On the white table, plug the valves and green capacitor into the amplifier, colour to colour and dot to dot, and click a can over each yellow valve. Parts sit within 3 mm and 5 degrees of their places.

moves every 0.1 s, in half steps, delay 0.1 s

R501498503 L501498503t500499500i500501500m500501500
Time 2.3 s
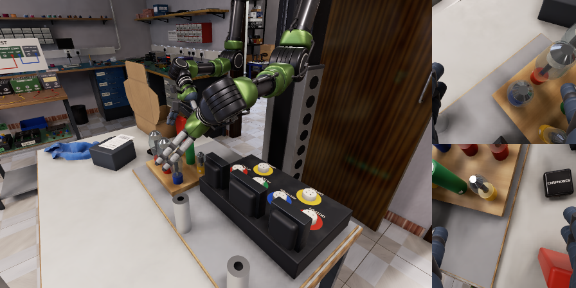C528 R462583452485586451417516554126t500425646i512574647m488574647e516536551 L464575381432573506514505599126t500575645i512426647m488426647e553525429

L501494503t500491500i500509500m500509500
L501486503t500488500i500512500m500512500
L501472503t500489500i500511500m500511500
L501456503t500489500i500511500m500511500
L503446504502496496500t500489500i500511500m500511500
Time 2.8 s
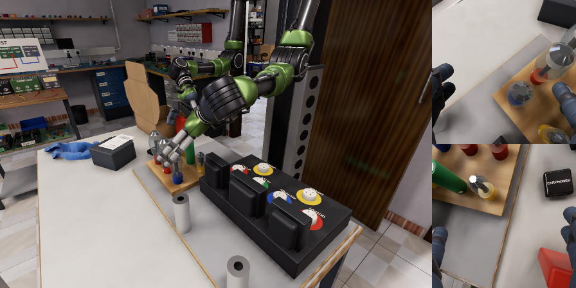C528 R462583452485586451417516554126t500425646i512574647m488574647e516536551 L464573381432573506514505599109t500564646i512438647m488438647e553525429

L505444507506488492500t500489500i500511500m500511500
L510454512512474484500t500489500i500511500m500511500
L515468519518460476500t500489500i500511500m500511500
L520482523525448467500t500489500i500511500m500511500
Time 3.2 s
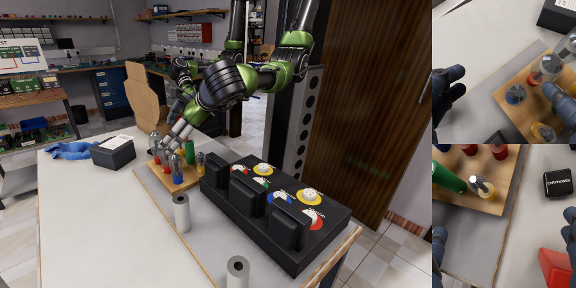C528 R462583452485586451417516554126t500425646i512574647m488574647e516536551 L465566381434575504509502600084t500551646i512450647m488450647e554526430

L524490525530440461500t500489500i500511500m500511500
L524494525532436458500t500496500i500503500m500503500
L523496527533434456500t500488498i500509499m500509499
L523496527533432456500t500496499i500503499m500503499
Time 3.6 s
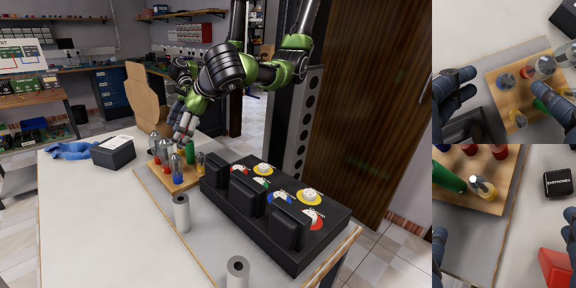C528 R462583452485586451417516554126t500425646i512574647m488574647e516536551 L468564384450586498478489597060t500539646i512462647m488462647e556528434

L524498525533430456500t500488498i500510499m500510499
L525500526533430456500t500503500i500499500m500499500
L526506524533432456500t500504501
L526516524533432456500
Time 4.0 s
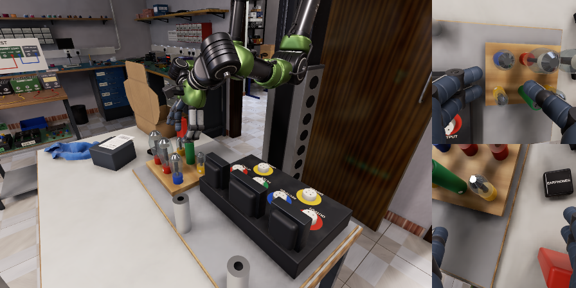C528 R462583452485586451417516554126t500425646i512574647m488574647e516536551 L472564388473596500442484580045t500530644i512468646m488468646e556529437

L524530523533432456500
L523546522532434458500
L523562522531436459500
L520570519525448467500
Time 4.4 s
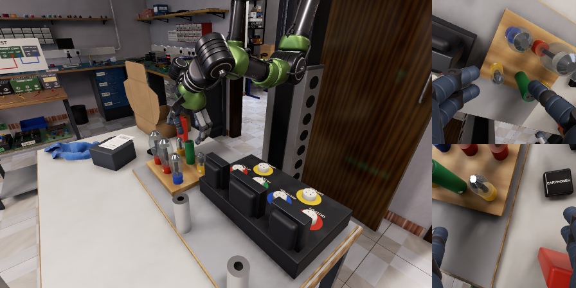C528 R462583452485586451417516554126t500425646i512574647m488574647e516536551 L477568391495599511414490550054t500536646i512465646m488465646e555529437

L515572514518462477500
L509560509509478486500
L506546505
L503528504
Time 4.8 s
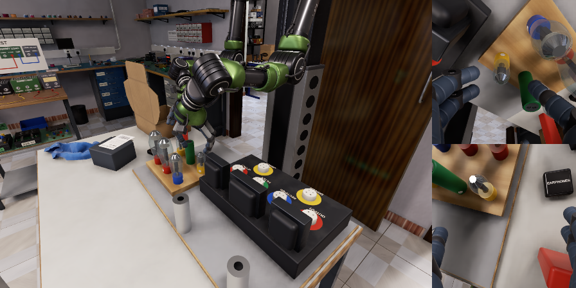C528 R462583452485586451417516554126t500425646i512574647m488574647e516536551 L479579394506597523404499527054t500536646i512465646m488465646e554529438

hold
L501504503500500500500
hold
hold
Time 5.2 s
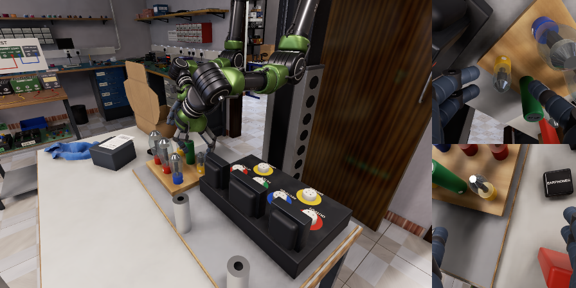C528 R462583452485586451417516554126t500425646i512574647m488574647e516536551 L480583394506597523403500525054t500536646i512465646m488465646e555529438

hold
hold
hold
L501496503
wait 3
L506512510500496500500t500495500i500505501m500505501
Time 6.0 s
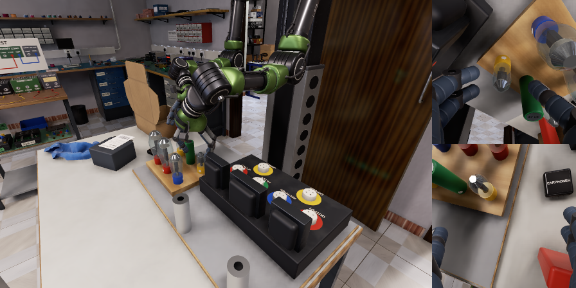C528 R462583452485586451417516554126t500425646i512574647m488574647e516536551 L480582394506597524403500526054t500536646i512465646m488465646e554529438

L509526518500490500500
L512540526500486500500t500495500i500505500m500505500
L510546529499486502500t500495500i500506500m500506500
L510544529499490502500t500495500i500506500m500506500
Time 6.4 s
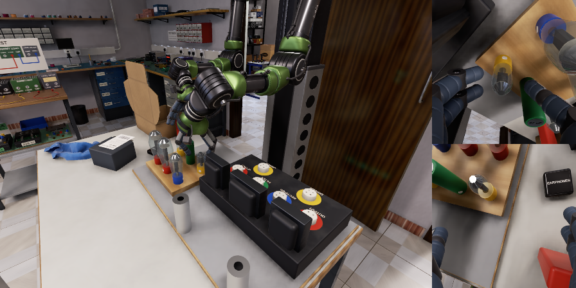C528 R462583452485586451417516554126t500425646i512574647m488574647e516536551 L481586396505597524402500521045t500531646i512469647m488469647e556530440

L509540527t500495500i500505500m500505500
L507530521500496500500t500494500i500506500m500506500
L504520515t500494500i500506500m500506500
Lt500494500i500506500m500506500
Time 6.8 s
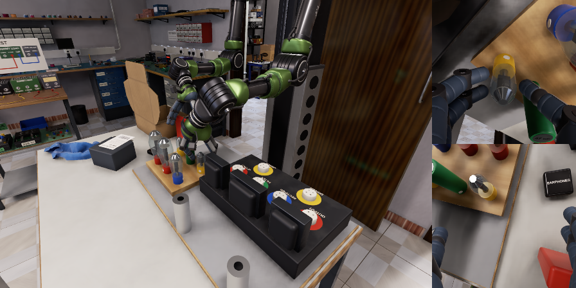C528 R462583452485586451417516554126t500425646i512574647m488574647e516536551 L482593400504597524402500517032t500525646i512476647m488476647e559532443

Lt500494500i500506500m500506500
Lt500494500i500506500m500506500
Lt500498499i500501499m500502499
Lt500490496i500507497m500508497
Lt500481491i500514494m500514494
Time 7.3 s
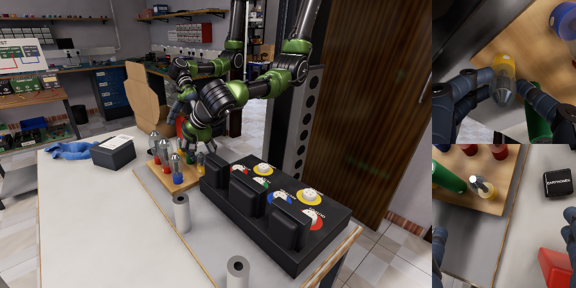C528 R462583452485586451417516554126t500425646i512574647m488574647e516536551 L482593401504597524401500517023t500521646i512481647m488480647e560532444

Lt500476489i500518493m500519493
Lt500478490i500518493
Lm500519493
hold
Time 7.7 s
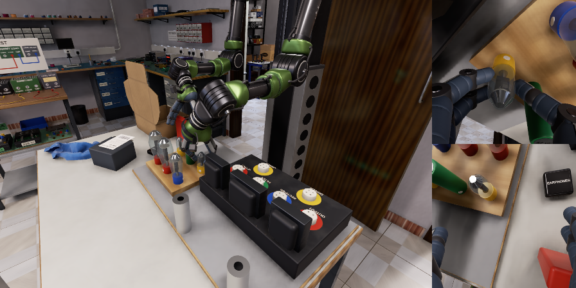C528 R462583452485586451417516554126t500425646i512574647m488574647e516536551 L482594401504597524401500517020t500518644i512481646m488481647e560532444

hold
L501490503
L501478503
L504456502497502501500
L505434503490508502500
L513414502475522506500
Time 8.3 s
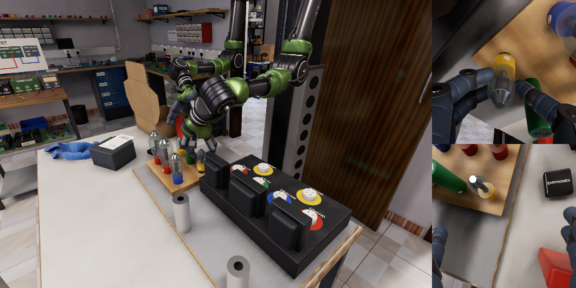C528 R462583452485586451417516554126t500425646i512574647m488574647e516536551 L482590401504597523402500517020t500518644i512481646m488481647e560532444

L520400501456538508500
L529402501442552510500
L535410501434562508500
L538424500433568505500
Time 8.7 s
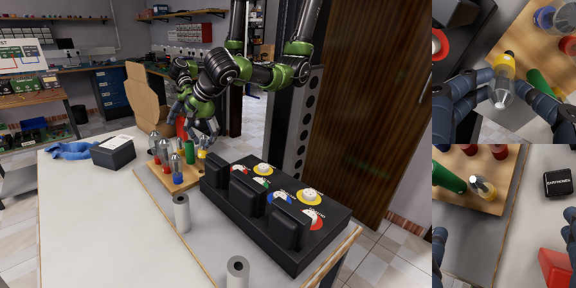C528 R462583452485586451417516554126t500425646i512574647m488574647e516536551 L485576400502600500407502536020t500518644i512481646m488481647e564534449

L538434499432570503500
L539444497432572498500
L539452497434572495500
L540460495435574491500
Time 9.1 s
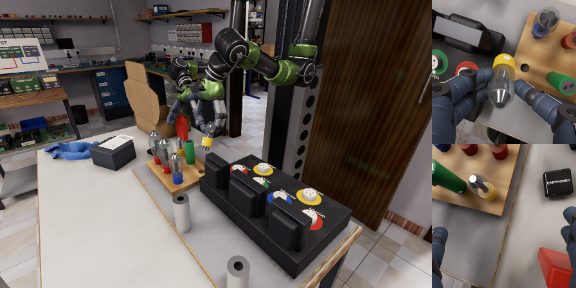C528 R462583452485586451417516554126t500425646i512574647m488574647e516536551 L490565399493593464426519565020t500518644i512481646m488481647e571536457

L542468496437574487500
L543476494440576482500
L543482494442576478500
L544488492443578475500
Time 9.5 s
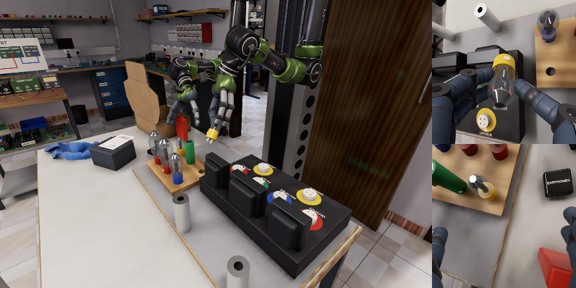C528 R462583452485586451417516554126t500425646i512574647m488574647e516536551 L496560397479578441458548577020t500518644i512481646m488481647e580537464

L545494491447578472500
L545498491449578467500
L545500489453578464500
L545502489455578460500
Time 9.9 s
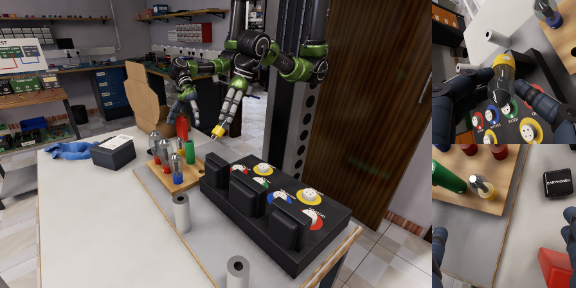C528 R462583452485586451417516554126t500425646i512574647m488574647e516536551 L503559395463563432499573569020t500518644i512481646m488481647e589536470

L548500488458580458500
L548500488460580454500
L548500488464580451500t500480492i500519493m500519492
L546498487466578450500
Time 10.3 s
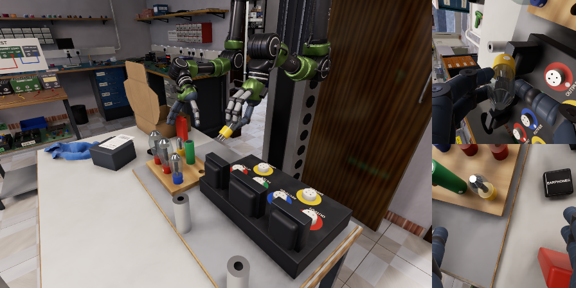C528 R462583452485586451417516554126t500425646i512574647m488574647e516536550 L510559393448558438541581542020t500518644i512481646m488481647e593535475

L546498487470578448500
L546498487473576445500
L546498487475576441500
L545498486480576439500
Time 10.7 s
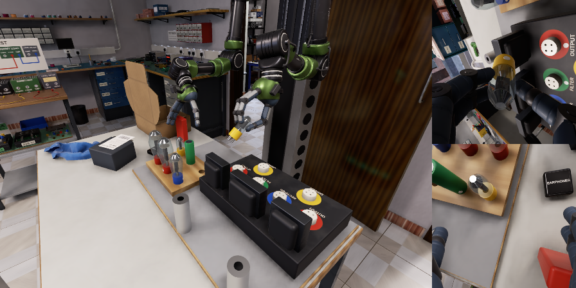C528 R462583452485586451417516554126t500425646i512574647m488574647e516536550 L517559391441565452573569505020t500519645i512482646m488481646e593535477

L543502485484576437500
L542510487489574435500
L540520486492572434500
L539532488495570433500
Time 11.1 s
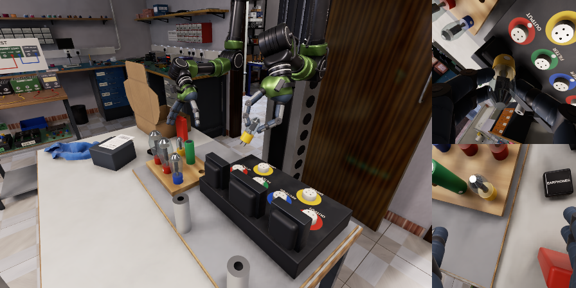C528 R462583452485586451417516554126t500425646i512574647m488574647e516536550 L523560388449580468585540466020t500519645i512482646m488481646e590536475

L537542489498566435500
L531550491502558441500
L526552493502548450500
L518546495501534465500
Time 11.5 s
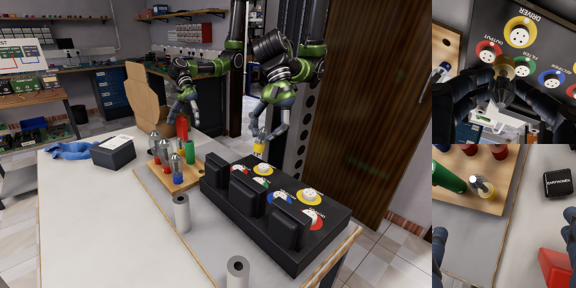C528 R462583452485586451417516554126t500425646i512574647m488574647e516536551 L529567387471594482577512437020t500519645i512482646m488481646e587536471

L512538499502520479500
hold
L504512502
hold
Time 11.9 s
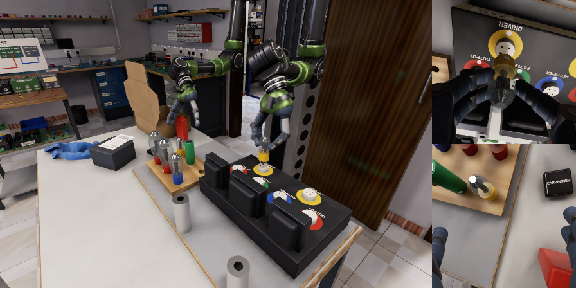C528 R462583452485586451417516554126t500425646i512574647m488574647e516536551 L531573386481597486570503429020t500519645i512482646m488481646e586537470

hold
hold
L503500504500498500500
L504502506500496500500
L505506509501494498500
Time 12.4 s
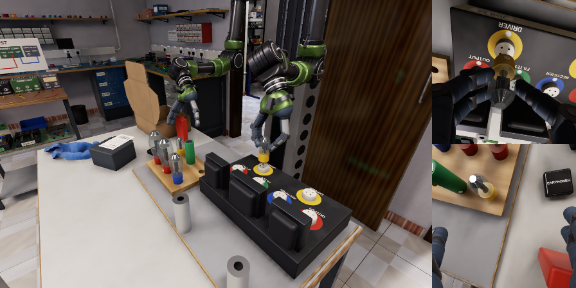C528 R462583452485586451417516554126t500425646i512574647m488574647e516536551 L531574386481597486570503429020t500519645i512482646m488481646e586537470

L505510509501494498500
L503516508
L502518505
L503520504
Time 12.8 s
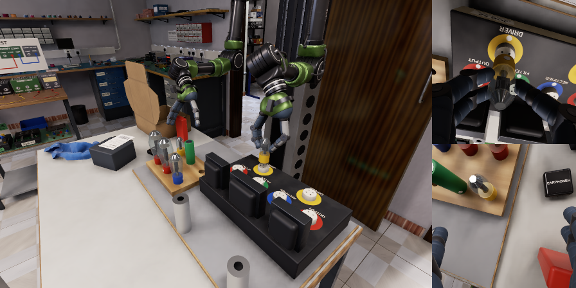C528 R462583452485586451417516554126t500425646i512574647m488574647e516536551 L531576387482597485572503431020t500519645i512482646m488481646e586537470

L504520502
hold
L501512503
hold
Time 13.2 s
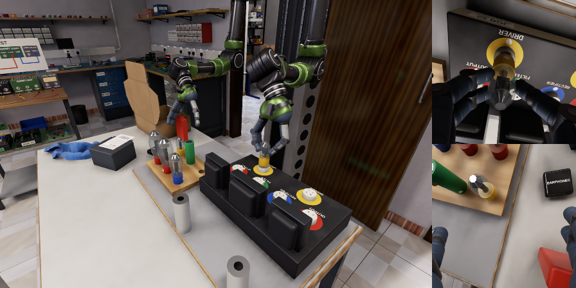C528 R462583452485586451417516554126t500425646i512574647m488574647e516536551 L532578387482597485572503431020t500519645i512482646m488481646e586537470

hold
hold
L502512501
L502520501
L502528501
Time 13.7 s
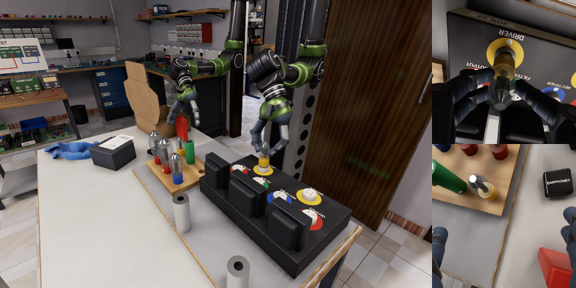C528 R462583452485586451417516554126t500425646i512574647m488574647e516536550 L531578387482597485572503431020t500519645i512482646m488481646e586537470

L503532504
L501526503
Lt500478491i500517494m500517494
hold
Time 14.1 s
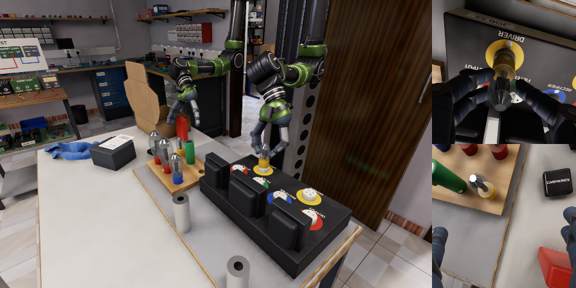C528 R462582453485586451417516554126t500425646i512574647m488574647e516536550 L532580387482597484572502431020t500519644i512482646m488482646e587536471

hold
L502516501
L502506501
L500498500
L500492500
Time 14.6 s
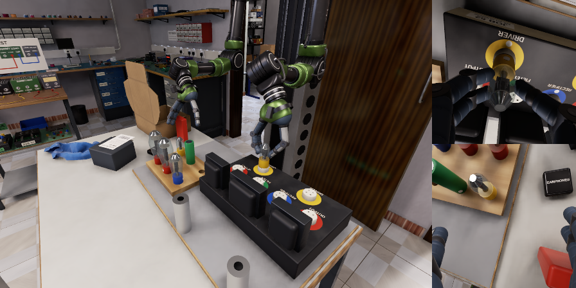C528 R462583453485586451417516554126t500425646i512574647m488574647e516536550 L532580387482597485572503431020t500518644i512482646m488481646e587537471

hold
hold
L501494503
hold
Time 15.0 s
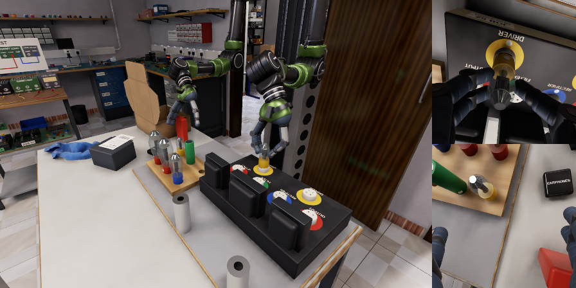C528 R462583452485586452417516554126t500425646i512574647m488574647e516536550 L532580387482597486572503431020t500518644i512481646m488481646e586537470

hold
R501492503 L501498503t500484493i500514495m500514495
R501480503 Lt500494498i500505499m500505499
R501460503 Lt500501500i500499500m500499500
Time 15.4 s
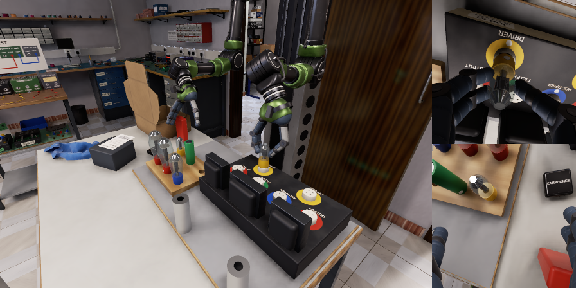C528 R462582452485586452417516554126t500425646i512574647m488574647e516536551 L531580387482597486572503431020t500518645i512481646m488481646e587537470

R502440505 Lt500502500i500498500m500498500
R499418520500504500500 L502490501t500503500i500497500m500497500
R496404540500508500500 L501480503t500503500i500496500m500496500
R490398566500514500500 L497458505t500513501i500488500m500488500
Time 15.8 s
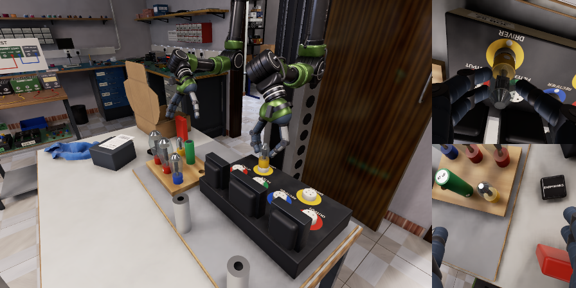C528 R462573453485586452418516555126t500425646i512574647m488574647e516536551 L531579387482597485572503431027t500522645i512478647m488478647e587537470

R488402590500518500500 L488440512497500501500t500515501i500486500m500486500
R484408606500522500500 L463430526493500505500
R483418618500524500500 L435434546489500508500
R482430625500526500500 L409454565485500513500
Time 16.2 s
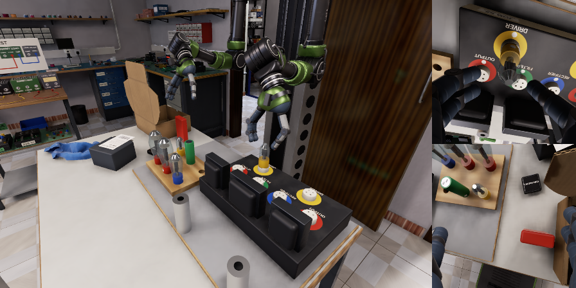C528 R459558467480586453424516562126t500425646i512574647m488574647e520537556 L529570389481597483572502431054t500536646i512465647m488465647e586537470

R481442631500528500500 L389474577483500516500
R481458631500528500500 L379490584481500517500
R482474629500528500500 L374498586481502517500
R483486614502524501500 L374510586481502517500
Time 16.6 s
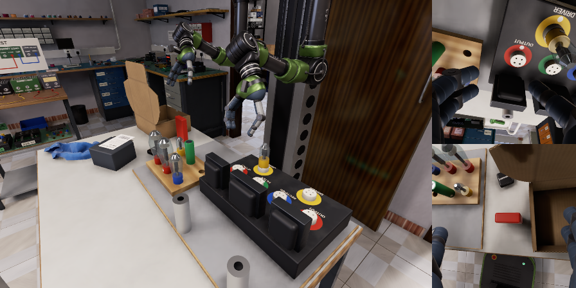C528 R456549487474586456433517573126t500425646i512574647m488574647e528537561 L511566400474593474572501431056t500537646i512464647m488464647e586537468

R486494598502520501500 L377520585481502517500
R490498571502516501500 L383538581482502518500
R493500550 L390550576483502516500
R498500528500506500500 L408556566487502514500
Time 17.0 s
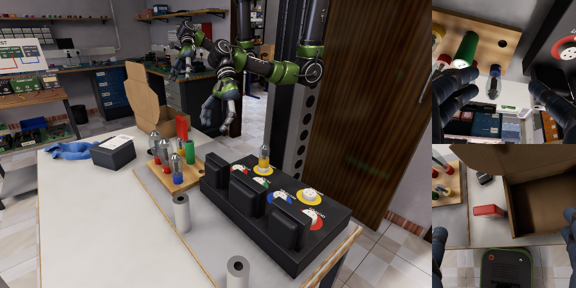C528 R454548502469586460442516580126t500425646i512574647m488574647e536536563 L492569413466587465572500430056t500537646i512464647m488464647e581537464

L425556555489502513500
R502500505500502500500 L448544539491502509500
L467534526
L482518514
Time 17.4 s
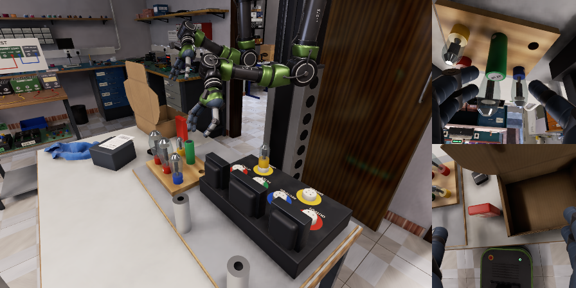C528 R453548504468586460443516581126t500425646i512574647m488574647e537536563 L480578421461582459571499430056t500537646i512464647m488464647e575537464

hold
L499502502
hold
hold
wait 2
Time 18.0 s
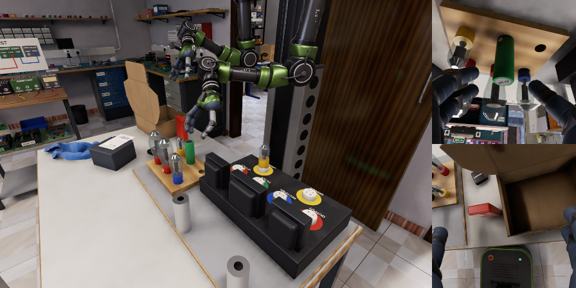C528 R453548504468586460443516581126t500425646i512574647m488574647e537536563 L478579422460582459571500430056t500537646i512464647m488464647e574537464

R504498502 L503500499
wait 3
L496510494t500495500i500504500m500504500
L489524486i500505500m500505500
L482536478501498503500t500495500i500505500m500505500
L479542474t500494500i500505500m500505500
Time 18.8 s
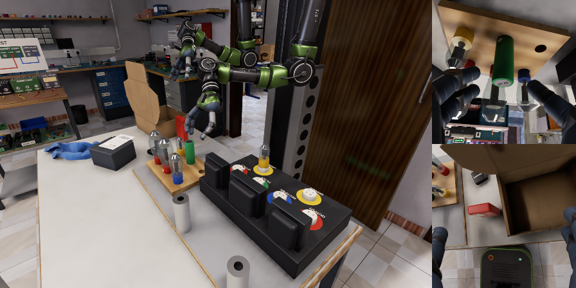C528 R453548504468586460443516581126t500425646i512574647m488574647e537536563 L477581421460582459571500430051t500534646i512466647m488466647e573537464

L478540476t500494500i500505500m500505500
L481536480t500494500i500505500m500506500
L487526485t500494500i500505500m500506500
L492518489t500494500i500505500m500506500
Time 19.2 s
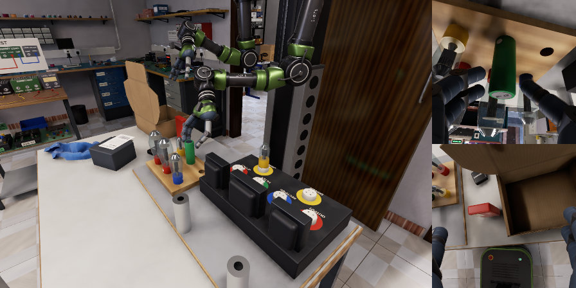C528 R453548504468586460443516581126t500425646i512574647m488574647e537536563 L474587418460582459572501430038t500527646i512472647m488472647e569536463

Lt500494500i500505500m500506500
L499504497t500494500i500505500m500506500
Lt500499500i500505500m500501500
Lt500495498i500504499m500504499
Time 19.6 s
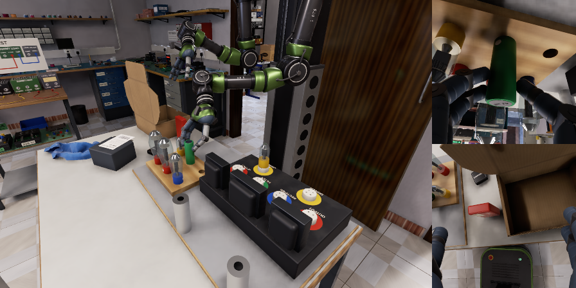C528 R453548504468586460443516581126t500425646i512574647m488574647e538536563 L472590416459582459572501430028t500522646i512477647m488477647e568536463

Lt500486494i500510496m500511496
Lt500477490i500516494m500518494
Lt500476489i500518493m500520493
hold
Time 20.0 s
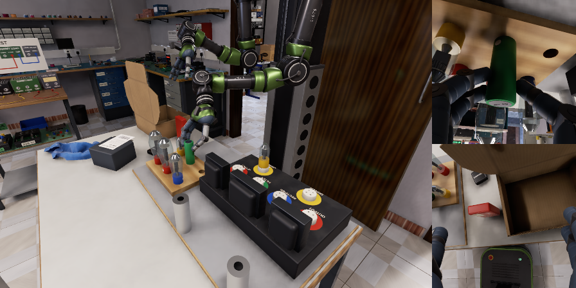C528 R453548504468586460443516581126t500425646i512574647m488574647e537536563 L472590416459582459572501430025t500520645i512478646m488477647e568536463

Lt500478490
hold
hold
L502490501
L502478501
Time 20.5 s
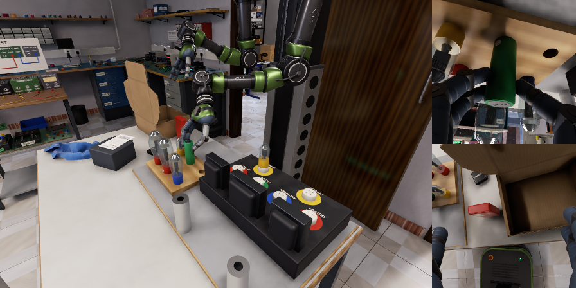C528 R453548504468586460443516581126t500425646i512574647m488574647e537536563 L472590416459582459572501430024t500519644i512478646m488477647e568536463

L505452498501502498500
L510428494504504500500
L526404479512510499500
L543390461521518497500
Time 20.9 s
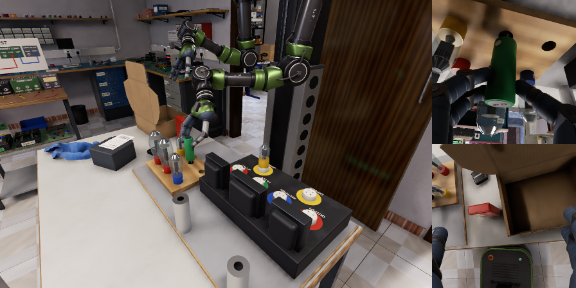C528 R453548504468586460443516581126t500425646i512574647m488574647e537536563 L473584416459582460571501430024t500519644i512479646m488477647e568536463

L565388440529528496500
L581396424530538497500
R503498499 L598416412527546500500
L607436403521552502500
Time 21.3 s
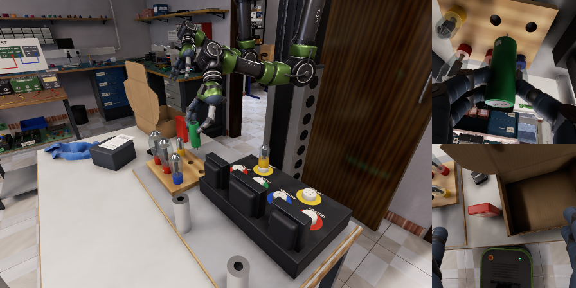C528 R453548504468586460443516581126t500425646i512574647m488574647e538536563 L480568409457587477562510422024t500519644i512479646m488477647e573537462

L613460399513554504500
L617478397507554508500
L619492396497552510500
L619500396489550513500
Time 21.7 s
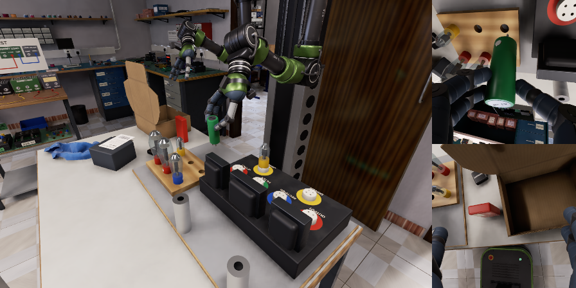C528 R453548504468586460443516581126t500425646i512574647m488574647e537536563 L497560394452588500537520409024t500519644i512479646m488477647e579537462

L619508397480546515500
L613520404472540516500
L597534420472530513500
L576544439472522511500
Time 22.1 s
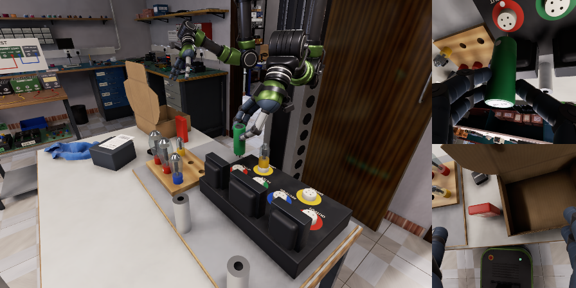C528 R453547504468586460443516581126t500425646i512574647m488574647e537536563 L514561377446584507511515402024t500519644i512479646m488477647e581537464

L550544462479512506500
L528538478488506503500t500479491m500521492
L513524491
hold
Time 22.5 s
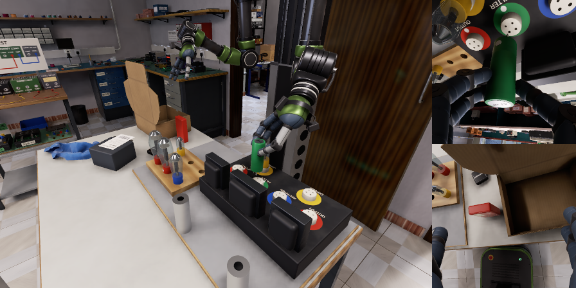C528 R453547504468586460443516581126t500425646i512574647m488574647e537536563 L524568369443582503501504400024t500519644i512479646m488477647e581537466

L504504502
hold
hold
hold
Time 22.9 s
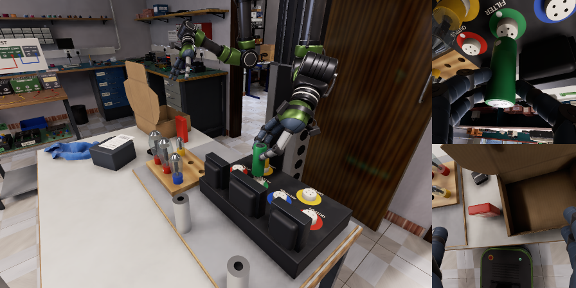C528 R453548504468586460443516581126t500425646i512574647m488574647e537536563 L525569368443582502501503400024t500519645i512479646m488478647e582537466

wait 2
L501498503
hold
L500498504
hold
L501498503
hold
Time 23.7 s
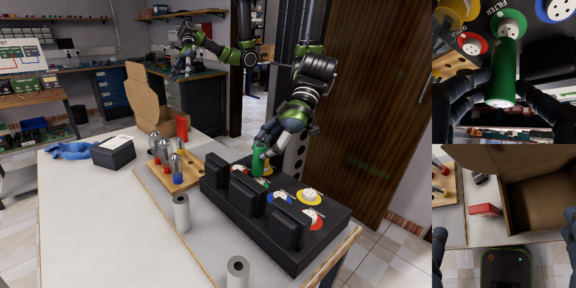C528 R453548504468586460443516581126t500425646i512574647m488574647e537536563 L524569369443582502501503400024t500519645i512479646m488478647e582537467

hold
L503504499498498499500
L503508499499496497500
L503516499
L502520501
L502522501
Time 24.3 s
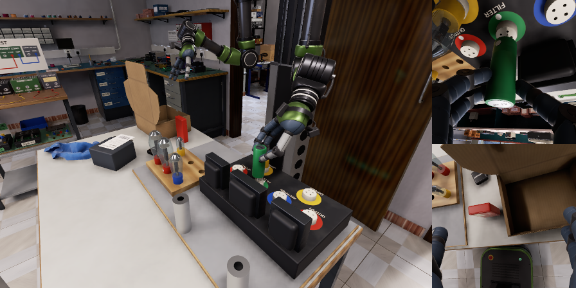C528 R453548504468586460443516581126t500425646i512574647m488574647e537536563 L525571368444583501502503400024t500519645i512479646m488478647e582537467

L502522501
hold
hold
hold
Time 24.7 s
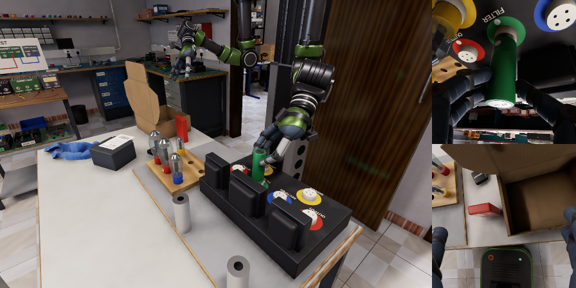C528 R453548504468586460443516581126t500425646i512574647m488574647e537536563 L525574368444583501502503400024t500519645i512479646m488478647e582537467

hold
L501512503
L501520503t500480492
L501530503
L501534503
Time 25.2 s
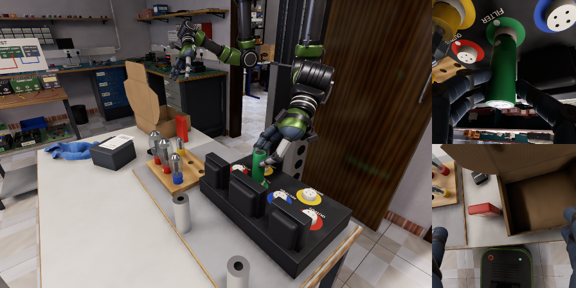C528 R453547504468586460443516581126t500425646i512574647m488574647e537536563 L524575368444583500503502400024t500519645i512479646m488478646e582537467

L501532503
Lt500478490m500519493
hold
L500524500
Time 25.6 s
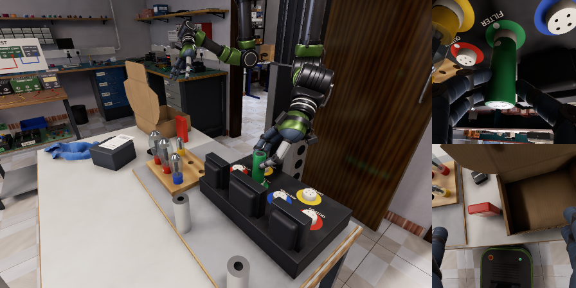C528 R454547505468586460443516581126t500425646i512574647m488574647e537536563 L525576368443582500503502400024t500519644i512478646m488477646e582537467

hold
hold
L501514503
L501506503
L500498500
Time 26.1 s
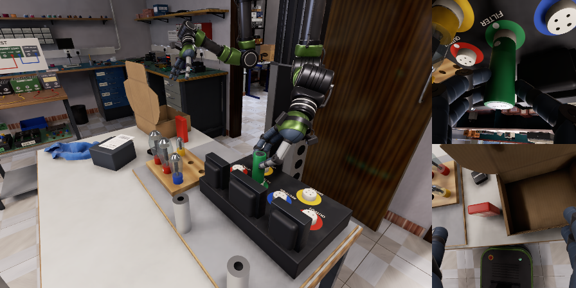C528 R454548505468586460443516581126t500425646i512574647m488574647e537536563 L525576368443582500503502400024t500518644i512478646m488477646e582537467

L500492500
hold
hold
hold
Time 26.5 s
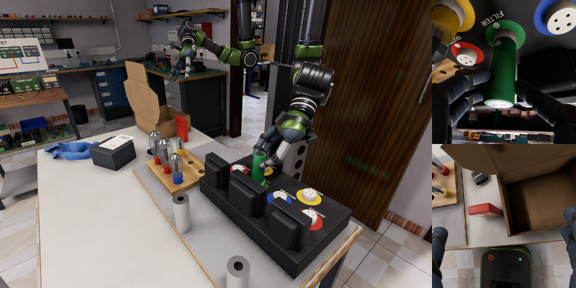C528 R453548504468586460443516581126t500425646i512574647m488574647e537536563 L525576368444583501502503400024t500518644i512478646m488477646e582537467

hold
L502496501t500489496i500509497m500510497
L502498501t500499500i500501500m500501500
Lt500501500i500499500m500499500
Lt500502500i500498500m500498500
L501490503t500503500i500497500m500497500
L501480503t500510500i500492500m500492500
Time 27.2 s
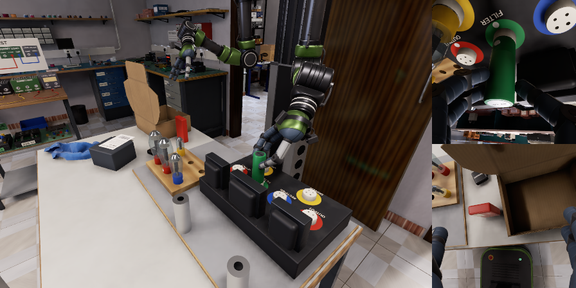C528 R453547504468586460443516581126t500425646i512574647m488574647e537536563 L525575368444583501502503400029t500521644i512476646m488474647e582537467

L496462505t500519501i500482500m500484500
L487452509t500518501i500486500m500487500
L460454518
L432466529i500497500
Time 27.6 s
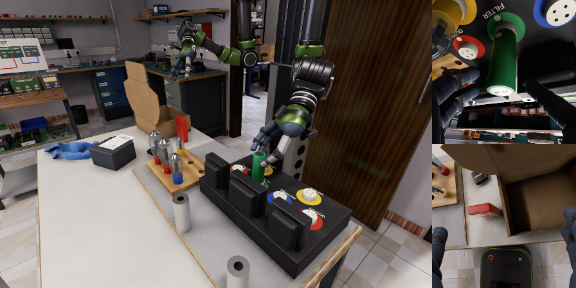C528 R453547504468586460443516581126t500425646i512574647m488574647e537536563 L524571368444583501502502400058t500537645i512462646m488462647e582537467

L399480542499502497500
L378490550t500501500
L362498555497502496500
L359504556496502498500
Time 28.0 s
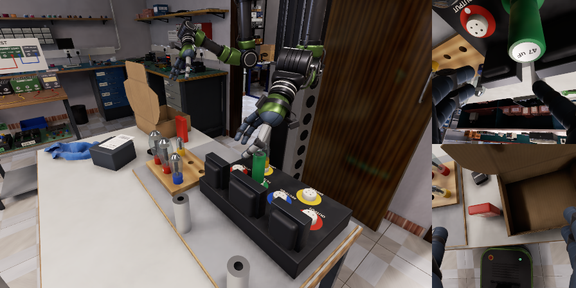C528 R453547504468586460443516581126t500425646i512574647m488574647e537536563 L511567373445584501502502400065t500541645i512459646m488459647e581537465

L359516556
L369530554498502499500
L386538547498502499500
L406540539
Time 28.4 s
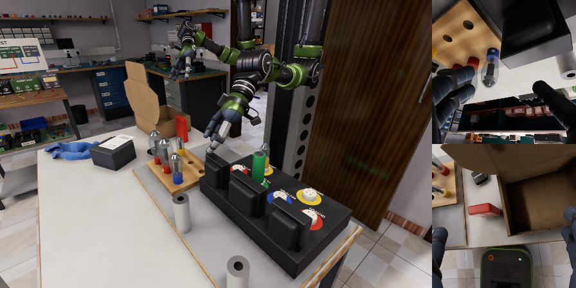C528 R453548504468586460443516581126t500425646i512574647m488574647e537536563 L489569382446584500501501400065t500542645i512459646m488459647e578537461

L432532529
L455524520
L476514513
hold
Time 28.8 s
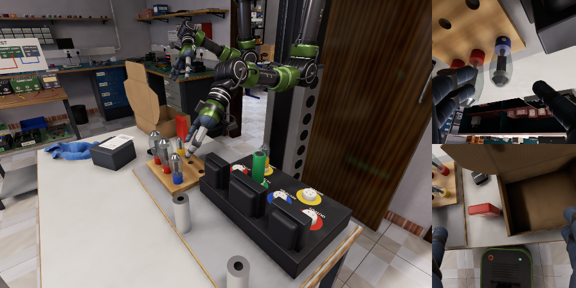C528 R453548504468586460443516581126t500425646i512574647m488574647e537536563 L476575387447585500501500400065t500542645i512459646m488459647e573536458

hold
hold
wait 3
L503498499
hold
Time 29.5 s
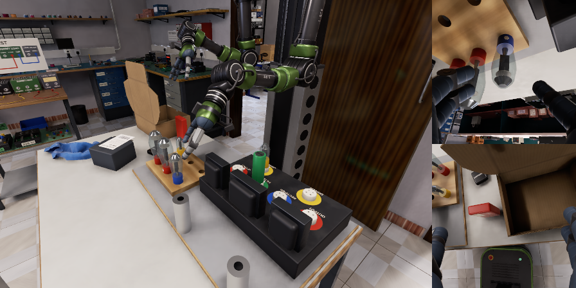C528 R453548504468586460443516581126t500425646i512574647m488574647e537536563 L474576388447585500501500400065t500542645i512459646m488459647e572536458

hold
hold
hold
L493514501t500495500i500505500m500505500
L479528501
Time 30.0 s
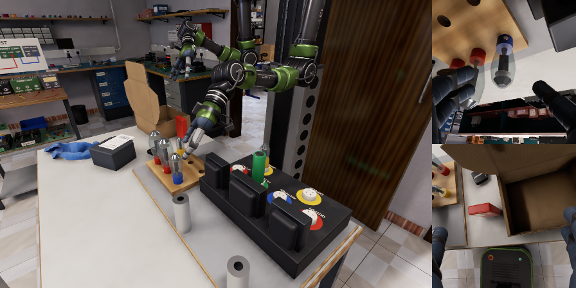C528 R453548504468586460443516581126t500425646i512574647m488574647e537536563 L474576387447585500501500400065t500542645i512459646m488459647e572536458

L469544500t500495500i500505500m500505500
L462550501498500499500t500495500i500505500m500505500
L464550500t500495500i500505500m500505500
L468542502t500495500i500505500m500505500
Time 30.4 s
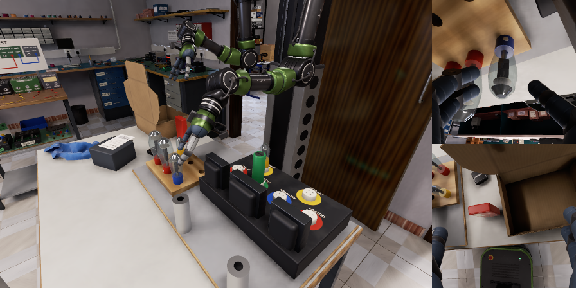C528 R453548504468586460443516581126t500425646i512574647m488574647e537536563 L470583387447585500501500400053t500535645i512465646m488465647e570536456

L477530502500500500500t500495500i500505500m500505500
L486522502t500495500i500505500m500505500
Lt500495500i500505500m500505500
L497504501t500495500i500505500m500505500
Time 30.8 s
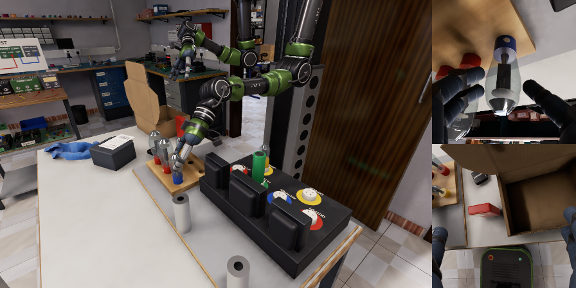C528 R453548504468586460443516581126t500425646i512574647m488574647e537536563 L466588387447585500501500400041t500529646i512471647m488471647e566535454

Lt500495500i500505500m500505500
Lt500499500i500505500m500501500
Lt500495498i500503499m500504499
Lt500486495i500509497m500511497
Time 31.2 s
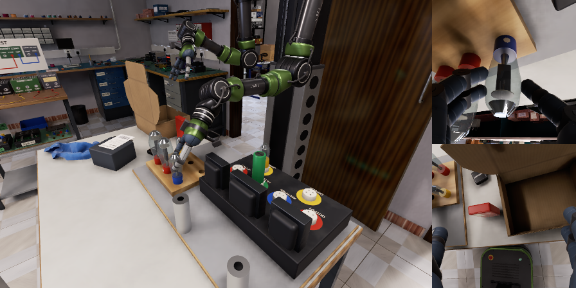C528 R453548504468586460443516581126t500425646i512574647m488574647e538536563 L465588387447585499500500400036t500527646i512475647m488473647e566535454

Lt500477492i500515495m500517495
Lt500477491i500518494m500519494
hold
Lm500520494
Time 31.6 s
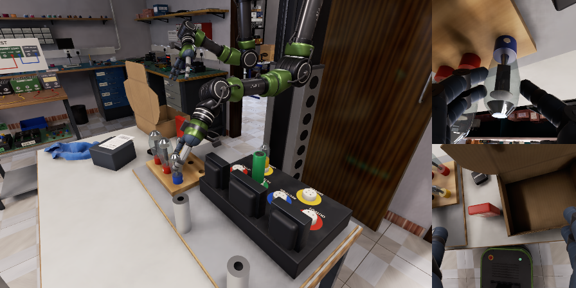C528 R453548504468586460443516581126t500425646i512574647m488574647e537536563 L465588387447585500500500400033t500524644i512475646m488474647e566535454

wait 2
L502490501
L502480501
L502458501
L505438498
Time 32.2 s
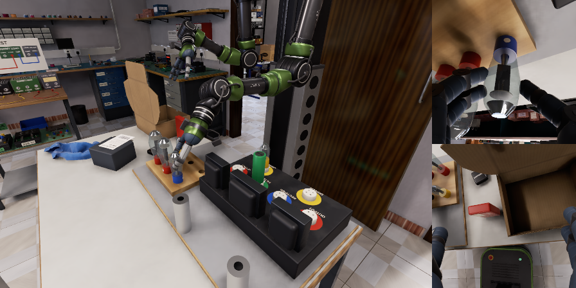C528 R453548504468586460443516581126t500425646i512574647m488574647e537536563 L465587387447585500501500400033t500524644i512475646m488474647e566535454

L517414493500496500500
L533396487500492500500
L553386479500486500500
L567382472502482501500
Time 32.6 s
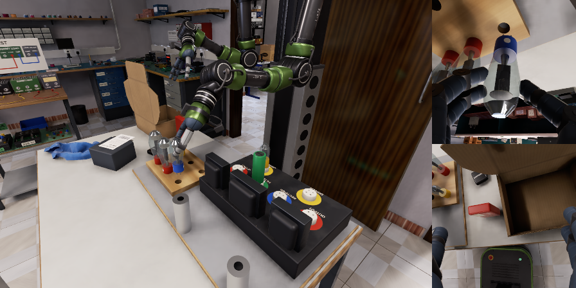C528 R453548504468586460443516581126t500425646i512574647m488574647e538536563 L468574386447585498503500400033t500524644i512475646m488474647e567535454

L581386466502478501500
L590392461502476501500
L599402457501474498500
L605412453501472498500
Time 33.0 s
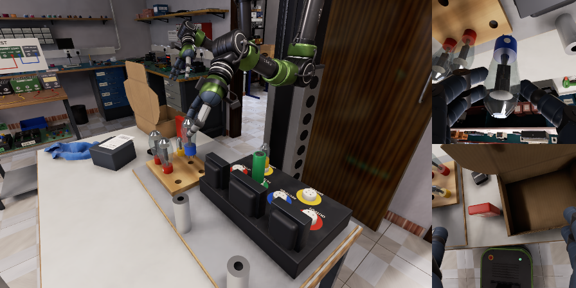C528 R453548504468586460443516581126t500425646i512574647m488574647e538536563 L480556380447585493514500401033t500524644i512475646m488474647e569536455

L613426450500470500500
L618442448502468501500
L626462446502466501500
L629478445502464501500
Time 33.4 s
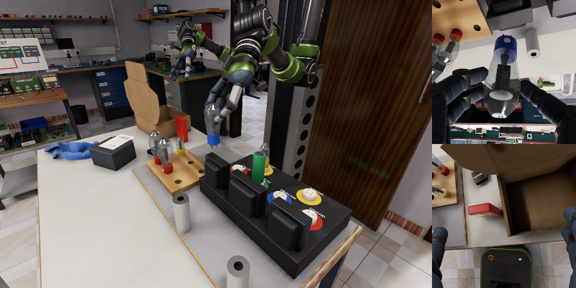C528 R453548504468586460443516581126t500425646i512574647m488574647e537536563 L497545372449585485530501405033t500524644i512475646m488474647e572536455

L632496444503464499500
L630508443500464500500
L623532444501466498500
L614554448500468500500
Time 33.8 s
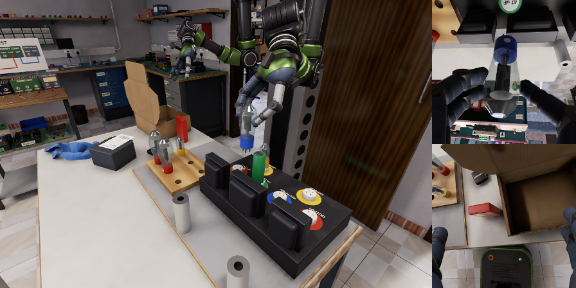C528 R453547504468586460443516581126t500425646i512574647m488574647e537536563 L517544363452585476548502412033t500524644i512475646m488474647e576536456

L599578457500472500500
L583592467500478500500
L557594479501484498500
L536586486
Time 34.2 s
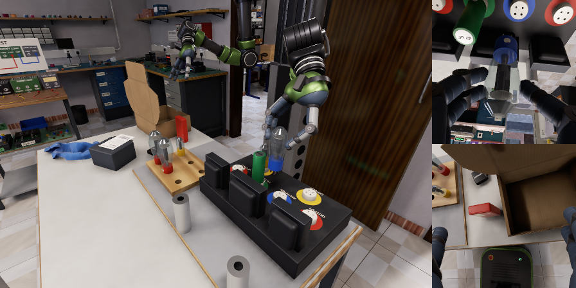C528 R453547504468586460443516581126t500425646i512574647m488574647e537536563 L533556355456585470560503420033t500524644i512475646m488474647e579537460

L518566495t500479493i500519494m500520493
L509546500
L504524502
hold
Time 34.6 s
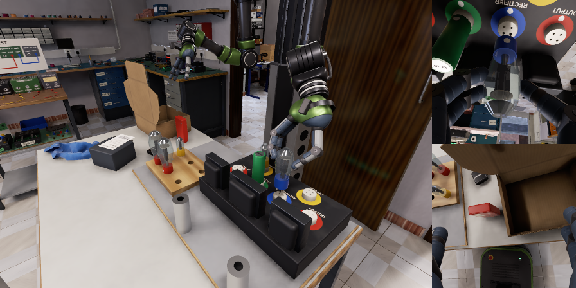C528 R453548504468586460443516581126t500425646i512574647m488574647e537536563 L536567354457585469562503422033t500525645i512475646m488474646e580537463

hold
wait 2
L501506503500498500500
L503512504499496497500
L503518504
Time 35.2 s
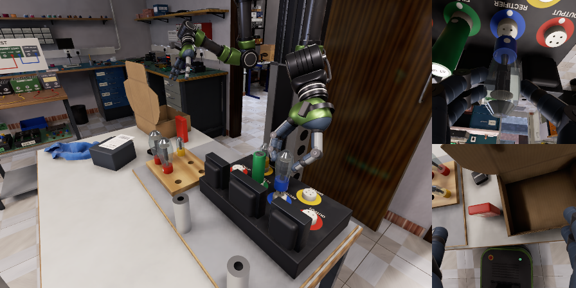C528 R453548504468586460443516581126t500425646i512574647m488574647e537536563 L536568354458585469562503422033t500525645i512475646m488474646e581537463

L501522503
L501522503
L501522503
L501516503
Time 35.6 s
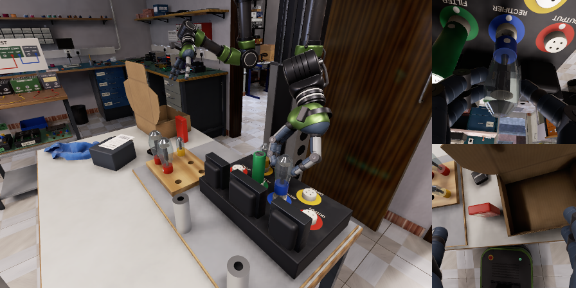C528 R453548504468586460443516581126t500425646i512574647m488574647e537536563 L536571354459586468564502423033t500525645i512475646m488474646e581537464

hold
hold
hold
L502514501
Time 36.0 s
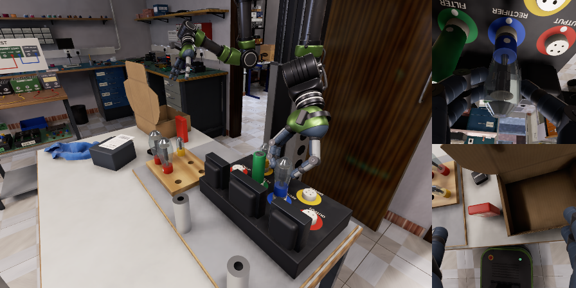C528 R453548504468586460443516581126t500425646i512574647m488574647e537536563 L536573354459585468564501423033t500525645i512475646m488474646e581537464

L502522501
L501530503
L503536504
L503534504503500499500
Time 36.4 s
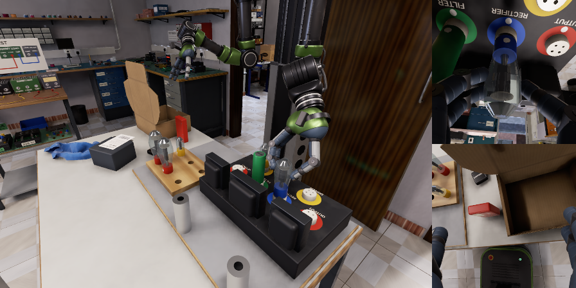C528 R453547504468586460443516581126t500425646i512574647m488574647e537536563 L536574354459585468564501423033t500525645i512476646m488475646e581537464

Lt500478492i500517495m500518495
hold
hold
L500516500
L502508501
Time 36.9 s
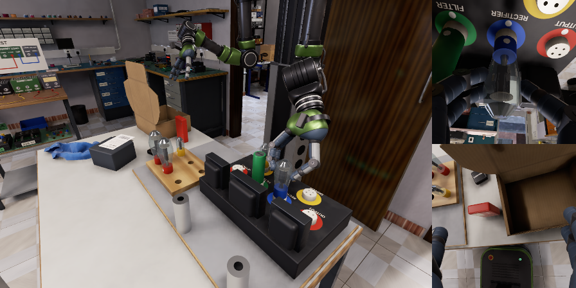C528 R454548505468586460443516581126t500425646i512574647m488574647e537536563 L536575354458585467564501423033t500524644i512475646m488474646e581537465

L502500501
L502494501
hold
L501494503
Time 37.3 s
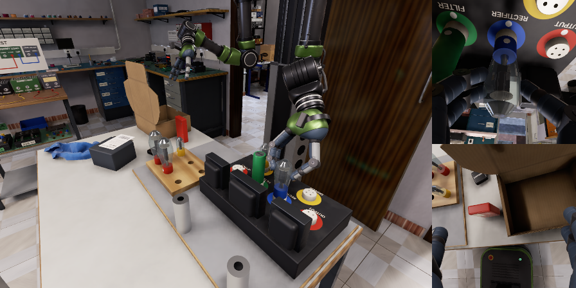C528 R453548504468586460443516581126t500425646i512574647m488574647e537536563 L536574354459585468564502423033t500524644i512475646m488474646e581537465

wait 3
L502498501t500489497i500509498m500510498
L502500501t500501500i500501500m500501500
Lt500501500i500499500m500499500
L501498503t500502500i500497500m500497500
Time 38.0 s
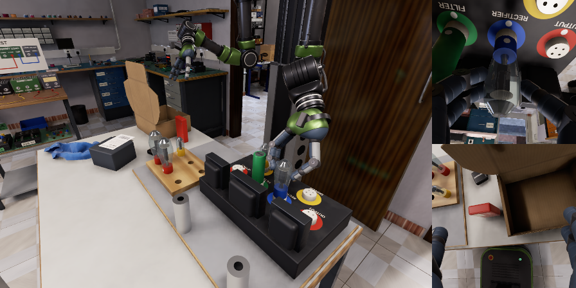C528 R453547504468586460443516581126t500425646i512574647m488574647e537536563 L536574354459586468563502423035t500526645i512474647m488473647e581537464

L502490501t500503500i500496500m500496500
L499478502t500508500i500492500m500492500
L498456504500496504500t500518500i500485500m500485500
L492434507502492514500t500517501i500484500m500485500
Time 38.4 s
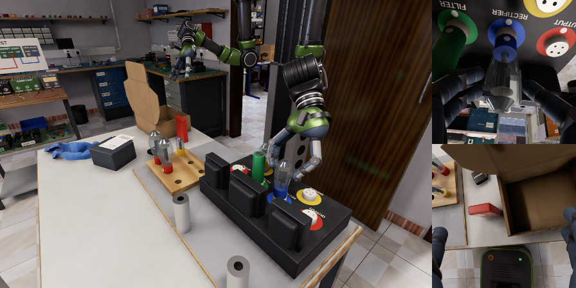C528 R453548504468586460443516581126t500425646i512574647m488574647e537536563 L536572354459586468564502423047t500532645i512468647m488467647e581537464

L480420515506478534500
L465414521510464554500
L454424527516452568500t500502500
L446436529519446576500
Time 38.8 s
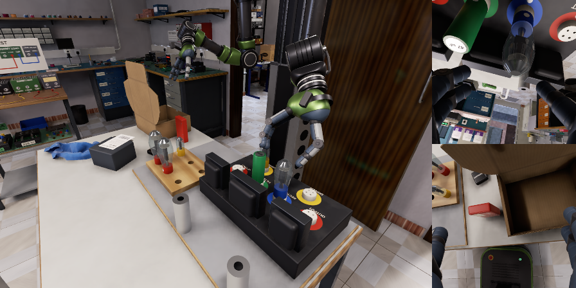C528 R453547504468586460443516581126t500425646i512574647m488574647e537536563 L532560356448578465571517432074t500546646i512455647m488455647e581537464

L443450530524444578500
L440462533526444579500
L440476533531442577500
L437486534534442577500
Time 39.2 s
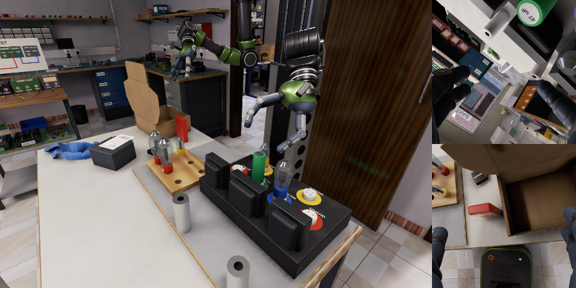C528 R453548504468586460443516581126t500425646i512574647m488574647e537536563 L522552360432557455573554459075t500547646i512454647m488454647e582537467

L435492533538442574500
L434498535541442571500
L434500535546440569500
L432500536550440566500
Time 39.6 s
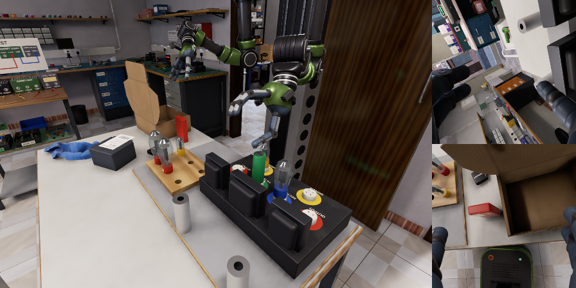C528 R453548504468586460443516581126t500425646i512574647m488574647e537536563 L512551365429540442552585493075t500547646i512454647m488454647e584537470

L432500536554440562500
L430500535558442559500
L430498535560440556500
L428498534563440553500
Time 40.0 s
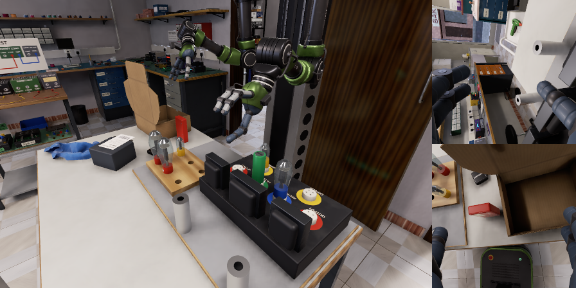C528 R453548504468586460443516581126t500425646i512574647m488574647e537536563 L501551370437535431517593532075t500547646i512454647m488454647e585537469

L428498534565440549500
L428496534569440547500
L431496533571440541500
L431496533573440538500
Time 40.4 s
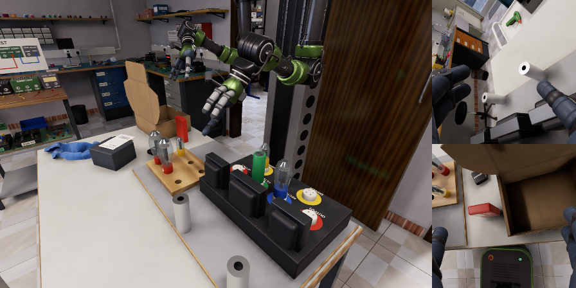C528 R453548504468586460443516581126t500425646i512574647m488574647e537536563 L489551375450546426478576561075t500547646i512454647m488454647e581537464

L432500531576442532500
L432502529578442527500
L432508529581442521500
L433512528581442517500
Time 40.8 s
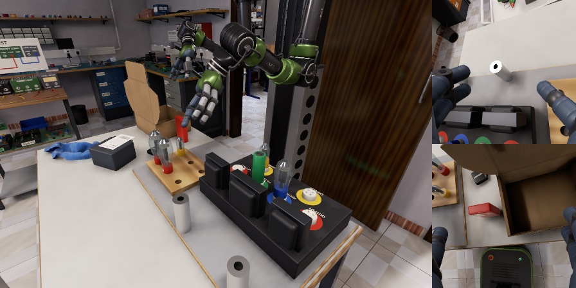C528 R453548504468586460443516581126t500425646i512574647m488574647e537536563 L479551380464567435446541573075t500547646i512454647m488454647e572536457

L434520526583442511500
L437524525584442505500
L438530523585444499500
L440534522585444494500
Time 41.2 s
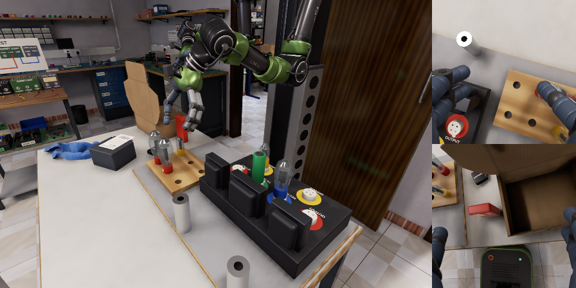C528 R453548504468586460443516581126t500425646i512574647m488574647e537536563 L468555384476589461422506563075t500547646i512454647m488454647e561533448

L442540519586446488500
L445544518584448483500
L448546515582450478500
L453544515577454473500
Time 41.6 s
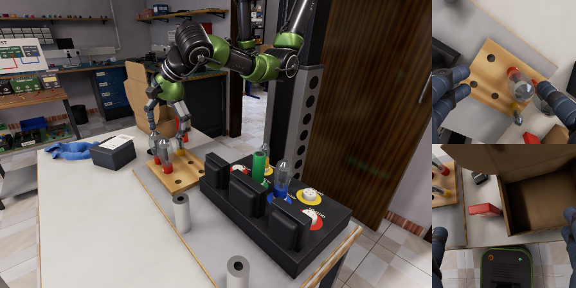C528 R453548504468586460443516581126t500425646i512574647m488574647e538536563 L459562388489599500407489536075t500547646i512454647m488454647e549527437

L461538512569462471500
L471532510558470472500
L482522509542478478500
L490514506528486484500
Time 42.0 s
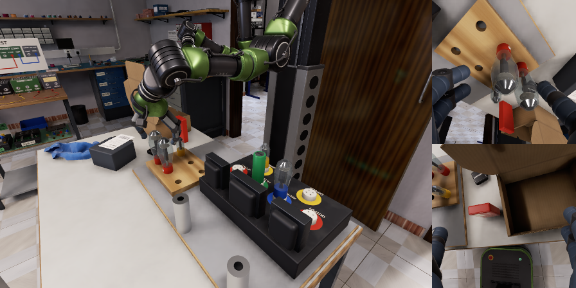C528 R453548504468586460443516581126t500425646i512574647m488574647e538536563 L453569391500593536401495513075t500547646i512454647m488454647e537517426

hold
hold
hold
L501500503500500500500
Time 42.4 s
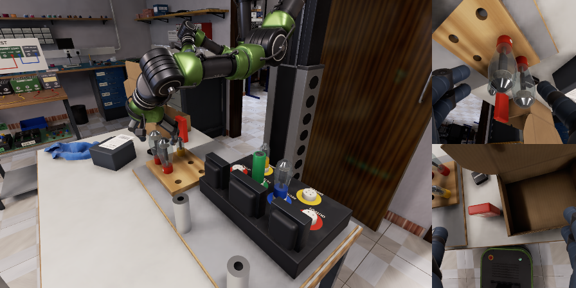C528 R453547504468586460443516581126t500425646i512574647m488574647e538536563 L452570391503590544400500508075t500547646i512454647m488454647e533512422

hold
hold
L502514514500504500500t500496500i500504500m500504500
L501532525500510500500i500505500m500505500
L503550539500514500500t500495500i500505500m500505500
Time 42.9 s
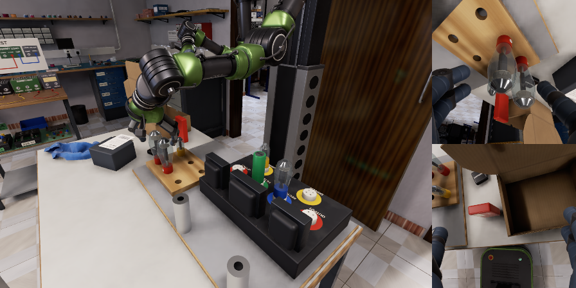C528 R453548504468586460443516581126t500425646i512574647m488574647e538536563 L452570392503590544400500508074t500546646i512455647m488455647e533512422

L503560544500514500500t500495500i500505500m500505500
L504558542500510500500t500495500i500505500m500505500
L506552538500506500500t500495500i500505500m500505500
L507538528500504500500t500495500i500505500m500505500
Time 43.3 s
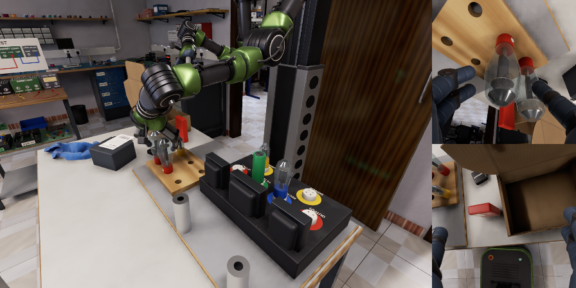C528 R453548504468586460443516581126t500425646i512574647m488574647e538536563 L452579398507590544401500515062t500540646i512461647m488461647e532513424

L506526521t500495500i500505500m500505500
Lt500495500i500505500m500505500
Lt500495500i500505500m500505500
Lt500495500i500505500m500505500
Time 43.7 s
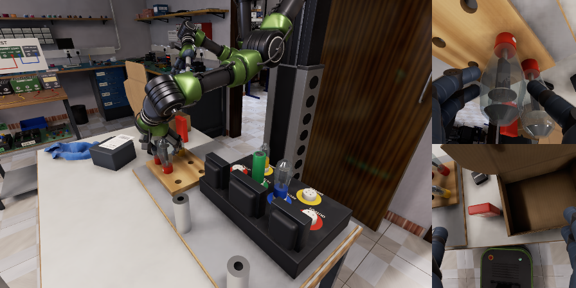C528 R453548504468586460443516581126t500425646i512574647m488574647e538536563 L453584401508590544401500517051t500534646i512466647m488466647e532514426

Lt500495500i500505500m500505500
Lt500495499i500503499m500503499
Lt500486496i500510498m500510498
Lt500478493i500516496m500516496
Lt500476492i500519495m500519495
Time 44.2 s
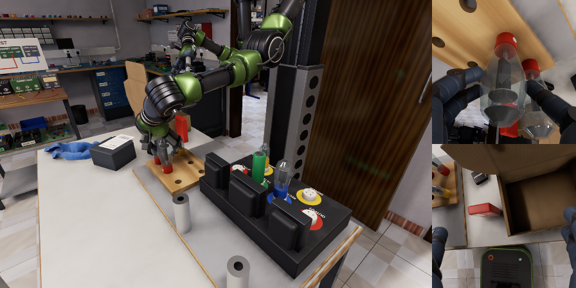C528 R453548504468586460443516581126t500425646i512574647m488574647e538536563 L453584401508590544401500517045t500531646i512469647m488469647e532514426

Li500520494m500520494
hold
hold
Li500520495
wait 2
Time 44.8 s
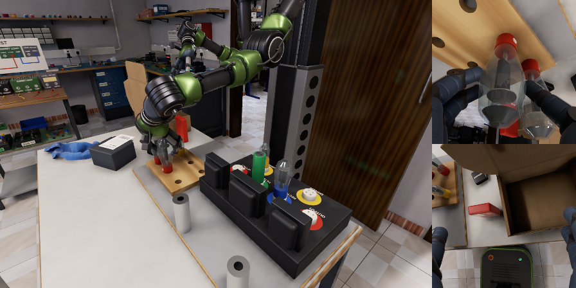C528 R453548504468586460443516581126t500425646i512574647m488574647e538536563 L453585401508590544401500517043t500529645i512469646m488470646e532514426

hold
L501488503
L503476504
L504456502496502503500
L507438499491504505500
L517418493476514513500
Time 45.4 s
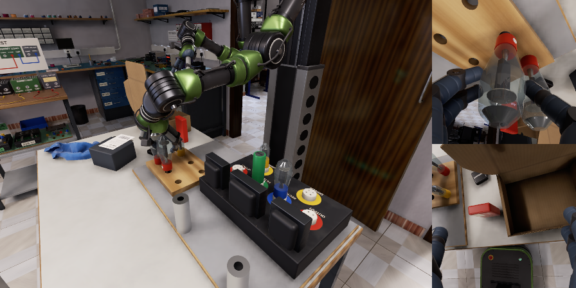C528 R453548504468586460443516581126t500425646i512574647m488574647e538536563 L453581401507590543401499517043t500529645i512469646m488470646e533515427

L531406486457522519500
L547402481441534525500
L558404477430540526500
L565410471422546522500
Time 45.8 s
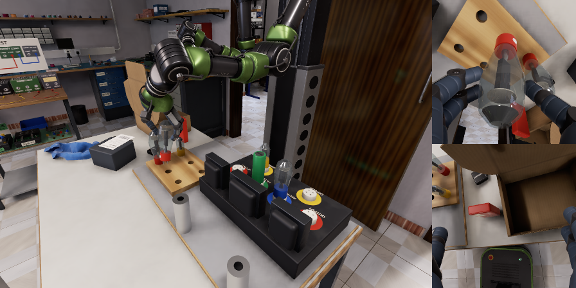C528 R453548504468586460443516581126t500425646i512574647m488574647e538536563 L457567398501598521405495530043t500529645i512469646m488470646e540522433

L568418469421548517500
L570428465420552510500
L574436462420554504500
L576444461419556497500
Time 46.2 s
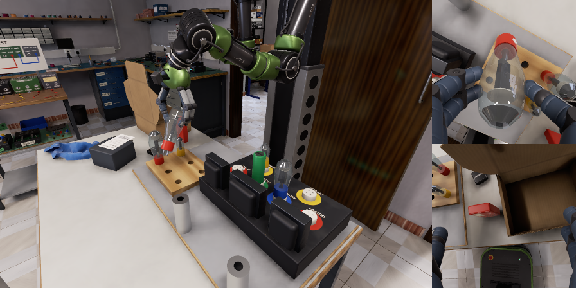C528 R453547504468586460443516581126t500425646i512574647m488574647e538536563 L467555392491597479416504555043t500529645i512469646m488470646e551529442

L578452458420556490500
L581460457423556485500
L582468455426558478500
L584478454430560470500
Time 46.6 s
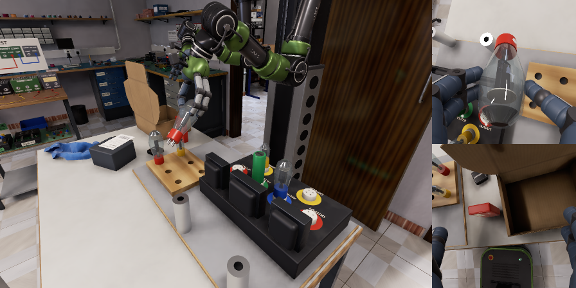C528 R453548504468586460443516581126t500425646i512574647m488574647e538536563 L479547384483581444437534569043t500529645i512469646m488470646e561533449

L586486451432560462500
L587494449437560456500
L588498447439560451500
L589498445447560445500
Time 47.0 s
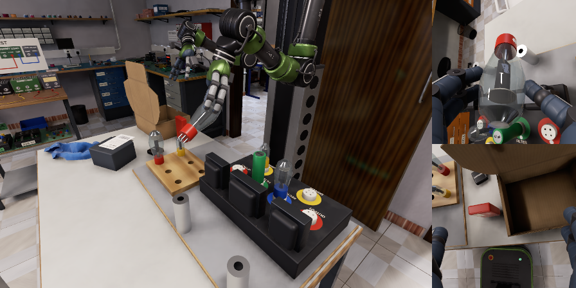C528 R453548504468586460443516581126t500425646i512574647m488574647e537536563 L492545376475561425469569566043t500529645i512469646m488470646e570536455

L591500446451560441500
L591500444458560435500
L592500443462558431500
L593500441469558427500
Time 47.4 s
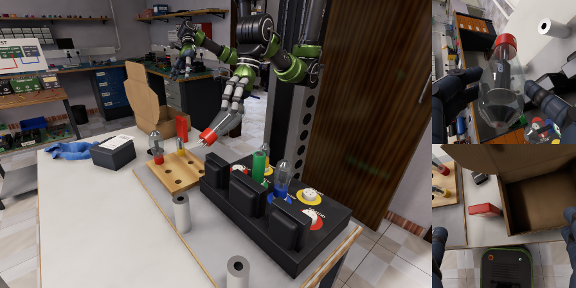C528 R453548504468586460443516581126t500425646i512574647m488574647e537536563 L506545367466549420514587548043t500529645i512469646m488470646e576537460

L593498441474558425500
L594496439482556422500
L594496439490554420500
L594496439497552419500
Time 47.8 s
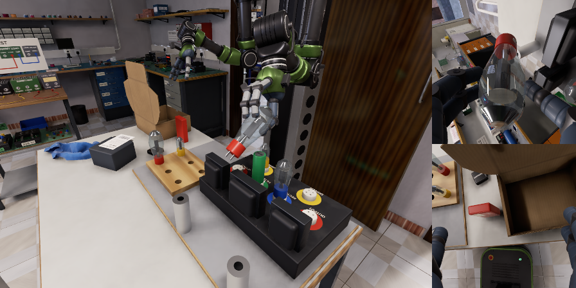C528 R453548504468586460443516581126t500425646i512574647m488574647e537536563 L520545357462553424559577524043t500529645i512469646m488470646e577537460

L594500439507552417500
L592510438515550418500
L590524439522546417500
L583546443529542423500
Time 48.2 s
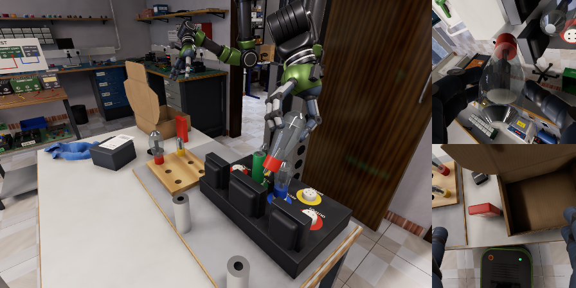C528 R453548504468586460443516581126t500425646i512574647m488574647e537536563 L535546347469570436590543504043t500529645i512469646m488470646e574536452

L574564447532538429500
L557576461529528445500
L538576476520520463500
L520564490511510481500
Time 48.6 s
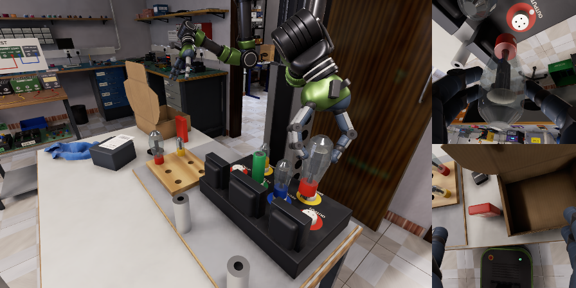C528 R453548504468586460443516581126t500425646i512574647m488574647e537536563 L546556339487588453599509490043t500529645i512469646m488470646e570534442

L510546498
hold
L501510503
hold
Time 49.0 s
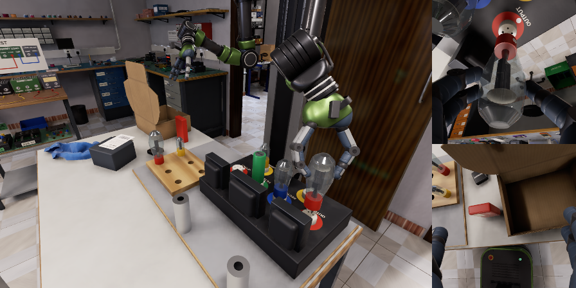C528 R453547504468586460443516581126t500425646i512574647m488574647e538536563 L548564338491590457599504487043t500529645i512469646m488470646e570533441

hold
hold
hold
L499504502504498497500
L500510500504498495500
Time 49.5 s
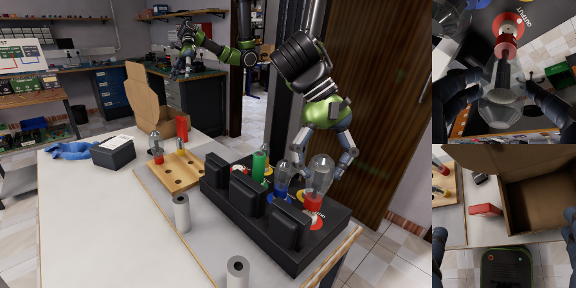C528 R453548504468586460443516581126t500425646i512574647m488574647e537536563 L548564338491590457599504487043t500529645i512469646m488470646e570533441

L500516500
L500522500
L501524503
L501524503
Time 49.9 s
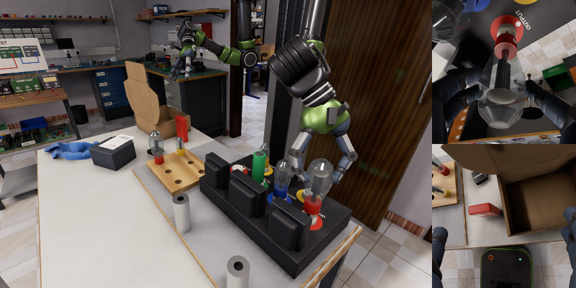C528 R453548504468586460443516581126t500425646i512574647m488574647e537536563 L548567338493591458599502488043t500529645i512469646m488470646e570533440

hold
hold
L501508503
hold
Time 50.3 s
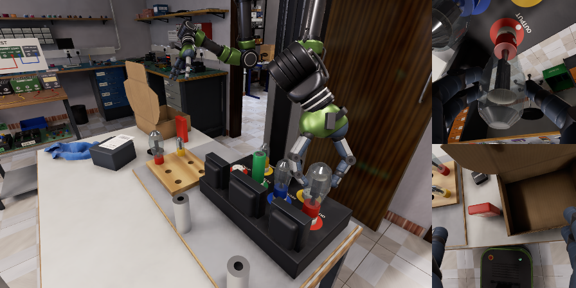C528 R453548504468586460443516581126t500425646i512574647m488574647e537536563 L547569338493591458599502488043t500529645i512469646m488470646e570533440

L501504503502498501500
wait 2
L502504501
L502506501500500500500
L502512501
L502522501
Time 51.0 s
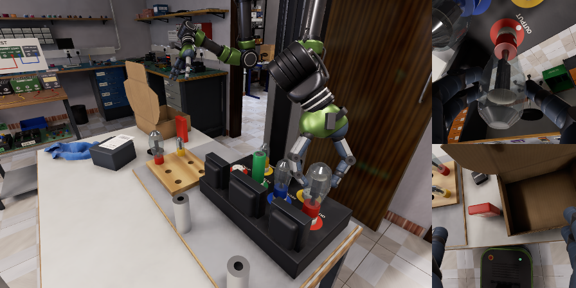C528 R453548504468586460443516581126t500425646i512574647m488574647e537536563 L547569338493591459599502488043t500529645i512469646m488470646e570533440

L501530503
L501534503
L501534503
hold
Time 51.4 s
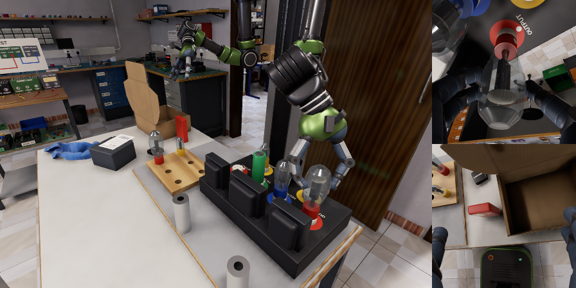C528 R453548504468586460443516581126t500425646i512574647m488574647e537536563 L547571338493590458599502488043t500530645i512470646m488470646e570533441

hold
L502524501
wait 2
L502516501
L502506501
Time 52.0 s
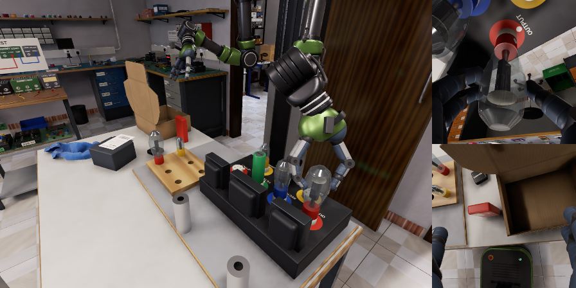C528 R453548505468586460443516581126t500425646i512574647m488574647e537536563 L547571338493590457599502488043t500530644i512470646m488470646e570533441

L502500501
L502494501
L501492503
hold
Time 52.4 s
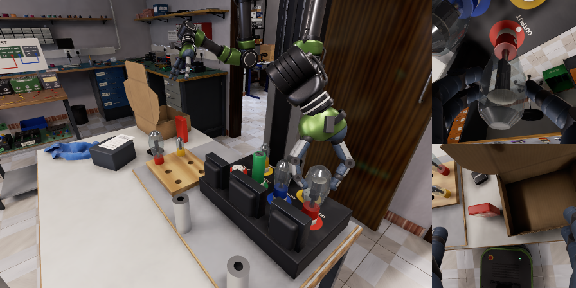C528 R453548504468586460443516581126t500425646i512574647m488574647e537536563 L547571338493591459599502488043t500530644i512470646m488470646e570533441

L501494503
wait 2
L501496503t500488497i500510498m500510498
L501498503t500500499i500501500m500501500
Lt500501500i500499500m500499500
L501498503t500502500i500497500m500497500
L501490503t500503500i500496500m500496500
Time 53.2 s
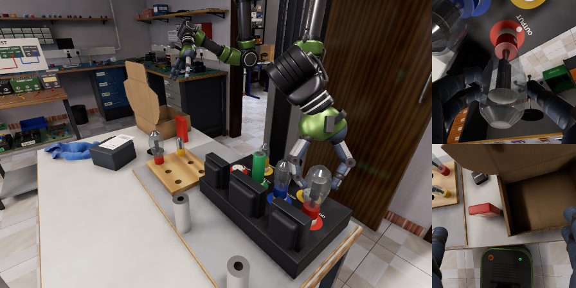C528 R453547504468586460443516581126t500425646i512574647m488574647e537536563 L547570338493591459599502488047t500532645i512468646m488469646e570533441

L501478503t500508500i500492500m500492500
L497456507500502500500t500514501i500487500m500487500
L489436514500504500500
L466422533503510499500
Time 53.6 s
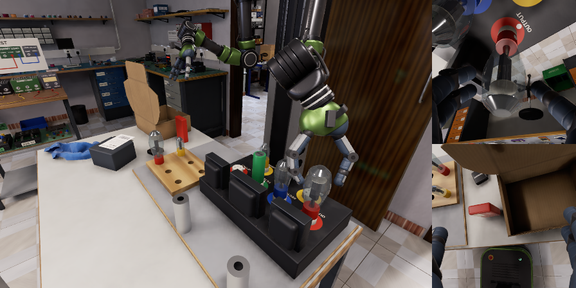C528 R453547504468586460443516581126t500425646i512574647m488574647e537536563 L547567338493591459599502488066t500542645i512459647m488459646e570533440

L443420554503518499500
L419430576504526500500
L403446591506532501500
L392464599507536499500
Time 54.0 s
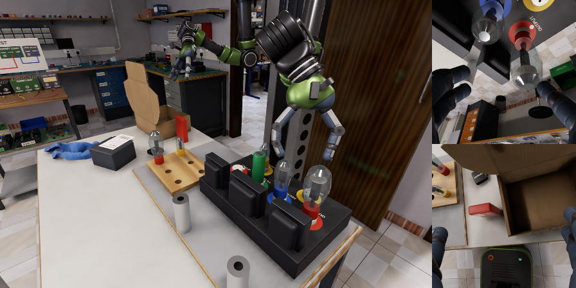C528 R453547504468586460443516581126t500425646i512574647m488574647e537536563 L538555346489591461598502478075t500547646i512454646m488455646e568533441

L389480602507538499500
L386492602508538497500
L386496602508538497500
L386498602511540496500
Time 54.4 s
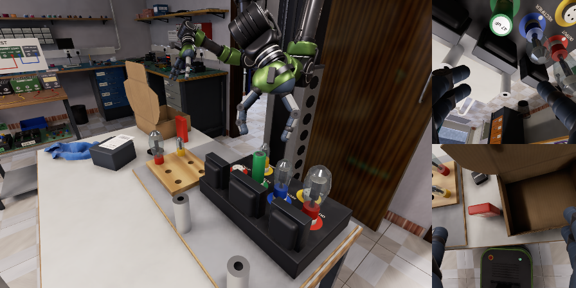C528 R453547504468586460443516581126t500425646i512574647m488574647e537536563 L520552362483593467591502459076t500547646i512454646m488455646e566534447

L385498604511540496500
L385498604511540496500
L385498604510540494500
L385500604510540494500
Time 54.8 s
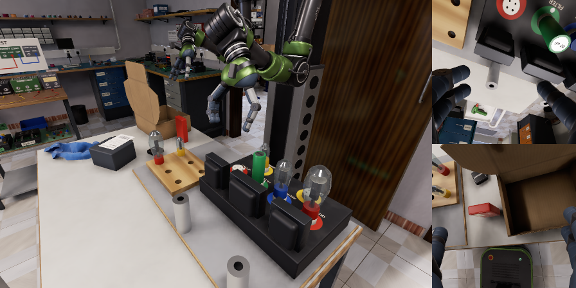C528 R453547504468586460443516581126t500425646i512574647m488574647e537536563 L502552378480595476581502441076t500547646i512454646m488455646e562534450

L386504602511540492500
L386514602511538492500
L387524601510536489500
L388534599511534486500
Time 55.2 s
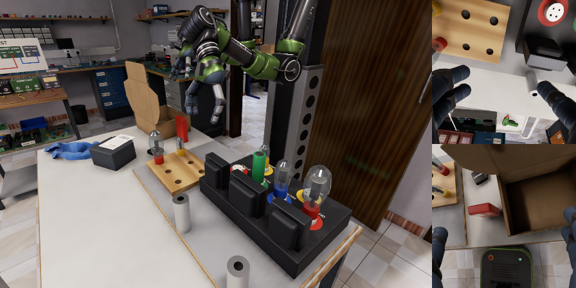C528 R453548504468586460443516581126t500425646i512574647m488574647e537536563 L484553394481597485567502426076t500547646i512454646m488455646e555532451

L390544598513532482500
L394552595514530480500
L399558589512528479500
L412556580510524480500
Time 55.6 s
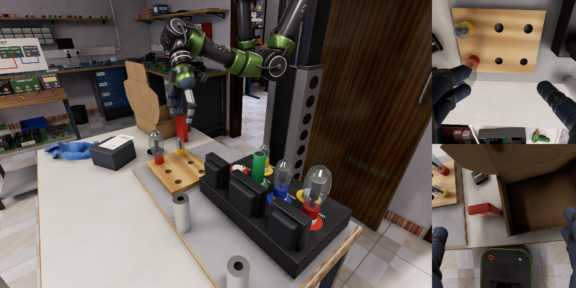C528 R453548504468586460443516581126t500425646i512574647m488574647e538536563 L466560410489599494553501415076t500547646i512454646m488455646e544529452

L427552567509518482500
L448540548506514487500
L467528531504508491500
L483516516
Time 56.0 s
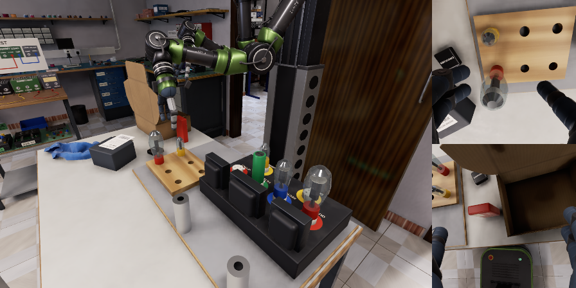C528 R453548504468586460443516581126t500425646i512574647m488574647e538536563 L455568420498600499544500410076t500547646i512454646m488455646e533523454

L494506508501502498500
hold
hold
hold
hold
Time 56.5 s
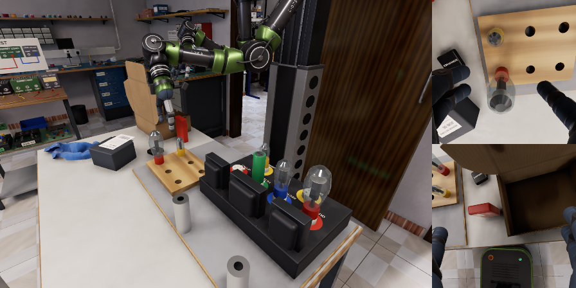C528 R453548504468586460443516581126t500425646i512574647m488574647e538536563 L453570422500600499543500410076t500547646i512454646m488455646e531522455

hold
L503500499
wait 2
L490516493t500495500i500505500m500505500
L477534487
L463552480t500495500i500505500m500505500
L456560476502500501500t500495500i500505500m500505500
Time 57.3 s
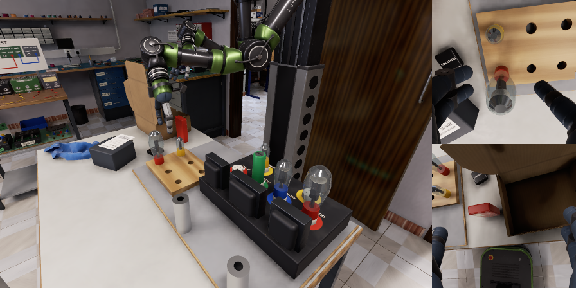C528 R453547504468586460443516581126t500425646i512574647m488574647e538536563 L451573420500600500543500410068t500543646i512458646m488458646e529521454

L456558476t500495500i500505500m500505500
L463550480t500495500i500505500m500505500
L474536485t500495500i500505500m500505500
L485524490t500495500i500505500m500505500
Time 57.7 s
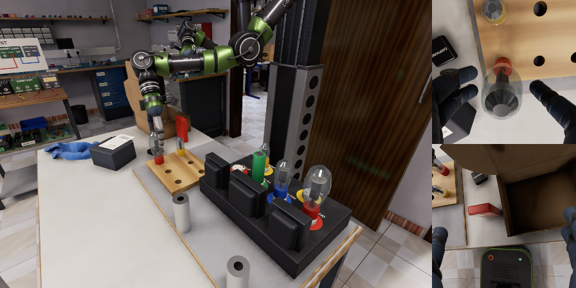C528 R453548504468586460443516581126t500425646i512574647m488574647e538536563 L444582417500600500543500410057t500538646i512463646m488464646e521515451

L492512494t500495500i500505500m500505500
Lt500495500i500505500m500505500
Lt500495500i500505500m500505500
Lt500499500i500505500m500501500
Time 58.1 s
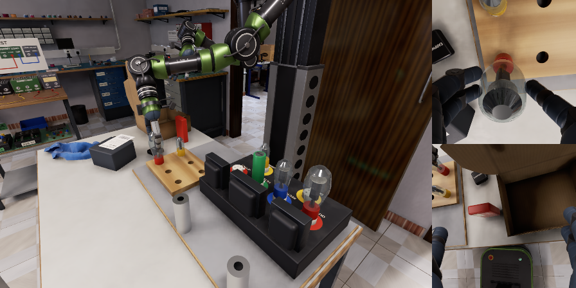C528 R453548504468586460443516581126t500425646i512574647m488574647e538536563 L443584416500600500543500410047t500532646i512468647m488468646e518512450

Lt500495499i500503500m500503500
Lt500485496i500510498m500510498
Lt500476492i500516496m500517496
Lt500476492i500519495m500519495
Lt500477492i500520494m500520494
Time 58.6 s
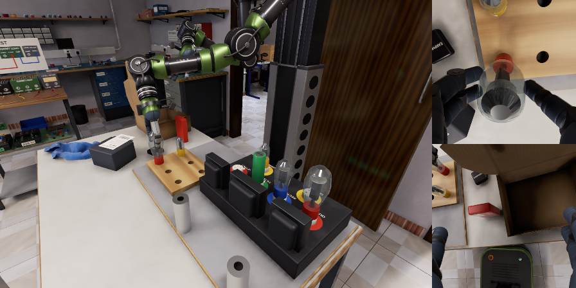C528 R453548504468586460443516581126t500425646i512574647m488574647e538536563 L442585416500600500543501410043t500529645i512469647m488469646e518511450

hold
Lm500520495
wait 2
L502488501
L502476501
L504454500499498502500
L507432499498496508500
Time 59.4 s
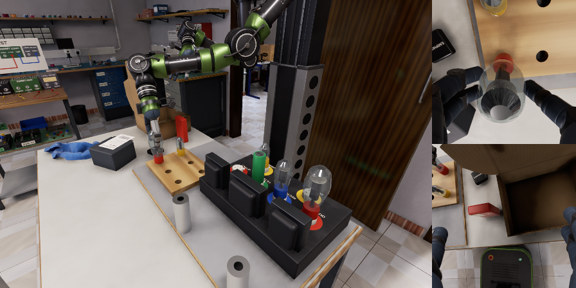C528 R453548504468586460443516581126t500425646i512574647m488574647e538536563 L442583416500600500543501410043t500529645i512469646m488470646e518512450

L516408494499484524500
L529392490500472540500
L543384485502456555500
L555382482504444564500
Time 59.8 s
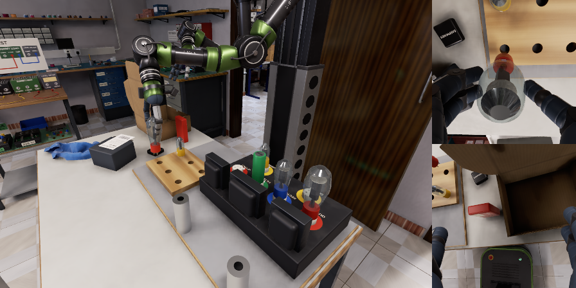C528 R453548504468586460443516581126t500425646i512574647m488574647e538536563 L444569415486599499551506414043t500529645i512469646m488470646e525517451

L563390480509436569500
L566402479513432571500
L567416477515430570500
L567428477516428568500
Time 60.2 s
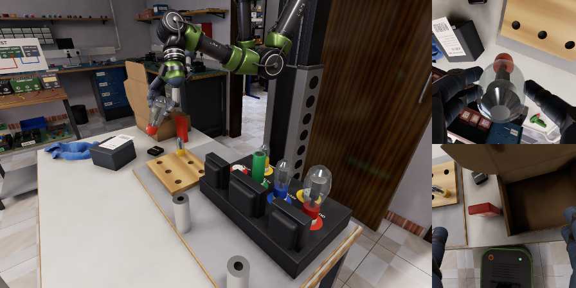C528 R453547504468586460443516581126t500425646i512574647m488574647e538536563 L452552412453588493569532436043t500529645i512469646m488470646e541527452

L566440479520426565500
L566450479524422561500
L564462478529420554500
L564474478534420550500
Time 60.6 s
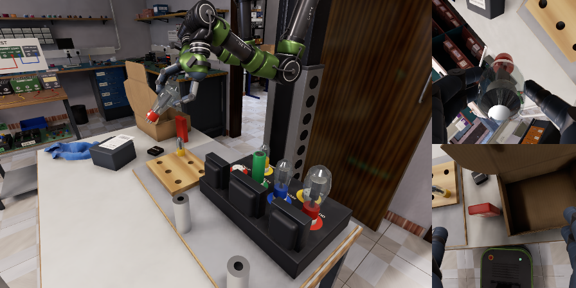C528 R453548504468586460443516581126t500425646i512574647m488574647e538536563 L462543408431568477572563470043t500529645i512469646m488470646e557533454

L562484477538418545500
L561492479540418542500
L561496479544416537500
L561498479546418533500
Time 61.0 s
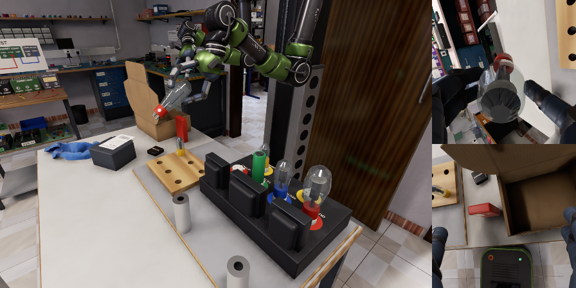C528 R453548504468586460443516581126t500425646i512574647m488574647e537536563 L471540403429557458557581514043t500529645i512469646m488470646e567536457

L560498478547416532500
L560498478548416530500
L558498477550416526500
L558496477550416524500
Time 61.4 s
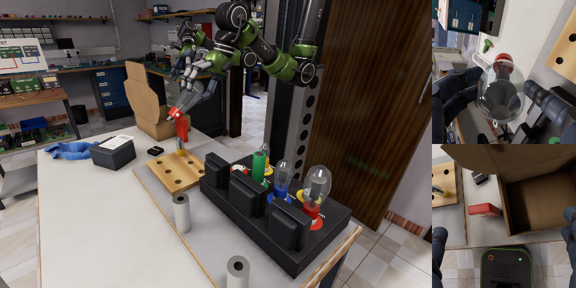C528 R453548504468586460443516581126t500425646i512574647m488574647e537536563 L480540399442559444527579555043t500529645i512469646m488470646e572536459

L558496477551418523500
L556496476552418521500
L557498474553418519500
L557500474557418516500
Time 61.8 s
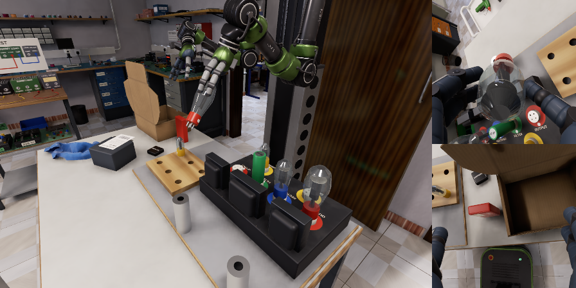C528 R453548504468586460443516581126t500425646i512574647m488574647e537536563 L489540395461570440488561578043t500529645i512469646m488470646e572536458

L555508473558418513500
L555520473561418507500
L555536473562420501500
L553550473564424496500
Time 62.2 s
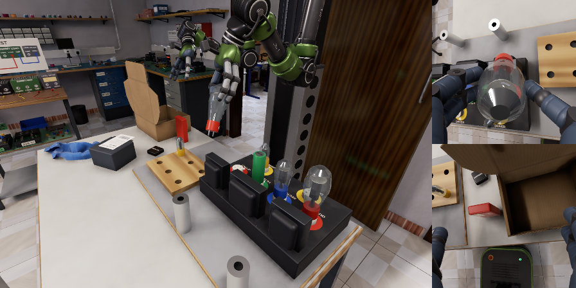C528 R453548504468586460443516581126t500425646i512574647m488574647e537536563 L498542391480585452449533579043t500529645i512469646m488470646e571536455

L553564473565428489500
L551576473566432488500
L544582477556440489500
L537580483546450493500
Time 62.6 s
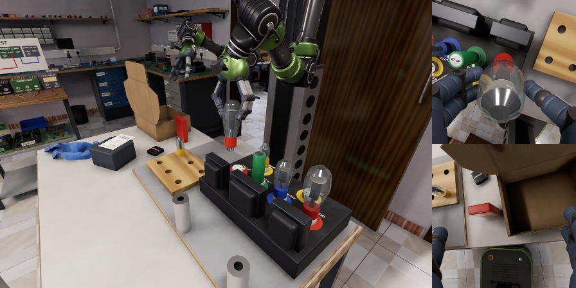C528 R453548504468586460443516581126t500425646i512574647m488574647e537536563 L507552387499598481422511561043t500529645i512469646m488470646e568535449

L525564490529466496500
L515546496516480499500
L509526500
hold
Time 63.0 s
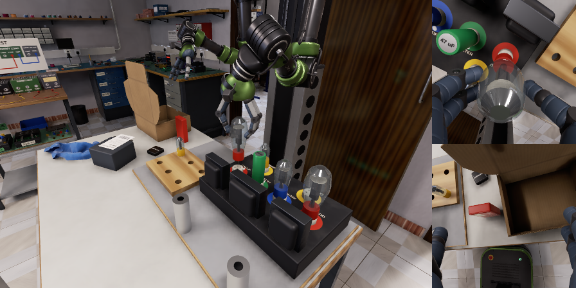C528 R453547504468586460443516581126t500425646i512574647m488574647e538536563 L510563386503600498412504547043t500529645i512469646m488470646e569534447

Lt500478493i500521494
hold
hold
L499504502502500501500
L499510502503500504500
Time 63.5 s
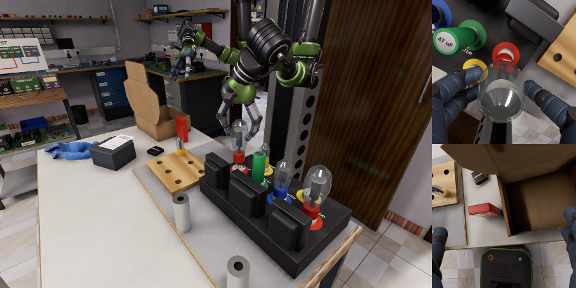C528 R453548504468586460443516581126t500425646i512574647m488574647e537536563 L511564386503600498411504546043t500529645i512469646m488470646e570535447

L499518502
L499524502
L501526503
L502524501
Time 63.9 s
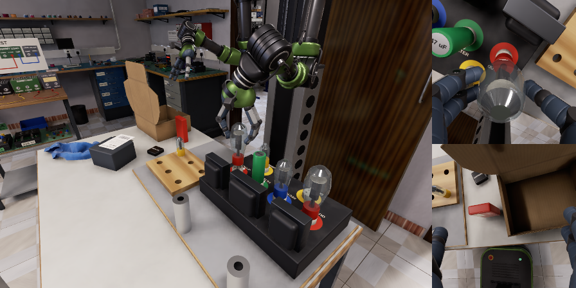C528 R453548504468586460443516581126t500425646i512574647m488574647e537536563 L510567386502600499411502546043t500529645i512469646m488470646e570535447

L502516501
hold
hold
hold
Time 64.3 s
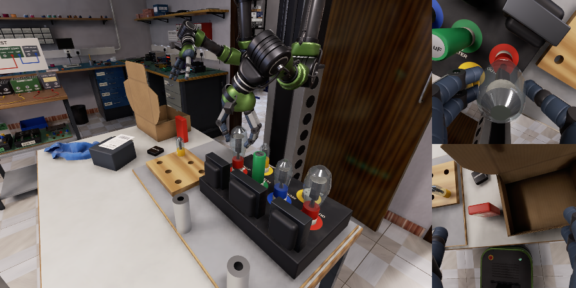C528 R453548504468586460443516581126t500425646i512574647m488574647e537536563 L510569386502600499411502546043t500529645i512469646m488470646e570535448

L501512503
L501520503
L501530503
L503534504
L502530501
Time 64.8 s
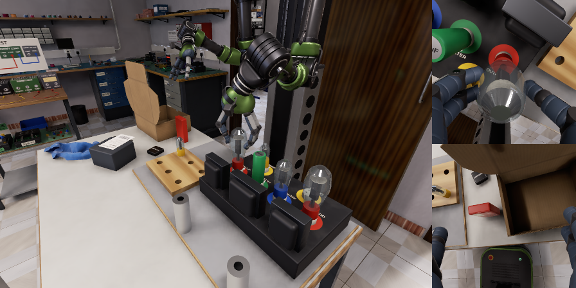C528 R453547504468586460443516581126t500425646i512574647m488574647e537536563 L510571386502600499411502546043t500529645i512469646m488470646e570535448

Lt500477492i500519495m500519495
hold
L502524501
hold
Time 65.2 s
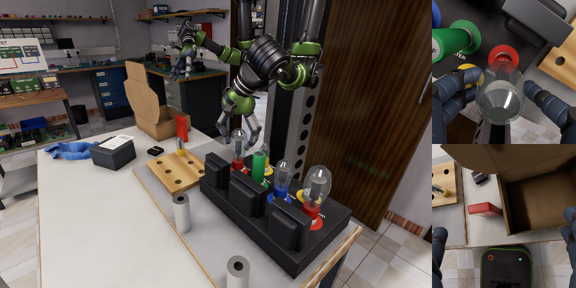C528 R454547505468586460443516581126t500425646i512574647m488574647e537536563 L510571386501600498411502546043t500528644i512468646m488469646e570535448

hold
L502514501
L502506501
L502500501
L500494500
L500494500
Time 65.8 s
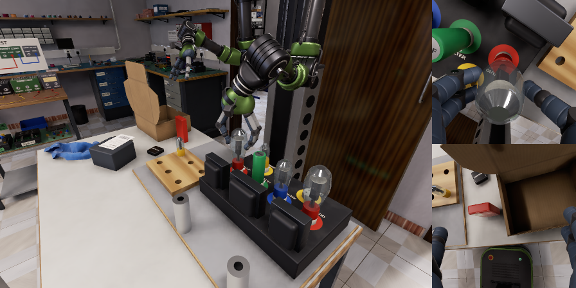C528 R453548504468586460443516581126t500425646i512574647m488574647e537536563 L510571386502600499411502546043t500528644i512468646m488469646e570535448

hold
L501494503
hold
hold
L501498503t500483495i500515497m500515497
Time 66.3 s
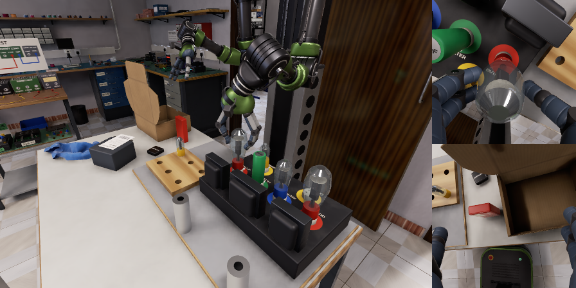C528 R453547504468586460443516581126t500425646i512574647m488574647e537536563 L510571386502600499411502546043t500528644i512468646m488469646e570535448

L501500503t500494499i500505499m500505499
Lt500501500i500499500m500499500
L501498503t500502500i500498500m500498500
L502492501t500503500i500497500m500497500
L501480503t500504500i500496500m500496500
L498458504t500507500i500495500m500495500
L492436507503500499500t500506501i500497500m500497500
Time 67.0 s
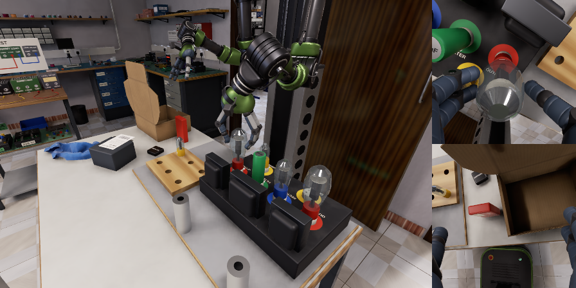C528 R453547504468586460443516581126t500425646i512574647m488574647e537536563 L510570386502600499411502546050t500532644i512465646m488465646e570535448

L473418520511498496500t500505501
L449410533519494494500m500499501
L422424551528490489500
L401448563535488488500
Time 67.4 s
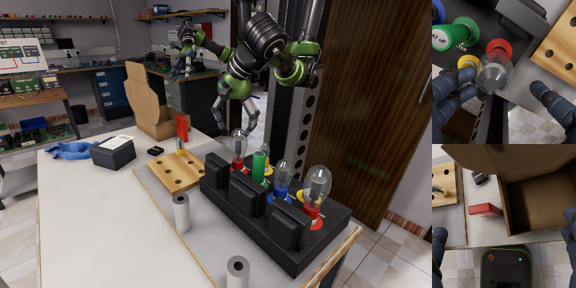C528 R454547504468586460443516581126t500425646i512574647m488574647e537536563 L507559388503600503411501545059t500539645i512462646m488462646e567534444

L387482572537486487500
L384512575540486486500i500500501
L386540574539486488500
L390560571539486488500
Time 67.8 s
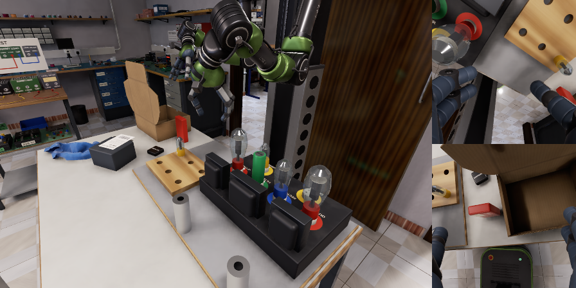C528 R453548504468586460443516581126t500425646i512574647m488574647e537536563 L490554398510597522408500539060t500539645i512462646m488461647e557530438

L396578567537486489500
L402588564534488490500
L409596560531488491500
L415598557529488492500
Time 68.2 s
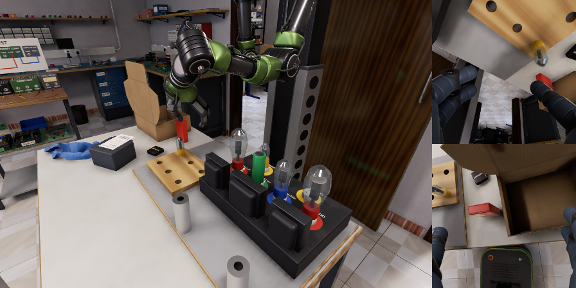C528 R453547504468586460443516581126t500425646i512574647m488574647e538536563 L474564409514589543406500533060t500539645i512462647m488461647e547526436

L428590547523490493500
L443578539520492496500
L460558527512494497500
L475540519510494498500
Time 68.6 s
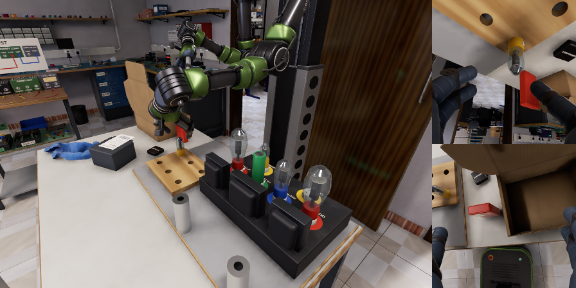C528 R453548504468586460443516581126t500425646i512574647m488574647e538536563 L461578418516581556404500528060t500539645i512462647m488461647e538520433

hold
L497510507502498501500
L499502502
hold
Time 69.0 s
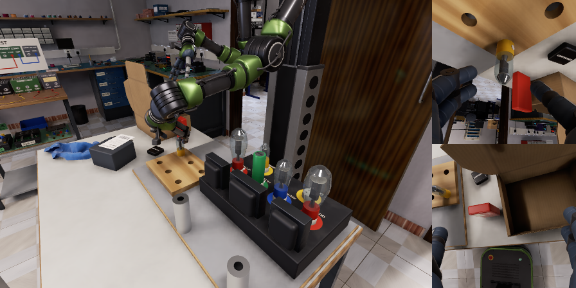C528 R453548504468586460443516581126t500425646i512574647m488574647e538536563 L458583420516578560403500526060t500539645i512462647m488461647e534517431

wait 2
L504506506t500495501i500505500m500505500
L506514514
L508524524i500505500m500505500
L510532529t500495500i500505500m500505500
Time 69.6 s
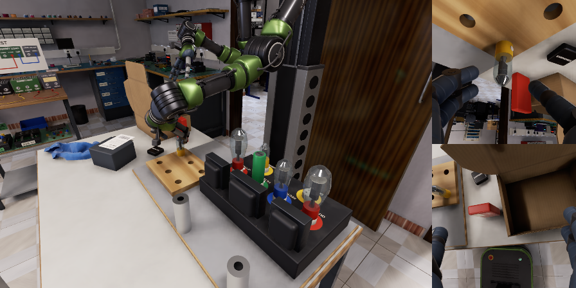C528 R453548504468586460443516581126t500425646i512574647m488574647e538536563 L458584421515579560403500526054t500536646i512465647m488464647e534518431

L509536531t500494500i500506500m500505500
L511538532t500494500i500506500m500506500
L509534531t500494500i500506500m500506500
L507528526t500494500i500506500m500506500
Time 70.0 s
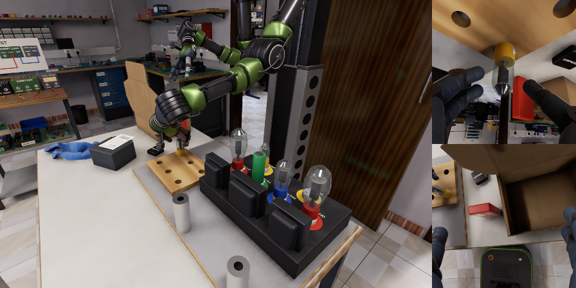C528 R453547504468586460443516581126t500425646i512574647m488574647e538536563 L459590425516579560403500526042t500530646i512471647m488470647e536519434

L506520519t500494500i500506500m500506500
L505514513t500494500i500506500m500506500
Lt500494500i500506500m500506500
Lt500494500i500506500m500506500
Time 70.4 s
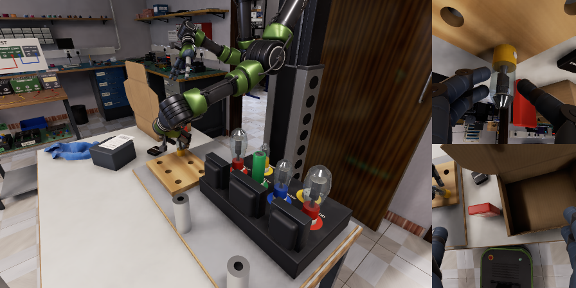C528 R453548504468586460443516581126t500425646i512574647m488574647e538536563 L460594428516579560403500526028t500523646i512478647m488477647e536520435

Lt500499499i500503499m500501499
Lt500490496i500507497m500507497
L504500502t500482492i500513495m500514495
Lt500478490i500516494m500517494
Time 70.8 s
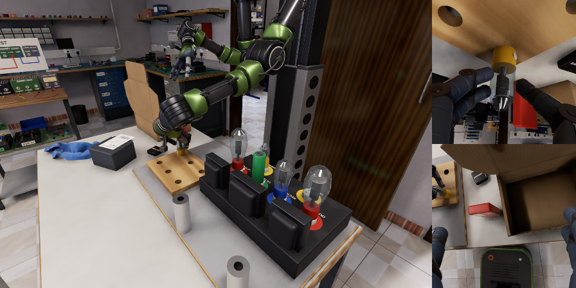C528 R453548504468586460443516581126t500425646i512574647m488574647e538536563 L460594429515579560403500526024t500521646i512480647m488479647e536521435

Lt500483494i500513496m500514496
hold
Lt500485494
hold
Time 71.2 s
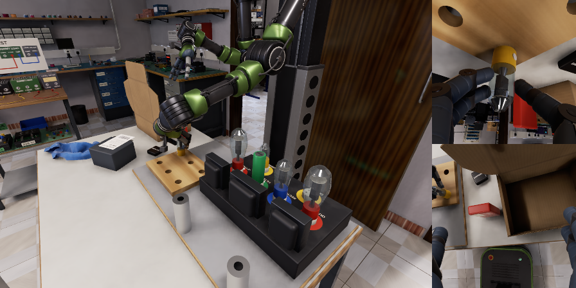C528 R453548504468586460443516581126t500425646i512574647m488574647e538536563 L460594429516579560403500526022t500519645i512481647m488479647e537521436

hold
L502490501
L502478501
L502456501497500501500
L505432498493502505500
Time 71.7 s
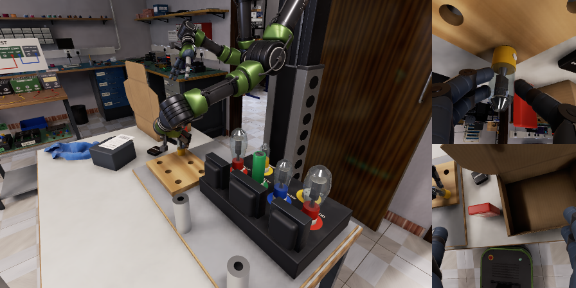C528 R453548504468586460443516581126t500425646i512574647m488574647e538536563 L460593429516579560403500526022t500519645i512481647m488479647e537521436

L514410494480508513500
L527394486466516524500
L541384480449524533500t500484494i500514495m500516495
L555380473434532539500t500482493i500516494m500518494
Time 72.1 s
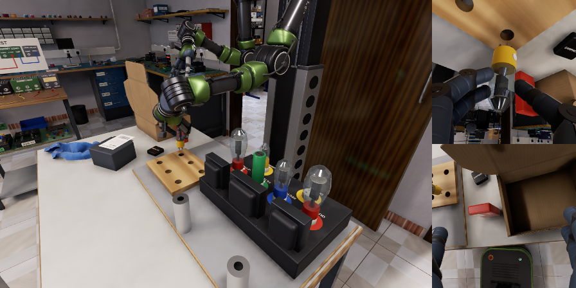C528 R453548504468586460443516581126t500425646i512574647m488574647e538536563 L461582427513584552404496529022t500519645i512481647m488479647e543526440

L565384467424536539500t500480491i500518493m500519493
L569390462420540537500t500479491m500520493
L573402460416542531500i500518493
L574412458417544524500m500520492
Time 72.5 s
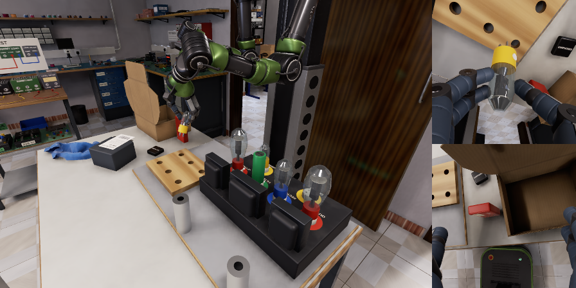C528 R453547504468586460443516581126t500425646i512574647m488574647e538536563 L469564422499599516413491548021t500518644i512481646m488479647e556532449

L577422455416548517500
L578432453415550510500
L582444451417552502500
L583456449417552493500
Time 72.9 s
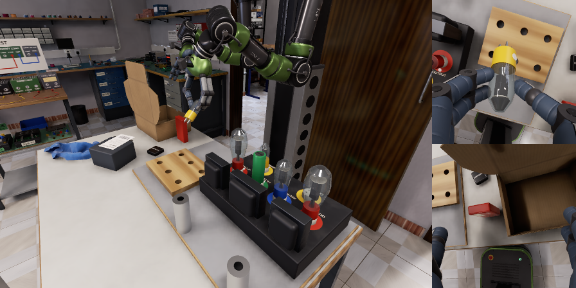C528 R453548504468586460443516581126t500425646i512574647m488574647e537536563 L481551413485595473428508568021t500518645i512481646m488479647e568536456

L583468447420554486500
L585480443422556478500
L586488442426558469500
L589496441429558459500
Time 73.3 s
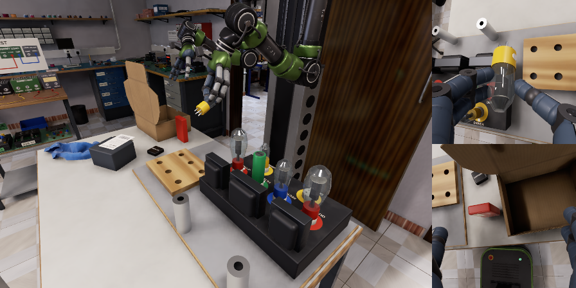C528 R453548504468586460443516581126t500425646i512574647m488574647e537536563 L493545404476577440450543575021t500518645i512481646m488479646e579537463

L590500439435556451500
L590502439438556445500
L590500437445556440500
L593500436450554434500
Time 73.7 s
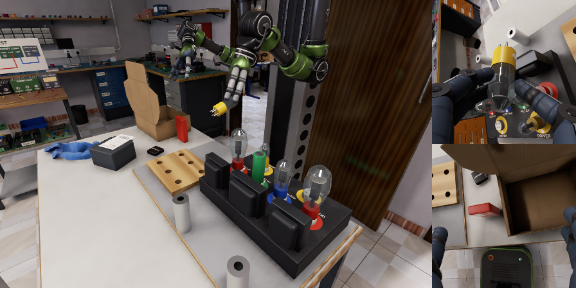C528 R453548504468586460443516581126t500425646i512574647m488574647e537536563 L507544394470557424487577563021t500518645i512481646m488479646e589536470

L594500434457552428500
L595502433462552422500
L596502431470550419500
L596506431478548416500
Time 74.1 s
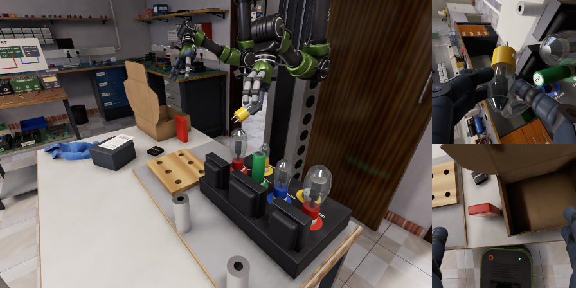C528 R453548504468586460443516581126t500425646i512574647m488574647e537536563 L521544383466549419532586539021t500518645i512481646m488479646e593536475

L595518428489544412500
L595534428496542411500
L593556427506538410500
L589576430511536412500
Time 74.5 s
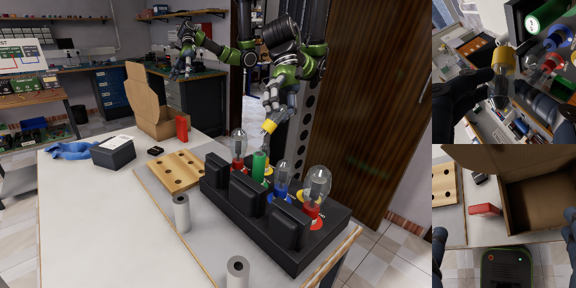C528 R453547504468586460443516581126t500425646i512574647m488574647e537536563 L535547372469556423575564517021t500518645i512481646m488479646e589536475

L581590435518530417500
L573598442520526427500
L558596455518520440500
L543586465515516456500
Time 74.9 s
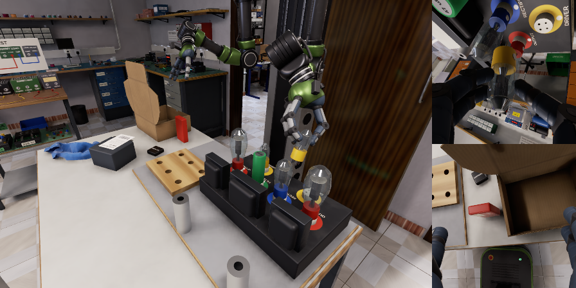C528 R453548504468586460443516581126t500425646i512574647m488574647e537536563 L549560362485572432597524504021t500518645i512481646m488479646e584537470

L527568480509510471500
L514546489
L506526496
L503512499501500498500
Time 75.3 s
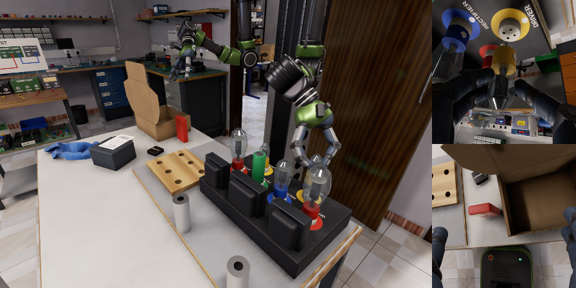C528 R453548504468586460443516581126t500425646i512574647m488574647e537536563 L555572357496579438600503498021t500518645i512481646m488479646e582537467

hold
hold
hold
hold
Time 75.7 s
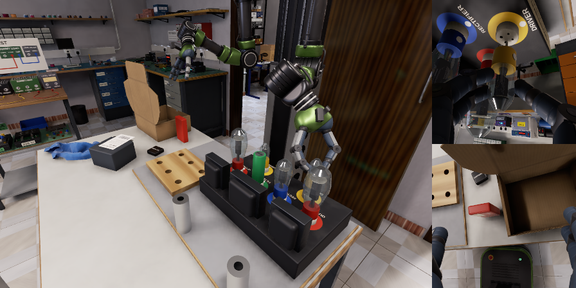C528 R453548504468586460443516581126t500425646i512574647m488574647e537536563 L555574357497579439600502498021t500518645i512481646m488479646e582537466

hold
hold
L503498504
hold
hold
L501498503
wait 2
L503504504503496499500
L502510505504494500500
L502516505
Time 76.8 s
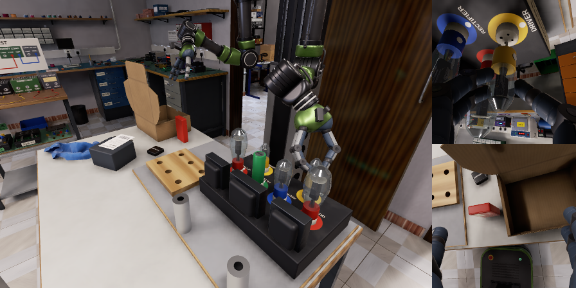C528 R453548504468586460443516581126t500425646i512574647m488574647e537536563 L555574357497579439600502499021t500518645i512481646m488479646e582537466

L500520504
L501522503
L501522503t500480492i500519492m500521492
L502516501
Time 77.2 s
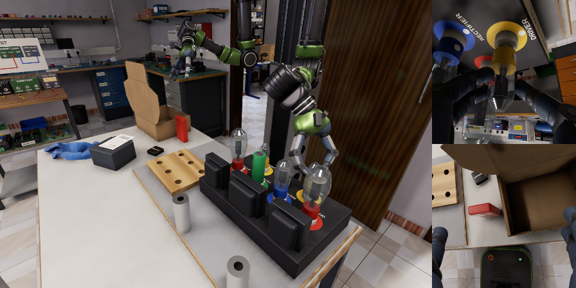C528 R453548504468586460443516581126t500425646i512574647m488574647e537536563 L555577358498580440600502501021t500518645i512481646m488479646e582537466

hold
hold
hold
L502512501
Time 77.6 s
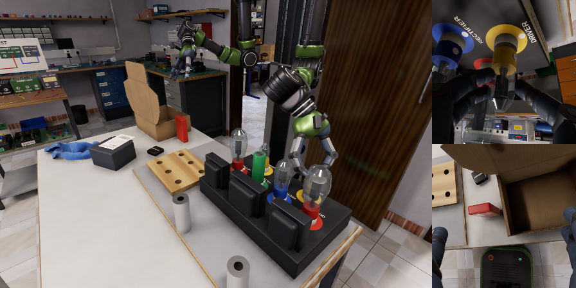C528 R453548504468586460443516581126t500425646i512574647m488574647e537536563 L555578358498580440600502501021t500519645i512482646m488479646e582537466

L501520503
L501528503
L501534503
L502532501
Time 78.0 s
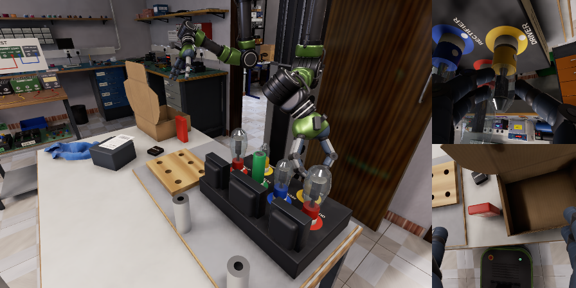C528 R453547504468586460443516581126t500425646i512574647m488574647e537536563 L555580358498580439600502501021t500519645i512482646m488479646e582537466

hold
Lt500477490i500517494m500518494
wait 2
L501514503
L501506503
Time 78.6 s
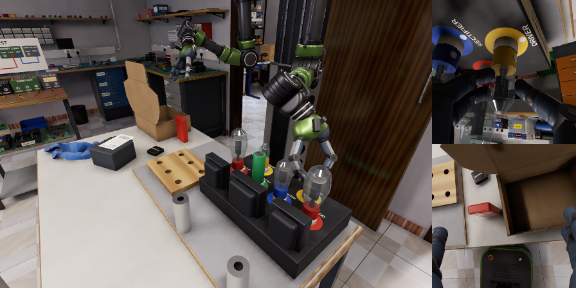C528 R454548505468586460443516581126t500425646i512574647m488574647e537536563 L555580358498579439600503501021t500518644i512482646m488479646e582537466

L501498503
L501492503
L501492503
hold
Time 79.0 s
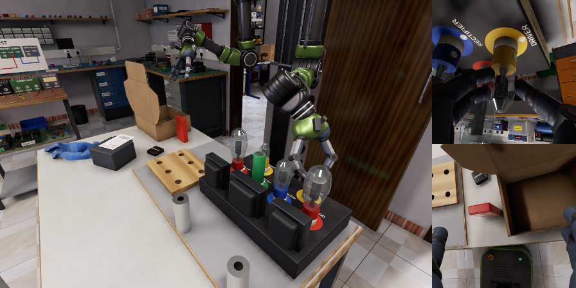C528 R453548504468586460443516581126t500425646i512574647m488574647e537536563 L555580358498580440600502501021t500518644i512481646m488479646e582537466

Lt500480492i500516494m500517494
Lt500479491i500517494m500518494
Lt500478490i500518493m500519493
hold
Lt500483493i500514495m500514495
L501496503t500494498i500505499m500505499
L501498503t500501500i500499500m500499500
Lt500502500i500498500m500498500
L501498503t500503500i500497500m500497500
L501490503t500504500i500496500m500496500
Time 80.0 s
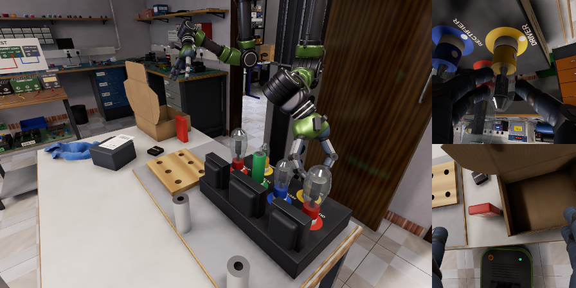C528 R453547504468586460443516581126t500425646i512574647m488574647e537536563 L555580358498580440600502501025t500521645i512480647m488477647e582537466

L501478503t500513500i500487499m500489499
L499458502499498502500t500517501i500483500m500486500
L494436499498496508500
L477412498495492524500t500508500m500493500
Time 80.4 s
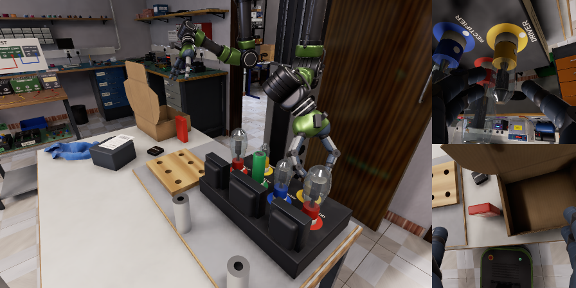C528 R453548504468586460443516581126t500425646i512574647m488574647e537536563 L555577358498580440600503501046t500532645i512469646m488468647e582537466

L457396497492486543500
L434394495491480565500
L418402491490474580500
L407424490495468589500
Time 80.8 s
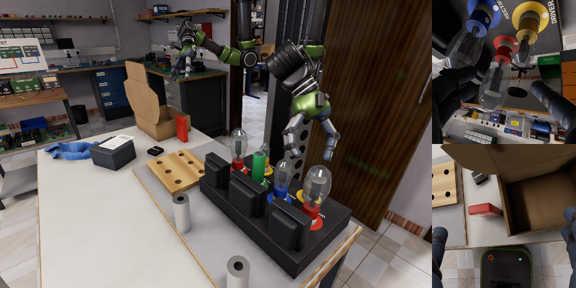C528 R453547504468586460443516581126t500425646i512574647m488574647e537536563 L549563357488577437598521507061t500540645i512461647m488461647e580537464

L401444488500464591500
L399464489509462591500
L399482489517460588500
L399494489525458586500
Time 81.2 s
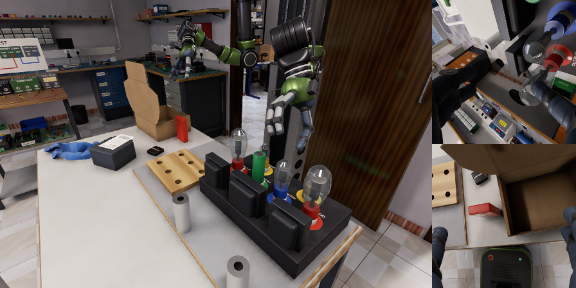C528 R453548504468586460443516581126t500425646i512574647m488574647e537536563 L533552355466564431574563522062t500540645i512461647m488461647e578537459

L399504489536456582500
L397514488545454577500
L397526488552454572500
L397540488559454566500
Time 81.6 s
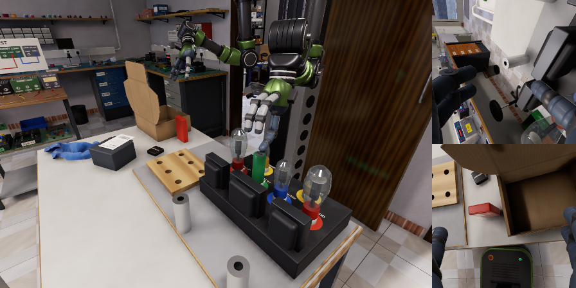C528 R453547504468586460443516581126t500425646i512574647m488574647e537536563 L517552353455557432532582547062t500540645i512461647m488461647e575536453

L400552487566456561500
L400566487574458554500
L402574486579460547500
L407582486583464540500
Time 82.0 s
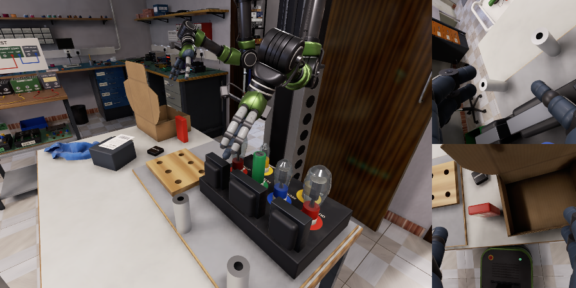C528 R453548504468586460443516581126t500425646i512574647m488574647e537536563 L500559351451563440491565575062t500540645i512461647m488461647e570534444

L411584486581466535500
L424580488575472528500
L437570492564476520500
L456554494547482514500
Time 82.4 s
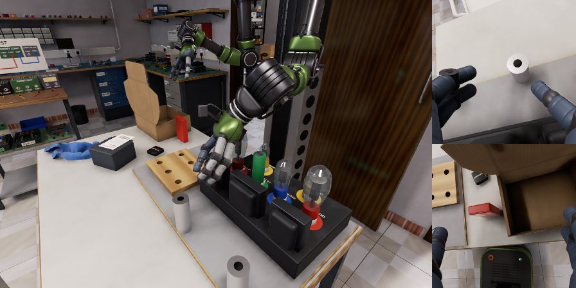C528 R453548504468586460443516581126t500425646i512574647m488574647e537536563 L486572349447575460466524591062t500540645i512461647m488461647e563529431

L472536498531488509500
L487520500518494504500
hold
hold
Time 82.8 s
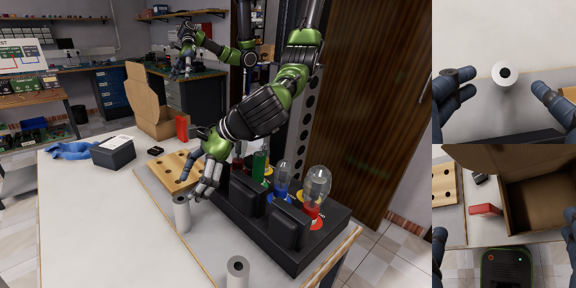C528 R453548504468586460443516581126t500425646i512574647m488574647e538536563 L480580348445579473458501591062t500540645i512461647m488461647e559524423

hold
hold
L496510500t500496500i500504500m500504500
L489524499t500495500i500505500m500505500
L484536497t500495500i500505500m500505500
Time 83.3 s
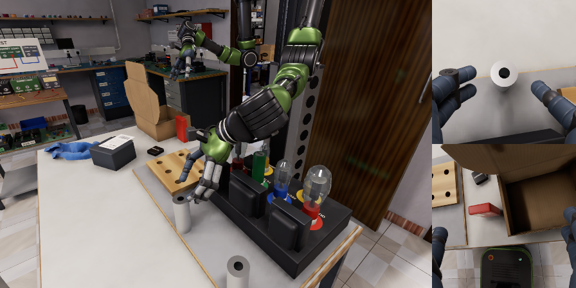C528 R453547504468586460443516581126t500425646i512574647m488574647e538536563 L479580348445579474457500590061t500539645i512462647m488461647e558524422

L480544495499500502500t500495500i500505500m500505500
L480542495t500495500i500505500m500505500
L485536495t500495500i500505500m500505500
L490526497t500495500i500505500m500505500
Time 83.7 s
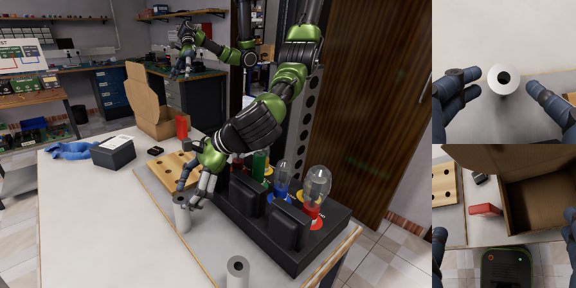C528 R453548504468586460443516581126t500425646i512574647m488574647e538536563 L476587347444579474458500591048t500533645i512468647m488467647e556521419

L494516499t500495500i500505500m500505500
L497508501t500495500i500506500m500505500
Lt500495500i500506500m500505500
Lt500495500i500505500m500505500
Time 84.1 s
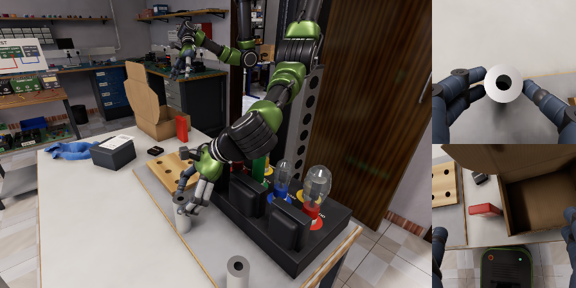C528 R453547504468586460443516581126t500425646i512574647m488574647e538536563 L475591346444579474458500591037t500527645i512473647m488473647e554519417

Lt500499500i500501500m500501500
Lt500491497i500507498m500507498
Lt500482493i500514495m500514495
Lt500476490i500519493m500519493
Lt500478491m500518494
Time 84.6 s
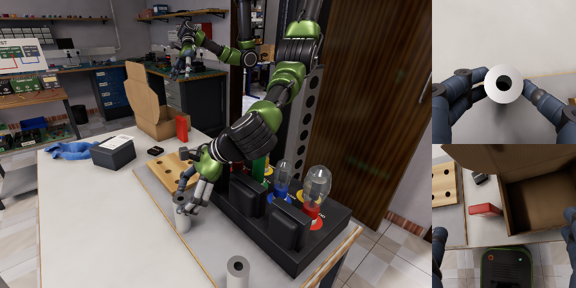C528 R453548504468586460443516581126t500425646i512574647m488574647e538536563 L475591346444579474458500591032t500524645i512476647m488476647e554519416

Li500519494m500519494
hold
hold
L501490503
L501478503
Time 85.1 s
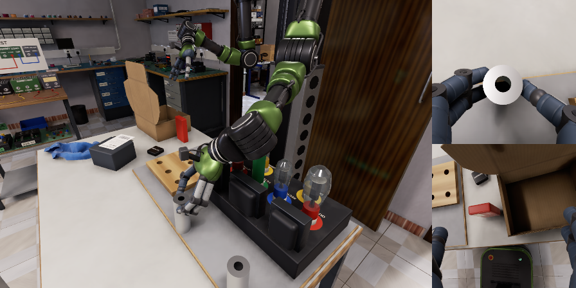C528 R453547504468586460443516581126t500425646i512574647m488574647e538536563 L475591346444579474458500591030t500523644i512476646m488476646e554519416

L501458503
L505436504500498500500
L515414514500496500500
L531396524500494500500
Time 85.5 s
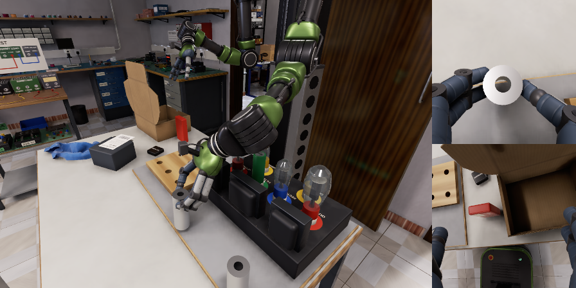C528 R453548504468586460443516581126t500425646i512574647m488574647e538536563 L475586346444579474457500590030t500523644i512476646m488476646e555521418

L545384535498492499500
L558380546498490499500
L567382555498490499500
L573386560500488500500
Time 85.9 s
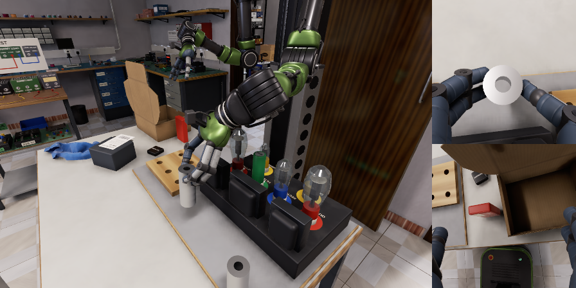C528 R453547504468586460443516581126t500425646i512574647m488574647e538536563 L480569350446579471454501589030t500523644i512476646m488476646e560527427

L579392563500486500500
L584398565500486500500
L589404570500484500500
L593412574500484500500
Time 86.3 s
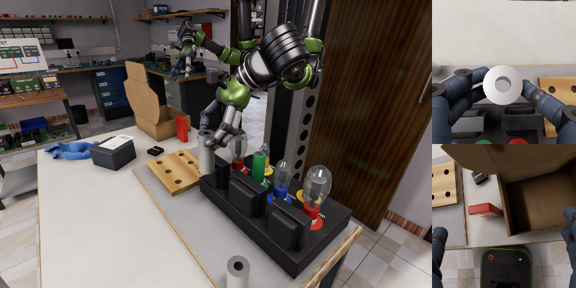C528 R453547504468586460443516581126t500425646i512574647m488574647e538536563 L492552359448579467448501585030t500523644i512476646m488476646e567532437

L598424577498482499500
L603436581498482499500
L608460584498480499500
L609486586500480500500
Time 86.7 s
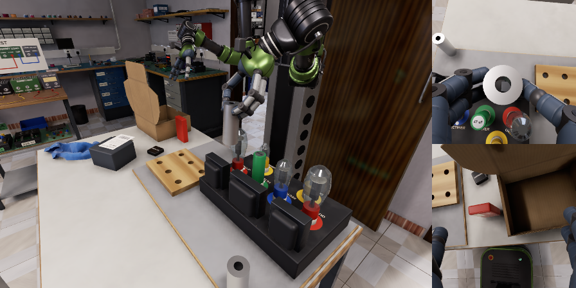C528 R453548504468586460443516581126t500425646i512574647m488574647e537536563 L507539370452579462440502580030t500523644i512476646m488476646e574535448

L605520582500482500500
L595546575501484498500
L576560559499486497500
L556564545
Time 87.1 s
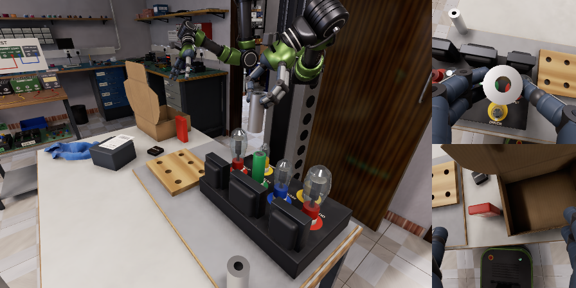C528 R453547504468586460443516581126t500425646i512574647m488574647e537536563 L524540383456579457432502573030t500523644i512476646m488476646e582537467

L535554528498494499500
L519542516500496500500
hold
L504512502
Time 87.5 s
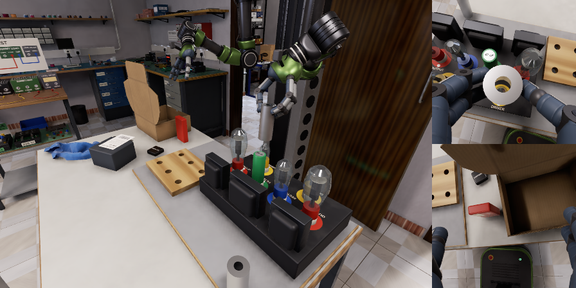C528 R453547504468586460443516581126t500425646i512574647m488574647e537536563 L531549388458579454429503570030t500523644i512476646m488476646e584536480

hold
hold
hold
L502504501503500499500
L502508501504500497500
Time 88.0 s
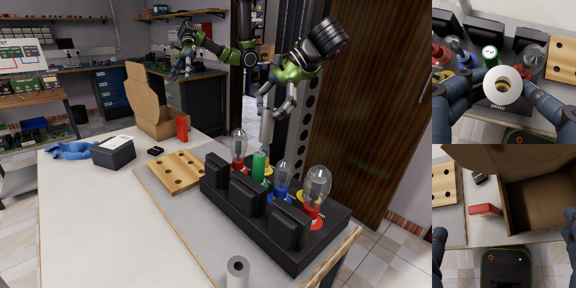C528 R453548504468586460443516581126t500425646i512574647m488574647e537536563 L531551388459579454428503570030t500523644i512476646m488476646e585535481

L503520499506500496500
L501532498
L503550499
L502562501
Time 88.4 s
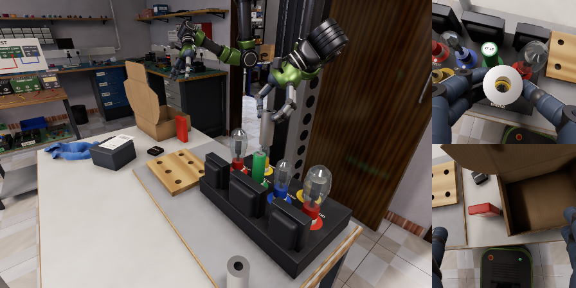C528 R453548504468586460443516581126t500425646i512574647m488574647e537536563 L531553388460581456428502570030t500523644i512476646m488476646e584536480

L501572503
L501576503
L501574503
L504570502
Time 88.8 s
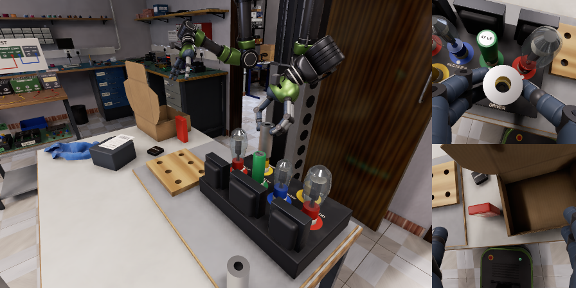C528 R453548504468586460443516581126t500425646i512574647m488574647e537536563 L531564388460581457429502570030t500523644i512476646m488476646e585535482

L504558502
L504548502
L502536501
L502530501
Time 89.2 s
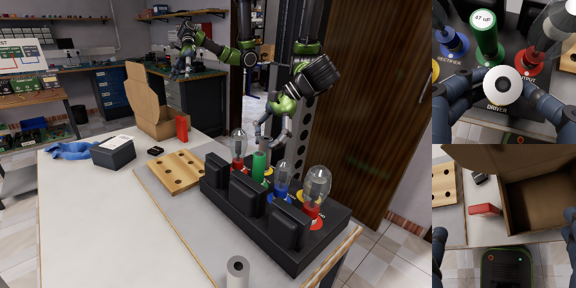C528 R453548504468586460443516581126t500425646i512574647m488574647e537536563 L531574388460581457429502570030t500523644i512476646m488476646e585535484

L501526503
L503532504
hold
L502530501
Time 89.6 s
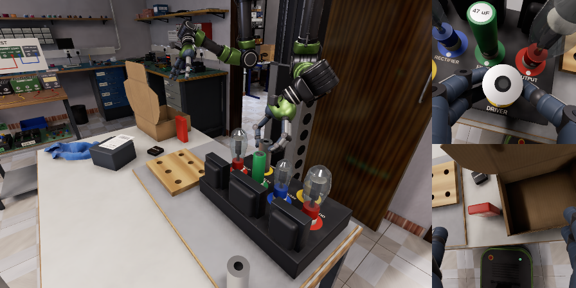C528 R454547505468586460443516581126t500425646i512574647m488574647e537536563 L531576388459580456429502570030t500523644i512476646m488476646e585535484

hold
hold
hold
L502518501
L502508501
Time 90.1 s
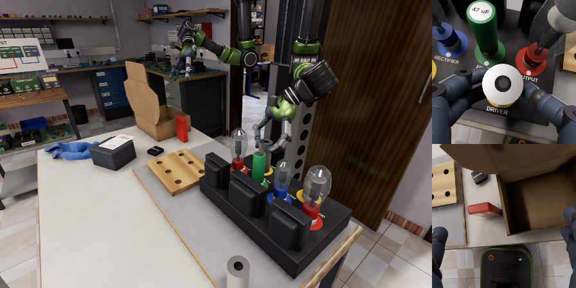C528 R454548505468586460443516581126t500425646i512574647m488574647e537536563 L531576388459579455429503570030t500523644i512476646m488476646e585535484

L502500501
L502494501
L502494501
L502494501503500499500
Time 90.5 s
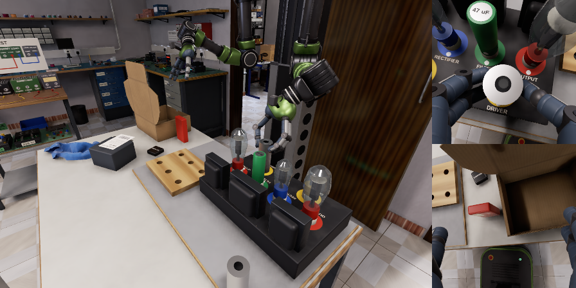C528 R453548504468586460443516581126t500425646i512574647m488574647e537536563 L531576388460580456429502570030t500523644i512477646m488476646e585535484

hold
hold
hold
L503498504t500483495i500514496m500514496
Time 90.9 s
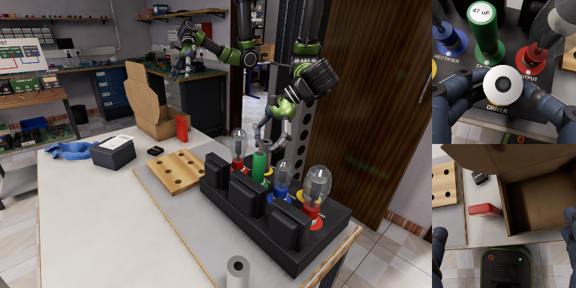C528 R453547504468586460443516581126t500425646i512574647m488574647e537536563 L531576388460581457429502570030t500524644i512477646m488476646e585535484

L503500504t500494499i500505499m500505499
Lt500501500i500499500m500499500
Lt500502500i500498500m500498500
L501492503t500503500i500497500m500497500
L502480501t500504500i500496500m500496500
L499456497t500513501i500486500m500488500
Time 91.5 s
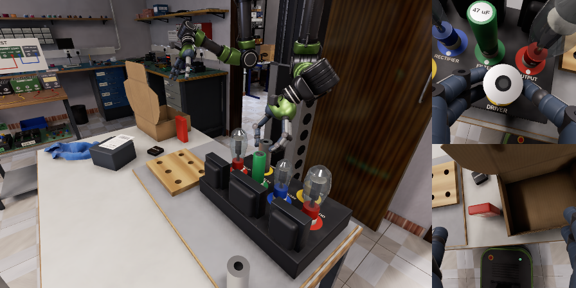C528 R453547504468586460443516581126t500425646i512574647m488574647e537536563 L531576388460581457429502570036t500527644i512474647m488473647e585535484

L497434488500498500500i500488500
L489416463499494502500
L480412435499490502500m500496500
L469426403499484502500
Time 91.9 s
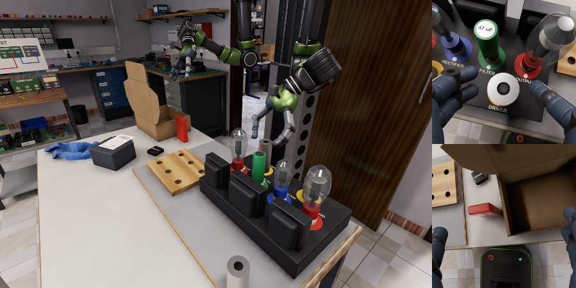C528 R453547504468586460443516581126t500425646i512574647m488574647e537536563 L531567387461581457428502569059t500538645i512462647m488463647e585535481

L463448380499482502500t500501500
L456472365499478502500
L455486358499478502500
L454494356496476503500
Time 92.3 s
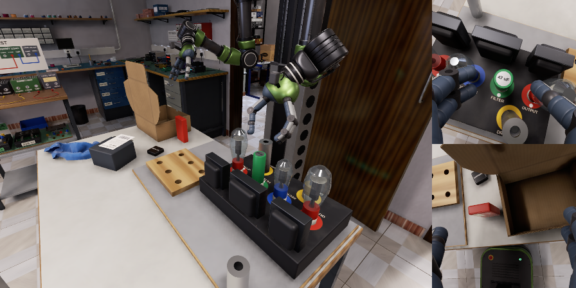C528 R453547504468586460443516581126t500425646i512574647m488574647e537536563 L525558370464581453422501563061t500540645i512461647m488461647e581537465

L454498357496476503500
L454508360496476503500
L456522361496478503500
L458542366499478502500
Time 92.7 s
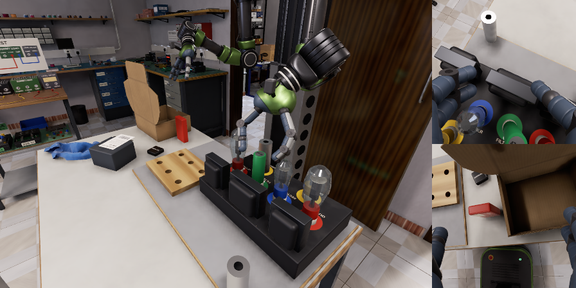C528 R453547504468586460443516581126t500425646i512574647m488574647e537536563 L518558347469580448415501552061t500540645i512461647m488461647e575535446

L458560371497480501500
L462574382497480501500
L466582390497482501500
L473580409497484501500
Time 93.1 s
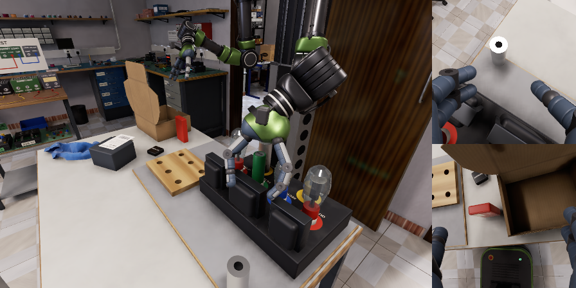C528 R453547504468586460443516581126t500425646i512574647m488574647e537536563 L511566326475580445409500542061t500540645i512461647m488461647e569530430

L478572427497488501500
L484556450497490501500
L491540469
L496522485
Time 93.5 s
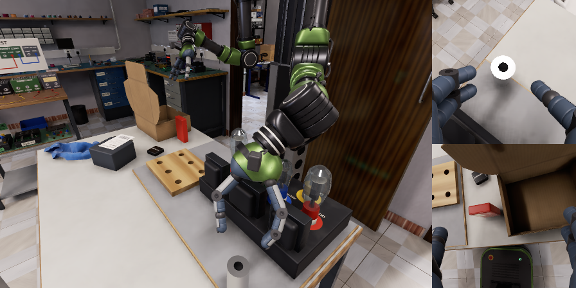C528 R453547504468586460443516581126t500425646i512574647m488574647e538536563 L507577312479579443406500535061t500540645i512461647m488461647e565524419

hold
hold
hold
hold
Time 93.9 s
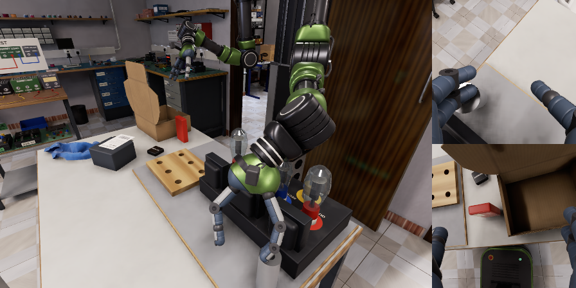C528 R453547504468586460443516581126t500425646i512574647m488574647e538536563 L506580310479579442406500534061t500540645i512461647m488461647e564522417

L507492503503502499500
L513486504505504498500
L530474506513510495500
L548472507521516493500
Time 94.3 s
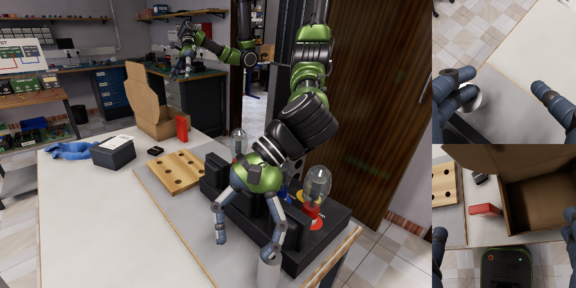C528 R453548504468586460443516581126t500425646i512574647m488574647e538536563 L507580310479580443406500535061t500540645i512461647m488461647e564522416

L563482508526522488500
L567500508528524487500
L556512507525520490500
L541516507520514492500
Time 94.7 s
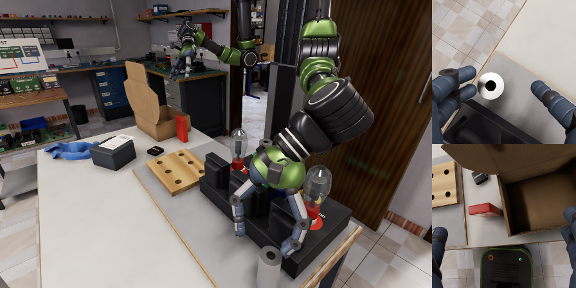C528 R454547504468586460443516581126t500425646i512574647m488574647e538536563 L516578311478588457411500545061t500540645i512461647m488461647e566519412

hold
hold
hold
hold
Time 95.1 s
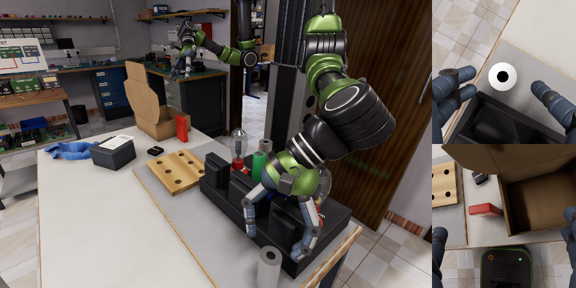C528 R453547504468586460443516581126t500425646i512574647m488574647e538536563 L520580312479591464413499549061t500540645i512461647m488461647e567516407

hold
L501498503
L501500503t500496500i500504500m500504500
L500510500t500495500i500505500m500505500
L499522497498502499500t500495500i500505500m500505500
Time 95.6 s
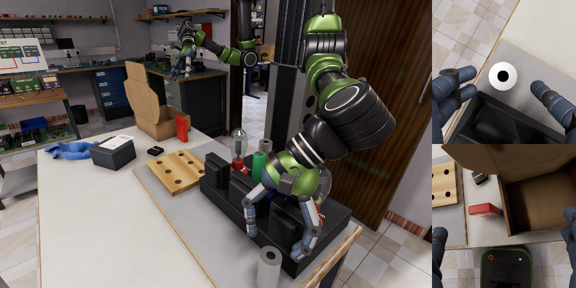C528 R454547504468586460443516581126t500425646i512574647m488574647e538536563 L520580312479591464413500549058t500538645i512462647m488463647e567516407

L498534495t500495500i500505500m500505500
L496542494t500495500i500505500m500505500
L496542494t500495500i500505500m500505500
L495536496t500495500i500505500m500505500
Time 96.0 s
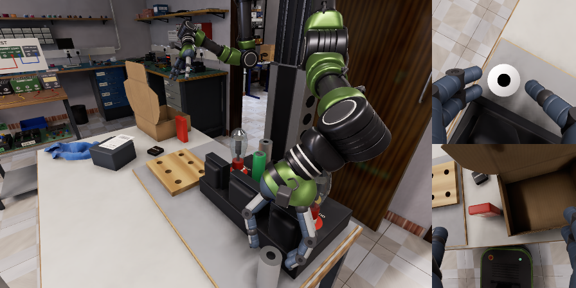C528 R453547504468586460443516581126t500425646i512574647m488574647e538536563 L519586311479591463413500550047t500532645i512468647m488469647e566514404

L496526498t500495500i500506500m500505500
L498516499t500495500i500506500m500505500
Lt500495500i500506500m500505500
L501502503t500495500i500506500m500505500
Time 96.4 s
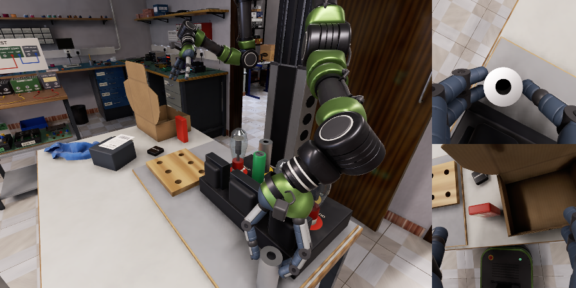C528 R453547504468586460443516581126t500425646i512574647m488574647e538536563 L519590310479591463413500550035t500526646i512475647m488474647e565511401

Lt500499500i500501500m500501500
Lt500491497i500507498m500507498
Lt500482493i500514495m500513495
Lt500476490i500519493m500518494
Lm500518494
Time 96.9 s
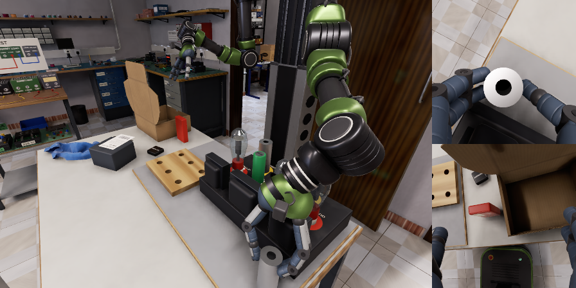C528 R454547504468586460443516581126t500425646i512574647m488574647e538536563 L519590310479591463413500550031t500524645i512477647m488476646e565510400

Lm500519494
hold
Lt500479492
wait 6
L500488504
L500476504
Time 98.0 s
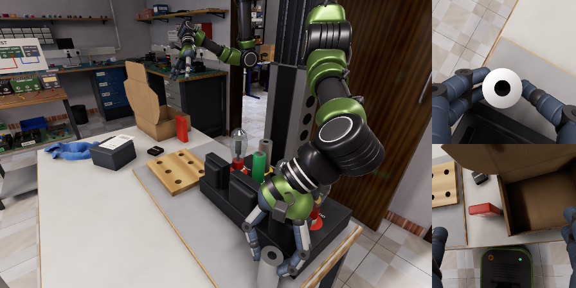C528 R453547504468586460443516581126t500425646i512574647m488574647e538536563 L519591310479591463413500550030t500523644i512477646m488476646e565510400

L498456504
L500434504
L502406505
L505382509
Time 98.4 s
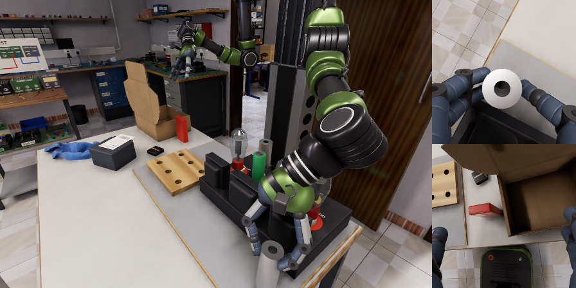C528 R453547504468586460443516581126t500425646i512574647m488574647e538536563 L519586310479591463413500550029t500523644i512477646m488476646e566512403

L512368517500496500500
L521362530500492500500
L532364544500488500500
L539368557500486500500
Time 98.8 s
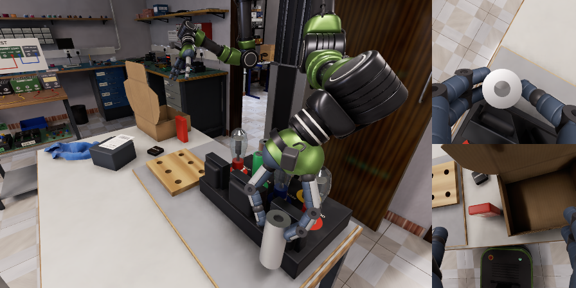C528 R453547504468586460443516581126t500425646i512574647m488574647e538536563 L520567311480591463413500549029t500523644i512477646m488476646e567517408

L547374567498484499500
L553380574499482497500
L559390584499478497500
L565402591501476498500
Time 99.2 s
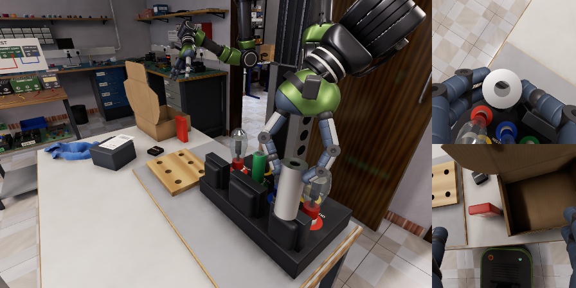C528 R454547504468586460443516581126t500425646i512574647m488574647e538536563 L527547320483590461409501541029t500523644i512477646m488476646e570523416

L571420601501474498500
L576440608501472498500
L579476612501472498500
L577512611501472498500
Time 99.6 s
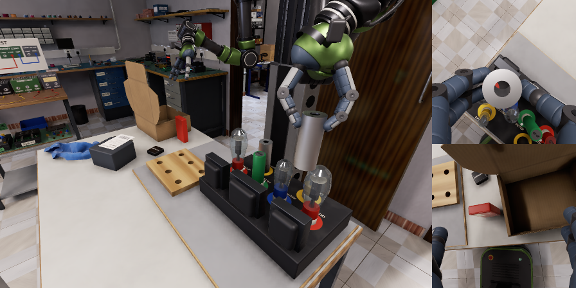C528 R453547504468586460443516581126t500425646i512574647m488574647e537536563 L537533335489590459404502529029t500523644i512477646m488476646e574528425

L573548602500474500500
L564572589500476500500
L549580568500482500500
L536578551501486498500
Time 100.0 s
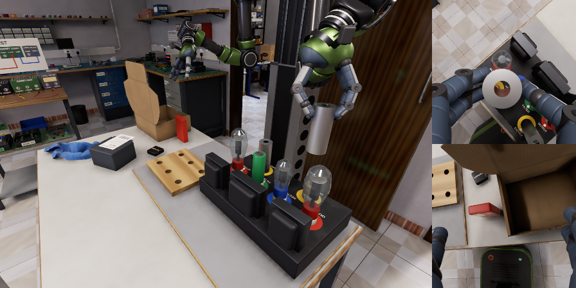C528 R454547504468586460443516581126t500425646i512574647m488574647e537536563 L549538351495590457401502515029t500523644i512477646m488476646e578534443

L522562533
L514546518
L507526508
hold
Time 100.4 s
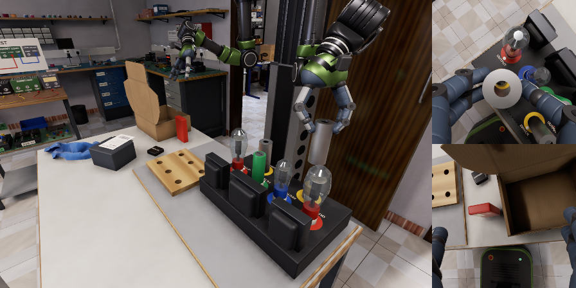C528 R453548504468586460443516581126t500425646i512574647m488574647e537536563 L553549357499591458400503509029t500523644i512477646m488476646e580536456

hold
hold
hold
L502502501502500501500
L503508499504500500500
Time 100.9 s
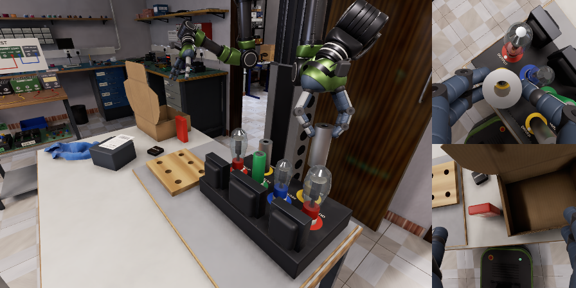C528 R453548504468586460443516581126t500425646i512574647m488574647e537536563 L554550357499591458400503509029t500523644i512477646m488476646e580537457

L503520499506500501500
L503532499
L502548501504500500500
L502562501
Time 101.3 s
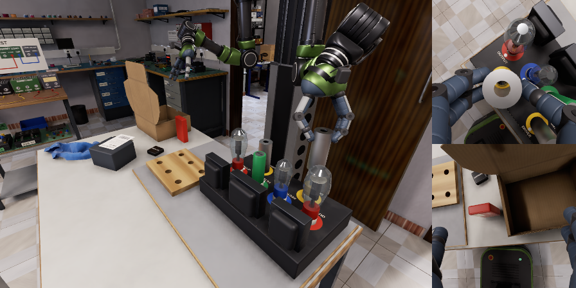C528 R453548504468586460443516581126t500425646i512574647m488574647e537536563 L554554357499592460400502509029t500523644i512477646m488476646e580537456

L501572503t500480493i500519493
L501576503
L503574504
L503568504
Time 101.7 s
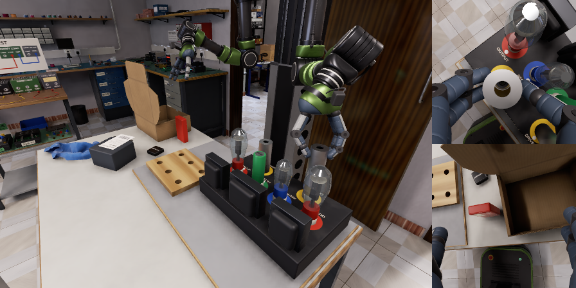C528 R453548504468586460443516581126t500425646i512574647m488574647e537536563 L554565357499592461400502509029t500523644i512477646m488476646e580537459

L503558504
L501548503
L501536503
L501530503
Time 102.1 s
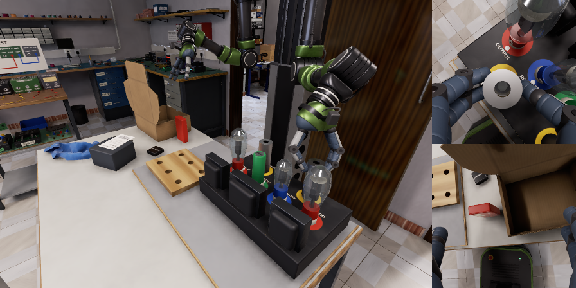C528 R453548504468586460443516581126t500425646i512574647m488574647e537536563 L554575357499592461400502509029t500523644i512477646m488476646e581537461

L501526503
L503530504
L503530504
Lt500478492i500518495m500518495
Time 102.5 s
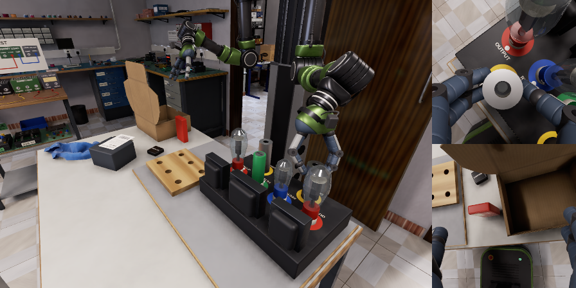C528 R454547505468586460443516581126t500425646i512574647m488574647e537536563 L554576357499592460400502509029t500523644i512478646m488476646e581537462

L502528501
hold
hold
hold
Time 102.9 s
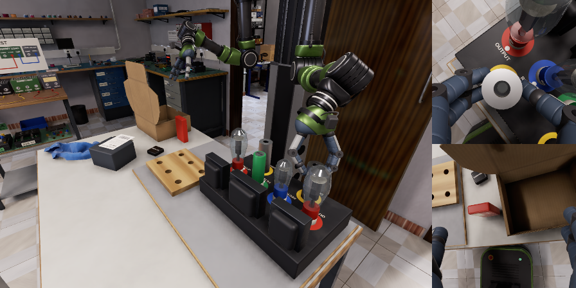C528 R453548505468586460443516581126t500425646i512574647m488574647e537536563 L554576357499591460400502509029t500523644i512477646m488476646e581537462

L501516503
L501508503
L501500503
L501494503
L501494503
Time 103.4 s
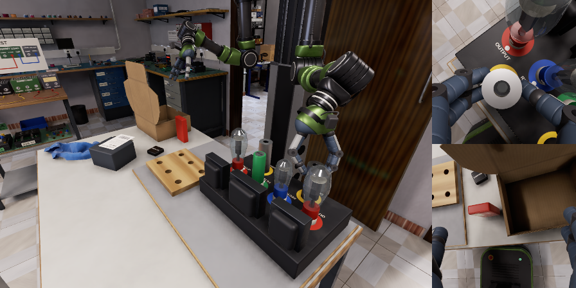C528 R453548504468586460443516581126t500425646i512574647m488574647e537536563 L554576357499592460400503509029t500523644i512477646m488476646e581537462

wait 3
L501498503t500489496i500510497m500510497
L501500503t500500499i500501500m500501500
Lt500501500i500499500m500499500
Lt500502500i500497500m500497500
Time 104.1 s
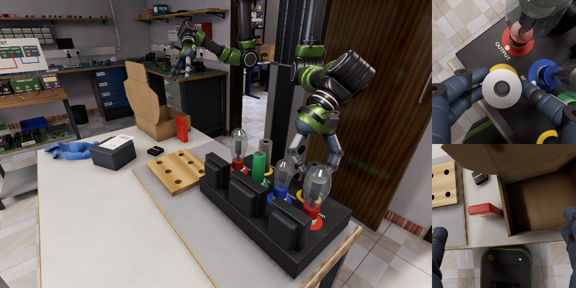C528 R453547504468586460443516581126t500425646i512574647m488574647e537536563 L554575357499592461400503509033t500525644i512475647m488474647e581537462

L501492503t500503500i500496500m500496500
L502482501t500508501i500491500m500492500
L502462501t500510501i500490500m500492500
L504444502i500493500
L503422508m500497500
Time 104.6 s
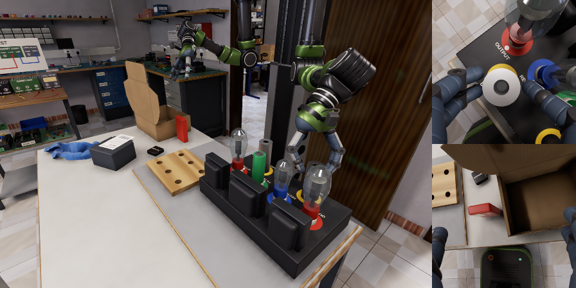C528 R453547504468586460443516581126t500425646i512574647m488574647e537536563 L554574357499592461400502509047t500531645i512468647m488467647e581537461

L503408512t500502500m500499500
L502408519i500500499
L502418523
L501442525
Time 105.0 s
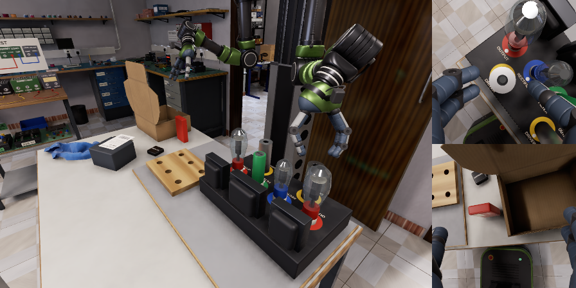C528 R453547504468586460443516581126t500425646i512574647m488574647e537536563 L554561358499592461400502509054t500536645i512465647m488465647e580537459

L502462523
L503482517502500501500
hold
hold
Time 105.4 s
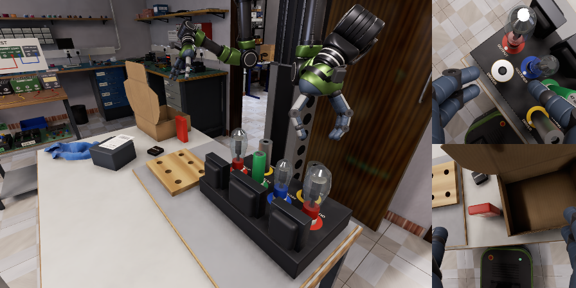C528 R453548504468586460443516581126t500425646i512574647m488574647e537536563 L554553361499592461400502509054t500536645i512465646m488465647e580537459

hold
hold
hold
hold
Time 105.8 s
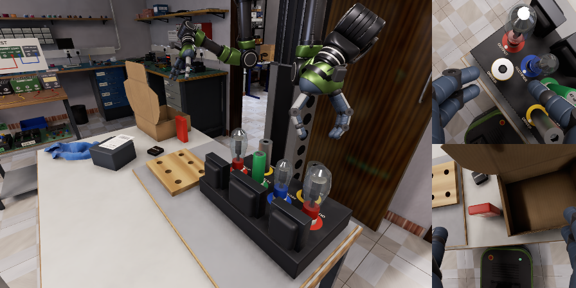C528 R453547504468586460443516581126t500425646i512574647m488574647e537536563 L554553361499592462400502509054t500536645i512465646m488465647e580537459

hold
hold
hold
hold
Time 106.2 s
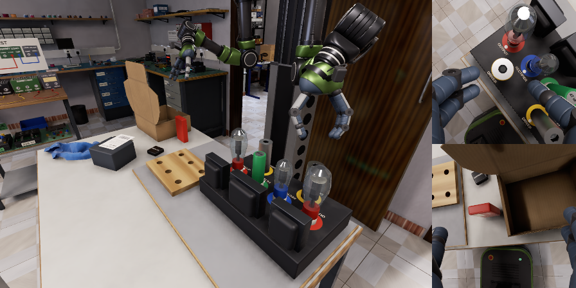C528 R453548504468586460443516581126t500425646i512574647m488574647e537536563 L554553361499592462400502509054t500536645i512465646m488465647e580537459

done
